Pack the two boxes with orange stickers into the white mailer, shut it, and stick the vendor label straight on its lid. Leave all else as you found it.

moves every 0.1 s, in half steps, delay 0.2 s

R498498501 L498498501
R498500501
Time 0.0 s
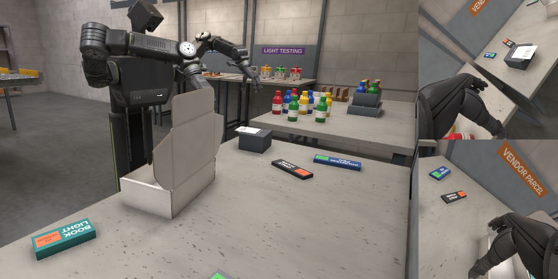C518 R498548483500600500563500423080t513490603i518589604m503590605r489590602l476588586e409495484 L554549600500600500436500577080t513510603i518411604m503410605r489410602l476412586e494489675

hold
Re501494497 L496500501e504488499
Re503490497 Le505480496
Re505484494 Le509472495
Re505482494 Le511468495
Re506478494 Le515464493
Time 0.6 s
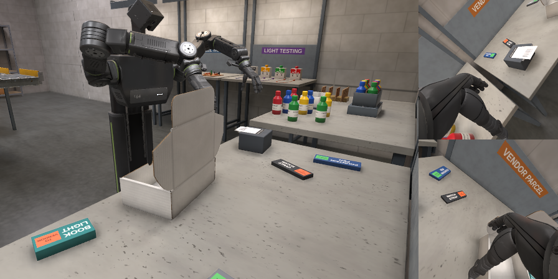C518 R498549483500600500563500423080t513490603i518589604m503590605r489590602l476588586e409494484 L554549600500600500437500577080t513510603i518411604m503410605r489410602l476412586e494487675

Re506476494 Le516458491
Re508474493 Le518454490
Re508472493 Le521450487
Re509470495 L496500499e525446486
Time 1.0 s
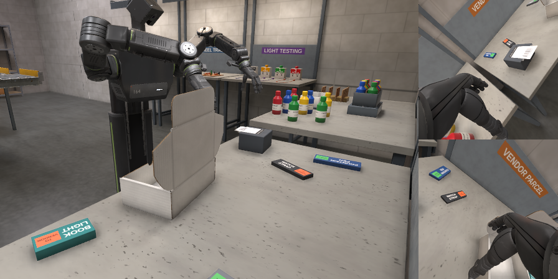C518 R498549483500600500563500423080t513490603i518589604m503590605r489590602l476588586e410491483 L554549600500600500436500577080t513510603i518411604m503410605r489410602l476412586e496482674

Re511470495 Le527444485
Re511470495 Le528444483
R496500501e511472495 Le529448485
Re511472495 Le529454487
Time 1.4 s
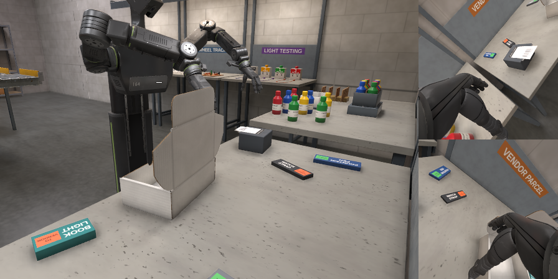C518 R498549483500600500563500423080t513490603i518589604m503590605r489590602l476588586e411486482 L554549600500600500437500577080t513510603i518411604m503410605r489410602l476412586e499473672

Re511472496 Le530460489
Re511474496 Le529468493
Re511474496 Le529476497
Re511476496 Le526484504
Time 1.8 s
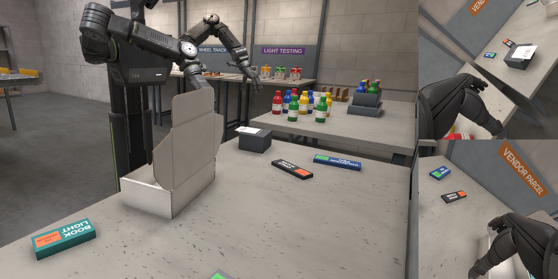C518 R498549483500600500563500423080t513490603i518589604m503590605r489590602l476588586e413481481 L554549600500600500436500577080t513510603i518411604m503410605r489410602l476412586e503465670

Re512478498 L498496501e525490505
R498498501e510482499 Le521494506
Re508484500 Le516496505
hold
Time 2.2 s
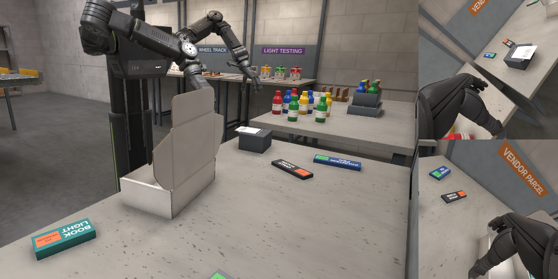C518 R498549483500600500563500423080t513490603i518589604m503590605r489590602l476588586e415477481 L554549600500600500437500577080t513510603i518411604m503410605r489410602l476412586e507462670

R496496499e504490501 Le509498501
Re504492501 L496496499
hold
hold
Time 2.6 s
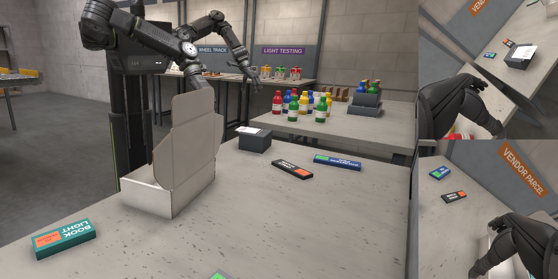C518 R498549483500600500563500423080t513490603i518589604m503590605r489590602l476588586e416475481 L554549600500600500437500577080t513510603i518411604m503410605r489410602l476412586e509461671

hold
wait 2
L498498494500502500500
L500498479501506497500
L503496457505510494500
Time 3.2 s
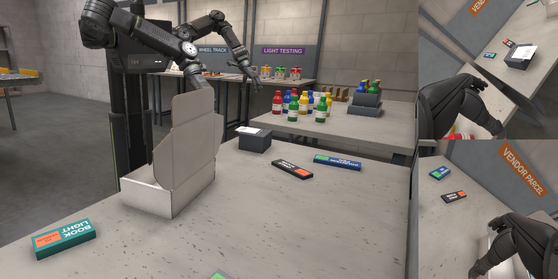C518 R498549483500600500563500423080t513490603i518589604m503590605r489590602l476588586e416474481 L554549600500600500436500577080t513510603i518411604m503410605r489410602l476412586e510461671

L506494431506516492500e545534471
L508490405508520491500e558552465
L507484387507522489500e565566459
L504478379503520491500e565588453
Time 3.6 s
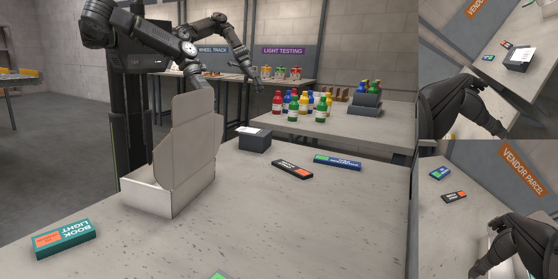C518 R498548483500600500563500423080t513490603i518589604m503590605r489590602l476588586e416474481 L555548593502600502441499581080t513510603i518411604m503410605r489410602l476412586e513464669

L503468382500514492500e557602455
L505462396496506495500e543614457
L508458418493498498500e532622463
L515458447492490500500e517622474
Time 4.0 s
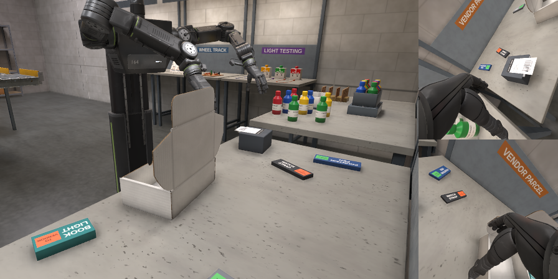C518 R498549483500600500563500423080t513490603i518589604m503590605r489590602l476588586e416474481 L556545574507600505450499587080t513510603i518411604m503410605r489410602l476412586e523476662

L520462477493484504500e503620482
L525470505494480508500e491612490
L524478524495480510500e483602493
L521486533497480509500e480582498
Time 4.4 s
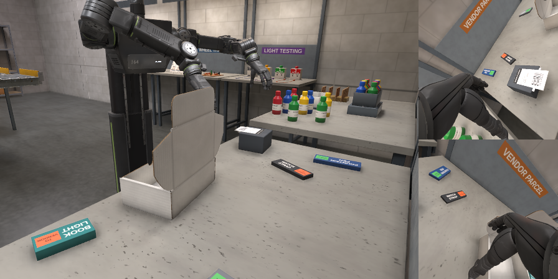C518 R498549483500600500563500423080t513490603i518589604m503590605r489590602l476588586e416474481 L559539565506600502446502584080t513510603i518411604m503410605r489410602l476412586e527494657

L514492531498484507500e483558499
L507494523499490504500e489532499
hold
L499496504
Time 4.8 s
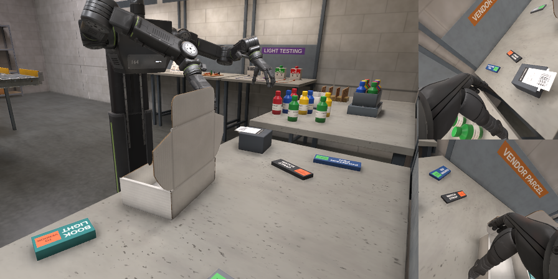C518 R498549483500600500563500423080t513490603i518589604m503590605r489590602l476588586e416474481 L563537569500600500438500578080t513510603i518411604m503410605r489410602l476412586e525508657

hold
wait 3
L494496502
hold
L494496502
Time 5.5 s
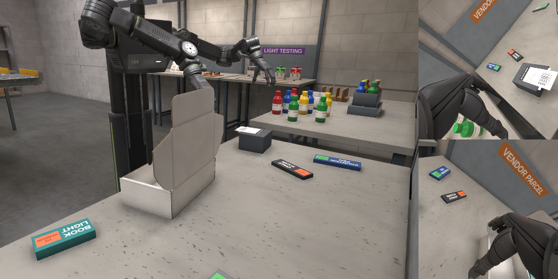C518 R498549483500600500563500423080t513490603i518589604m503590605r489590602l476588586e416474481 L563537570500600500437500577080t513510603i518411604m503410605r489410602l476412586e524510657

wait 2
R499500503502500499500
R499506517511504496500
R502518546532510490500
R503530585563520480500e486538488
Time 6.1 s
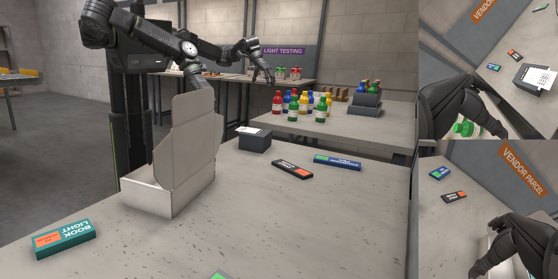C518 R498549483500600500563500423080t513490603i518589604m503590605r489590602l476588586e416474481 L563537570500600500437500577080t513510603i518411604m503410605r489410602l476412586e524510657

R506530628599534474500e478562482
R511516664634552467500e466580477
R517480681668572467500e456598478
R524434673698592470500e437614480
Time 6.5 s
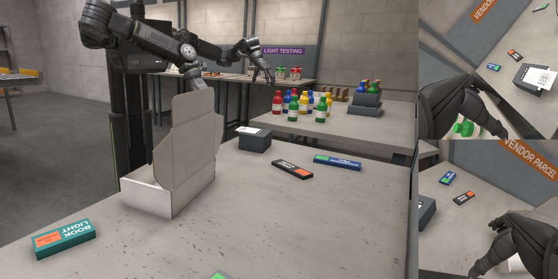C518 R499552492506598520559513420080t513490603i518589604m503590605r489590602l476588586e414479479 L563537570500600500437500577080t513510603i518411604m503410605r489410602l476412586e524510657

R528382630724610479500e420628485
R524344557748624490500e406632494
R511336463769630502500
R488360366784632510500
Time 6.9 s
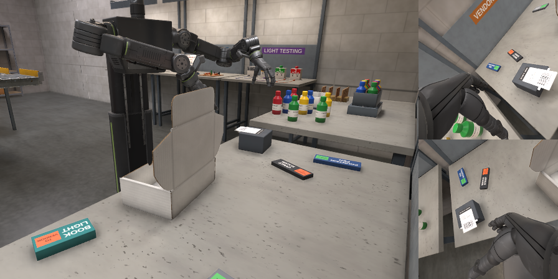C518 R505544524549531582533580450080t513490603i518589604m503590605r489590602l476588586e406495476 L563537570500600500437500577080t513510603i518411604m503410605r489410602l476412586e524510657

R452414286791632514500
R407488240793630512500e354608541
R359562234785628506500 L496498501
R317624264769630496500
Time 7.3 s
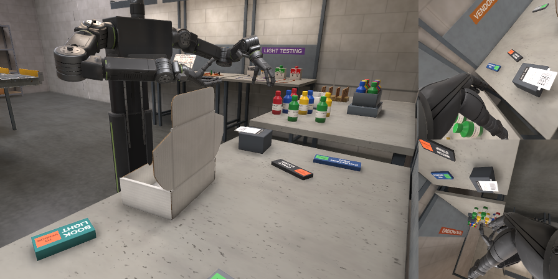C518 R507518509589454501535569563080t513490603i518589604m503590605r489590602l476588586e388514477 L563537570500600500437500577080t513510603i518411604m503410605r489410602l476412586e524510657

R287660315747632492500
R272676374719632490500
R269668431691630493500
R282646480659624499500e399492546
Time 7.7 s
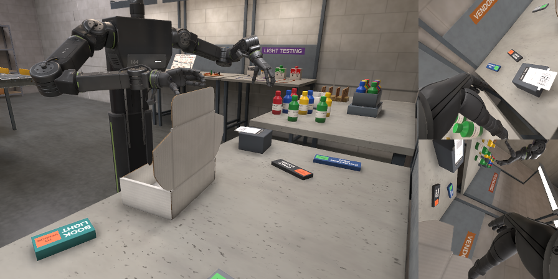C518 R482534467555532423583465544080t513490603i518589604m503590605r489590602l476588586e364526484 L562537570500600500437500577080t513510603i518411604m503410605r489410602l476412586e524510657

R305618513630612506500e418484538
R334588533604598510500e434482531
R368562539577578512500e452480521
R404540534554558512500e466484513
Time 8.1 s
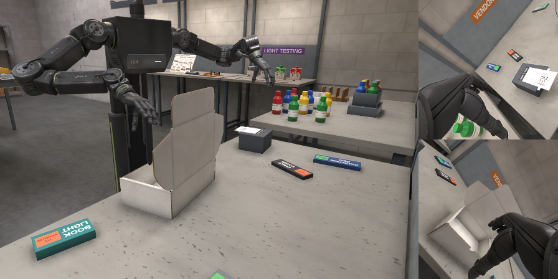C518 R450558460517589458581463455080t513490603i518589604m503590605r489590602l476588586e346525492 L562537570500600500437500577080t513510603i518411604m503410605r489410602l476412586e524510657

R438522523532536509500e481490508
R467510515516520505500
hold
hold
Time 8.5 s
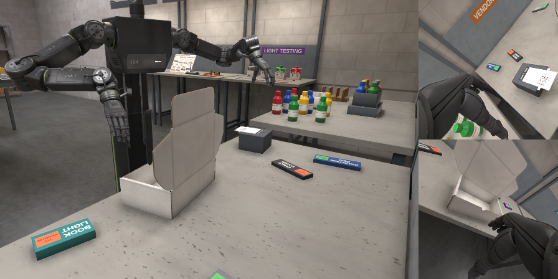C518 R428569467501600497553497415080t513490603i518589604m503590605r489590602l476588586e339522495 L562537570500600500437500577080t513510603i518411604m503410605r489410602l476412586e524510657

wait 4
R498498501
hold
hold
B501499500
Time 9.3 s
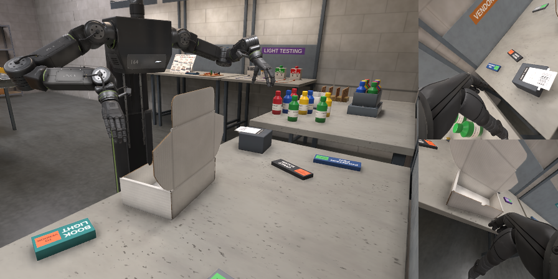C518 R427569468500600500549500413080t513490603i518589604m503590605r489590602l476588586e339522495 L562537570500600500437500577080t513510603i518411604m503410605r489410602l476412586e524510657

B504494502
B509487504
B514478506
B520469508
B526461511
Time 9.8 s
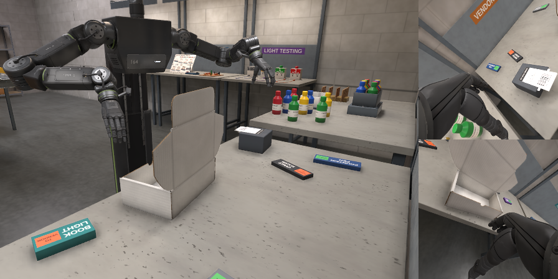C518 R427569466500600499550499413080t513490603i518589604m503590605r489590602l476588586e339522492 L562537569500600500436500577080t513510603i518411604m503410605r489410602l476412586e523510655

B530454513
B533449514
B536445515
B539443515
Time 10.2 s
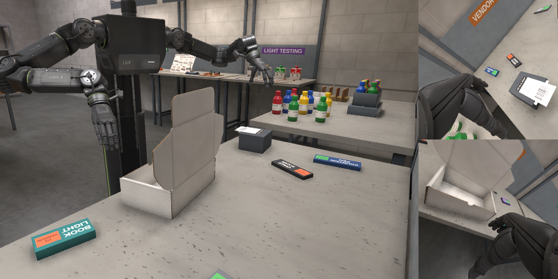C518 R425569448500600500552500415080t513490603i518589604m503590605r489590602l476588586e336522473 L557537555500600500434500575080t513510603i518411604m503410605r489410602l476412586e516510641

B540441516
B540440516
B539441516
B537444516
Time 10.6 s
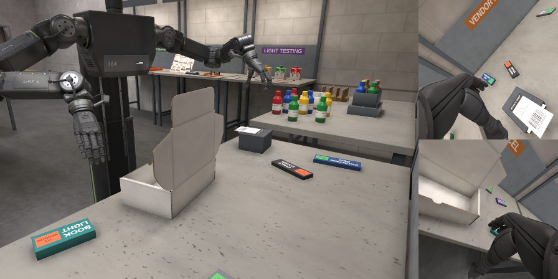C518 R423569426500600500556500417080t513490603i518589604m503590605r489590602l476588586e334522442 L552537537500600500431500573080t513510603i518411604m503410605r489410602l476412586e506510618

R497498503 B535448515
B531453513
B527459511
B522466509
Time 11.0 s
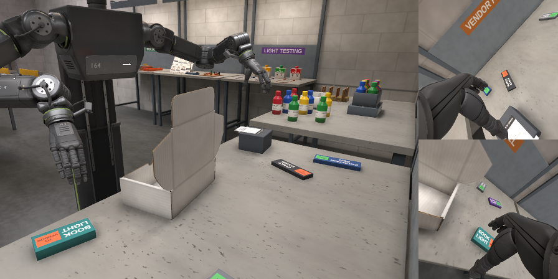C518 R423570395500600500560500420080t513490603i518589604m503590605r489590602l476588586e333522412 L545537513500600500428500569080t513510603i518411604m503410605r489410602l476412586e496510596

B518474507
B512482505
B506491503
hold
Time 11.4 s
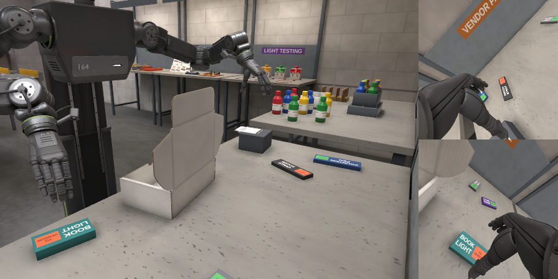C518 R423570380500600500562500421080t513490603i518589604m503590605r489590602l476588586e332522393 L543537501500600500426500567080t513510603i518411604m503410605r489410602l476412586e491510581

hold
hold
hold
hold
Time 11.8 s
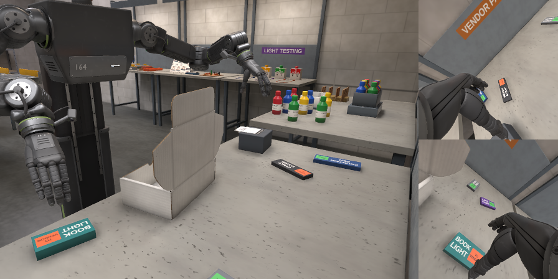C518 R424569377500600500562500422080t513490603i518589604m503590605r489590602l476588586e333522390 L542537499500600500425500566080t513510603i518411604m503410605r489410602l476412586e490510579

hold
hold
hold
hold
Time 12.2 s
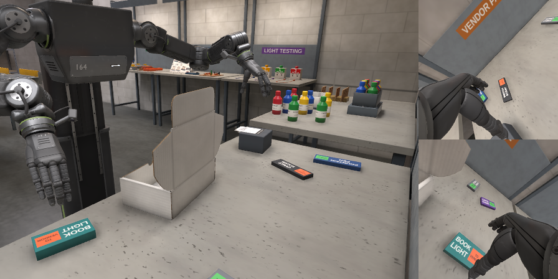C518 R424569376500600500562500422080t513490603i518589604m503590605r489590602l476588586e333522390 L542537498500600500425500567080t513510603i518411604m503410605r489410602l476412586e491510579

hold
L506510494498492501500t500499500i500501500m500501500r500501500l500501500e508486498
L515522487498482501500t500496501i500505501m500505500r500505500l500503502e515474495
L526538477496470499500t500495501i500506501r500505500
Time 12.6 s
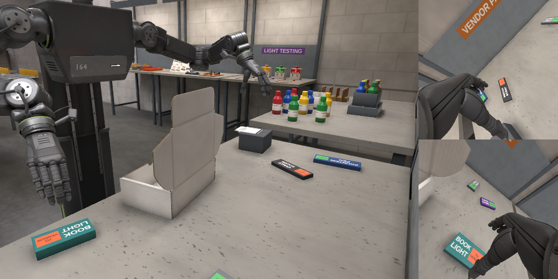C518 R424569377500600500562500422080t513490603i518589604m503590605r489590602l476588586e333522390 L542537499500600500425500567080t513510603i518411604m503410605r489410602l476412586e490510579

L535550470494460500500t500493501i500507501m500505500r500505500
L539560465492454500500i500504500m500505500r500505500l500503501e521552447
L542562460492450500500t500495501i500502500m500501500l500504502e523552440
L541564458493448498500t500486501i500506501m500504500e522552435
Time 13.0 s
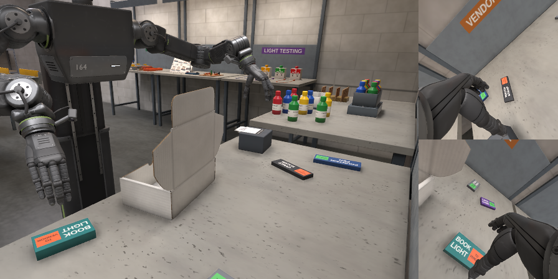C518 R424569377500600500562500422080t513490603i518589604m503590605r489590602l476588586e333522390 L546542496499600498417500556075t513505604i518418605m503416605r490415602l476415587e493510576

L543564457493448498500t500498500i500501500m500501500l501500500e522548430
L541564458493450498500t500494500i500504500m500503500l501501500e519548427
L544564459491450499500t500507499i500497499m500501500e515552422
L542564460491450499500m499500500e509556415
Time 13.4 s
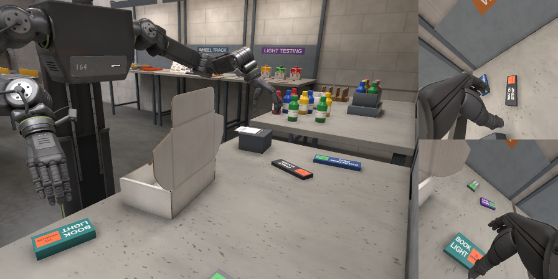C518 R424569377500600500562500422080t513490603i518589604m503590605r489590602l476588586e333522390 L553552489500600494405502531061t513495606i518423606m503419605r490419602l476418589e496518567

L544564459492448500500m500499500
L542564460494448500500
L542566460494448500500
L542566460494448500500
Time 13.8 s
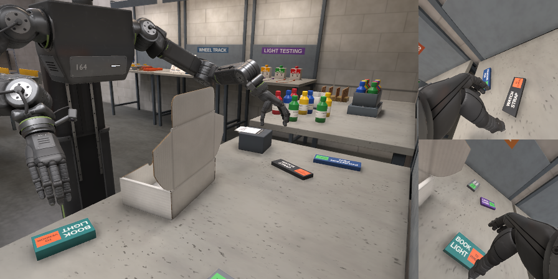C518 R424569377500600500562500422080t513490603i518589604m503590605r489590602l476588586e333522390 L560562483502599490400502504068t513501605i518420605m503420605r490419602l477419589e498526554

L542566460493448498500
L542566460493448498500
L540564460493450498500
L534554467494458500500
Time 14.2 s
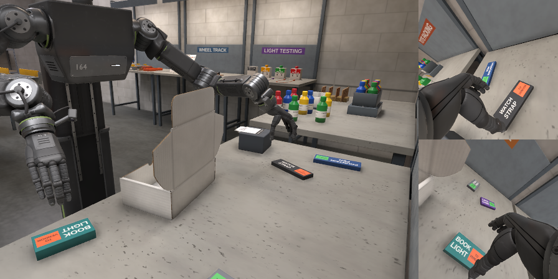C518 R424569376500600500562500422080t513490603i518589604m503590605r489590602l476588586e333522390 L567572477504599488402501479069t513501605i518420605m503420605r490419602l477419589e498533538

L523542474496468499500
L514526485497480499500
L505514494
hold
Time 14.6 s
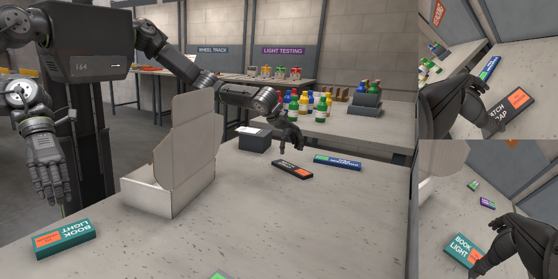C518 R424569376500600500562500422080t513490603i518589604m503590605r489590602l476588586e333522390 L574582470508599485412500453069t513501605i518420605m503420605r490419602l477419589e498534522

hold
hold
hold
hold
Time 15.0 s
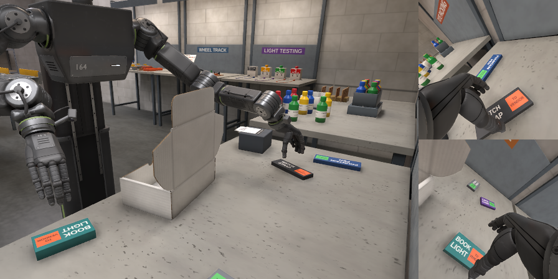C518 R424569376500600500562500422080t513490603i518589604m503590605r489590602l476588586e333522390 L575584469509598485414501449069t513501605i518420605m503420605r490419602l477419589e498534519

L501500502
hold
hold
L501498502
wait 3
R498520501t500505501i500495501m500495500r500495500l500497502 L499514503
R499544496i500498501m500499500 L499530503499498503500
R498576494t500501500i500497501m500499500r500499500l500499501 L499550503
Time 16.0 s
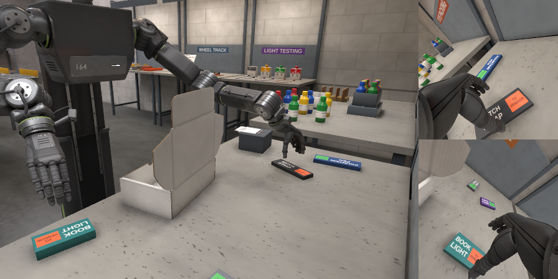C518 R424569376500600500562500422080t513490603i518589604m503590605r489590602l476588586e333522390 L575584469509598485414501449069t513501605i518420605m503420605r490419602l477419589e498534518

R499594490t500501500m500498500r500499500l500499501 L499558503
R500606492i500498500m500497500 L499558503
R498604492 L499548503
R497590497 L498530501
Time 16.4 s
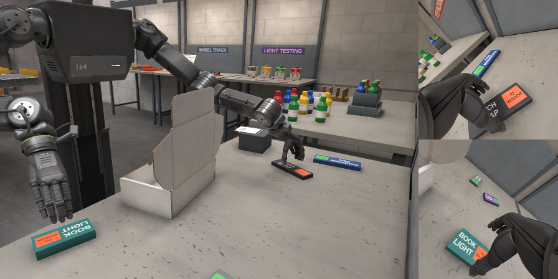C518 R424579375500600500562500422080t513493604i518585606m503587605r490586602l476585587e333526392 L576590469508599485414499448069t513501605i518420605m503420605r490419602l477419589e497534516

R498568501
R498542501
hold
hold
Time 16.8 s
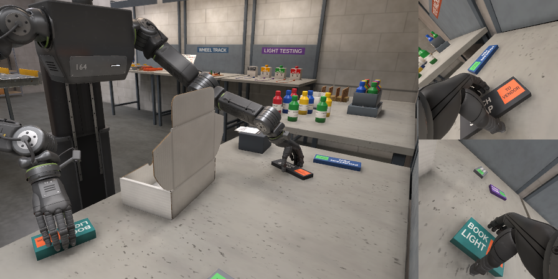C518 R424595374500600500562500422077t513494604i518584605m503585605r490585602l476584588e335532396 L576597469508599485415499448069t513501605i518420605m503420605r490419602l477419589e496535513

Rt500504500i500497500m500497500r500497500 Lt500498500i500504500m500503500r500503500l500510503
Rt500506500i500494500m500495500r500495500l500498501 Lt500496500i500506500m500505500r500505500l500512503
Rt500506500m500495500r500495500 Lt500496500i500506500m500505500r500505500l500510502
Rt500506500i500495500m500495500r500495500 Lt500496500i500506500m500505500r500505500l500506500
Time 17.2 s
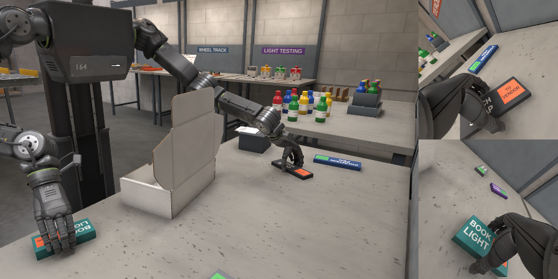C518 R424597374500600500562500422075t513495604i518583605m503584605r490584602l476584588e335534397 L576597469508599485415499448068t513501605i518421605m503420605r490420602l477422590e496535513

Rt500506500i500495500m500495500r500495500l500498501 Lt500496500i500506500m500505500r500505500l500504500
Rt500506500i500495500m500495500r500495500 Lt500496500i500506500m500505500r500505500l500505500
Rt500506500i500495500m500495500r500495500l501498501 Lt500496500i500506500m500505500r500505500l500505500
Rt500501500i500495500m500495500r500495500l501497501 Lt500496500i500505500m500505500r500505500l500505500
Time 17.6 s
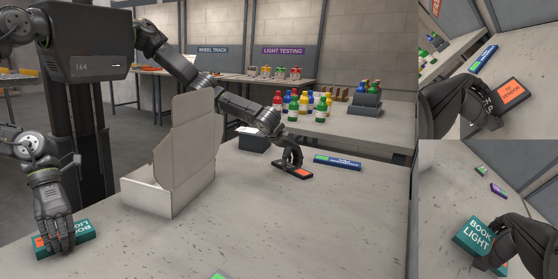C518 R424597374500600500562500422059t513504604i518575605m503577605r490577602l476582589e335534397 L576597469508599485415499448053t513495605i518430605m503428605r490427602l477434592e496535513

Ri500499500m500495500r500495500l500497501 Lt500501500i500502500m500505500r500505500l500505500
Rt500506500i500498500m500500499r500495500l500493502 Li500499500m500505500r500505500l500505500
Rt500513500i500496500r499500500l500491501 Lm500505500r500505500l500505500
Rt500519499i500493500m500499500r500499500l500493501 Lm500502500r500505500l500505500
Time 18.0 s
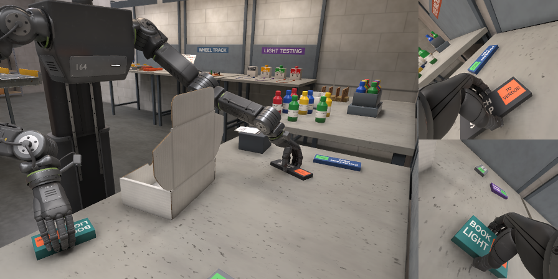C518 R424597374500600500562500422056t513504604i518572605m503572605r490572602l477578590e335534397 L576597469508599485415499448048t513495605i518434605m503434605r490434602l477439592e496535513

Rm500497500 Lt500493500i500503500l500496500
Ri500491500m500495500r501498500 Lt500486499i500507499m500501499r500501500
Lt500482499i500508499m500503499r500502499
Ll500499500
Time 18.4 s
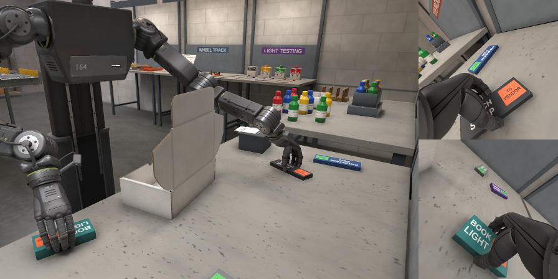C518 R424597374500600500562500422053t514507605i518573605m503574605r489573602l477571592e335534397 L576597469508599485414499448049t513496605i518433605m503436605r490437602l477442592e496535513

Lt500483498i500508499m500506499l500502500
hold
Lr500502500
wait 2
R499482503 L499480503
R501462502 L499460503
R506432500t498516498m500496500l501499500 L495432506
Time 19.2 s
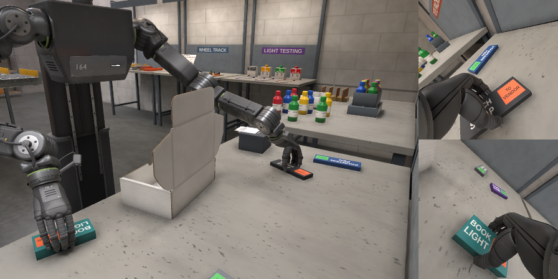C518 R424597374500600500562500422053t514507605i518573605m503573605r490573602l477571592e335534397 L576597469508599485415499448045t514493604i518435605m503436605r489436602l477439592e496535513

R515416500 L492414509t499484499r500503499e516492543
R528422495 L484414515
R542442495 L480418517499500498500e525476561
R556460491 L475430520e547438576
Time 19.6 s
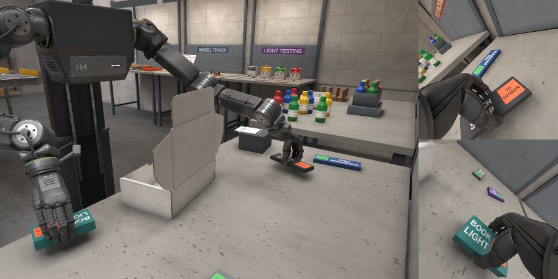C518 R424591374500600500562500422053t513507605i518573605m503573605r490573602l477571592e335531395 L575591469508599485415499448045t514493604i518435605m503436605r489436602l477439592e497535517

R570470489 L467430529500502500500e566390592
R586476486 L455432545e571356601
R586480486500498500500t501516499l499499500e589526491 L449442558e556362592
R576482489e579520492 L453454557e534388569
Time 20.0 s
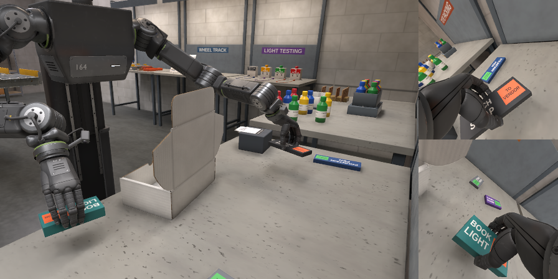C518 R431581373500600500562500422053t512507604i518573605m503573605r490573602l478571591e342533393 L573577471510598484414501448045t513494605i518435605m503436605r489436602l477439592e503527529

R552488492e555510494 L467468542502496506500e517428543
R528492495 L480480523e508460519
Lt498483498r501502500
L495496504
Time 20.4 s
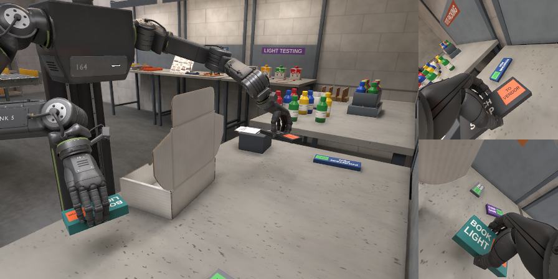C518 R445578370500600500563500422053t513507605i518573605m503573605r490573602l477570591e354536392 L565568479510598485414501449045t513494605i518435605m503436605r489436602l477439592e510508542

hold
hold
B499499501
B492495506
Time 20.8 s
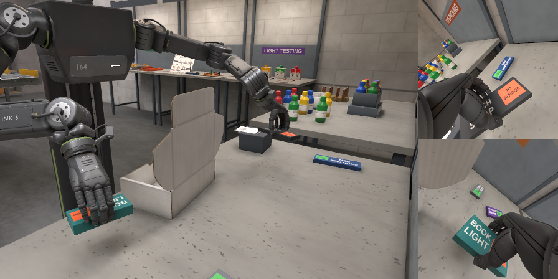C518 R447578370500600500563500422053t513507605i518573605m503573605r490573602l477570591e356537391 L564567480509599485415500448045t512493604i518435605m503436605r490436602l477439592e511506542

B480487515
Lt500483498 B467478524
B457471531
B452468535
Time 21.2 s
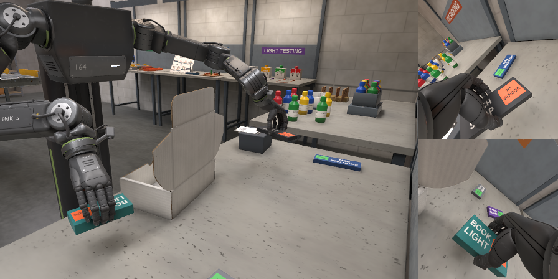C518 R447578372499600500564500424053t513507605i518573605m503573605r490573602l477570591e353537392 L562568483508599486416499446045t512493604i518435605m503436605r490436602l477439592e506506546

B451467536
B456470534
Lt501483498 B464476528
B475484519
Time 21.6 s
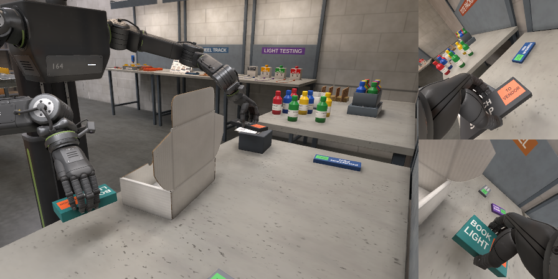C518 R434577381500600500572499430053t513507605i518573605m503573605r490573602l477570591e341537391 L538566503511598486421500438045t512493604i518435605m503436605r490436602l477439592e478506559

B488492509
hold
hold
hold
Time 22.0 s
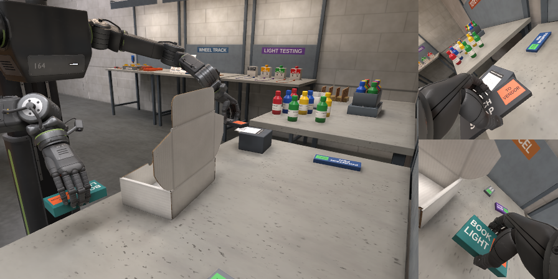C518 R428578385500600500576500434053t513507605i518573605m503573605r490573602l477570591e335537390 L524566514511599487425500434045t513493604i518435605m503436605r490436602l477439592e461506566

hold
hold
hold
hold
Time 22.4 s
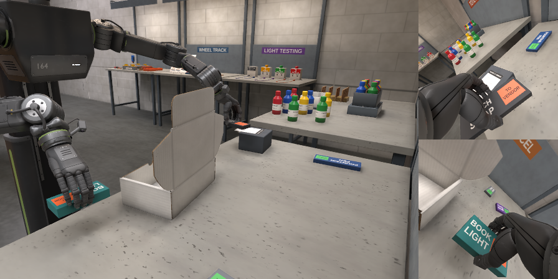C518 R429578385500600500576500434053t513507605i518573605m503573605r490573602l477570591e335537390 L526567513511599487425500434045t513493604i518435605m503436605r490436602l477439592e462506566

hold
hold
hold
hold
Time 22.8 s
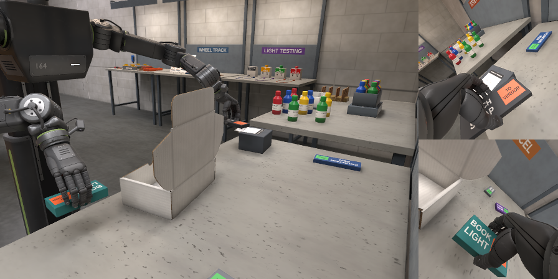C518 R429578385500600500576500434053t513507605i518573605m503573605r490573602l477570591e335537390 L525567514511599487425500434045t513493604i518435605m503436605r490436602l477439592e462506566

R511486515500498500500
R528472531500494500500
R552450553500490500500r500498500l501499500e563498499
R570438570500488500500e585480490
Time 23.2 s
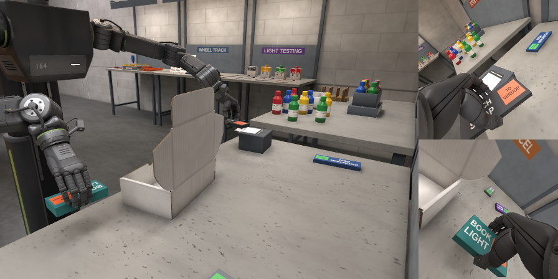C518 R429578385500600500576500435053t513507605i518573605m503573605r490573602l477570591e335537390 L525567514511599487425500434045t513493604i518435605m503436605r490436602l477439592e462506566

R582436583500486500500e604460484
R591444591500486500500e616442483
R596464594500488500500e622440494
R599482597500488500500e626442507
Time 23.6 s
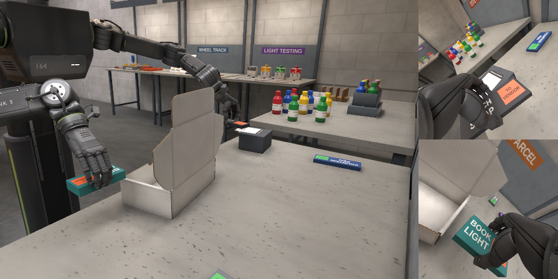C518 R439570395500600500579500439053t513507605i518573605m503573605r490573602l478570591e347535390 L525567514511599487425500434045t513493604i518435605m503436605r490436602l477439592e462506566

R601500596500490500500e626446522
R603508596499490498500e626444534
R602514594501490497500e622448548
R599514591501490497500e611460562
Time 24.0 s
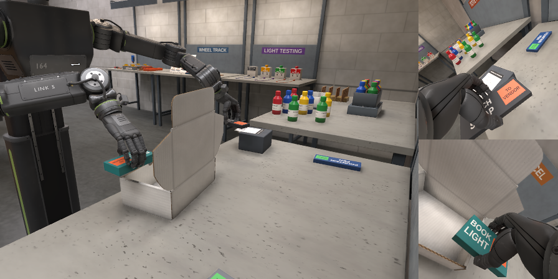C518 R455566410499600500583500444053t513507605i518573605m503573605r490573602l478570591e367526390 L525567514511599487425500434045t513493604i518435605m503436605r490436602l477439592e462506566

R583512579501492497500e589478564
R564508564499494498500
R538504541l499499501
hold
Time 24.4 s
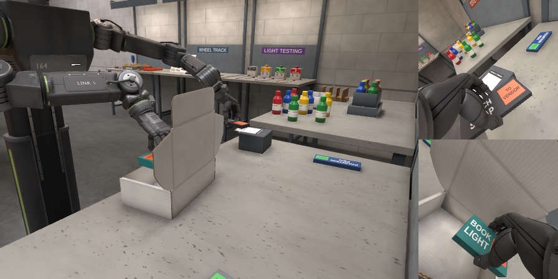C518 R469568423499600500586500448053t513507605i518573605m503573605r490573602l478570591e385519398 L526567514511599487425500434045t513493604i518435605m503436605r490436602l477439592e462506566

hold
Rl500501500
hold
hold
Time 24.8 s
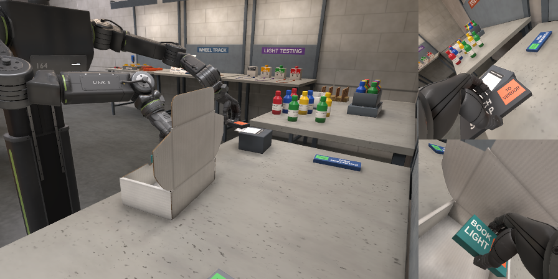C518 R476569430500600499587500450053t513507605i518573605m503573605r490573602l477569592e390519403 L525567514511599487425500434045t513493604i518435605m503436605r490436602l477439592e462506566

R500520500502498499500
R502544499
R500576500
R499594498
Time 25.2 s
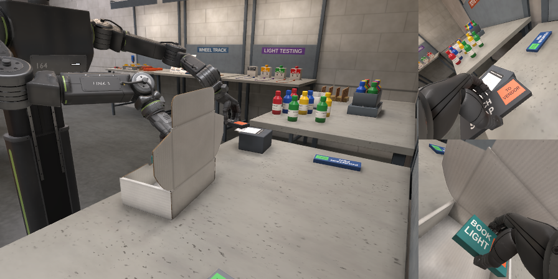C518 R476571430500600500587500450053t513507605i518573605m503573605r490573602l477570592e390519403 L525567514511599487425500434045t513493604i518435605m503436605r490436602l477439592e462506566

R497606499
R496604501e503538537
R496586501
R496562501t500512499i499493500m500497500
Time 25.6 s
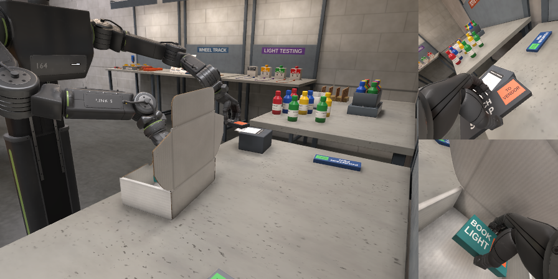C518 R477585430500600500587500451053t513507605i518573605m503573605r490573602l477570592e389525407 L525567514511599487425500434045t513493604i518435605m503436605r490436602l477439592e462506566

R497536499t500504500i500498500m500499500r500499500
Rt500499500i500501500m500501500r500501500
Rt500499500i500501500m500501500r500502500l500502500
Rt500499500i500502500m500502500r500503500
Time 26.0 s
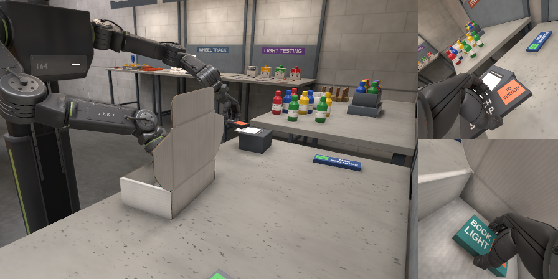C518 R477596430500600500587500451055t513506605i517573605m503574605r490573602l477570592e389529412 L525567514511599487425500434045t513493604i518435605m503436605r490436602l477439592e462506566

Rt500498500i500503500m500503500r500503500l500505499
Rt500494500i500505500m500506500r500505500
Rm500504500l500505499
hold
Rl500503499
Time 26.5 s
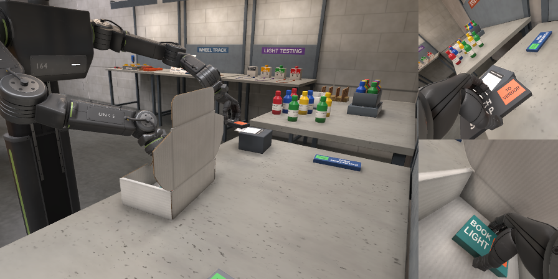C518 R477596430500600500587500451060t513504605i517576605m503576605r489577602l477575591e389529412 L525567514511599487425500434045t513493604i518435605m503436605r490436602l477439592e462506566

R496498499l500502499
hold
hold
hold
hold
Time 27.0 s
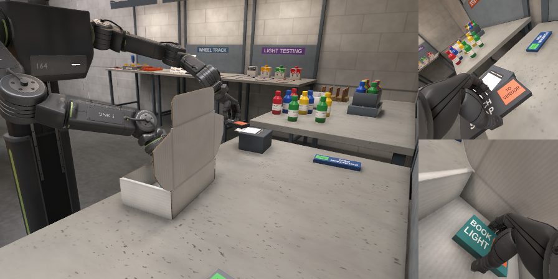C518 R477596430500600500587500451068t513499605i517579605m503580605r489580602l477579590e389529412 L525567514511599487425500434045t513493604i518435605m503436605r490436602l477439592e462506566

R497474499l499503499 L483498484500508500500
R497448499 L466498465500516500500e505490494
R497412499 L443500438500528500500e510474491
R494390500502500499500t500503500i500498500m500498500r500498500l500497501 L424500419500538500500e515466481
R480380498505498496500t500508500i500492500m500492500r500492500l500491502 L415502407500544500500e517462474
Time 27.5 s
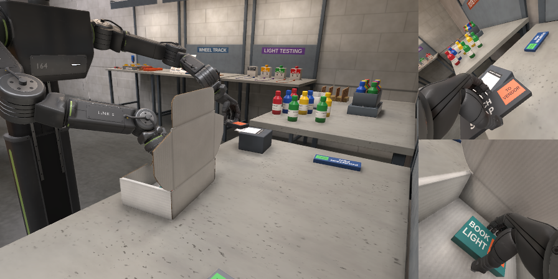C518 R477593430500600500587500451068t513499605i517579605m503580605r489580602l477580590e389528411 L524567512510599487423500436045t513493604i518435605m503436605r490436602l477439592e462506566

R463382495512496490500t500512500i500488500m500488500r500489500l500490502 L409502403500548500500e516470470
R437404492519494481500t500511500i500489500m500488500r500489500l500489501 L406502401500548500500t501483499i499508499m501506498r499503500
R413432489528492475500t500511500i500488500m500488500r500488500l500489500 L406502399500548500500
R396460488534490468500t500510500i500495500m500495500r500490500l500496500 L410502394500548500500
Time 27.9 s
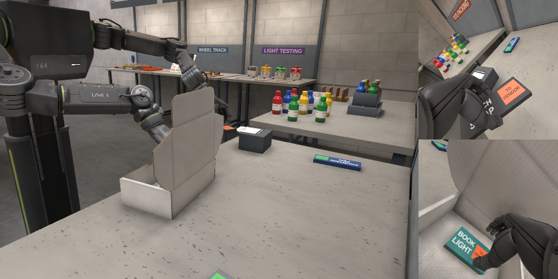C518 R476578430502600502587499451058t513504605i517574605m503574606r489575602l477574592e387522403 L514567500508599485412500452045t513493604i518435605m503436605r490436602l477439592e464500563

R390484488536490468500t499504500i500495500m500494500r500495500l500497500 L416504390498548501500e511510442
R388506489537490465500t500503500i500496500r500497500l500498500 L428502382498548501500
R388526489537490465500i500498500m500498500 L437502377498546501500
R388546491537490465500t500508498i500495499m500498499 L444502373500544500500
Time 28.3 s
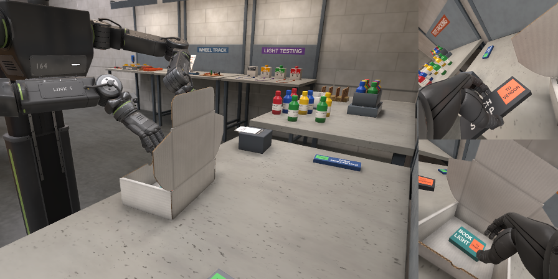C518 R462567428517597518589493455032t513518605i517562605m503562606r489560602l477564592e369524390 L498568481504599483402500480045t514493605i517435605m504436605r489437602l477440592e466501556

R393558492536490468500t500502500i500498500 L448502372500544500500e505508408
R408556493531490472500i501500500m500499500 L449502371500544500500t499483498r501503499e501506403
R425548496523492478500i500502500 L451500371498544501500e496504401
R453530498515494487500i500501500m500501500 L452502373498542501500
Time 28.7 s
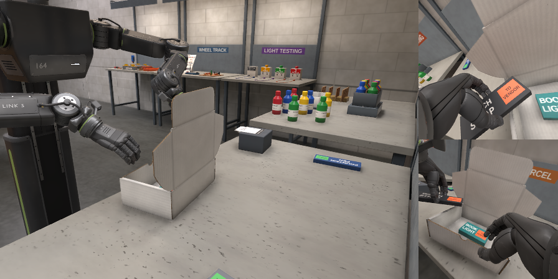C518 R445572427533586538589485457023t513522604i517557605m503558605r489559602l477561592e344528385 L488569461499599483400500505045t514493605i517435605m504436605r489437602l477440592e467503543

R475516499 L453502376498540501500
L461502395498534501500
L469500420498528501500
L481500452
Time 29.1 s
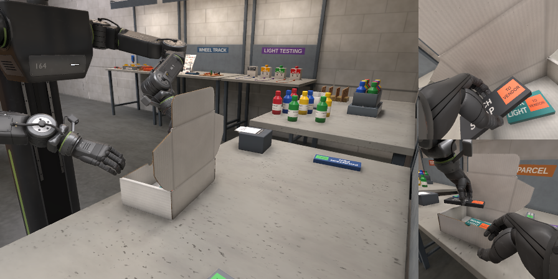C518 R436578427539578548589481459026t513520605i518559605m503559605r489559602l477561592e332530386 L481569441495599484404500528045t514493605i517435605m504436605r490437602l477440592e466504527

Lt498483498i500508499r500502500
L496498495
L498498501499502498500
hold
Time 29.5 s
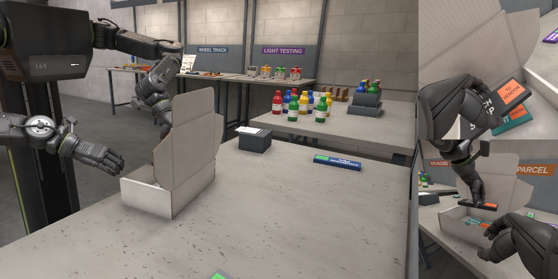C518 R436578427539578548589481459026t513520605i518559605m503559605r489559602l477561592e331530386 L477570430493598484408499539045t514493605i517435605m504436605r490437602l477440592e464505520

hold
hold
hold
hold
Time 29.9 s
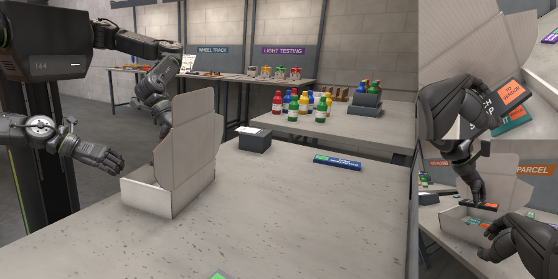C518 R436578427539578548589481459026t513520605i518559605m503559605r489559602l477561592e331530386 L477570430493599484409500540045t513493604i517436605m504436605r489436602l477440592e464505519

R499498504
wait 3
L501514502
L501534504
L501560504
L499578503
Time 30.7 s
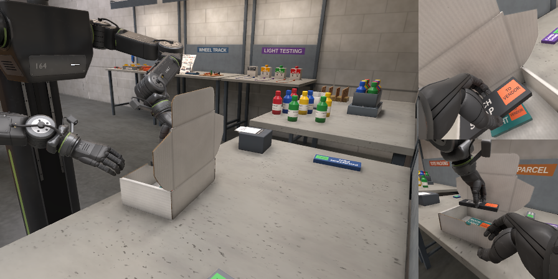C518 R436578427539578548589481459026t513520605i518559605m503559605r489559602l477561592e331530386 L477570430493599484409500540045t513493604i517436605m504436605r489436602l477440592e464505519

L499584503
L499580503
L499564503
L499548503t499487499i500506499m500504499
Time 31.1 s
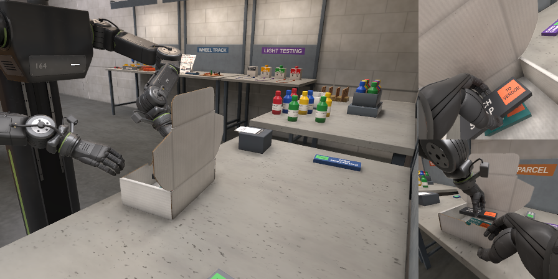C518 R436578427539578548589481459026t513520605i518559605m503559605r489559602l477561592e331530386 L477579430493599484409500540045t513493604i517436605m504436605r489436602l477440592e462512518

Lt500496500i500502500m500501500r500501500
Lt500501500i500499500m500499500r500499500l500499500
L499502503t500501500m500499500r500498500l500498500
Lt500501500i500498500m500498500r500498500l500497500e501494496
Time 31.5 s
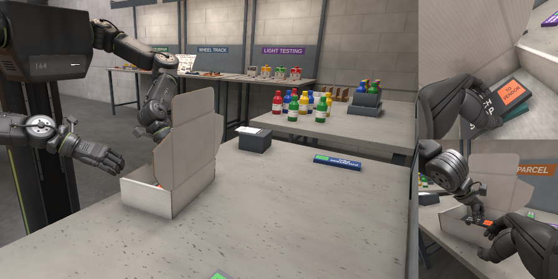C518 R436578427539578548589481459026t513520605i518559605m503559605r489559602l477561592e331530386 L477590430493599484409500540046t513494604i517435605m504436605r489436602l477440592e459517516

Lt500502500i500497500m500497500r500497500l500497500
Lt500505500i500493500m500493500r500493500l500493500
Lt500503500i500493500m500492500r500491500l500488500
Lt500499500l500491500
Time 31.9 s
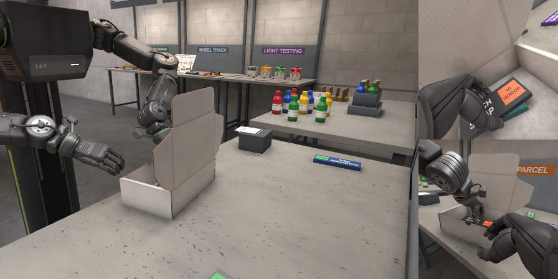C518 R436578427539578548589481459026t513520605i518559605m503559605r489559602l477561592e331530386 L477591430493599484409500540050t513496604i517433605m504433605r489434602l477437592e459517516

Lt500497500
Ll500498499
hold
hold
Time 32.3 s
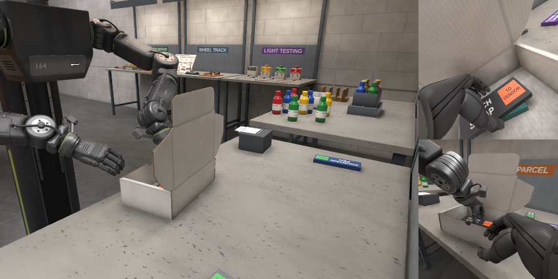C518 R436578427539578548589481459026t513520605i518559605m503559605r489559602l477561592e331530386 L477591430493599484409500540058t513497604i517426605m504425605r489425602l477425592e459517516

R510492518 L499478503
R522486531e531510505 L499454503
R546482527497500499500e554508504 L501422502
R566480511 L501398502t500497500i500503500m500503500r500502500l499500500
R570484489 L499382503495502497500t500491500i500509500m500508500r500508500l499506500
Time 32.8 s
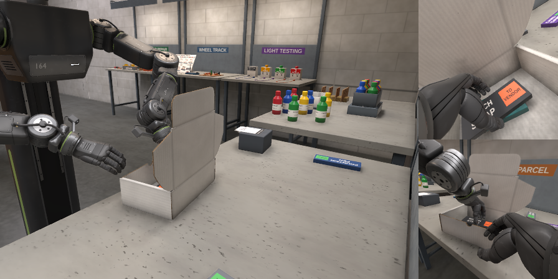C518 R437577429539578548589481459026t513520605i518559605m503559605r489559602l477561592e333531386 L477588430493599484408500540058t513496604i517426605m504425605r489425602l478427592e460515517

R558488478 L498374501492504494500t500488500i500513500m500512500r500512500l499509499e525438526
R536492480 L496370499486508490500t500488500i500512500m500512500r500512500e523438528
L495366497483512484500t500491500i500505500m500505500r500505500l500502499e521440533
L495364497478514482500t500497500i500503500m500504500r500505500l500503500e518448536
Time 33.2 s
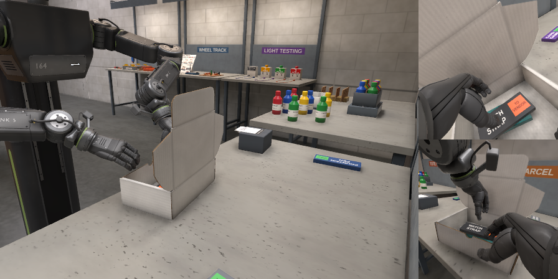C518 R447575428540578548589480459026t513520605i518559605m503559605r489559602l477561592e342530386 L477571430494598482409502541042t513489605i517435605m504433605r489432602l477433593e464507520

L495364497476514478500i501500500m500501500l500503500e515448535
L495366497474514479500t500497499i500503499m500502499e512450532
L497366497474514479500t500499500i500501500m500501500
L506368494474516479500t500497500i500501500
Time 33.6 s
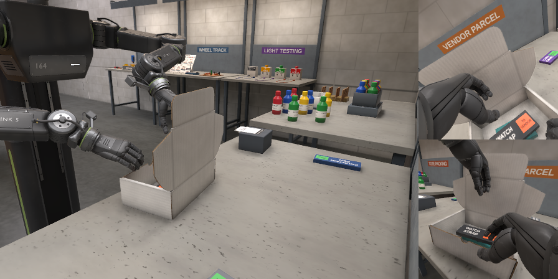C518 R449575427540578548589480459026t513520605i518559605m503559605r489559602l477561592e344530386 L477553429501596474412513545029t513482605i517441605m504440605r489440602l477437592e467498526

L521376493474516479500t500492499i500504500m500502500
L554406492476514478500t499500500i500499500m500501500e503478530
L581438490477512480500e502492527
L589470489483510484500e501500516
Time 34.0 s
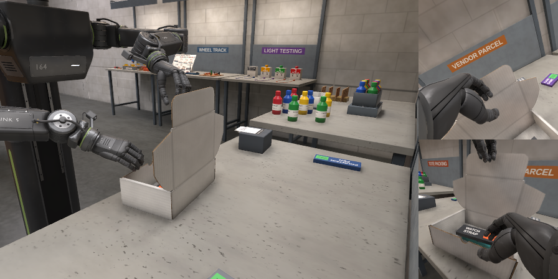C518 R450575427540578548589480459026t513520605i518559605m503559605r489559602l477561592e344530385 L478529427511590459419532550023t513478604i518443605m504441605r489441602l477439591e468491532

L577490491486508490500t500502500
L549498495
hold
L507498502
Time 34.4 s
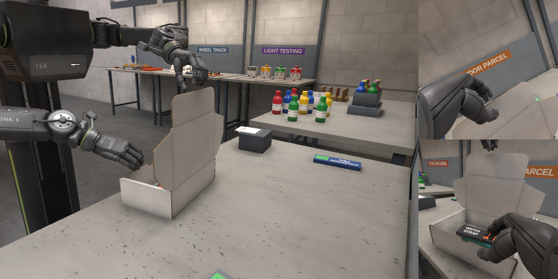C518 R450575427540578548589480459026t513520605i518559605m503559605r489559602l477561592e344530386 L489521425516585449425544550025t512479604i518441605m504442605r489441602l477439591e469490535

L501498502499500498500
L499498503
hold
R504512505t500502500r500497500l500497500 L496508501t500499500r500502500l500502500
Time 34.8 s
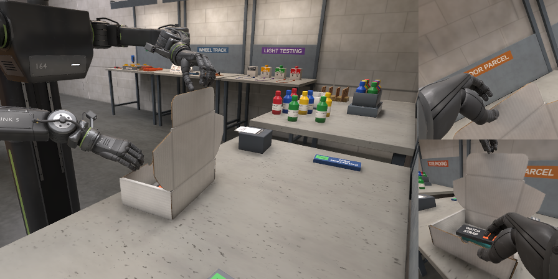C518 R449575427540578548589480459026t513520605i518559605m503559605r489559602l477561592e344530386 L494521424516583447427546550026t512480604i518441605m504442605r489441602l477439591e469490535

R510532512t500507499i500497500m500499500 L496522499499500498500t501495500i500502500m500501500
R516548518501500502500t500503500i500498500m500498500l500498500 L496536499t500499500i500501500m500502500r500503500l500502500
R519552519t500503500i500495500m500496500r500496500l500496500 L496542501t500496500i500504500m500505500r500504500l500505500
R515542516m500496500 L499538503i500504500
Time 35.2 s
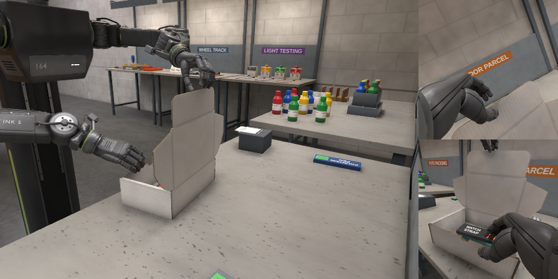C518 R450577428540578548589480459021t513524604i518557605m503559605r489557602l477559592e345531386 L494523424517583447427547550023t513477604i518442605m504442605r489443602l477440591e469491535

Rm500496500 L499524503i500504500
Rt500506499i500498499m500499500 Lt500496499
Rt500501500i500499500m500499500 Lt500499500
Rt500504500i500496500m500496500r500494500l500494500 Lt500497500i500504500m500505500r500505500l500504500
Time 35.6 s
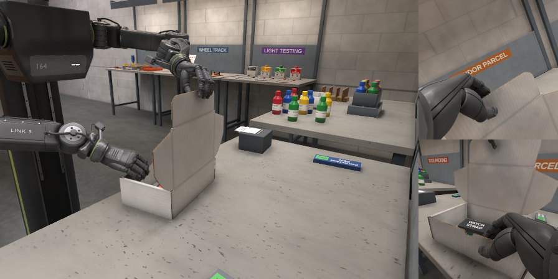C518 R453584430539579548589481459015t513525605i518553605m503554605r489553602l477555592e348535390 L494528424517583447428547550016t513475604i518446605m504447605r489446602l477445591e468496535

Rt500503500 Lt500498501r500506500
Rt500504500i500495500m500496500r500494500l500494500 Lt500497500i500504500m500505500r500506500l500504500
Rt500504500i500496500m500495500r500494500l500494500 Lt500496500i500504500m500505500r500506500l500504500
Rt500504500i500495500r500495500l500494500 Lt500496500i500505500m500505500r500506500l500504500
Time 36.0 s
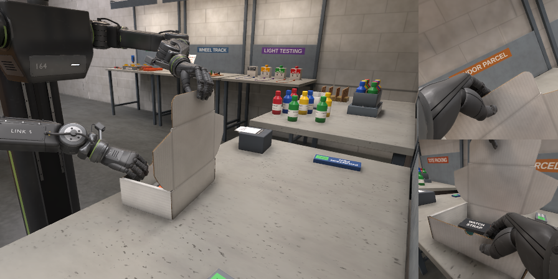C518 R453584430539579548589481459007t513530604i518549605m503550605r489548603l477550592e348536390 L494529424517583447428547550009t513472604i518450605m504451605r489451603l477448591e468496535

Rt500504500i500495500m500495500 Lt500496500i500505500m500505500l500504500
Rt500499500i500500499m500495500 Lt500499500i500501500m499500500r500503499l500505500
Rt500504499i500497499m500500499r500497499l500498500 Lt500493497i500504498m500500499l500505500
Rt501511496i500494498m500500499 Lt501487495i499507497m500502498r500501500
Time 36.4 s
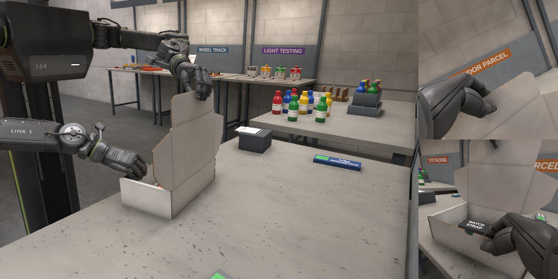C518 R453584430539579548589481459001t513532605i518546606m503545605r489543603l477544592e348536390 L494529424517583447428547550002t513469605i518453606m504457605r489458603l477453592e468496535

Rt501517493i499491497m500499498 Lt501484493i499509496m500503498
Rt501517493i499491496m500497499r501497499 L495498504495500491500t501486494
Ri499490496r501496498l500499500 L487500506489500478500t501487495m500504499r500501500l500501500e497528509
L478502511483500465500i500509496e493546519
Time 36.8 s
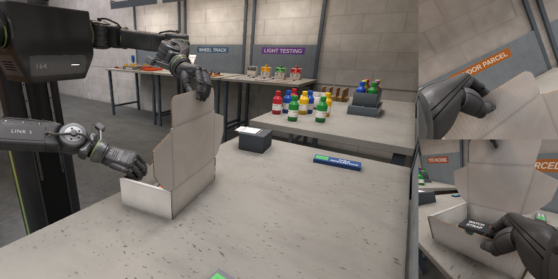C518 R453584430539579548589481459000t513534604i518546606m503545604r489542603l477543592e348536390 L494529424517583447427547550000t513466603i517453605m503457604r489459602l477457592e468496535

L473506515479500458500e489560520
L467512516479500454500e486566517
L462520520479498452500e483572518
L460530521483496451500e480572510
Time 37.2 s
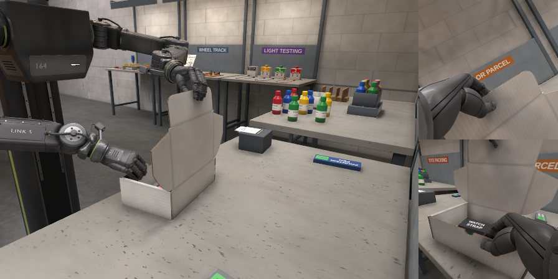C518 R453584430539579548589481459000t513534604i518545606m503544605r489542603l477542592e348536390 L491529425531574440437563546000t514467604i517453605m503457605r489460602l477458592e468501537

L460542519485494452500e476574503
L467556515486490456500t498489496i499512496m501504498e474572489
L476568510487488458500m501505497r501503498l501501500
L485576505486486462500t499491496i500511496m501504497r501503498l500501500
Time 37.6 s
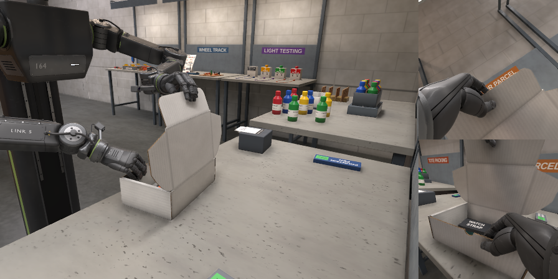C518 R453584430539579548589481459000t513534604i518545606m503544605r489542603l477542592e348536391 L486532428550557435455581538000t515463603i518451605m503456605r489459603l477458592e465512540

L494578500485486465500
L499570498483488465500
Rm501497498l501499499 L503560495481490466500t500487495i499507498m500506498
L505552496482492468500e463554461
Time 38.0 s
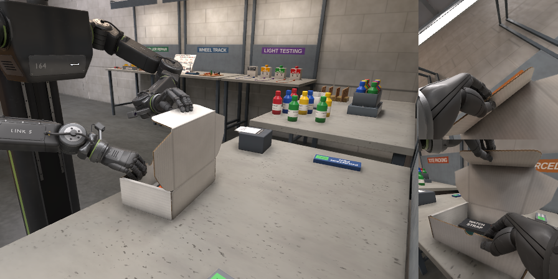C518 R453584430539579548589481459000t513534604i518545606m503544605r489542603l477542592e348536391 L484541429565540435472592528000t514465603i518454605m504454606r489455604l476458592e460522537

L507546496483494472500e460552464
L506528498492498488500e469542489
L499500503507504508500e488518523
Rt500508497i499495498m500498499r500498499 L494470506517510528500t502493497i500504499m500505498r501505498
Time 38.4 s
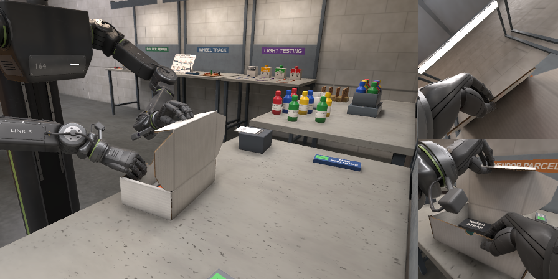C518 R453584430539579548589481459000t513534604i518545606m504544604r489542603l477542592e348536390 L485546429574519435490598517002t513466604i518452606m504450607r488452605l476457592e455531531

Rt500501500i500501500m500500501r500500501l500501500 L492448507523514541500t501500500i500501500m500501500r500501500l500501500
Rt500499500m500501500r500501500 L495438506522514545500t500501500i500499500m500499500r500498500l500499500
Rt500499500i500502500m500502500r500502500l500502500 L499440503521512546500t499502500i500498500m500497500r500497500
Rt500501500i500499500m500501500r500500499l500501500 L500452500516510539500t499501500i500500499m500498500r500499500
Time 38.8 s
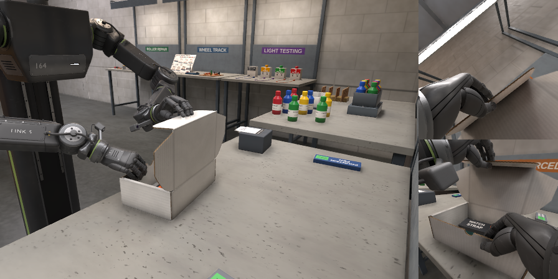C518 R453584430539579548589481459000t513533604i518546606m504545605r489542603l477542592e348536391 L484544429569529434482596523002t514466604i518452606m504451606r488453604l476458592e455532536

Rt500500499i500501500m500501500r500501500l500501500 L498470501t500501500i500499500m500498500r500499500l500498500
Rt500494500i500506500m500506500r500506500l500505500 Lt500503500i500496500m500496500r500496500l500496500
Rt499493499r501509500l499509500 Ll500496500
Rt499495500r501508500l500506500 Ll500497500
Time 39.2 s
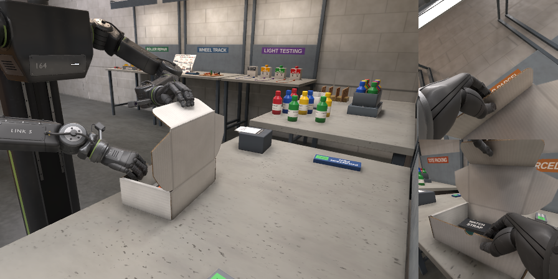C518 R453584430539579548589481459002t513532605i518547606m504546605r489544603l477544592e348535391 L484536429557550434463586534005t513468604i518451605m504449607r488451604l476456592e459525541

Rl500506500 Lt500503501r501497499l500495500
R495490497t500496501i500504500m499505501r500506500l500507500 L492494509501500502500t500507501i500496500m500497499r501494499l499490500e506490505
R487470492t500494500i500505499m499507500r500507500l500508500 L480484523500500508500t500509501i500495500m500496499r501494498l500490500
R482452476502502499500l500507500 L468472546499498517500l501493500
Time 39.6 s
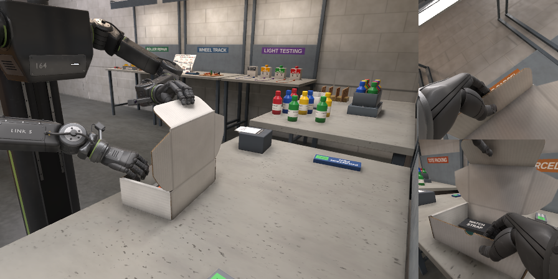C518 R453584430539579548589481459014t512526604i518553606m504552605r490553603l477553592e348535391 L484536429555551434462586534013t513472604i518446606m503445606r489446604l477450592e459525541

R483438457504504499500t500497500m500503500 L463464570496498528500l501495499
R489434430506506500500i500501500 L474468586495498537500
R499436404511510503500 L499480592495498544500e502464587
R508438384514514504500 L522492592495496545500r500501500e499458590
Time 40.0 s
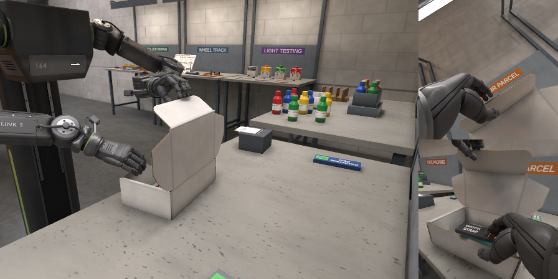C518 R451577425540578548588481457025t512520604i518558605m503559605r490559603l477561592e345532387 L479532436550556434453582533025t513479605i518442606m503441606r489440602l477440592e460522546

R515442374516516503500 L539500591494496548500e495452592
R516442369516516503500 L546504586494496548500
R514444370516516503500e522394464 L551508585494496548500
R514446383516514503500e528392470 L550512574495496544500
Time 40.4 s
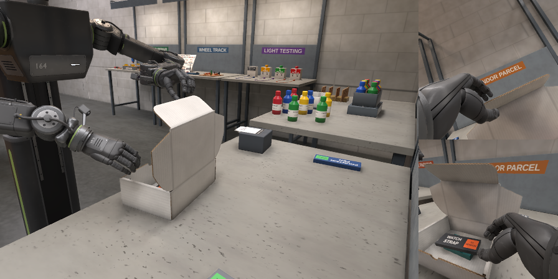C518 R452567408542575551586487450026t512520605i518558605m503559605r490560603l477561592e344520380 L482531451536565433433568530025t513480605i518442606m503441606r489441602l477439591e460516560

R514454403513512502500e533398479 L545514557497498537500
R514462424511510503500e538404488 L540514542496498528500
R515466435507510502500e539422496 L535514533497498524500
R521464439507510502500e521476500 L537518532497498524500
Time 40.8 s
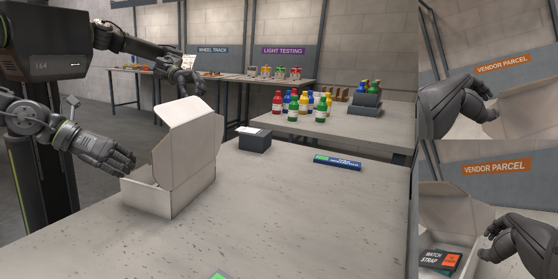C518 R455560390544571555582493444026t512520605i518558605m503559605r490560603l477561592e347504375 L489533461521570432419551527026t513480605i518442606m503441606r489441602l477439591e458510573

R542452441509512501500e523512506 L554526538497498530500
R562444449513512502500 L570536543497498539500
R570444463513510502500 L583542545497496545500
R562456477509508501500 L587544538496496547500
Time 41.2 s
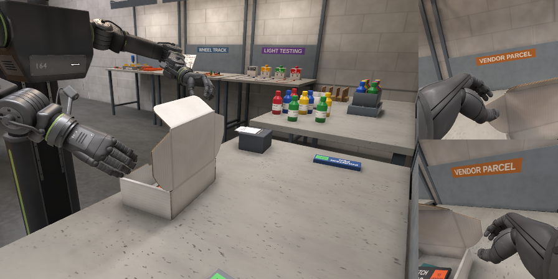C518 R460553380546569555579496438026t512520605i518558605m503559605r490560603l477561592e351496374 L496537467511571431412539526026t513480605i518442606m503441606r489441602l477439591e456507576

R541470489 L582540514494496548500
L571530493493496544500
L553518475495496537500
R498498501 L537508472496496528500e532464442
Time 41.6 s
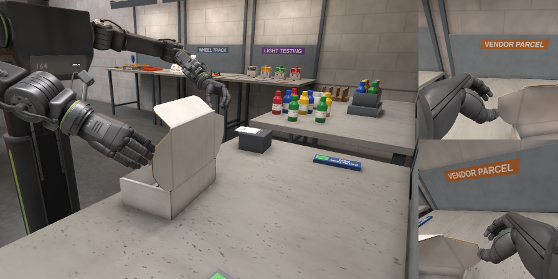C518 R469547376548567556576500435026t512520605i518558605m503559605r490560603l477561592e358498376 L509544471493570429404515524026t513480605i518442606m503441606r489441602l477439591e458502576

L521504481
L510500491
hold
hold
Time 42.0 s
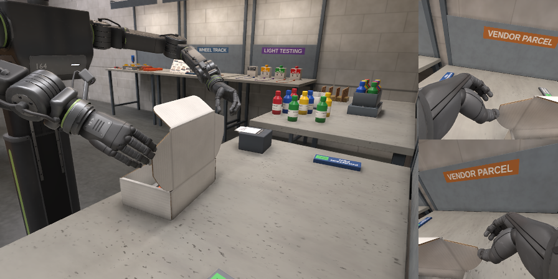C518 R470546376548567556576500435026t512520605i518558605m503559605r490560603l477561592e359498376 L515546468484567427403502523026t513480605i518442606m503441606r489441602l477439591e463497568

hold
R498498501
hold
hold
L496498499
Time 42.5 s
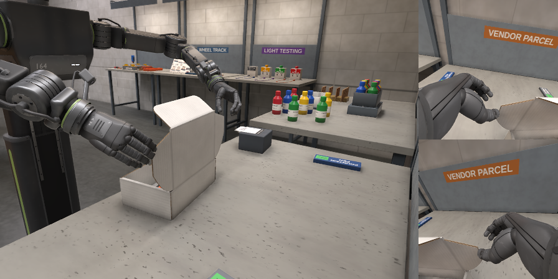C518 R470546376548567556576500435026t512520605i518558605m503559605r490560603l477561592e359498376 L516546467484567427402501522026t513480605i518442606m503441606r489441602l477439591e463497567

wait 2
R497498503 L495500497
R499504511502502499500 L491506486
R502512520t500502500i500498500m500498500r500498499l500498500 L485516473501502502500t500498500i500501500m500501500r500502500l500502500
R510522531t501505499i500499500m500499500 L482524462i500502500m500502500
R514528538t500503500m500498500r500497500 L479528458t500496500i500504500m500503500r500502500l500503500
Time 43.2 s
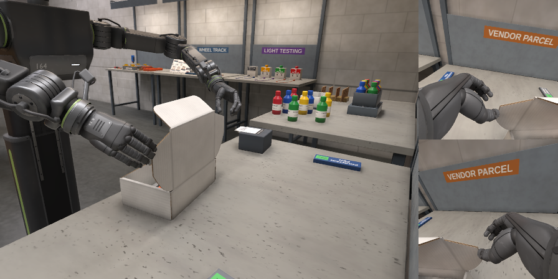C518 R470546376548567556576500435026t512520605i518558605m503559605r490560603l477561592e359498376 L516546467484567427402501522026t513480605i518442606m503441606r489441602l477439591e463497567

R515526535t500501500m500499500r500496500l500496500 L480526462t500497499i500502499m500501499r500503500l500504500
R512520532t500504499i500498500 L483520472t500492498i500504499m500502499
R507512521t500501500i500499500m500498500l500498500 L486512483t500498500i500501500m500501500
Ri500501500m500499500l500499500 Lt500496499i500503500m500502500
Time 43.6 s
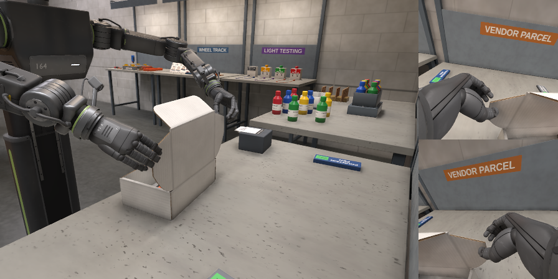C518 R472551381549566556575500434021t513523604i518557605m503557605r490556602l477558592e362498377 L513551460483567428403500523019t513476605i518445605m504444605r489444602l477442591e464501562

Rt500504500i500498500m500498500 Lt500493498i500505499m500502499
Rt500503500i500496500m500496500r500497500l500497500 Lt500501500i500501500m500502500r500502500l500501500
Rt500504500m500495500r500496500l500495500 Lt499500502i500503501m500504501r500505500l500504500
Rt500503500i500496500m500495500r500496500l500495500 Lt499501502r500505500
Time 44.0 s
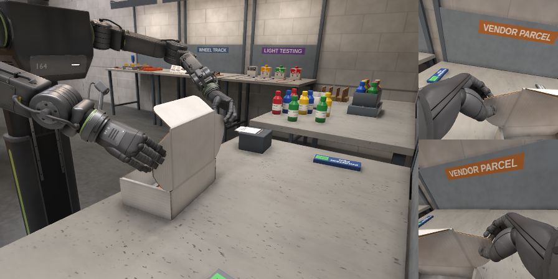C518 R473552383549566556575500434019t513525604i518557605m503556605r490554602l477556592e364497378 L512552458483567428403500523013t513472604i518448605m504445605r489446602l477444591e464503561

Rt500503500i500496500m500495500r500495500l500495500 Lt500498501i500505500m500505500r500505500l500504500
Rt500503500i500496500m500495500r500495500l500495500 Lt500495500i500507500m500506500r500505500l500504500
Rt500503500i500496500m500495500r500495500l500495500 Lt500494500i500506500m500506500r500505500l500504500
Rt499500500i500496500m500495500r500501500l500495500 Lt500499500m500505500r500500499l500504500
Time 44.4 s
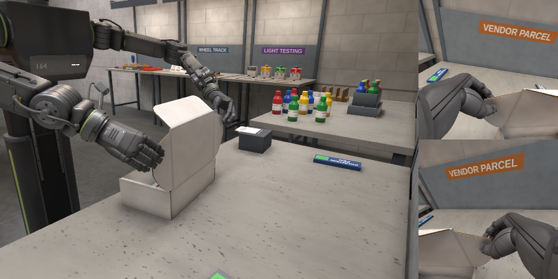C518 R473552383549567556575500434009t513529604i518552605m503550605r490550602l477551592e364497378 L512552458483567428403500523008t512471605i518451606m504449606r489450602l477448591e464503561

Rt500499500i500496500m500495500r500501500 Lt500496498i500503499m500501499r500502499l500507500
Rt500499500i500495500m500500499 Lt501490496i499505498l500507500
Rt500502499i500498500m500499499l500498500 Lt502486495i499506497m500502498r501501500
Rt500508498i500499499m500498499r500499500l500497500 Lt502486495r501502499
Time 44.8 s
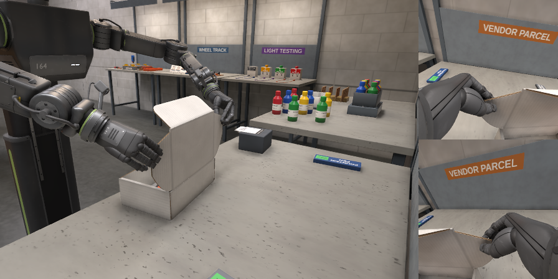C518 R473552383549567556575500434003t513530605i518546605m503545606r490548602l477544592e364497378 L511552458483567428403500523001t512469605i518457606m503455606r489453602l477454592e464503561

Rt501511497i499498498m500496499r500498499
Rt501512496i499497498m501495498 Lt501491497i500505498m500502499
Ri500496498m501494497e501514502 L498498501r500502499
R497498503e490536503
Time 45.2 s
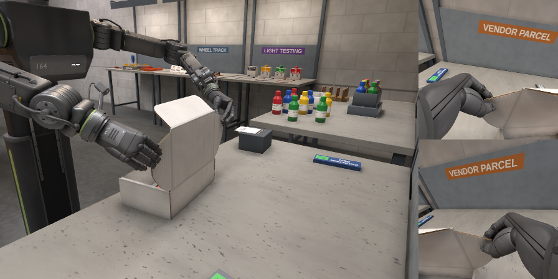C518 R473552383549567556575500434000t513532604i518544605m503545606r490547602l477541592e364497378 L511552458483567428403500523000t512467604i518457605m503454605r490453602l477459591e464503561

R497498503e483556505
Re484570509
Re488576514
Re491578519
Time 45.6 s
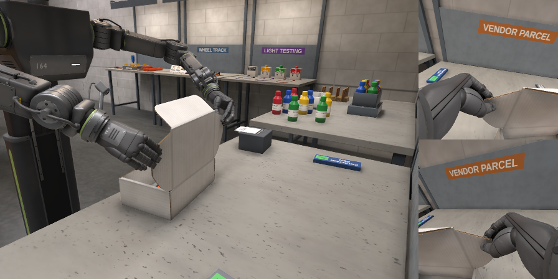C518 R473552383549567557576500434000t513532604i518544604m504545606r490547602l477541592e362501378 L512552458483567428403500523000t512467604i518457605m503454605r489453602l477459591e464503561

Re491576524
Re494576529
Re501578535
Re506576540
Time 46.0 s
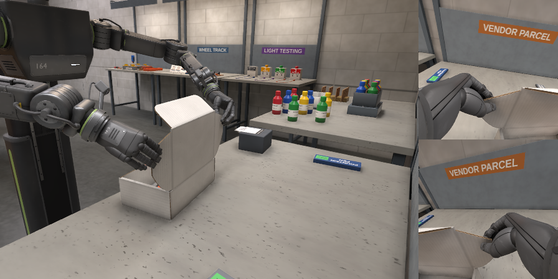C518 R473552383548567556576500435000t513532604i518544604m504545606r490547602l477541592e360513380 L512552458483567428403500523000t512467604i518457605m503454605r489453602l477459591e464503561

R498498501e512576546
R495498504500506500500e505566542 L492500502500494500500
R486500509502516499500e491552530 L483500505498486501500
R476500518502526499500e473542521 L469502508498474501500
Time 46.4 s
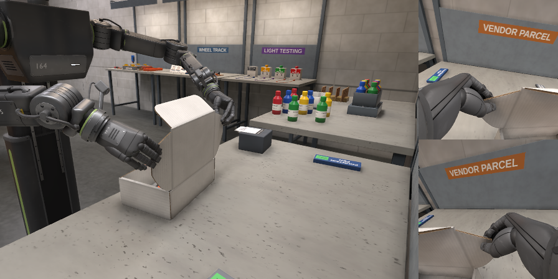C518 R473552383548567556576500435000t513532604i518544604m504545606r490547602l477541592e359525386 L512552458483567428403500523000t512467604i518457605m503454605r489453602l477459591e464503561

R467500529501536497500e462542520 L457500509496464501500
R464500540501542497500e462548526 L447500506498456501500t502490497i499506498
R465500551501546497500 L441500499497452499500t502489496m500503499
R471500561503548497500 L436502490496452499500t502489496i499507497
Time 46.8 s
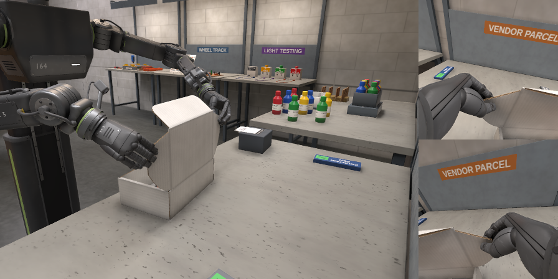C518 R471553384553567552570501428000t513533604i518543604m504545606r490547602l477541592e356533390 L509553459488567426401499515000t512467604i518457605m503454605r489452602l477459591e462508563

R477502568503548495500 L431502482493452498500i499508497
R482504570502548493500 L434504477493452498500i499509497
R488506569503548491500 L435508472491452499500
R492506561503544491500 L446508473491456499500e490552434
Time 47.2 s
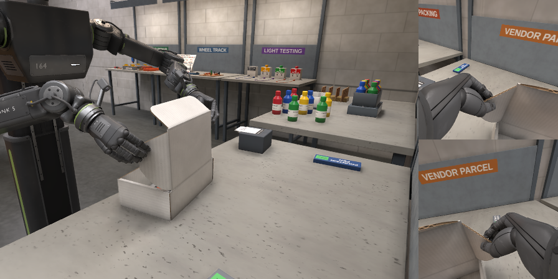C518 R465553392566566536547501412000t513533604i518545605m504544605r490546601l477541592e351542397 L500553459510566425401500486000t512466604i518455606m503454605r490454601l477459591e459517563

R495506552503536491500t498509497 L457510476491464497500e492542440
R499506542503526491500 L455498455490478495500e463576436
R501506535501522491500 L458492452487486493500t499490497m501501500e393648431
R500510534503520489500 L473508481490478495500e334684432
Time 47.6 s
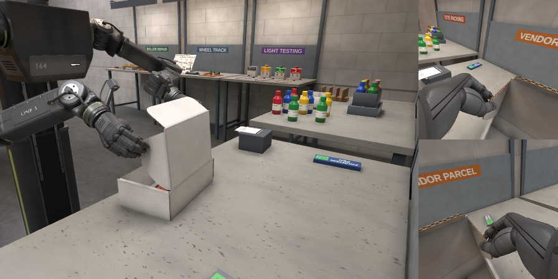C518 R464554399575563520525500403001t515532604i518547605m504544605r490546601l477541592e353551410 L493554456527563427406500465000t514467604i518453607m503455605r490454601l477459591e457525554

R498514534503524484500 L481522508488468495500t495490497i499515495e327662441
R492520536503524476500t498512496m500495498 L482536524483464493500e350614457
R483526534501524468500 L473538521476468484500e377576473
R476534531501520462500 L465540517470472478500e383558486
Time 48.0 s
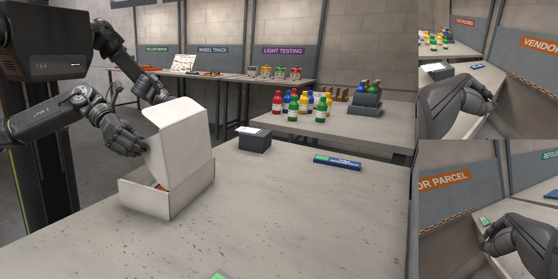C518 R463555403581558507508500400003t516531604i518550606m504544605r490546601l477541592e354555418 L488554451540557428412500452004t516468605i518450608m504453606r490454601l477459591e439548544

R471542528500512458500 L461546516467474475500e377550490
R468548525501506462500 L461552516471476475500e383540486
R467552523500500473500 L462556518480476483500
R470552518t501510496i499493498m501493497 L468556518490474488500i499514495m500503498
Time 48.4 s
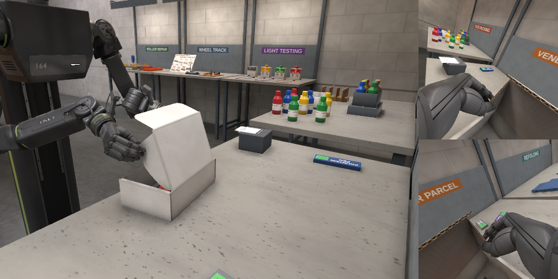C518 R460559406589545496496500400001t514533604i518548606m503545606r490546601l477541592e348560428 L485558455555545429421500439001t514466605i518451607m504454606r490454601l477459591e419559540

R474550510 L477554520496476495500
R478540505t501506498i499496499m500496498 L484544517499480498500
R487526504t500501500i500500499m499500500 L491530511
Rt500499500i500502500m499501500r500501500l500501500 L494516506500494500500
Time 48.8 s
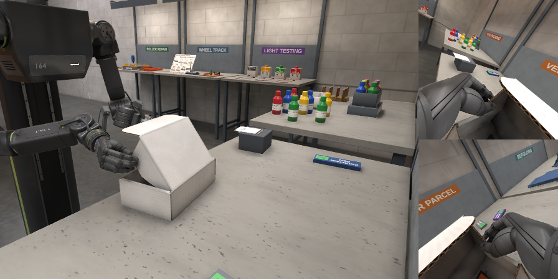C518 R454567409595532494493500400001t513533604i518547605m504545606r490546601l477541592e340562432 L480567458569531435431500427000t512466605i519454607m504454605r490454601l477459591e406563538

Rt500498500i501503500m500502500r500502500l500502500
Rt501498500i500503500m500502499r500503500l500503500
Rt501497500i500503500m500502499r500503500l500503500
R501498502499500498500i500503500m500503499r500503500l500503500
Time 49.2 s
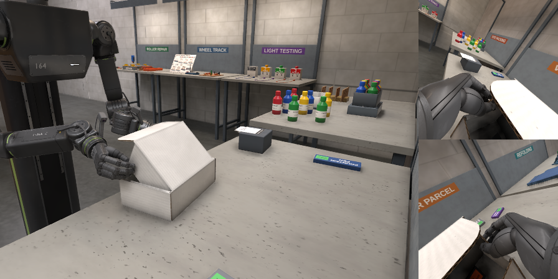C518 R453571409595532495494500400003t513531604i518548605m503547607r490547601l477541592e338563433 L479570460573531439435500424000t512467605i519455606m504454605r490454601l477459591e404563537

Rt500499500i500503500 Lt501490496i497512495
R490496503t500496500i500504500m501506500r500504500l499506500
R468494506t499495500m501506500r500505500l500511500
R447488504498496501500m500504500r500504501l500509500
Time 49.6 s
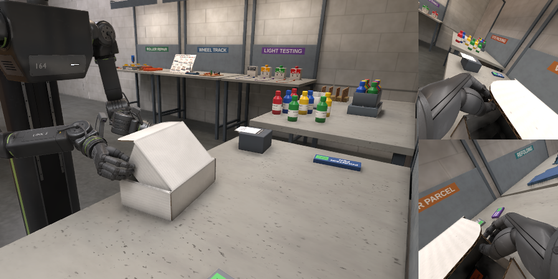C518 R453571409595531495495500400010t514529604i518553605m503551606r490551601l477545592e338563433 L479571460573531439436500423000t512467605i518455606m504455605r490454601l477459591e404563537

R436482497495490504500l500507500 L498500501
R443474484491478505500t500495500i499504500m500503499r500505500l500507500 Li500510496m500501500
R463468468487468506500t500490500i499509500m500509499r500509500l500511500
R482464455483460507500t500485500i500514500m500513500r500510500l500515500
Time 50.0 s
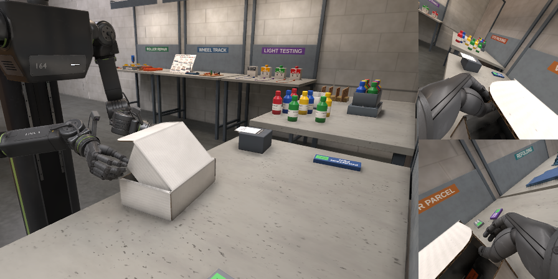C518 R446569409595531496496500400019t513524604i518556605m503556606r490555602l477556592e332562432 L479571460573531439436500424000t511467604i516456606m504455605r490454601l477459591e404563537

R498460453481456508500t500483500i500516500m500515500r500514501l500516499e473436372
R510454459480454508500t500487500i500512500m500512500r500513500l500511498
R522448468478454509500r500510500
R531442480476454512500
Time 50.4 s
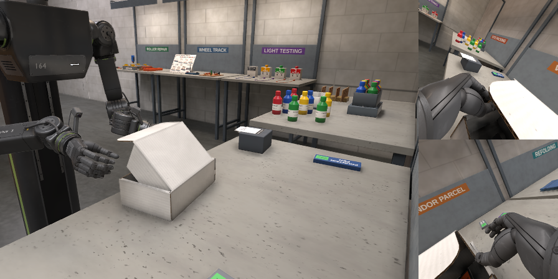C518 R442564404593535512516492402047t513510604i518570605m503569605r490567603l476573592e324556417 L479571460573531439436500424000t511467604i516456606m504455605r490454601l477459591e404563537

R541436491474454512500
R548432500474456512500l500503499
R553432509475456514500
R555436521476458516500
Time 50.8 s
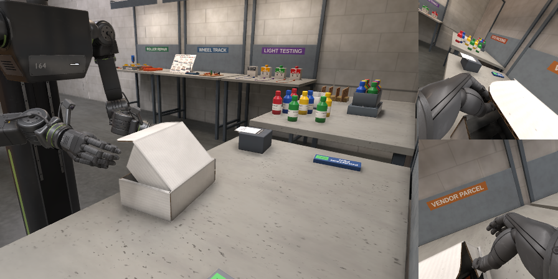C518 R446556400585543530540482410061t513502604i518576605m503576605r489577603l477575592e326543398 L479571459573531439436500424000t511467604i516456606m504455605r490454601l477459591e404563537

R554446538476460522500
R552458559477464526500
R548474586477468534500e597432468
R546488607476472539500e608446485
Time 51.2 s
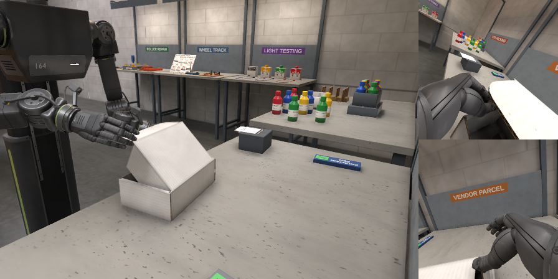C518 R455547403573554542561475425061t513502604i518576605m503576605r489577603l477578591e336529385 L479571459573531439436500424000t511467604i516456606m504455605r490454601l477459591e404563537

R541498619477476541500e620456500
R541502625478478543500
R539504626478478543500
R540508622477478541500 Lt501494499i500506498
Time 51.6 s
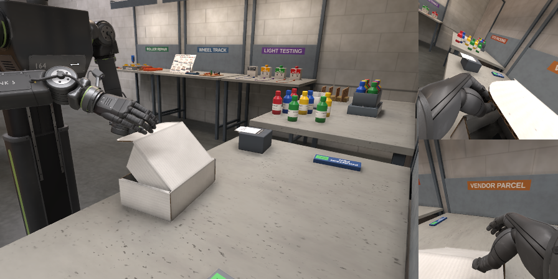C518 R462544418554572544577480439061t513502604i518576605m503576605r490577603l477578591e352520381 L479571459573531439436500424000t511467604i516456606m504455605r490454601l477459591e404563537

R537516612477480534500 Lt500499500i500501500m499500500
R530528591481484525500 Lt500501500i500499500m500499500r500499500l500499500
R520536559485490513500e556502537 Lt500501500i500498500m500498500r500498500l500498500
R511536528492496502500e524510522 Lt500502500i500497500m501497500r500497500l500497500
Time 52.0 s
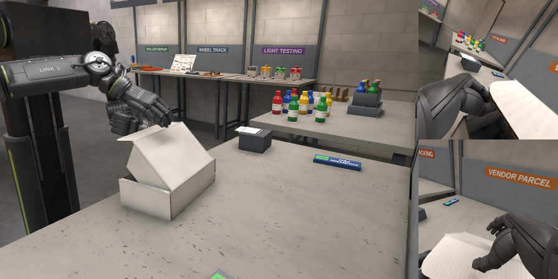C518 R467546434534585540585490449061t513502604i518576605m503576605r490577603l477578591e372516387 L479571460573531439436500424000t511468605i516456606m504455605r490454601l477459591e404564537

Lt500502499m500497500r500497500l500497500
R500514500499500496500 Lt500504499i500494499m500496500r500495500l499492500
Lr500497501
Lt501502500i501497499l500494500
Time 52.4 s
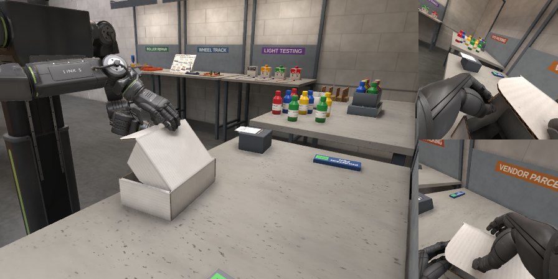C518 R470552444525590535589493454061t513502604i518576605m503576605r490577603l477578591e378517392 L479571460573531439435500424005t512470605i516452606m504452605r490452601l478456591e404563537

Rt499500501 Li501499500m500499500l500495500
Rr500500499
hold
Rt498500500 L501498502
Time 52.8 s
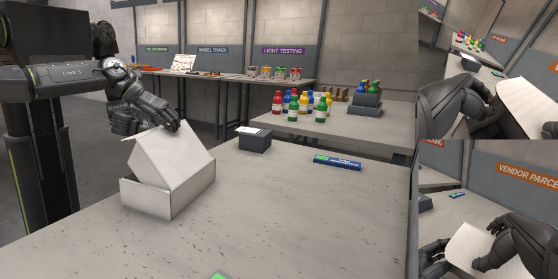C518 R471553443526590535589492454062t513502604i518576605m503576605r490577603l477578591e378517392 L479571460573531439435500424012t512473604i517448605m504449605r490448602l477448591e404563537

Rt499501500i500499500 Lr500499500
Rt499506500i500496500m500498500
Rt500511500i500494500m500497500
Rt500509500i500496500
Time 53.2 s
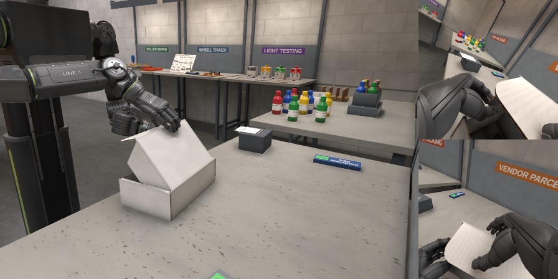C518 R471553443526590535589492454061t513502605i518576605m503576605r490577602l477578591e378518392 L479571460573531439435500424012t513473604i517448605m504449605r490448602l477446591e404563537

Rt500505500i500497500m500496500r500491501l500492501
Rm500495500r500489501l500490501
Rt499500500r500499500 L497498503t500503500i500497500m499497500r500497500l500497500
Rt499497500i500505500m500504500r500504500l500508499 L483496514502504499500t500504500i500496500m499496500r500496500l500496500
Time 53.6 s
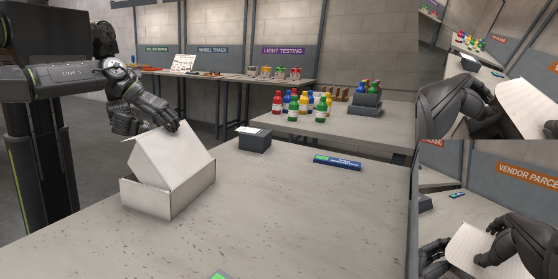C518 R471553443526590535589492454050t514509605i518570605m503573605r490574602l477573592e378518392 L479571460573531439435500424012t513473604i517448605m504449605r490448602l477446591e404563537

Rt499496499r500505500 L464492526506512500500m500496500r500497500
Ri500503500m500502500r500501500l500503500 L458490540513522500500
Rt499494499i500503500m500502500r500501500l500501500 L463488549518530498500t500502500i500498500m500497500r500498500l500498500e479496586
Rt499494500r500501500 L481490546520532498500t500507500i500493500m500493500r500493500l500493500e490492583
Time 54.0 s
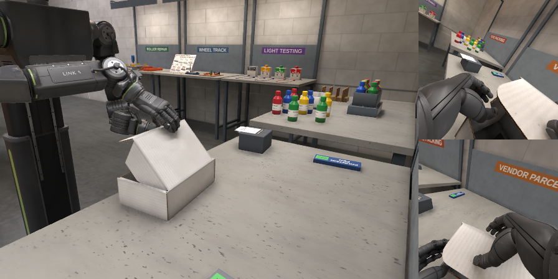C518 R471553443526590535589492454056t513506605i518574605m503575605r489576602l477578591e378518392 L476570462571532437433501426019t512477604i517444605m503445605r490444602l477442591e403564540

R499498503t499495500 L493494531t500513500i500488500m500488500r500490500l500490500
Lt500516500i500484500m500485500r500485500l500487501
Lt500518500i500483500m500484500r500486501l500486499
Rt499500500 Lt500518500i500482500m500482500r500482500l500487497
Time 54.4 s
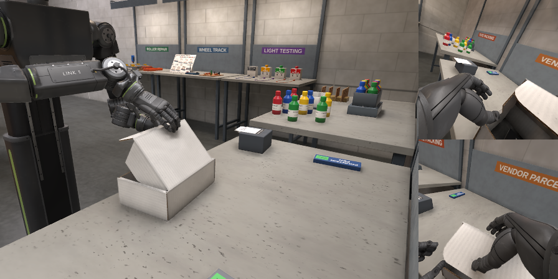C518 R470553443526590535589492454063t513500604i518576606m503576605r489577602l477577591e378518392 L472569468561538431423508436033t512483604i517438605m503438605r490438602l477436591e401563553

Rt499501500 Li500489500r500486499l500491496
Rt499502500 Li500495500l500493497
L499498503500502500500
Rt499502500 L504498505504506499500r500499500
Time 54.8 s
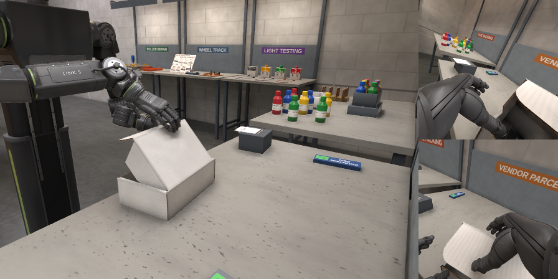C518 R471553443526590535589492454064t513500604i518577606m503576605r489577602l477577591e378518392 L473569468560538430422509438078t512506604i517415606m503416605r489416602l477419589e401562554

Rt499502500 L510498512508514500500
L521498521514524498500
Rt499502500 L527496527520534498500
L533496532524540497500
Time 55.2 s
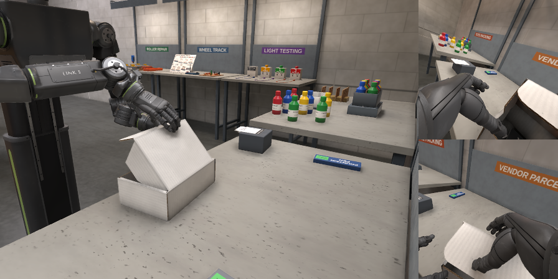C518 R470553443526590535589492454063t513501604i518577606m503576605r489577602l477577591e378518392 L473569469557540429420510441079t512507604i517416606m503415605r489414602l477415587e402562555

L533496532524542497500
L536498529524544497500
L537498524526544496500e587434569
Rt500501500 L538500515527544498500e591430556
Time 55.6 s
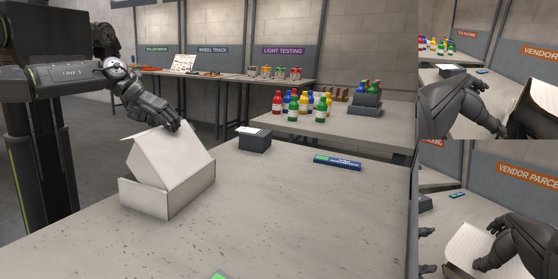C518 R471553443526590535589492454062t512502604i518577606m503576605r489577602l477577591e378518392 L478569473544547424411517458079t512507604i517416606m503415605r489414602l477415587e411557567

L540504506527542498500e590428541
L543508497527542498500
L546512486526542496500
L549514476526542496500
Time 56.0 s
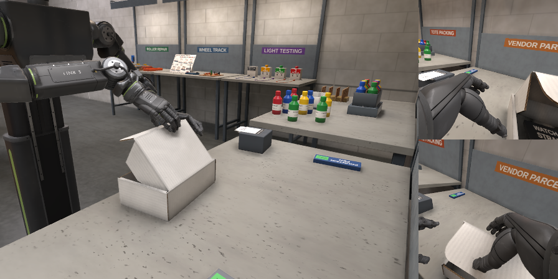C518 R471553444526590535589492454062t512502604i518577606m503576605r489577602l477577591e378518392 L484570475524559423404523487079t512507604i517416606m503415605r489414602l477415587e424546576

Rt501501501 L551516467525544499500
L552516465525544499500
L551516463527544498500
L551516461526542496500
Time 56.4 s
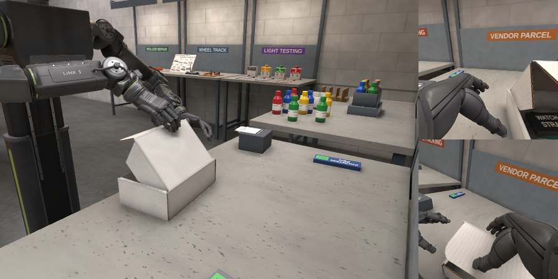C518 R471553444526590535589492454061t513502605i518577606m503576605r489577602l477577591e378517392 L491573472508569428404524513079t512507604i517416606m503415605r489414602l477415587e437537576

L550518459526542496500
L548518458526542496500
Rt500500499 L545518457527544498500
L539516456527542498500
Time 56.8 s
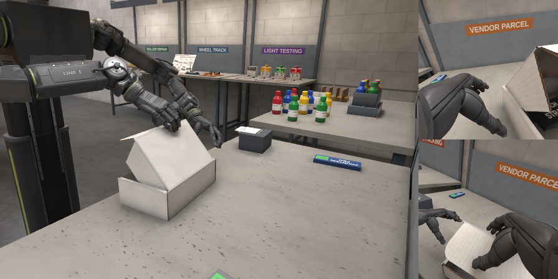C518 R471553444526590535589492454061t513503605i518577606m503576605r489577602l477577591e378517392 L498577466494578437409522536079t512507604i517416606m503415605r489414602l477415587e451526568

L533514458526542496500
L525510461527540494500
Rt499500500 L515506460527540492500e521398332
R496504499496504495500 L501504456527540492500e500438351
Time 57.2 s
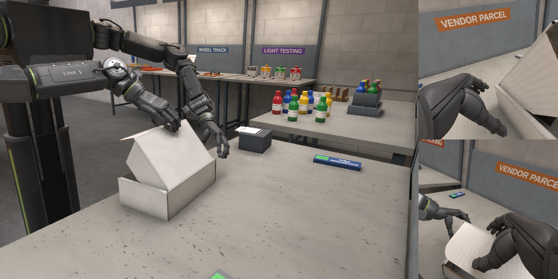C518 R471553444526590535589492454062t513502604i518577606m503576605r489577602l477577591e378517392 L503581459480585451421516560079t512507604i517416606m503415605r489414602l477415587e465508550

R494508502493506490500 L481508453527538494500e490474386
R494512502491506484500 L468512464522530497500e489496426
R497514503490504480500 L462514478516518497500
R498518501488502476500 L469512493508510500500
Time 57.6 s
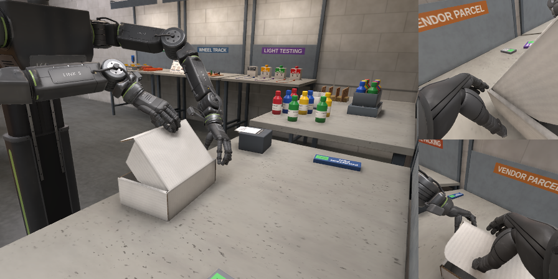C518 R471553443529590532587488453062t513502604i518577605m503576605r490577602l477577591e378518392 L504583451474592470439509579079t512507604i517416606m503415605r489414602l477415587e468495527

R500524500486500475500
R502528499487500477500 Li501499500
R504532499487500479500t500502501 L494502502500500500500
R504534499490500482500t500503501
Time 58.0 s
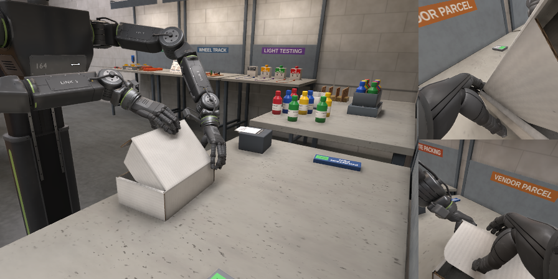C518 R471556443540588526585475453063t512500604i518577605m503576605r490577602l477577591e375523393 L500584449473593476444505583079t512507604i517414605m503415605r489414602l477415587e467495523

R504536499491500484500
R502536499493500485500
R502538499493500485500e490528514 Li500502500
R500538500493502483500t499503500
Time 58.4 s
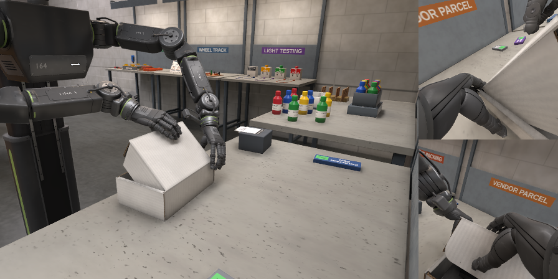C518 R472561443548585521582465455063t513501605i518577605m503576605r490577602l477577591e373528395 L499585449473593476444505583080t512507604i518413605m503415605r489414602l477415587e467495523

R498534501491500484500
R496524501 Li501502500
R496514501496500493500t499503500
hold
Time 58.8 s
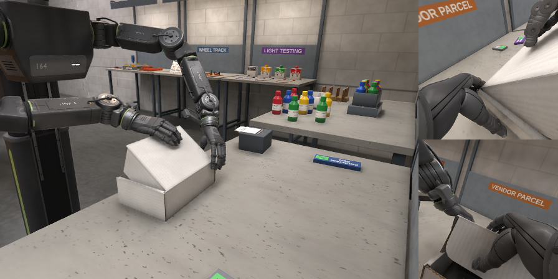C518 R472566442555581518579456456062t513501605i518577605m503576605r490577602l477577591e371533397 L499585449473593476444505583080t512507604i517413604m503415605r489414602l477415587e467495523

Rt499503500 Li501503501
Rt499503500
Li502503502
R500506500499502498500
R499514503497506497500
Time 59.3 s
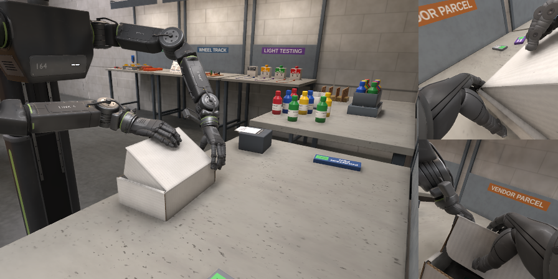C518 R472567443557581517578454457062t513502604i518577605m503576605r490577602l477577591e370534398 L499585449473593476444505583080t512507604i517413604m503415605r489414602l477415587e467495523

R495522504496506493500t499503501 Li501505502
R492528507495504489500 Li501505502
R489526505496502495500t499500501i500503500m500503500r500503500l500504498 Li501505502
R487516506504502507500r500504500
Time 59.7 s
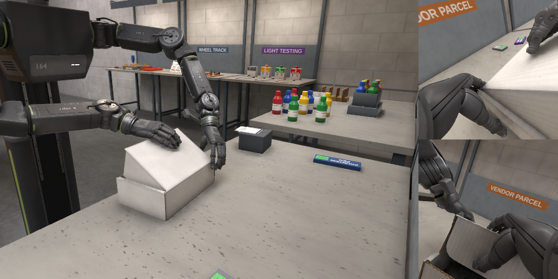C518 R472569443557580516577454456062t512502604i518577605m503576605r490577602l477577591e369536399 L499585449473593476444505582080t512507604i518413605m503415605r489414602l477415587e467495523

R489504505513502521500t500497500i500505500m500505500r500506500l499505498 L503492503i501504501
R491496505521500533500t500497500r500505500l499505498e522466483 L516480512499500498500
R493494504523500539500t500496500i500503500m500504500r500505499l499505498e529458480 L526464521498498492500t500494500i500499500m500506500r500506500l500504502e508484531
R491496505523500541500e530456482 L527450532494492481500t500489500i499497499m500511500r500512500l500509504e513482567
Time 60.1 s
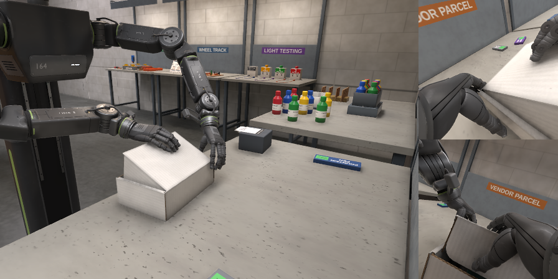C518 R470572444557581515577455454069t512499605i518580606m503580605r490582602l477579590e368538400 L499585449473593476444505583079t512507604i518416606m503415605r489414602l477415587e467495523

R490506507522500537500t501499500i500501500 L524446543489488472500t500489500i499496499m500512500r500512500l500510504e511492603
R490516507518500532500r499499501 L519444555484484463500t500490500m500512500r500512500l500511502
R492524507513500523500r499497501 L519454576481482460500t500489500m500512500r500512500l500511501
R491530505509500514500 L523470600481482458500t500488500m500512500r500512500l500511500
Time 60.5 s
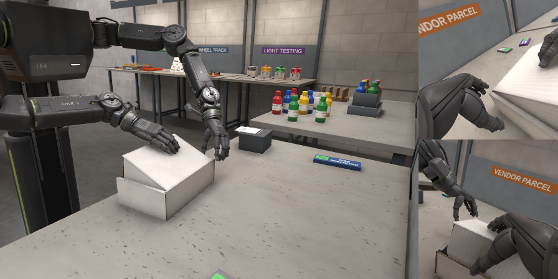C518 R469571444542588524583474450077t512495605i518583606m504585605r490588601l476584588e372532398 L503580453478594474442509581067t512498605i518415606m503423605r489423602l477421590e468492532

R492532502m500498501r499496501 L527486621481482460500t500489500m500510500r500510500l500509500
R494528502r499495501 L532496637481482460500t500492500m500505500r500505500l500504500
R496522501m500499500 L533502640482482462500t500497500m500503500r500503500l500503500
R496514499r499495501 L531504639482482462500i500502501r500492500l500493500
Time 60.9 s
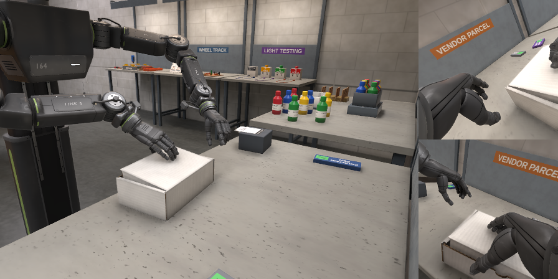C518 R467576446530590531585489449076t513495605i518584605m503585605r490587601l476584588e373531398 L508573466504593463439532573045t512484605i518413605m503439605r489439602l477437592e465501558

R497508499 L529506633484484463500i499500500r500495500l500497500
R497506499 L528508632485484465500t500499500i500505500r500502500l500503500
R498502501r498495501 L528512632485484467500i500510500r500505500l500503500
R497484499 L531516639485482465500i500511500r500505500l500504500
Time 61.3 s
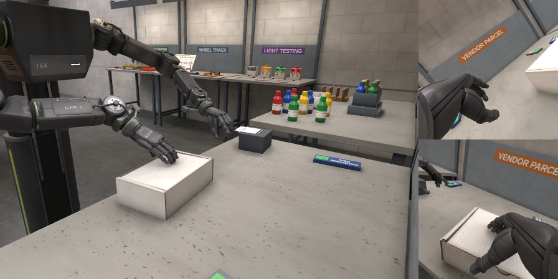C518 R467578446530590531585489449075t513495605i518584605m503583605r490586602l476584588e373532399 L513573487526585455442551563040t512480605i518414605m503442605r489436602l477434592e450518578

R499462496501498502500t500501500i500498500m500498500r499494501l500498501 L529520648483480465500i500511500e358634481
R506446479497486503500t500507500i500493500m500492500r500491500l500494503 L527522655482478464500i500511500
R513444460491474505500t500511500i500489500m500489500r501490500l501490503 L524522658482478464500i500511500
R519456446486462509500t500506500i500497500m501500500r500497500l501496502e516422457 L523524654482478464500i500511500
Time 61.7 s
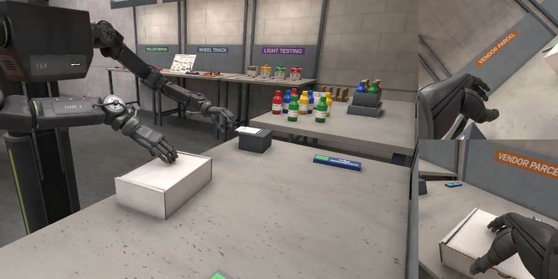C518 R467578446530590531585489449075t513495605i518584606m503583605r489583602l476584588e373532398 L518573503543576451448565555033t512480605i517425605m503442605r489441602l477439592e430537583

R523470438484456509500t500503500i500499500m500499500r500496500l500496501e519418461 L522522644482480464500t500496499i500500499m500501500
R523478434481454508500t500499500i500499500m500498500r500499500e522418468 L518520620484482467500t501492498i500500499m500502499
R523482434483454507500t500502500i500497500m500495500r500498500 L512516593486486475500t500501500i500504500m500500499
R523482432481456508500i500496500m500496500 L505510557491492484500m500499500
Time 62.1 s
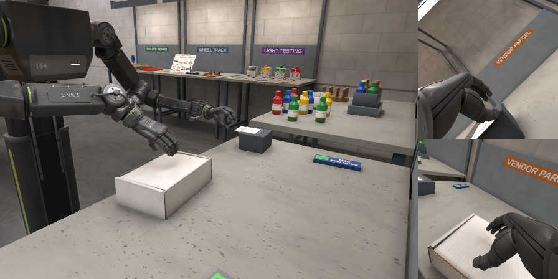C518 R469570439521593529593490465060t513504605i518576606m504577605r489574602l477576591e375521392 L525575531564559450458581542026t512479605i517438605m503442605r490442602l477440592e418551574

R523484432481456508500 Lt500504501
R523484432481456508500t500500499i500500499 L497502509497498497500
R523484432481454508500t500505500i500498500m500498500
R523484434483456507500t500501500i500500499m500499500
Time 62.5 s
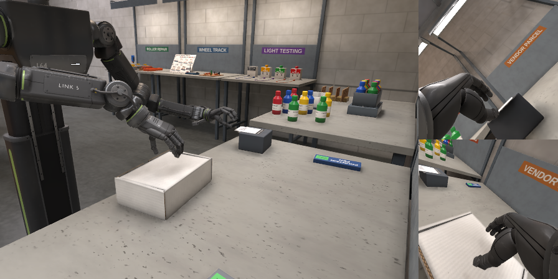C518 R473568428510597524599492491053t513506605i518572606m503572605r489572602l477573592e379509389 L527577543573548451466587535024t512479605i517442605m503442605r490442602l477440592e419552570

R523484438483456505500i500500501
R519486448485462505500i500501500m500501500
R513488460489468504500 L497498499
R505492475492480502500
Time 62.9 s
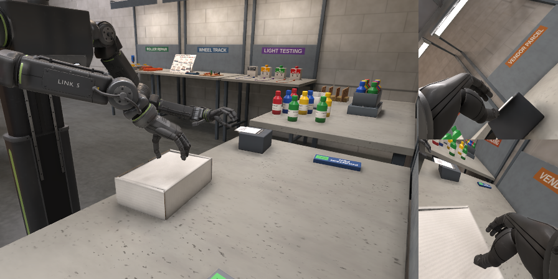C518 R477566417501599516599497515051t513508605i518571605m503571605r489572602l477573592e383504390 L527577543573547451466588534024t513479605i517442605m503442605r490442602l477440592e419553569

hold
R498498494498496501500
hold
hold
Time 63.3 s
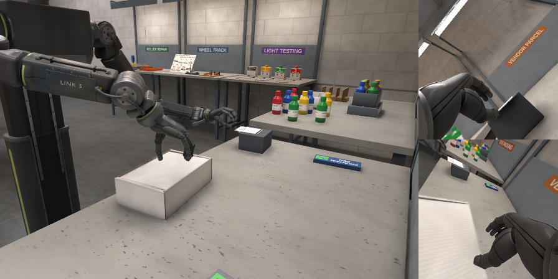C518 R479564412497599510596500529052t513507605i518572605m503572605r489572602l477573592e386505393 L527577543573547451466588534024t513479605i517442605m503442605r490442602l477440592e419553569

hold
R496498501
hold
hold
L497496499
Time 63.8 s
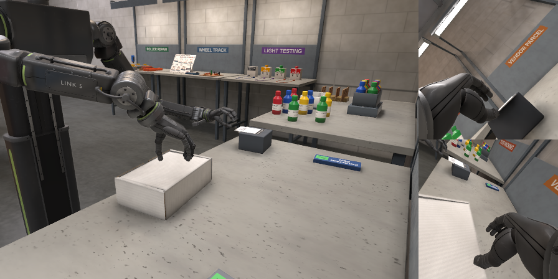C518 R479565412497599510596500530052t513507605i518572605m503572605r489572602l477573592e386505393 L527577543573547451466588534024t513479605i517442605m503442605r490442602l477440592e419553569

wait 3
L505508494505498496500
L513520488508494493500t500497500i500503500m500502500r500503500l500502500
L525526480510494493500t500495500i500505500m500505500r500505500l500505500
L536524474508494493500
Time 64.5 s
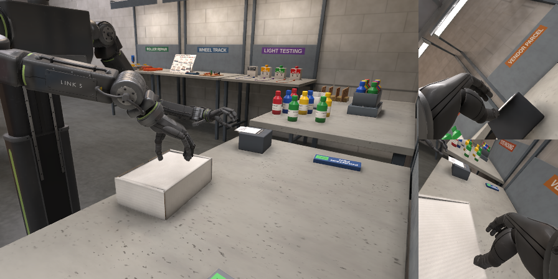C518 R479564412497599510596500530052t513507605i518572605m503572605r489572602l477573592e386505393 L528577543574547452466588535024t513479605i517442605m503442605r490442602l477440592e419553569

L538516475t500496499m500501500
L535508479t501491497i500505498m500502499
L521502487t499500500i500501500m500501500
L510498493t499503501
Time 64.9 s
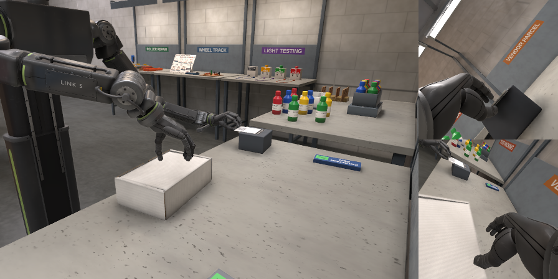C518 R479565412497599510596500530052t513507605i518572605m503572605r489572602l477573592e386505393 L533582539577547456468587537014t513473604i517447605m503446605r490447602l477445592e426552563

Li500498501
Lt500499500i500502500m500502500r500503500l500504500
Lt500495500i500505500m500505500r500505500l500506500
Li500505500r500505500l500506500
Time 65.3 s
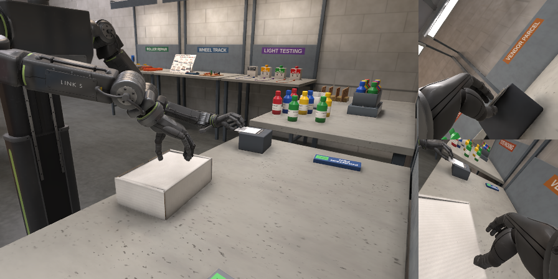C518 R479564412497599510596500530052t513507605i518572605m503572605r489572602l477573592e386504393 L536582538577547456468587537013t512474604i517448605m503447605r490447602l477445592e430551561

Lt500496500i500505500m500505500r500505500l500506500
Lt500496500i500506500m500505500r500505500l500506500
Lt500496500i500501500m500505500r500505500
Lt500499500i500503499m500500499r500506500l500504499
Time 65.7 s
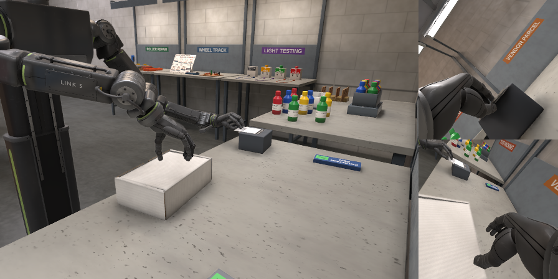C518 R479564412497599510596500530052t513507605i518572605m503572605r489572602l477573592e386505393 L536582538577547456468587538003t512469604i517453606m503453605r489453602l477453592e430551561

L497498499t501492497i500507497m500500499
Lt502485493i500509496m500502498l500502500
Lt502480491i499510495m500503498
Lt502483493i499510495m500503499
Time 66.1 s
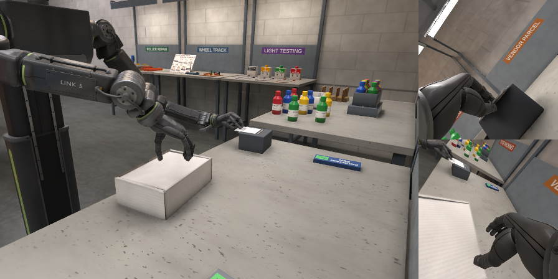C518 R479564412497599510596500530052t513507605i518572605m503572605r489572602l477573592e386505393 L536582538577547456468587537001t512469605i518455606m503455604r489459603l477458591e430551561

Li499510495r501503499
L497498499i499510495
L497480499i499510495
L497464499i499510495r500501499
L497464499e482510503
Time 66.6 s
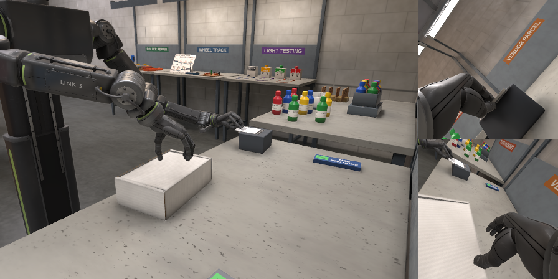C518 R479564412497599510596500530052t513507605i518572605m503572605r489572602l477573592e386505393 L536581538577546456469587537000t513466604i518456606m503457604r490461602l477458592e430551561

L496474499e487514485
Le494514468
Rt500503500i500495500m500495500r500496500l500496500 L496480499i500507496m501503498e497512470
Rt500504500r500495500l500495500 L501452497e493506490
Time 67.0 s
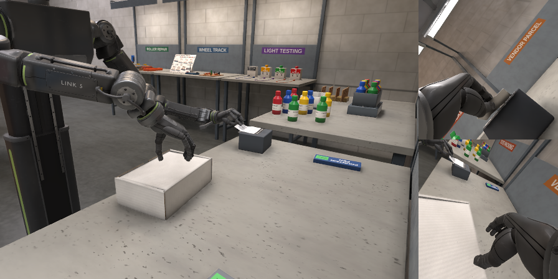C518 R479565412497599510596500530052t513507605i518572605m503572605r489572602l477573592e386505393 L536577538577547456468587538000t512465603i517458605m503456604r490461602l477458592e427552562

Ri500495500m500495500r500495500l500496500 L504416492e485502513
Rt500504500i500495500m500495500r500495500l500496500 L502386485e481498533
Rt500504500i500495500m500495500r500495500l500496500 L489384464e474500537
Rt500504500i500495500m500495500r500495500l500496500 L462412432e459510523
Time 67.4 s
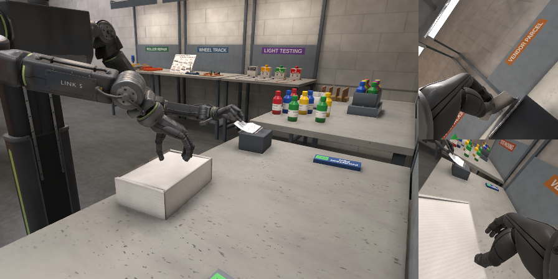C518 R479565412497599510596500530045t513510605i518568605m504567605r489568602l477569592e386505393 L536573538577547456468587538000t512465603i518458605m504455604r490461602l477458592e425554560

Rt500504500i500495500m500495500r500495500l500496500 L438450402499500498500e445522505
Rt500505500i500495500m500495500r500494500l500495500 L422478384e438528490
Rt500505500i500495500m500495500r500494500l500496500 L416492377499500498500t503486494i499506496m500505497e438528484
Rt500505500i500495500m500495500r500494500l500495500 L415496376e444524482
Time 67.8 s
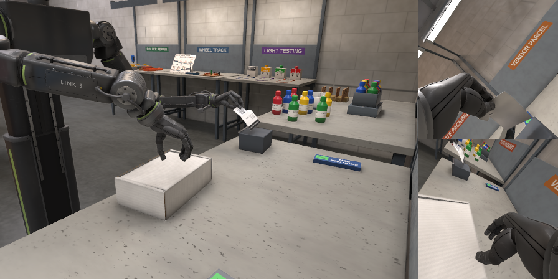C518 R479564412497599510596500530033t513515605i518561605m504561605r490562602l477564592e386505393 L533556529577547457468587538000t512465603i518458605m504455604r490461602l477458592e419555565

Rt500506500i500495500m500495500r500494500l500495500 L413498376e450518482
Rt500506500i500495500m500494500r500494500l500495500 L416498377t503489496i499509496e460514485
Rt500506500i500495500m500494500r500494500l500495500 L414498378500500500500e470508491
Rt500506500i500495500m500494500r500494500l500494500 L416498377e484504497
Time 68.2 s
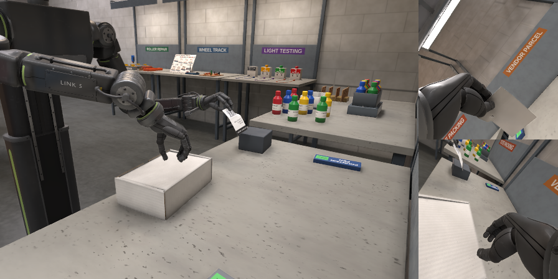C518 R479564412497599510596500530021t513521605i518554605m504554606r489554602l477558592e386505393 L520556510577547457468587538000t512463603i517455605m504455604r490461601l477458592e410559563

Rt499506500i500495500m500494500r500494500l500495500 L414498378e497502497
Rt499506500i500495500m500494500r500494500l500494500 L414498378e502504485
Rt500506500i500494500m500495500l500494500 L414500378500500500500e501510468
Rt500507500i500495500l500495500 L416500377e493514450
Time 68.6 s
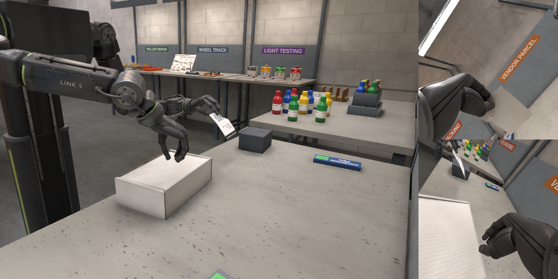C518 R479564412497599510596500530006t513528605i518548605m504547606r489546603l477551592e386505393 L507556490578547458468587538000t513463603i516455605m504455604r490461601l477458592e406559562

Rt501506498i500497499m500498499 L415500376e486518433
Rt501510497i499494498m500497499 L415498376500500500500e486516429
Rt500506498i500496499m500498499 L416498377e500512433
Rt500504499m500499500 L414498378e519504440
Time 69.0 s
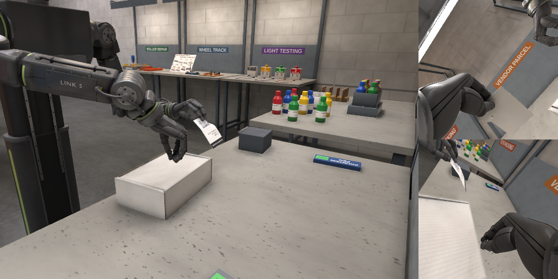C518 R479564412497599510596500530000t513535605i518544606m504542606r489542603l477545592e386505393 L494556470578547458467587538000t513463603i516455605m504455604r490461601l477458592e405562555

Rt501503499i500499500 L416498379e538498442
L416500379e547494437
L421500388500500500500t502490496i501511496m500506497e551490434
Rt501504499i500498499 L433500406e539490438
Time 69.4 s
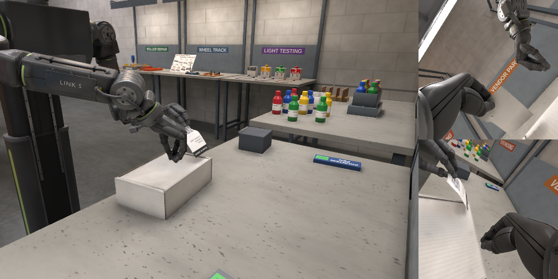C518 R479564412497599510596500530000t512535605i518542606m503542606r489542603l477544592e386505393 L482556453578547459467587537000t513463603i516455605m504455604r490461601l477458592e406563545

L449498432e522494449
L469498461
Li498509496
Rt501504499m500500499
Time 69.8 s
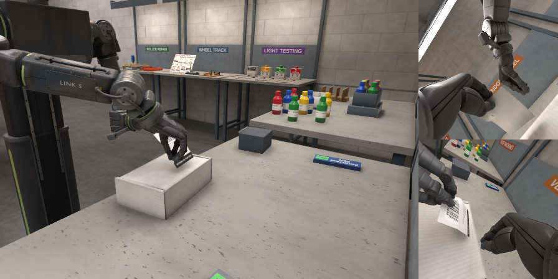C518 R479565411497599510596500530000t512534605i518541605m503541606r489542603l477544592e386505393 L470556434578547459467587537000t513464603i519456606m504455604r490461601l477458592e412562535

hold
Ri500501500
Ri500501500 Lt501491497i498508496
Ri500501500 Lt501495498i498506497m500505497
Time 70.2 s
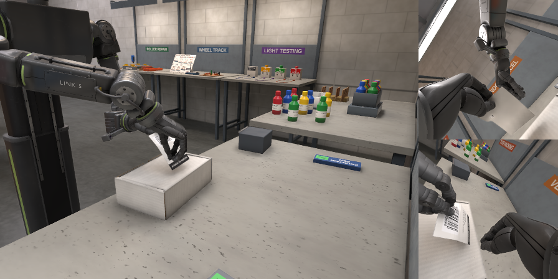C518 R479564412497599510596500530000t512534605i518541605m503542605r489542603l477544592e386505393 L468556432578547459467587537000t513464603i519456606m504455604r490461601l477458592e412562533

Ri500500499 L499500503
L501500504
Rt500504498 Lm500504498
hold
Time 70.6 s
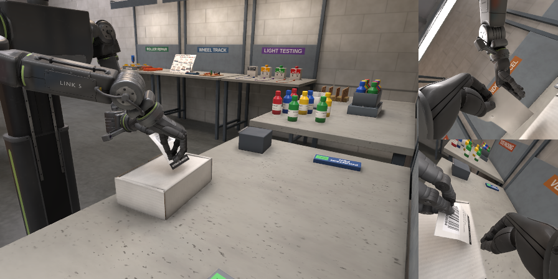C518 R479564411497599510596500530000t512534605i518541605m503542605r489542603l477544592e386505393 L468556432578547459467587537000t513464603i518456605m504456604r490461601l477458592e412562533

Rt501505498m500499500 L499500503
Rt501506498i500499500
hold
hold
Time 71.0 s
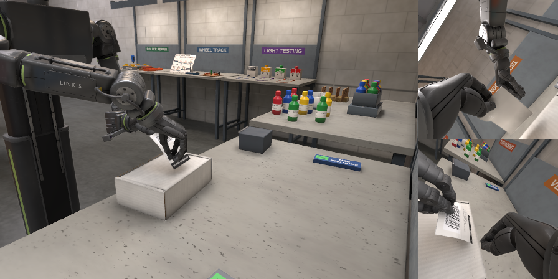C518 R479564411497599510596500530000t512534604i518541605m503542605r489542603l477544592e386505393 L468556432578547459467587537000t513465603i518456605m504456603r490461601l477458592e412562534

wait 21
Rt501506499
hold
Rt501505499
Rt501503499i500499500
hold
hold
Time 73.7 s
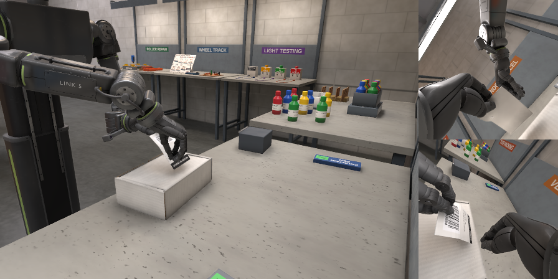C518 R479564412497599510596500530000t512535605i518542606m503542605r489542603l477544592e386505393 L468556432578547459467587537000t513465603i518456605m504456603r490461601l477458592e412562534

hold
Ri499498499
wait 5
Rt501504499
hold
hold
Ri501500500
hold
Ri500501500
Rt500503499i500501500
Lt500494498
hold
hold
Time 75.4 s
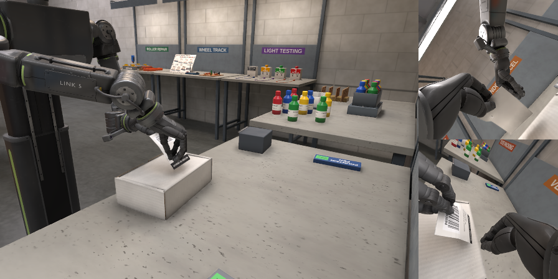C518 R479564411497599510596500530000t512534605i518541605m503541605r489542603l477544592e386505393 L468556432578547459467587537000t513465603i518456605m504456603r490461601l477458592e412562534

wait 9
Rt501504499
hold
L499510503496500499500
L501524504492498500500
Rt501503499 L500540506490498501500
L496548508488496502500
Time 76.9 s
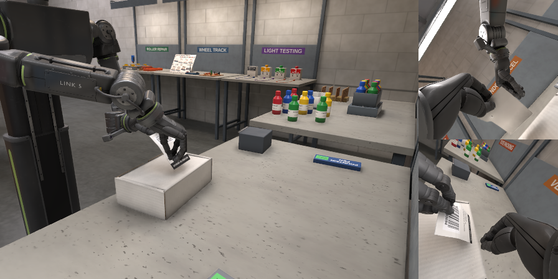C518 R479564412497599510596500530000t512534605i518541605m503541605r489542603l477544592e386505393 L468557432578547459467587537000t513465603i518456605m504456603r490461601l477458592e412562534

L490550509
R499500503t501504499 L483550512
R501508516500498500500 L479548513
R504520534500494500500e516508518 L477548513
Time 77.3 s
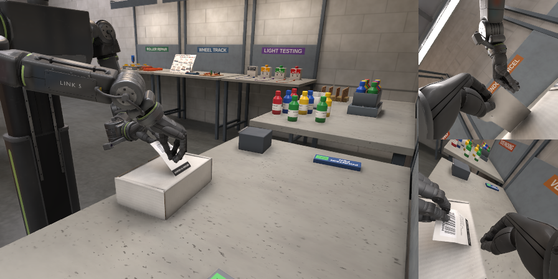C518 R479564411497599510596500530000t512534605i518541605m503541605r489542603l477544592e386505393 L468564433578545457466589531000t513465603i518456605m504456603r490461601l477458592e411562534

R509528548500492500500 L479546513
R510532551500492500500 L483544512
R506524540 L486532509
R501514525
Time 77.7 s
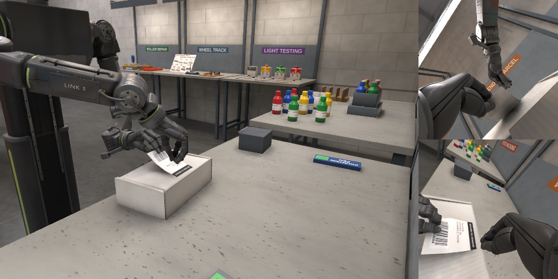C518 R479567415496599510595500532000t512534605i518541605m503541605r489542603l477544592e388506395 L465571435579545457466589531000t513465603i518456605m504456603r490461601l477458592e410562535

hold
hold
hold
hold
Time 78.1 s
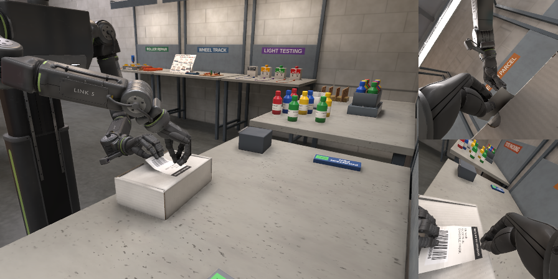C518 R480570420496599510594500534000t512534605i518542605m503541605r489542603l477544592e390507397 L463576436578545457466589531000t513465603i518456605m504456603r490461602l477458592e409562536

hold
hold
hold
hold
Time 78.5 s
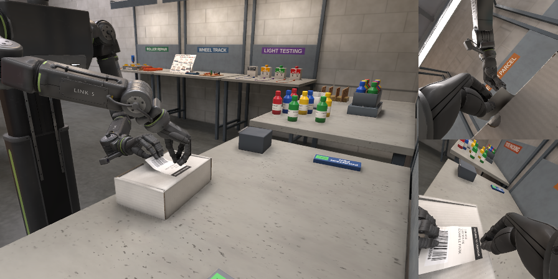C518 R480570420496599510594500534000t512535605i518542605m503541605r489542603l477544592e390507397 L463576436578545457466589531000t513465603i518456605m504456603r490461602l477458592e409562535

hold
Ri500499500
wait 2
Rt501504499i499498499
hold
Rt501505499 Li500506498r500502499
hold
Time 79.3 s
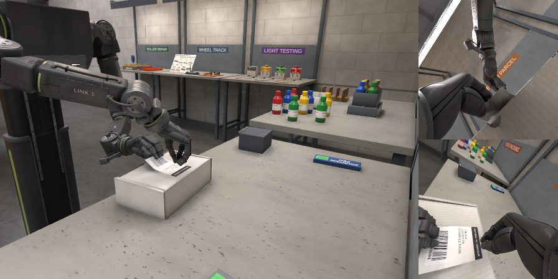C518 R480570420496599510594500534000t512535605i518543606m503542605r489542603l477544592e390507397 L463576436578545457466589531000t513465603i518456605m504456603r490461602l477458592e409562535

hold
Rt501503498
hold
Rt501504498
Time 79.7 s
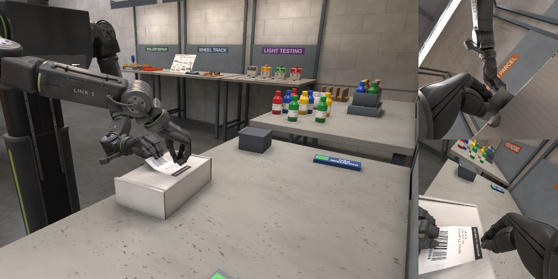C518 R480570420496599510594500534000t512536605i518543606m503542605r489542603l477544592e390507397 L463576436578545457466589531000t513465603i518456605m504456603r489462601l477458592e409562536

R497500505t501505499i500496499
R497508516 L497500499500496500500
R494518529t501506499i499496499 L494500495500492500500
R494530529t501504499i499497499 L494500495500492500500
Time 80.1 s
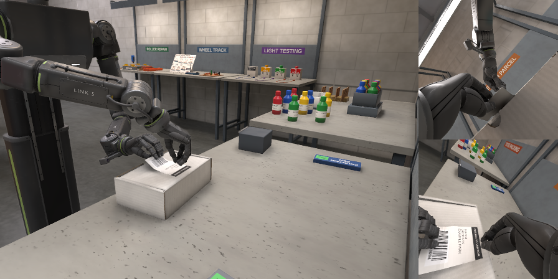C518 R480570420496599510594500534000t512536604i518543606m503542605r489542603l477544592e390507397 L463576436578545457466589531000t513465603i518456605m504456603r489462601l477458592e409562536

R494536523t501502499i499498499
R496536514i500499499
R496532508 L498498501t500495499i499504499m500503499
R497524503t501504499i500499500 Lt500498500i500501500m500501500r500501500
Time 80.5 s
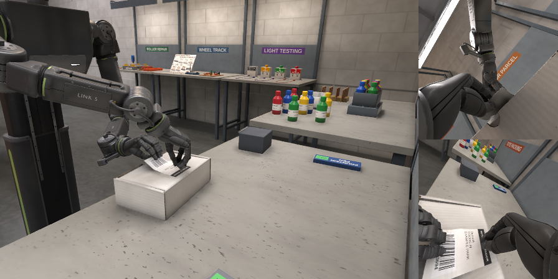C518 R480575424496599510594500534000t512535605i518542605m503542605r489542603l477544592e390509398 L462576435580545460465589529000t513465603i518456605m504456603r489462601l477458592e408563533

R497516503t501505499 Lt500501500i500499500m500499500r500499500l500499500
Lm500499500r500498500l500498500
Rt501507498i500498499 Lt500502500i500498500m500498500r500497500l500497500
R498510501t502510496i500496498m500499500 Lt500503500i500497500m500497500r500497500l500497500
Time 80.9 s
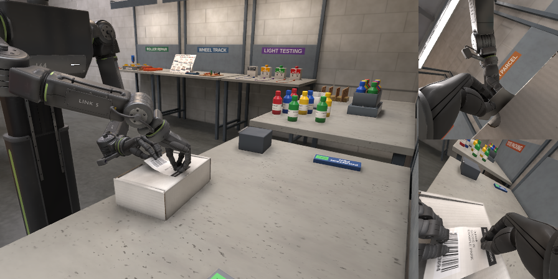C518 R480578425497599510594500534000t512534605i518542605m503540604r490542602l477544592e390512400 L462576435580545460465589529000t513466604i518455606m504455604r489462601l477458592e408563533

Rt502515494i499492497m500498499 Lt500504500i500496500m500497500r500497500l500497500
Rt503519492i498490496m500497499 Lt500504500
Rr500501500
Rt503515494i499491496 Ll500499500
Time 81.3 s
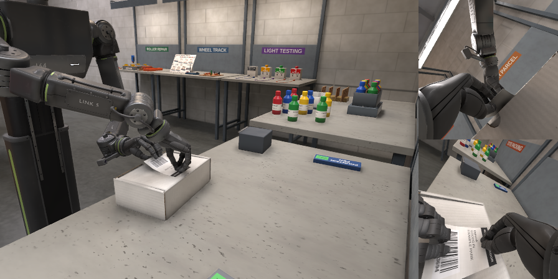C518 R480578425497599510594500534000t512537604i518542605m503540604r490541602l477544592e391512400 L462576435580545460465589529005t513469604i518451606m504452604r489458601l477454592e408563533

hold
Rt503514494 L502500499
Rt503515494 Lt500500499
hold
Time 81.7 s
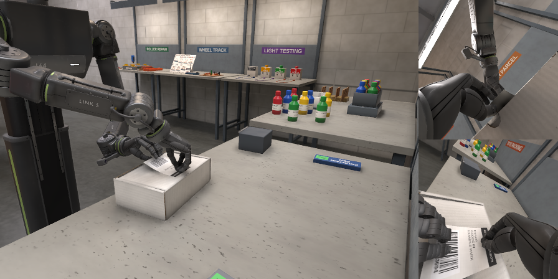C518 R480578425497599510594500534000t511538604i518542605m503540604r490542602l477544592e391512400 L462576435580545460465589529007t513471604i518450606m504452604r489457601l478453592e408563533

hold
Rt503514495i499492497
Rt503513495m501498500 Lt500499500
Rt502511496i499493498m501499500
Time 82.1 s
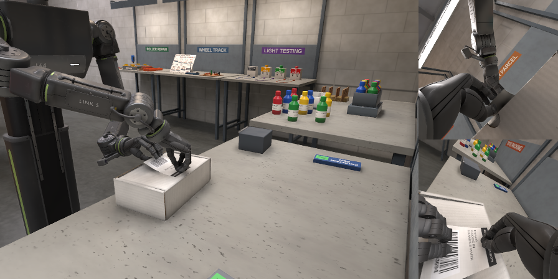C518 R480578425497599510594500534000t511538604i518542605m503540604r490542602l477544592e391512400 L463576435580545460465589529007t513471603i518450606m504452604r489457601l478453592e408562533

R496510499t502508497i499494498 L498498501
R493510498t501505498i499495498m500500501 L495496504t500499501
L486494509
Rt501507498 L471490515
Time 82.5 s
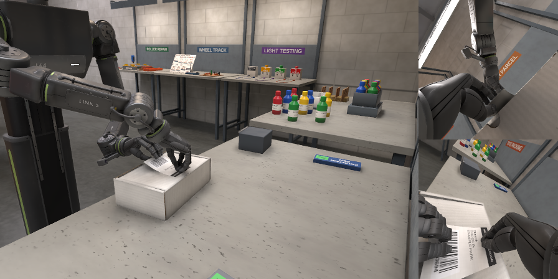C518 R480578424497599510594500534000t512538604i518543606m504540604r490542602l477544592e391512400 L463576435580545460465589529007t513470603i518450606m504452604r489457601l478453592e408562533

Rt501508497i500495498 L462488526
Rt501507498i500496499 L457482538
Rt500506498i500498499m500502501 L470476560t498498499
Ri499497499 L494466581
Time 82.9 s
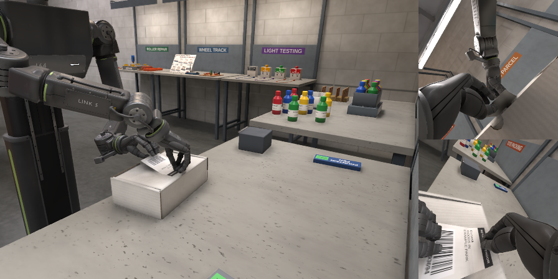C518 R480578424496599510594500534000t513536605i518542605m504539604r490542602l477544592e390512400 L459574437580545460465589529008t514471605i518450606m504452604r489457601l478453592e406563535

R497506499 L517460602
R498492501t501507497i499496498m500501500 L534456611t499499499
R489482505t501508497i500495498 L540456615
R471478515t501510497i500494498m500499500e480476471 L540454615
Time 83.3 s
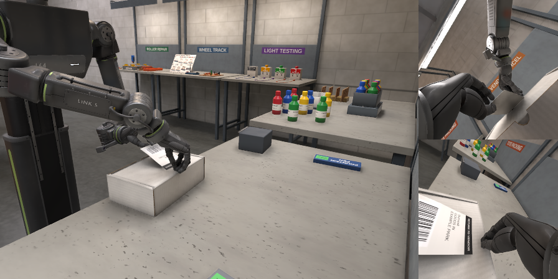C518 R480578424496599510594500534000t513536605i517543606m504540604r490542602l477544592e390512400 L458569450580545460464589530006t512469604i518450606m504452604r489457601l478453592e404563547

R457480522t502513495i499493497e474472464 L538452616499498498500t500506500i500494500m500495501r500493500l500493500
R453488523t502510496i499495498 L536452615t500515500i500488500m500488501r500483501l500485500
R464500518t502507497i499495498m500499499 L532458603t500523500i500484500m500485501r500479501l499484501
R480514510t502512495i499491497m500497499 L528466583t500529499i500483500m499483501r500479501l499480500
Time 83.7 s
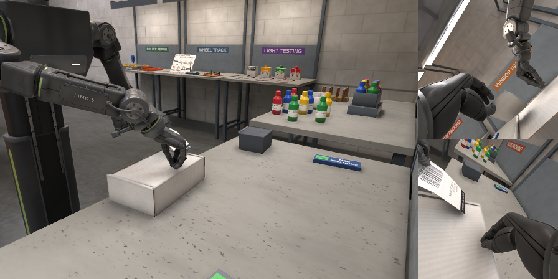C518 R476575426497599510594500534000t512538604i518543606m504541605r490542602l477544592e388509396 L465562468580545460464589530011t512472603i518447606m504449605r489453601l477449592e407558565

R493522504t502515494i499490496m500497498 L520478557t500531497i499483500m499482501r500480500l499482498
R498526501 L511486530t501530495i499483500m499480500r500485500l500485496
R498522501t502505498i500495498m500499499 Lt502521495m500484500r500487499l501491496
Rt501500499i500497499m500500501 Li500493499m500491499r500490499
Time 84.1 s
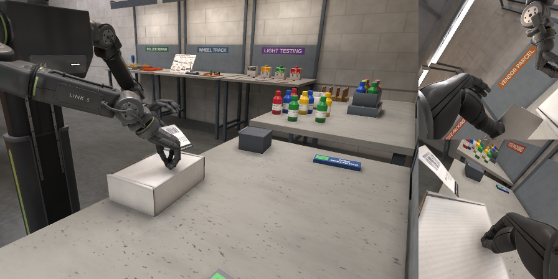C518 R473577428496599510594500534000t512539604i518543606m503541605r490542602l477544592e386508394 L469557481580545460465589529068t512507602i518425606m503427606r489426603l476424592e410551579

R496504499t501501499i500498499m500501501 L498500501t500504498l500494497
R496492499t501506498i499496499m500500501 Lt499500499r500497500
R483482505t502514495i499492497m500499500 Lt499497501i500499500l499495498
R460478519t503518493i498489496m501497499 Lt500494503
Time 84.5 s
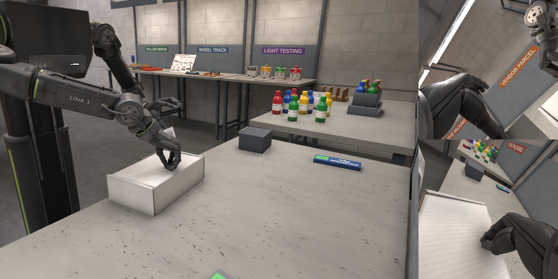C518 R473578428497599510594500534000t512536604i518543606m503540604r490542602l477544592e386510395 L469557482580545461465589529080t514520599i518415605m503415605r489414602l478419589e410550580

R442480530t502515494i498490496m501497498e471474467 Lt500493503
R439488532t502509497i499492497m500498499 Lt501493503e509498501
R453500525t502508497i500492497m500498499 Lt500493502
R475514514t502507497i499493497 Lt500494502
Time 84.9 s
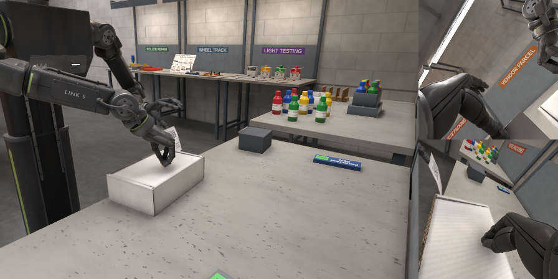C518 R467576431497599510594500534000t512540603i517543606m504541605r490542602l477544592e383507391 L470557482580545461465589529080t513514602i518414605m503415605r489414602l477415587e410550580

R491522505t501504499i498495499m500499500 Lt499495501
R498526501t501500499i499497499m499500500
R498522501t500499500i500497499
Rt500499499i500498499m500501500
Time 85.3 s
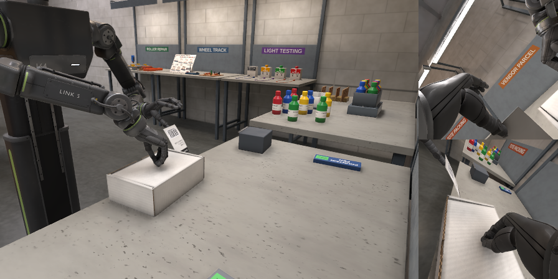C518 R463578433496599510594500534000t512539604i518544606m503541605r490542602l477544592e381506389 L470557482580545461465589529079t513506604i518414605m503415605r489414602l477415587e411550580

R496512499t500502499
Rt501509497i500495498m500500501 Lt500501499
Rt502516494i499491497m500498500
Rt502517493i499491496 Lt500500499
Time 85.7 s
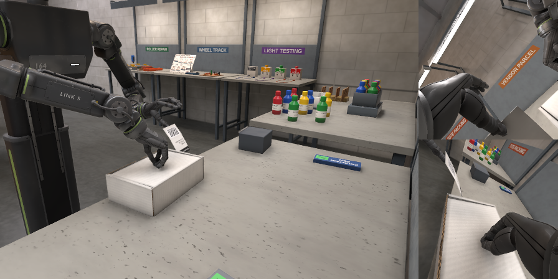C518 R463579433497599510594500534000t512537603i518542605m503539603r490542601l477544592e381508390 L469557482580545461465589529078t513506604i518414605m503415605r489414602l477415587e411550580

Rt502508497i499496498m500500501 Lt500497501
Rt502505499i498497499m501501501
Rt503514494i497492497m501499500
Rt503514494
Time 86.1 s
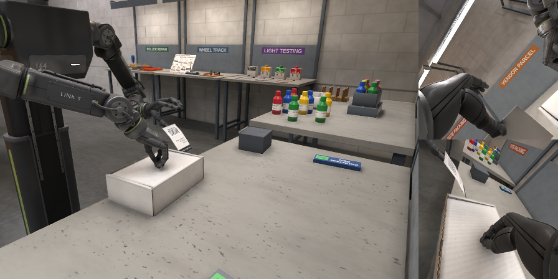C518 R464579433497599510594500534000t512540603i519541605m503539603r490541601l477544592e381508390 L469557482580545461465589529078t513505603i518414605m503415605r489414602l477415587e411550580

Rt502507498i499494498m500500501
R497504499 Lt500500499
R497490499t501506498i500495498
R495472497t501502499i499497499m500502501
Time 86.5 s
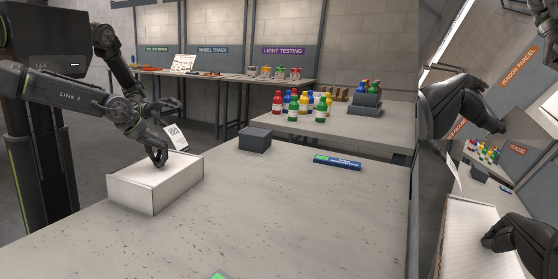C518 R463579433497599510594500534000t512539604i518542606m504539604r490542602l477544592e381508390 L469557482580545461465589529076t513503605i518414605m503415605r489414602l477415587e411550580

R494452495i499497499
R488436483
R476428455t502507498i499494498m500499500e467454466
R464428423t502504499i500497499m500501501r499503501l499502501 Lt501501500
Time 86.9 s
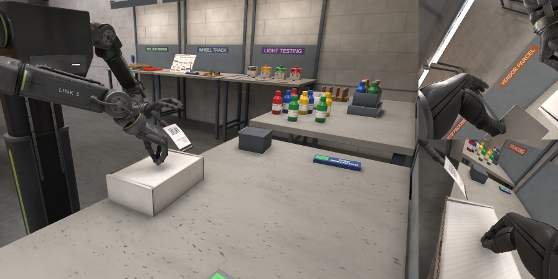C518 R463574432496599510594500534000t512538604i518543606m503541605r490542602l477544592e380506389 L470557482580545461465589529076t513503604i518414605m503415605r489414602l477415587e411550580

R455430403t501486503i500513502m499515503r499514503l497512502
R450434394t500464503i502533502m499537502r499531503l497530500
R450436394t500457500i501536500m500537500r500538499l501537494
R453440404t501468497i499526498m501524498r501528497l503523494
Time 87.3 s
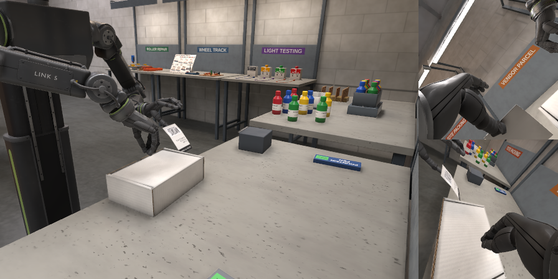C518 R458563421496599510594500534004t512532606i518548607m503550607r489551604l474552594e373499383 L470557482580545461465589529077t514504604i518414605m503415605r489414602l477415587e411550580

R462450420i498516497m501513497l503512495
R472466444r501505499
R484480467i500507498l501502500
Rl500501500
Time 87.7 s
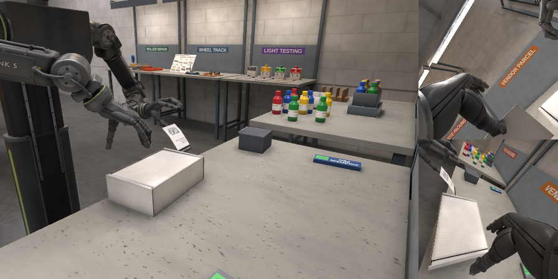C518 R451554406497599510594500534075t513494605i517581607m503583606r489585602l476583588e361495377 L469557482580545461465589529077t514504604i518414605m503415605r489414602l477415587e411550580

Lt499500500
hold
hold
hold
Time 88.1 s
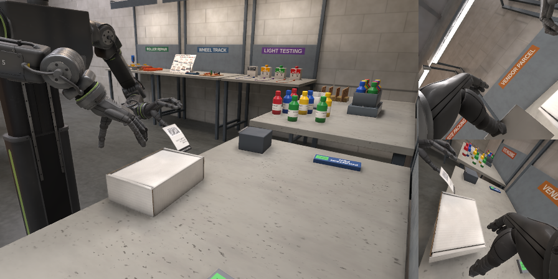C518 R450553403496599510594500534078t513493604i517582606m503585605r490586602l476585588e359495376 L470557482580545461465589529077t513504604i518414605m503415605r489414602l477415587e411550580

hold
hold
hold
hold
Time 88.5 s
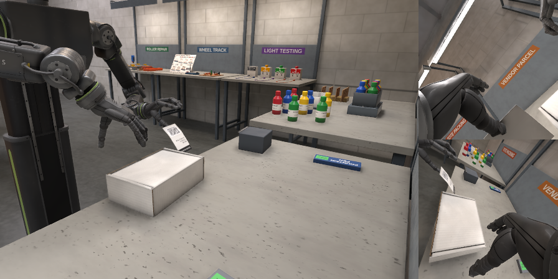C518 R450553403496599510594500534078t513493604i517582606m503585605r490586602l476585587e359495376 L469557482580545461465589529077t513504604i518414605m503415605r489414602l477415587e411550580

hold
hold
hold
hold
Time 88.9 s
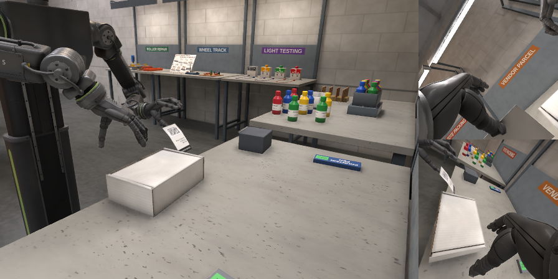C518 R450553403496599510594500534078t513493604i517582606m503585605r490586602l476585587e359495376 L469557482580545461465589529077t513504604i518414605m503415605r489414602l477415587e411550580

hold
hold
hold
Lt501500500
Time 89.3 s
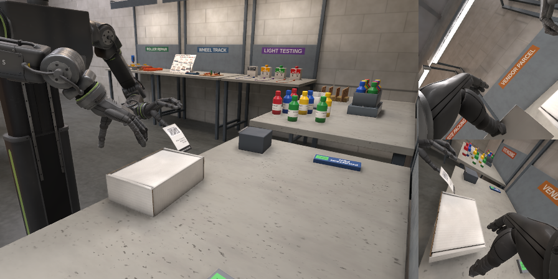C518 R450553403496599510594500534078t513493604i517582606m503585605r490586602l476585587e359495376 L469557482580545461465589529077t513504604i518414605m503415605r489414602l477415587e411550580

hold
hold
hold
hold
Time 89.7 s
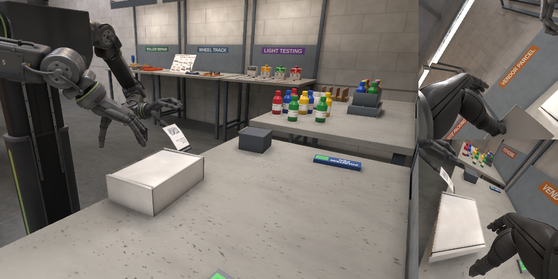C518 R450553403496599510594500534078t513493604i517582606m503585605r490586602l476585587e359495376 L469557482580545461465589529077t514504604i518414605m503415605r489414602l477415587e411550580

hold
hold
Lt499500500
hold
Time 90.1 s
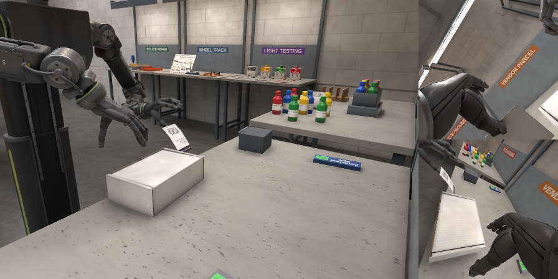C518 R450553403496599510594500534078t513493604i517582606m503585605r490586602l476585587e359495376 L469557482580545461465589529077t514504604i518414605m503415605r489414602l477415587e411550580

hold
hold
hold
hold
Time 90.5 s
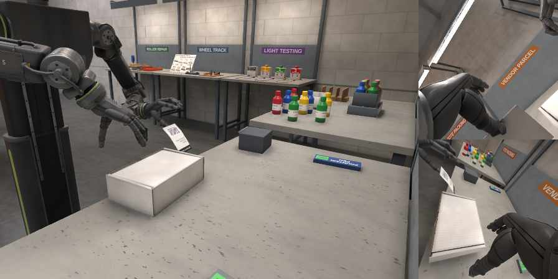C518 R450553403496599510594500534078t513493604i517582606m503585605r490586602l476585587e359495376 L469557482580545461465589529077t513504604i518414605m503415605r489414602l477415587e411550580

hold
hold
hold
hold
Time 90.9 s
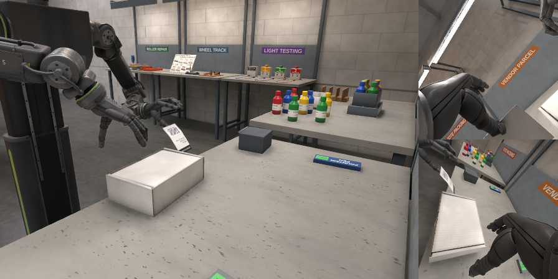C518 R450553403496599510594500534078t513493604i517582606m503585605r490586602l476585587e359495376 L469557482580545461465589529077t513504604i518414605m503415605r489414602l477415587e411550580

hold
hold
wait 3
Lt501500500
hold
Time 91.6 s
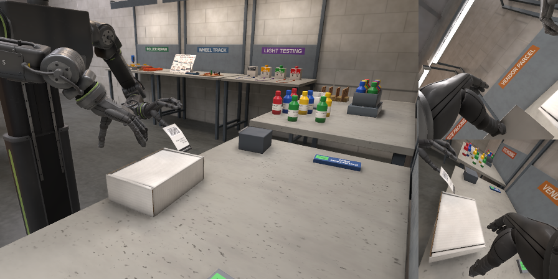C518 R450553403496599510594500534078t513493604i517582606m503585605r490586602l476585587e359495376 L469557482580545461465589529077t513504604i518414605m503415605r489414602l477415587e411550580

hold
hold
hold
hold
Lt499500500
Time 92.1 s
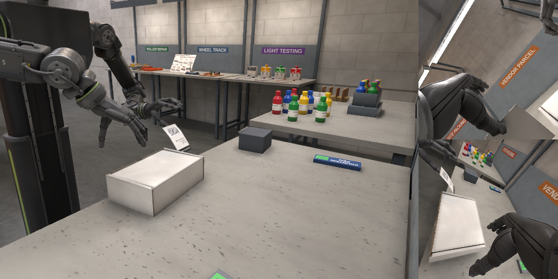C518 R450553403496599510594500534078t513493604i517582606m503585605r490586602l476585587e359495376 L469557482580545461465589529077t514504604i518414605m503415605r489414602l477415587e411550580

hold
hold
hold
hold
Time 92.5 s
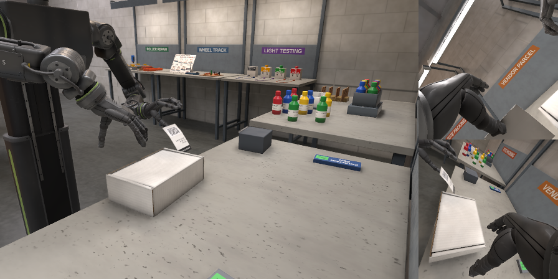C518 R450553403496599510594500534078t513493604i517582606m503585605r490586602l476585587e359495376 L469557482580545461465589529077t513504604i518414605m503415605r489414602l477415587e411550580

hold
hold
hold
hold
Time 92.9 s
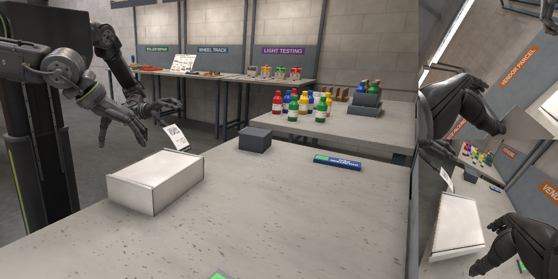C518 R450553403496599510594500534078t513493604i517582606m503585605r490586602l476585587e359495376 L469557482580545461465589529077t513504604i518414605m503415605r489414602l477415587e411550580

hold
hold
Lt501500500
hold
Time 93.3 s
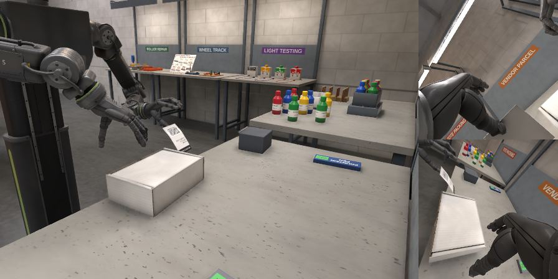C518 R450553403496599510594500534078t513493604i517582606m503585605r490586602l476585587e359495376 L469557482580545461465589529076t513504604i518414605m503415605r489414602l477415587e411550580

hold
hold
hold
hold
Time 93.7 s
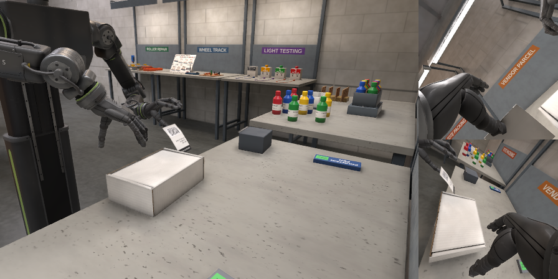C518 R450553403496599510594500534078t513493604i517582606m503585605r490586602l476585587e359495376 L469557482580545461465589529076t514504604i518414605m503415605r489414602l477415587e411550580

hold
hold
hold
hold
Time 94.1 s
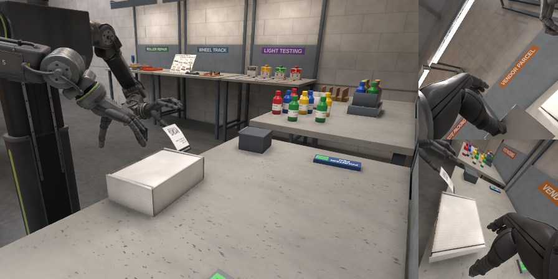C518 R450553403496599510594500534078t513493604i517582606m503585605r490586602l476585587e359495376 L469557482580545461465589529076t514504604i518414605m503415605r489414602l477415587e411550580

hold
hold
hold
hold
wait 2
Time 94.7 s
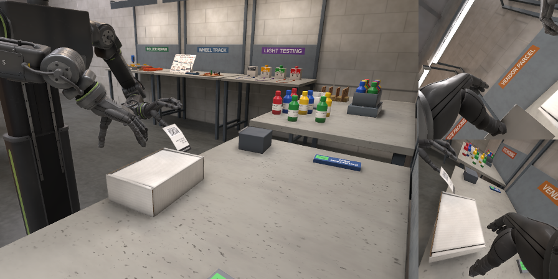C518 R450553403496599510594500534078t513493604i517582606m503585605r490586602l476585587e359495376 L469557482580545461465589529076t514504604i518414605m503415605r489414602l477415587e411550580

hold
hold
hold
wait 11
Lt501500500
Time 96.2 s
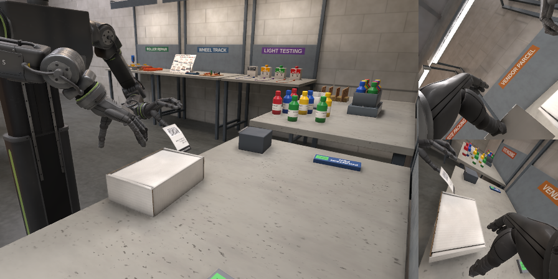C518 R450553403496599510594500534078t513493604i517582606m503585605r490586602l476585587e359495376 L469557482580545461465589529076t514504604i518414605m503415605r489414602l477415587e411550580

hold
hold
hold
hold
hold
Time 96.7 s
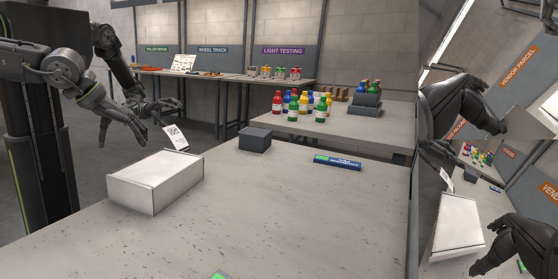C518 R450553403496599510594500534078t513493604i517582606m503585605r490586602l476585587e359495376 L469557482580545461465589529076t514504604i518414605m503415605r489414602l477415587e411550580

hold
hold
hold
Lt499500500
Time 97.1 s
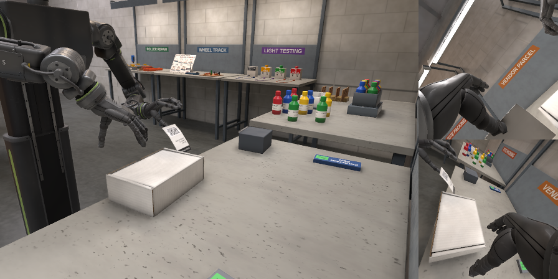C518 R450553403496599510594500534078t513493604i517582606m503585605r490586602l476585587e359495376 L469557482580545461465589529076t515504604i518414605m503415605r489414602l477415587e411550580

hold
hold
hold
hold
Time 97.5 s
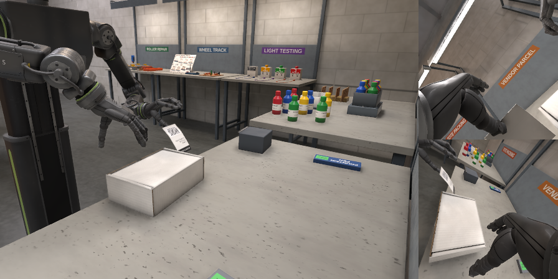C518 R450553403496599510594500534078t513493604i517582606m503585605r490586602l476585587e359495376 L469557482580545461465589529076t514504604i518414605m503415605r489414602l477415587e411550580

hold
hold
hold
hold
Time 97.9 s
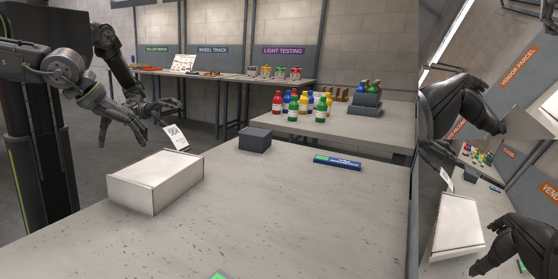C518 R450553403496599510594500534078t513493604i517582606m503585605r490586602l476585587e359495376 L469557482580545461465589529076t514504604i518414605m503415605r489414602l477415587e411550580

hold
hold
hold
hold
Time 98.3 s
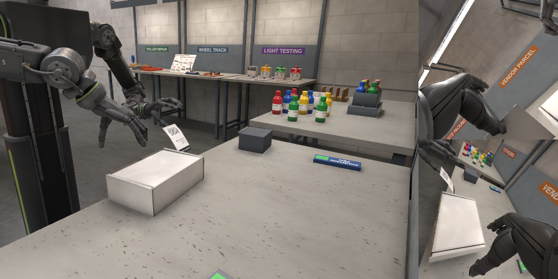C518 R450553403496599510594500534078t513493604i517582606m503585605r490586602l476585587e359495376 L469557482580545461465589529076t514504604i518414605m503415605r489414602l477415587e411550580

hold
hold
hold
hold
hold
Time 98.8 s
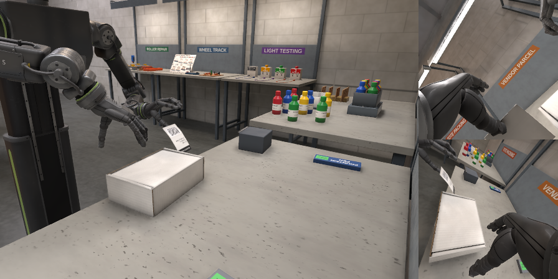C518 R450553403496599510594500534078t513493604i517582606m503585605r490586602l476585587e359495376 L469557482580545461465589529076t514504604i518414605m503415605r489414602l477415587e411550580

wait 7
Lt501500500
hold
hold
hold
hold
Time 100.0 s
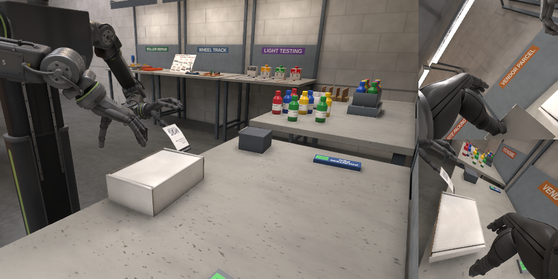C518 R450553403496599510594500534078t513493604i517582606m503585605r490586602l476585587e359495376 L469557482580545461465589529076t514504604i518414605m503415605r489414602l477415587e411550580

hold
hold
Lt499500500
hold
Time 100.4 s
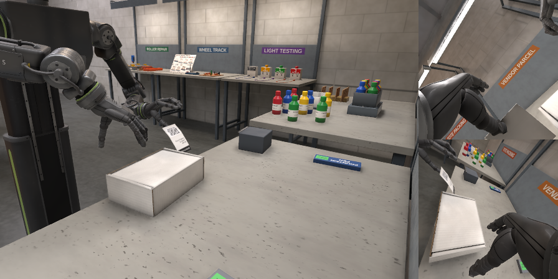C518 R450553403496599510594500534078t513493604i517582606m503585605r490586602l476585587e359495376 L469557482580545461465589529076t515504604i518414605m503415605r489414602l477415587e411550580

hold
hold
hold
hold
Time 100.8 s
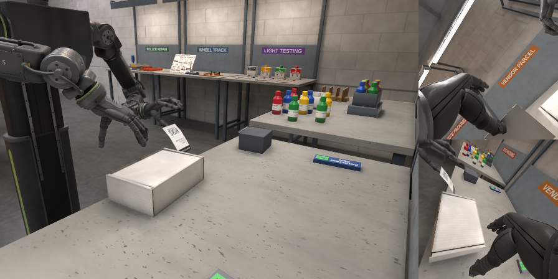C518 R450553403496599510594500534078t513493604i517582606m503585605r490586602l476585587e359495376 L469557482580545461465589529076t514504604i518414605m503415605r489414602l477415587e411550580

Rt500502501i500504499m500498501l500501500 L502480499
Rt500507500i500500499m500494500r500496500l500498501 L507462496501502497500
Rt500506500m500495500l500497502 L511442488
Ri500498500m500495500r500496500l500496502 L512434479503504497500
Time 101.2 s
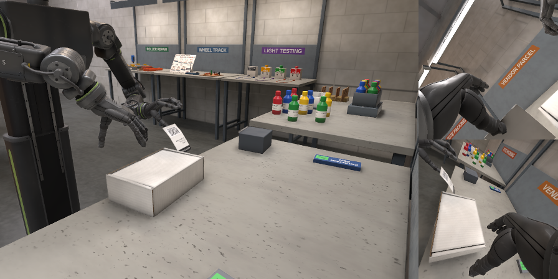C518 R450553403496599510594500534078t513493604i517582606m503585605r490586602l476585587e359495376 L469557482580545461465589529076t514504604i518414605m503415605r489414602l477415587e411550580

Rt499504500i500497500m500495500r500496500l500496502 L505442456
Rt500506500i500496500m500495500r500496500 L498458434
Rt500506500m500495500r500496500l500496502 L490478413501502497500
R501500502500498500500t500505500i500497500m500495500r500496500l500496502 L484492400e506542400
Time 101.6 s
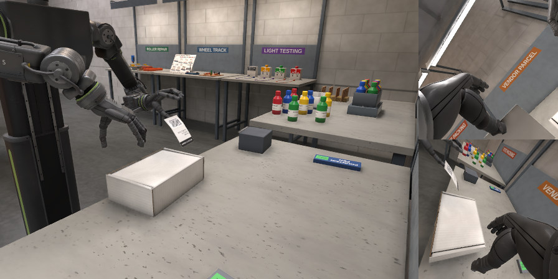C518 R450553403496599510594500534068t513499604i517582606m503579605r490581602l476581589e359495376 L471548480580545460466589531076t514504604i518414605m503415605r489414602l477415587e414550578

R511508509500494500500t500505500i500497500m500495500r500496500l500496501 L480500395499502498500e503538394
R527516519500486500500t500505500i500497500m500495500r500496500l501495501 L477502394t501500500e500532391
R547532531499476498500t500504500i500497500m500495500r500496500l500496500 L479504393497500497500e496528392
R565544541499468498500t500504500i500497500m500495500r500495500l500499499 L479506393
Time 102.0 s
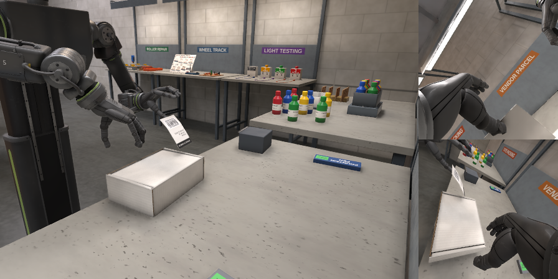C518 R450553403496599510594500534056t513506604i517577606m503572605r490576602l476576591e359495376 L470545466580544460467589532076t514504604i518414605m503415605r489414602l477415587e415557564

R576552548499464498500t500504500i500497500m500495500r500495500l499501499 L480506395
R578552549500462500500t500504500i500497500m500495500r500495500l499503498 L479506400499502498500
R566544544500468500500t500504500i500497500m500495500r500495500l499503498 L482504416
R549534535499474498500t500504500i500496500m500495500r500495500l499503498 L486502433
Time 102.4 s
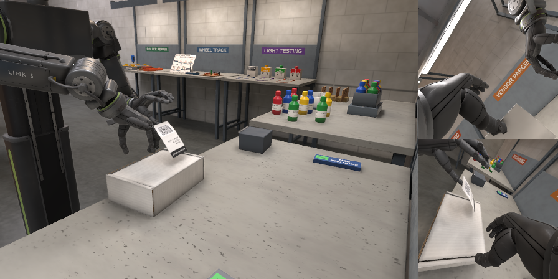C518 R460559408495599509587500548044t513512604i517573606m503565605r490570602l478568593e371500381 L467546447581542460468590530076t514504604i518414605m503415605r489414602l477415587e414561546

R529520525t500504500i500496500m500495500r500495500l499507498 L489500459
Rt500504500i500496500m500495500r500495500
Rt500504500i500495500m500495500r500495500 Lt499500500
Rt500504500i500495500m500495500r500495500
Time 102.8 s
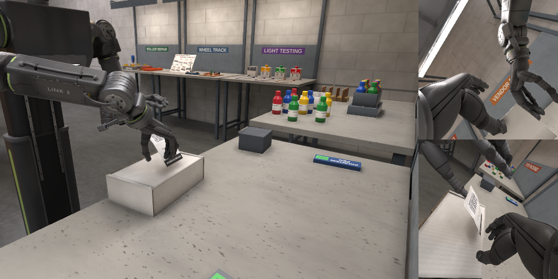C518 R468565413493599509579500561036t513516604i517569606m503560605r490564602l478568593e382506390 L465547435581542460469590531076t514504604i518414605m503415605r489414602l477415587e413561534

Rt500504500i500494500m500495500r500494500
Rt500504500i500494500m500495500r500495500
Rt500504500i500494500m500495500r500494500
Rt500504500i500493500m500495500r500494500
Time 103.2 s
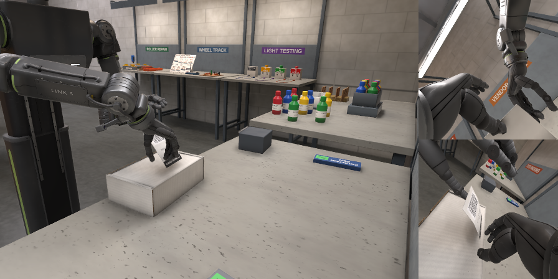C518 R469566414494599508578500562024t513521604i517562606m504553605r490557602l477572593e383507391 L464547433581542459469590531076t514504604i518414605m503415605r489414602l477415587e413561533

Rt500504500i500493500m500495500r500494500
Rt500504500i500493500m500494500r500494500 L497498505
Rt500504500i500493500r500494500
Rt500504500i500493500r500494500
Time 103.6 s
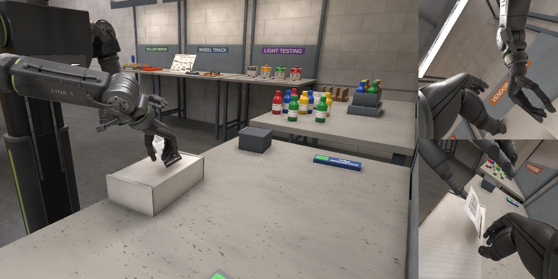C518 R469566414494599508578500562013t513525605i517555606m504547606r490551603l477572592e383507391 L465547433581542459469590531076t514503604i518414605m503415605r489414602l477415587e413561533

Rt500504500i500493500 L499500503
Rt499504500i500494499l500503499
Rt499505500 Lt501500500
Rt500505500
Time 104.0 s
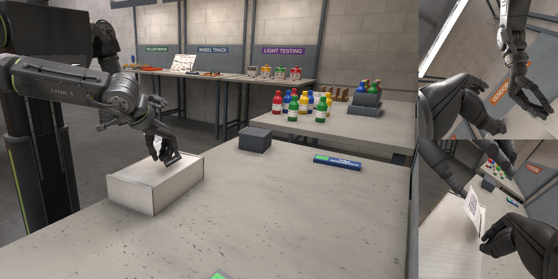C518 R469566414494599508578500562001t513531605i517546606m504542606r490543603l477573592e383507391 L464547434581542459469590531076t514503604i518414605m503415605r489414602l477415587e413561534

Rt501503499i500497499m500499499
Rt502512495i500492497m500496498 L499502503
Rt501505498i500496499m500498499 L499514503
Rm500499500 L499528503
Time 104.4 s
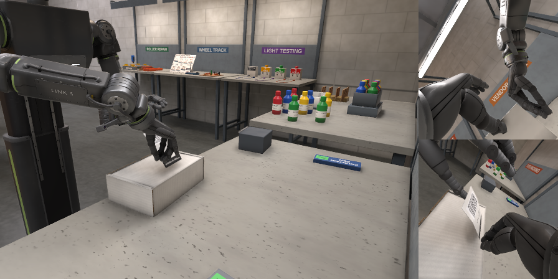C518 R469566414494599508578500562000t512534605i517543606m504542605r490542603l477573592e383507391 L464547434581542459469590531076t514503604i518414605m503415605r489414602l477415587e413561534

L494538506499500498500
L487542510497500497500
L479544513497500497500
L474542517496500495500
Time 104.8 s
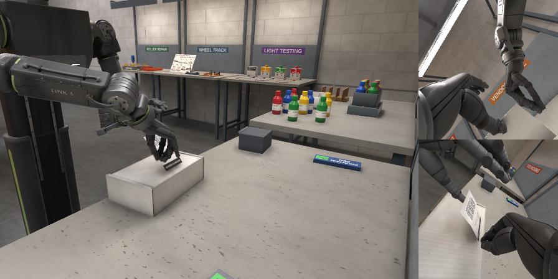C518 R469566414494599508578500562000t513535604i518542606m503541605r490542603l477574592e383507391 L464550434581541459469590531076t514503604i518414605m503415605r489414602l477415587e412562534

L472542517496500495500
R499500504e509494503 L474542517496500493500
R505508522 L475546514496500493500
R510516539t500503499i500497499 L477544513495500491500t500500499
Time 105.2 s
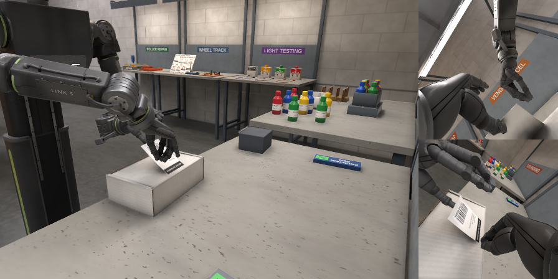C518 R469566414494599508578500562000t513535604i518542606m503541605r490542603l477574592e383507391 L461557436582539458472591529076t514503604i518414605m503415605r489414602l477415587e411562537

R514522552 L479544513495500491500
R514524552 L483538512496500493500t499500500
R509516537 L488526508t500500501
hold
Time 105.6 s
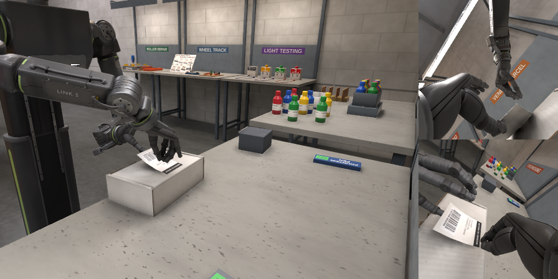C518 R470568418494599508578500562000t512534604i518542606m503541605r490542603l477574592e385507393 L458563438584535458475593527076t515503604i518414605m503415605r489414602l477415587e410562539

hold
hold
hold
R499498503t501504499i499497499 Lt500500499
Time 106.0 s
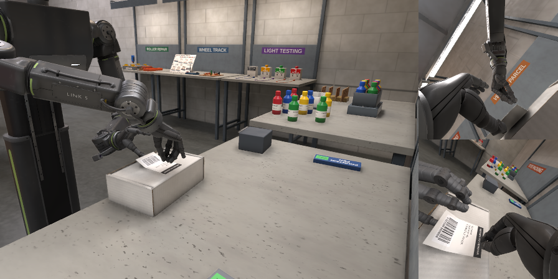C518 R472570423494599508578500562000t512534604i518542605m503541605r490542603l477574592e387508395 L456568439585532457477594525076t514503604i518414605m503415605r489414602l477415587e410562539

R498500507 Lt500501499
R493508519 Lt500500499
R487516533 Lt500501500
R482524543i500498499
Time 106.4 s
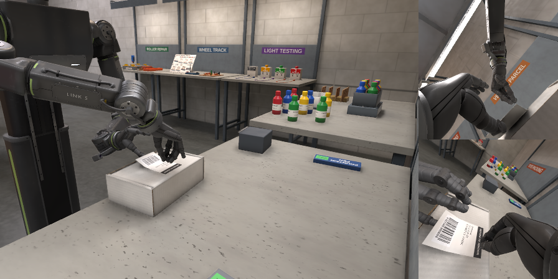C518 R472570423494599508578500562000t512534604i518542605m503541605r490542603l477574592e387508395 L456568439585532457477594525076t514503604i518414605m503415605r489414602l477415587e410562539

R479528546
R482530537
R489528524t501504499
R495524512
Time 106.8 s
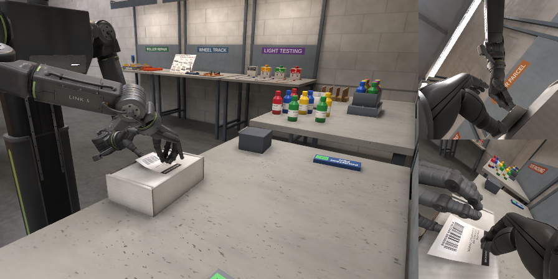C518 R470574429494599508578500562000t512534605i518541605m503541605r490542603l477574592e386509395 L456568439585532457477594525077t514504604i518414605m503415605r489414602l477415587e410562539

R498522507
R499520503t500504498
R496520501t501508497i500498499
R498524501t502519491i499492496m500497498
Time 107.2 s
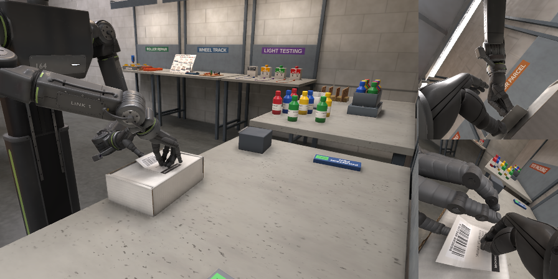C518 R469578432494599508578500562000t512533605i518541605m503540605r490542603l477574592e386511396 L456568439585532457477594525077t514504604i518414605m503415605r489414602l477415587e410562539

R498526501t503527487i499488494m501495497l499500500
Ri498488494l499500500
Rt504525488l500501500
Lt499501501
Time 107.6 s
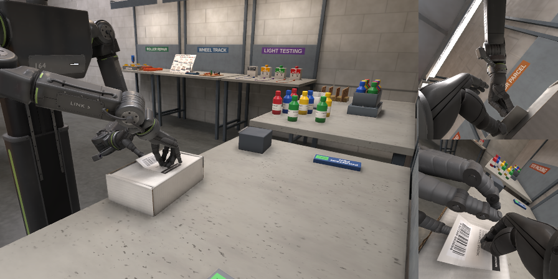C518 R469578432494600508578499562000t512535604i517540605m504539604r490542602l477574592e387512396 L456567439585532457478594525077t514504604i518414605m503415605r489414602l477415587e410562538

Lt499502501
R496524501499500503500m499496498 Lt499502500
hold
hold
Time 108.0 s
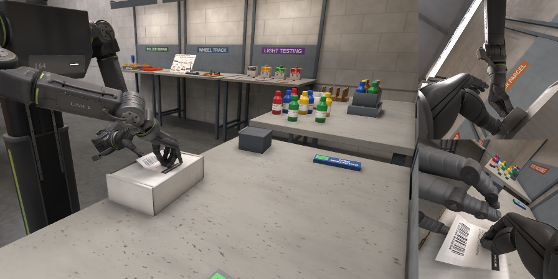C518 R469578432495600508578499562000t513537603i519540605m505539603r490541602l477574592e387512396 L456567439585532457478594525079t513506604i518414605m503415605r489414602l477415587e410562538

hold
L498500501
L495500504
L492500507
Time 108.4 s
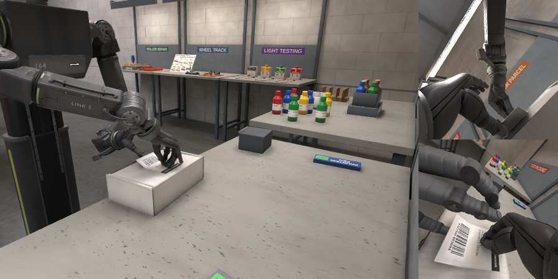C518 R469578432495600508578499562000t512539603i519539604m503539603r490540602l477575592e387512397 L456567439585532457477594525079t513507604i518414605m503415605r489414602l477415587e410562538

L486500509
L483500512
L479498513
L484498509
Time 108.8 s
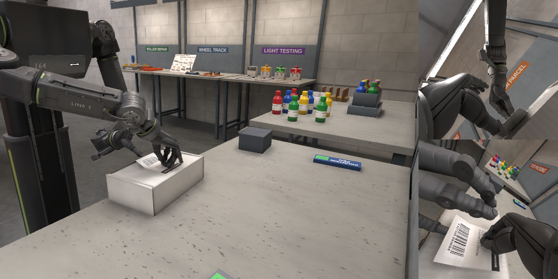C518 R469578432495600508579499562000t512539603i519539604m503539603r490540602l477575592e387512397 L454567440585532457477594525080t513507604i518414605m503415605r489414602l477415587e409562539

L491498505
hold
hold
hold
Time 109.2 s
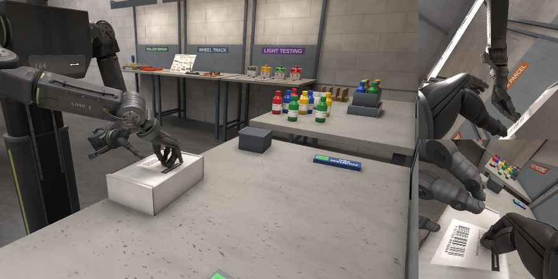C518 R469578432495600508579499562000t512539603i519539604m503539603r490540602l477575592e387512397 L451567441585532457477594525079t513507604i518414605m503415605r489414602l477415587e408563541

hold
hold
L501502497
L503502497
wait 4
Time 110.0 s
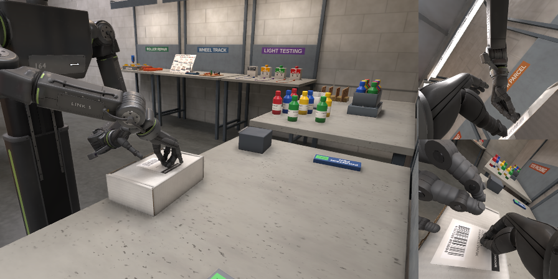C518 R469578432495600508579499562000t512539603i519539604m503539603r490540602l477575592e387512397 L452567441585532457477594525079t513507604i518414605m503415605r489414602l477415587e408563541

L480498508
L458500519
L437516528
R494522502 L433534533
R494514502 L442546529
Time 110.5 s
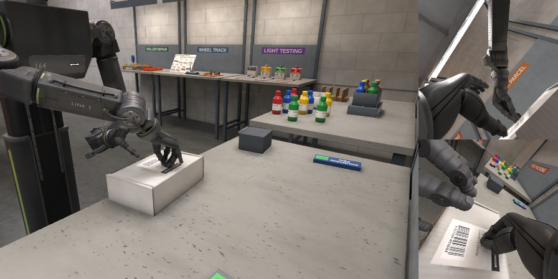C518 R469578432495600508578499562000t512539603i519539604m503539603r490540602l477575592e387512397 L448567443585532457477594525079t513507604i518414605m503415605r489414602l477415587e406563542

R494502500e501492496 L457550522
R494494500 L473538515
R492486502
R478480511
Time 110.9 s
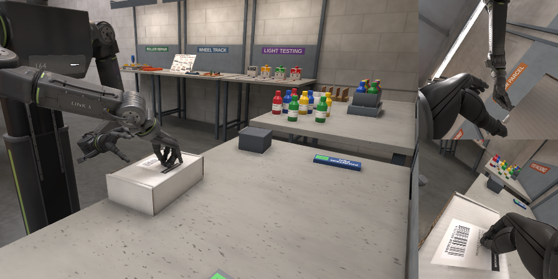C518 R469578432494600508578500562000t511540602i519539604m503539603r490540602l477575592e387512396 L440573447585532457477594525079t513507604i518414605m503415605r489414602l477415587e402564545

R465478521
R457486524
R461496523
R475510514
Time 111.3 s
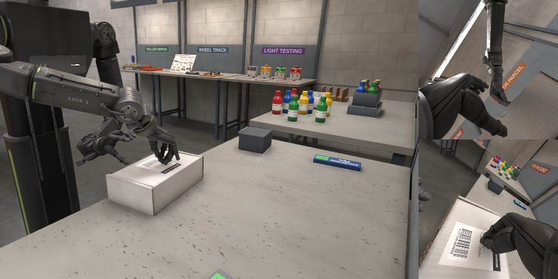C518 R466576434494600508578500562000t512541602i519540605m503539604r490542602l477575592e385509394 L438576448585532457477594525079t513507604i518414605m503415605r489414602l477415587e401564546

R490518507t504516492i497490495m501496498
R497526503t502507497i498495498m501499500
R499528503t500496501i498502501m500501501l500501500
R498522501t499494501i498502501m500501501
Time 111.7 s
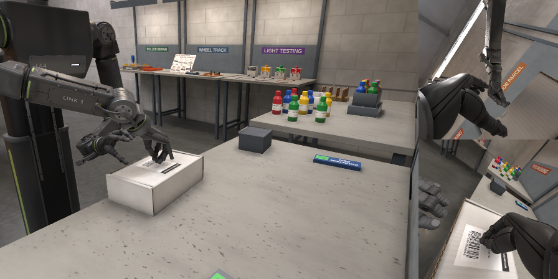C518 R462577436494600508578500562000t512543602i521538604m503540604r490542602l477575592e383509391 L438576448585532457477594526079t513507604i518414605m503415605r489414602l477415587e401564546

R498512501
R497500499t500498500
R494486502t499498500e498486494
R480478508i501500500e491478486
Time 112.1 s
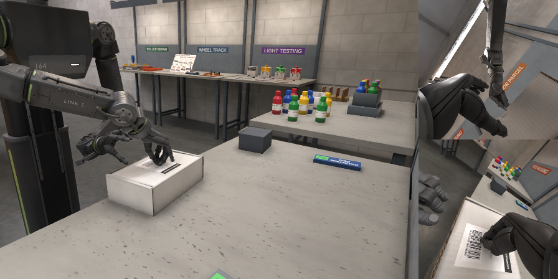C518 R463579436494600507578500562000t512540602i519541605m503539603r490541602l476575592e383510392 L438575448585532457477594525079t513507604i518414605m503415605r489414602l477415587e401564546

R466476519t499497500e485474479
R459484523m499502501e481482481
R465494521i500501500e488490487
R479508513e492502496
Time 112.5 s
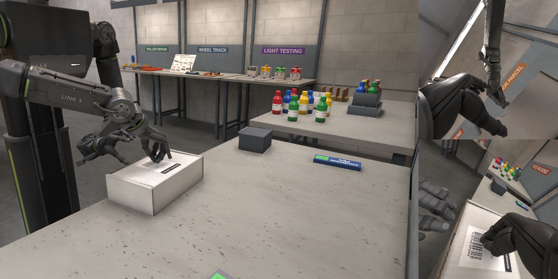C518 R460576437494600508578500562000t512539601i520541605m503539604r490542602l476575592e382508390 L438576447585532457477594525079t513507604i518414605m503415605r489414602l477415587e401564546

R492518507e499510503
R497526503t498497501i501502501e502518508
R499528503t498497500e502516508
R498520501
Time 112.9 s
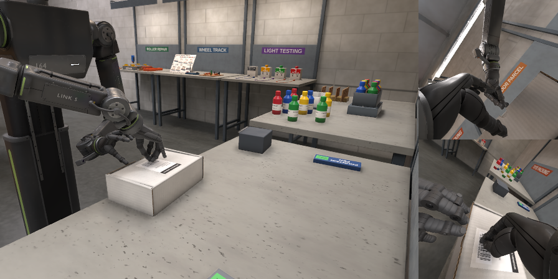C518 R456577439494600508578500562000t511539601i519540605m503539604r490542603l476575592e380507389 L438576448585532457477594526079t513507604i518414605m503415605r489414602l477415587e401564546

hold
hold
R497514499
Ri501502501
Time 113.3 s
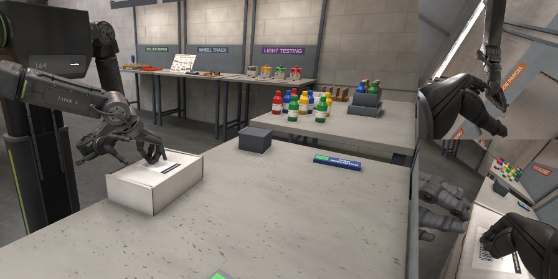C518 R457579439495600508578500562000t512538600i520541605m503538603r490540601l476575592e381508390 L438576448585532457477594525079t513507604i518414605m503415605r489414602l477415587e401563546

Rr499502501
Rm499504503
Rt498497501
R496504499
R496488499
R495468497
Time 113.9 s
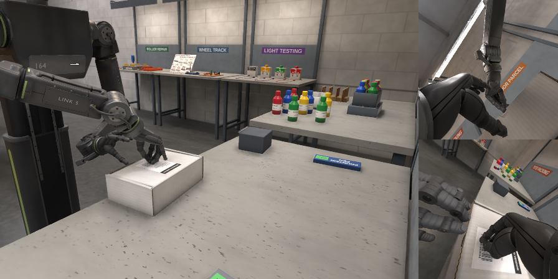C518 R457579439494600508578499562000t512538600i520541605m503538603r490540601l476575592e381508390 L438576448585532457477594525079t513507604i518414605m503415605r489414602l477415587e401564546

R495446497m499504502
R489430478t498498500i499499499 L505498496
R475426447t500507497i498494498m500498499l501500500 L522500489
R463428415t499504499i498498500m500501500r500504501l500501500e438462454 L540504479
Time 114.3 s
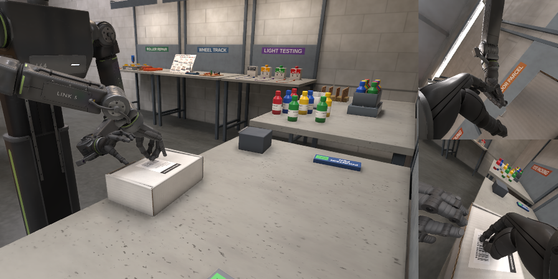C518 R457574438494599508578500562000t511536601i521543606m502542606r489542602l476575592e380506388 L438576447585532457477594526079t513507604i518414605m503415605r489414602l477415587e401564546

R455434395t499485504i501514503m499516503r498517503l501503499e427468454 L552506473
R452438385t497463504i500537502m500537502r499532502l500507497e426470458 L552506473
R452438385t500456502i501539501m499538500r498537499e424474463 L543502478
R457444394t502469499i499531498m501523498r500523498l501504498e432478471 L533500484
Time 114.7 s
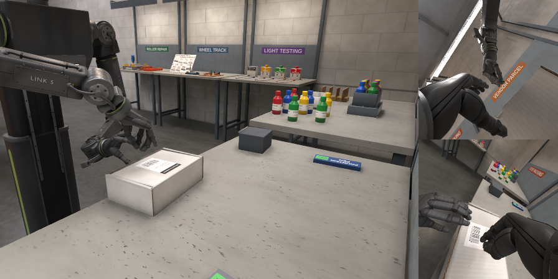C518 R451563425494600508578500562006t509530603i520547607m501552608r488553605l476577591e372500382 L444576444585532457477594525079t513507604i518414605m503415605r489414602l477415587e403563543

R463454415i498517497m502512497r501509499e445486479 L527498487
R473468441r502506498l500505497e465492488 L526498488
R485482467e484496495 L526498488
Rt501500500e493498498 L526498488
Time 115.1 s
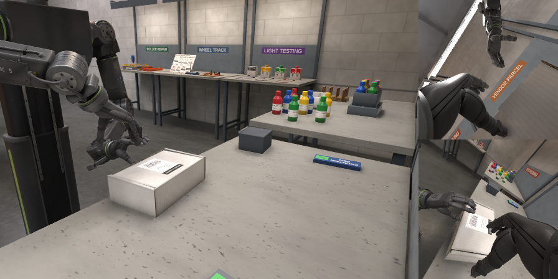C518 R445555409494600508578500562078t511493604i519584606m502584606r489582604l478580590e360496377 L450577441585532457477594525080t513507604i518414605m503415605r489414602l477415587e406563539

Ri499500500 L524500488
R499498503t501500501 L510496499
Rt501501501m501500500 L488490516
Rt501501501 L467480544
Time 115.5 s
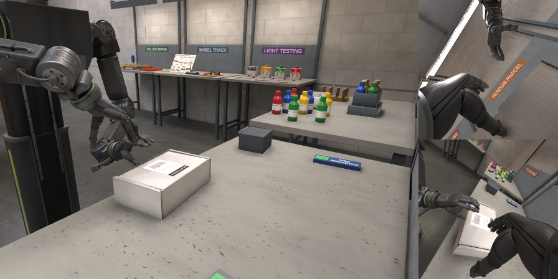C518 R443553406494599508578500562080t512492603i518586605m503586606r490586602l477582589e357496376 L454577439585532457477594526080t513507604i518414605m503415605r489414602l477415587e408563537

L461468571
L473456594
L496446608
L517440614
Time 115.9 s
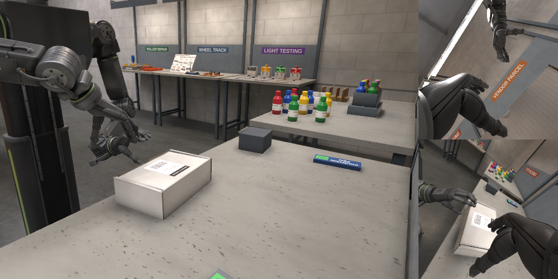C518 R443553406494599508578500562080t513493604i518586605m504586606r490586602l477583589e357496376 L450573445584532457477594526080t513507604i518414605m503415605r489414602l477415587e407563542

L529436614
L530442604
L524450585e527460582
L517466560
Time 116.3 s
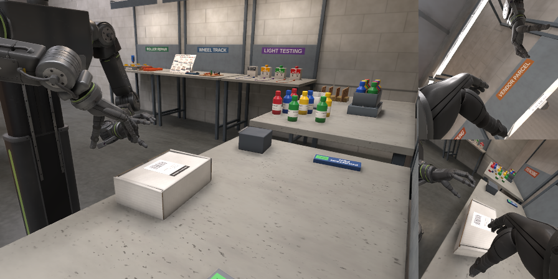C518 R443553406494599508578500562080t513493604i518586605m504586606r490586602l477583589e358496376 L452564463584533457477594526080t513507604i518414605m503415605r489414602l477415587e408560561

L508480533
hold
hold
hold
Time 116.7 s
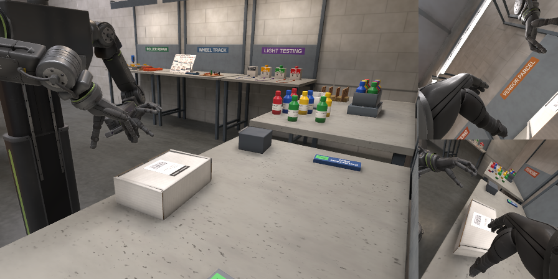C518 R443553406494599508578500562080t513493604i518586605m504586606r490586602l477583589e358496376 L455559472584532457477594526080t513507604i518414605m503415605r489414602l477415587e412554572

hold
hold
hold
L499498504
L497498505
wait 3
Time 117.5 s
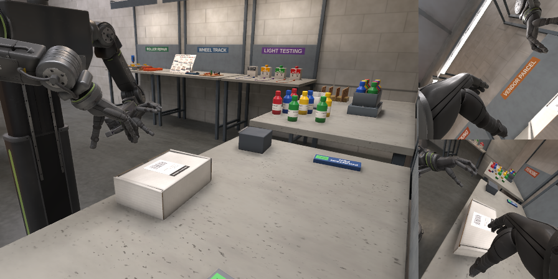C518 R443553406494599508578500562080t513493604i518586605m504586606r490586602l477583589e358496376 L455559472585532457477594525080t513507604i518414605m503415605r489414602l477415587e412554572

hold
hold
hold
hold
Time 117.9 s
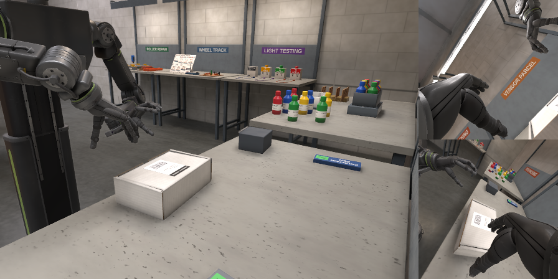C518 R443553406494599508578500562080t513493604i518586605m504586606r490586602l477583589e358496376 L455559473585532457477594525080t513507604i518414605m503415605r489414602l477415587e412554573

hold
hold
hold
hold
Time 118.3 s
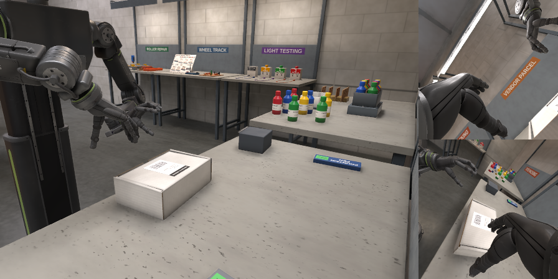C518 R443553406494599508578500562080t513493604i518586605m504586606r490586602l477583589e358496376 L455559473585532457477594525080t513507604i518414605m503415605r489414602l477415587e412554573

done
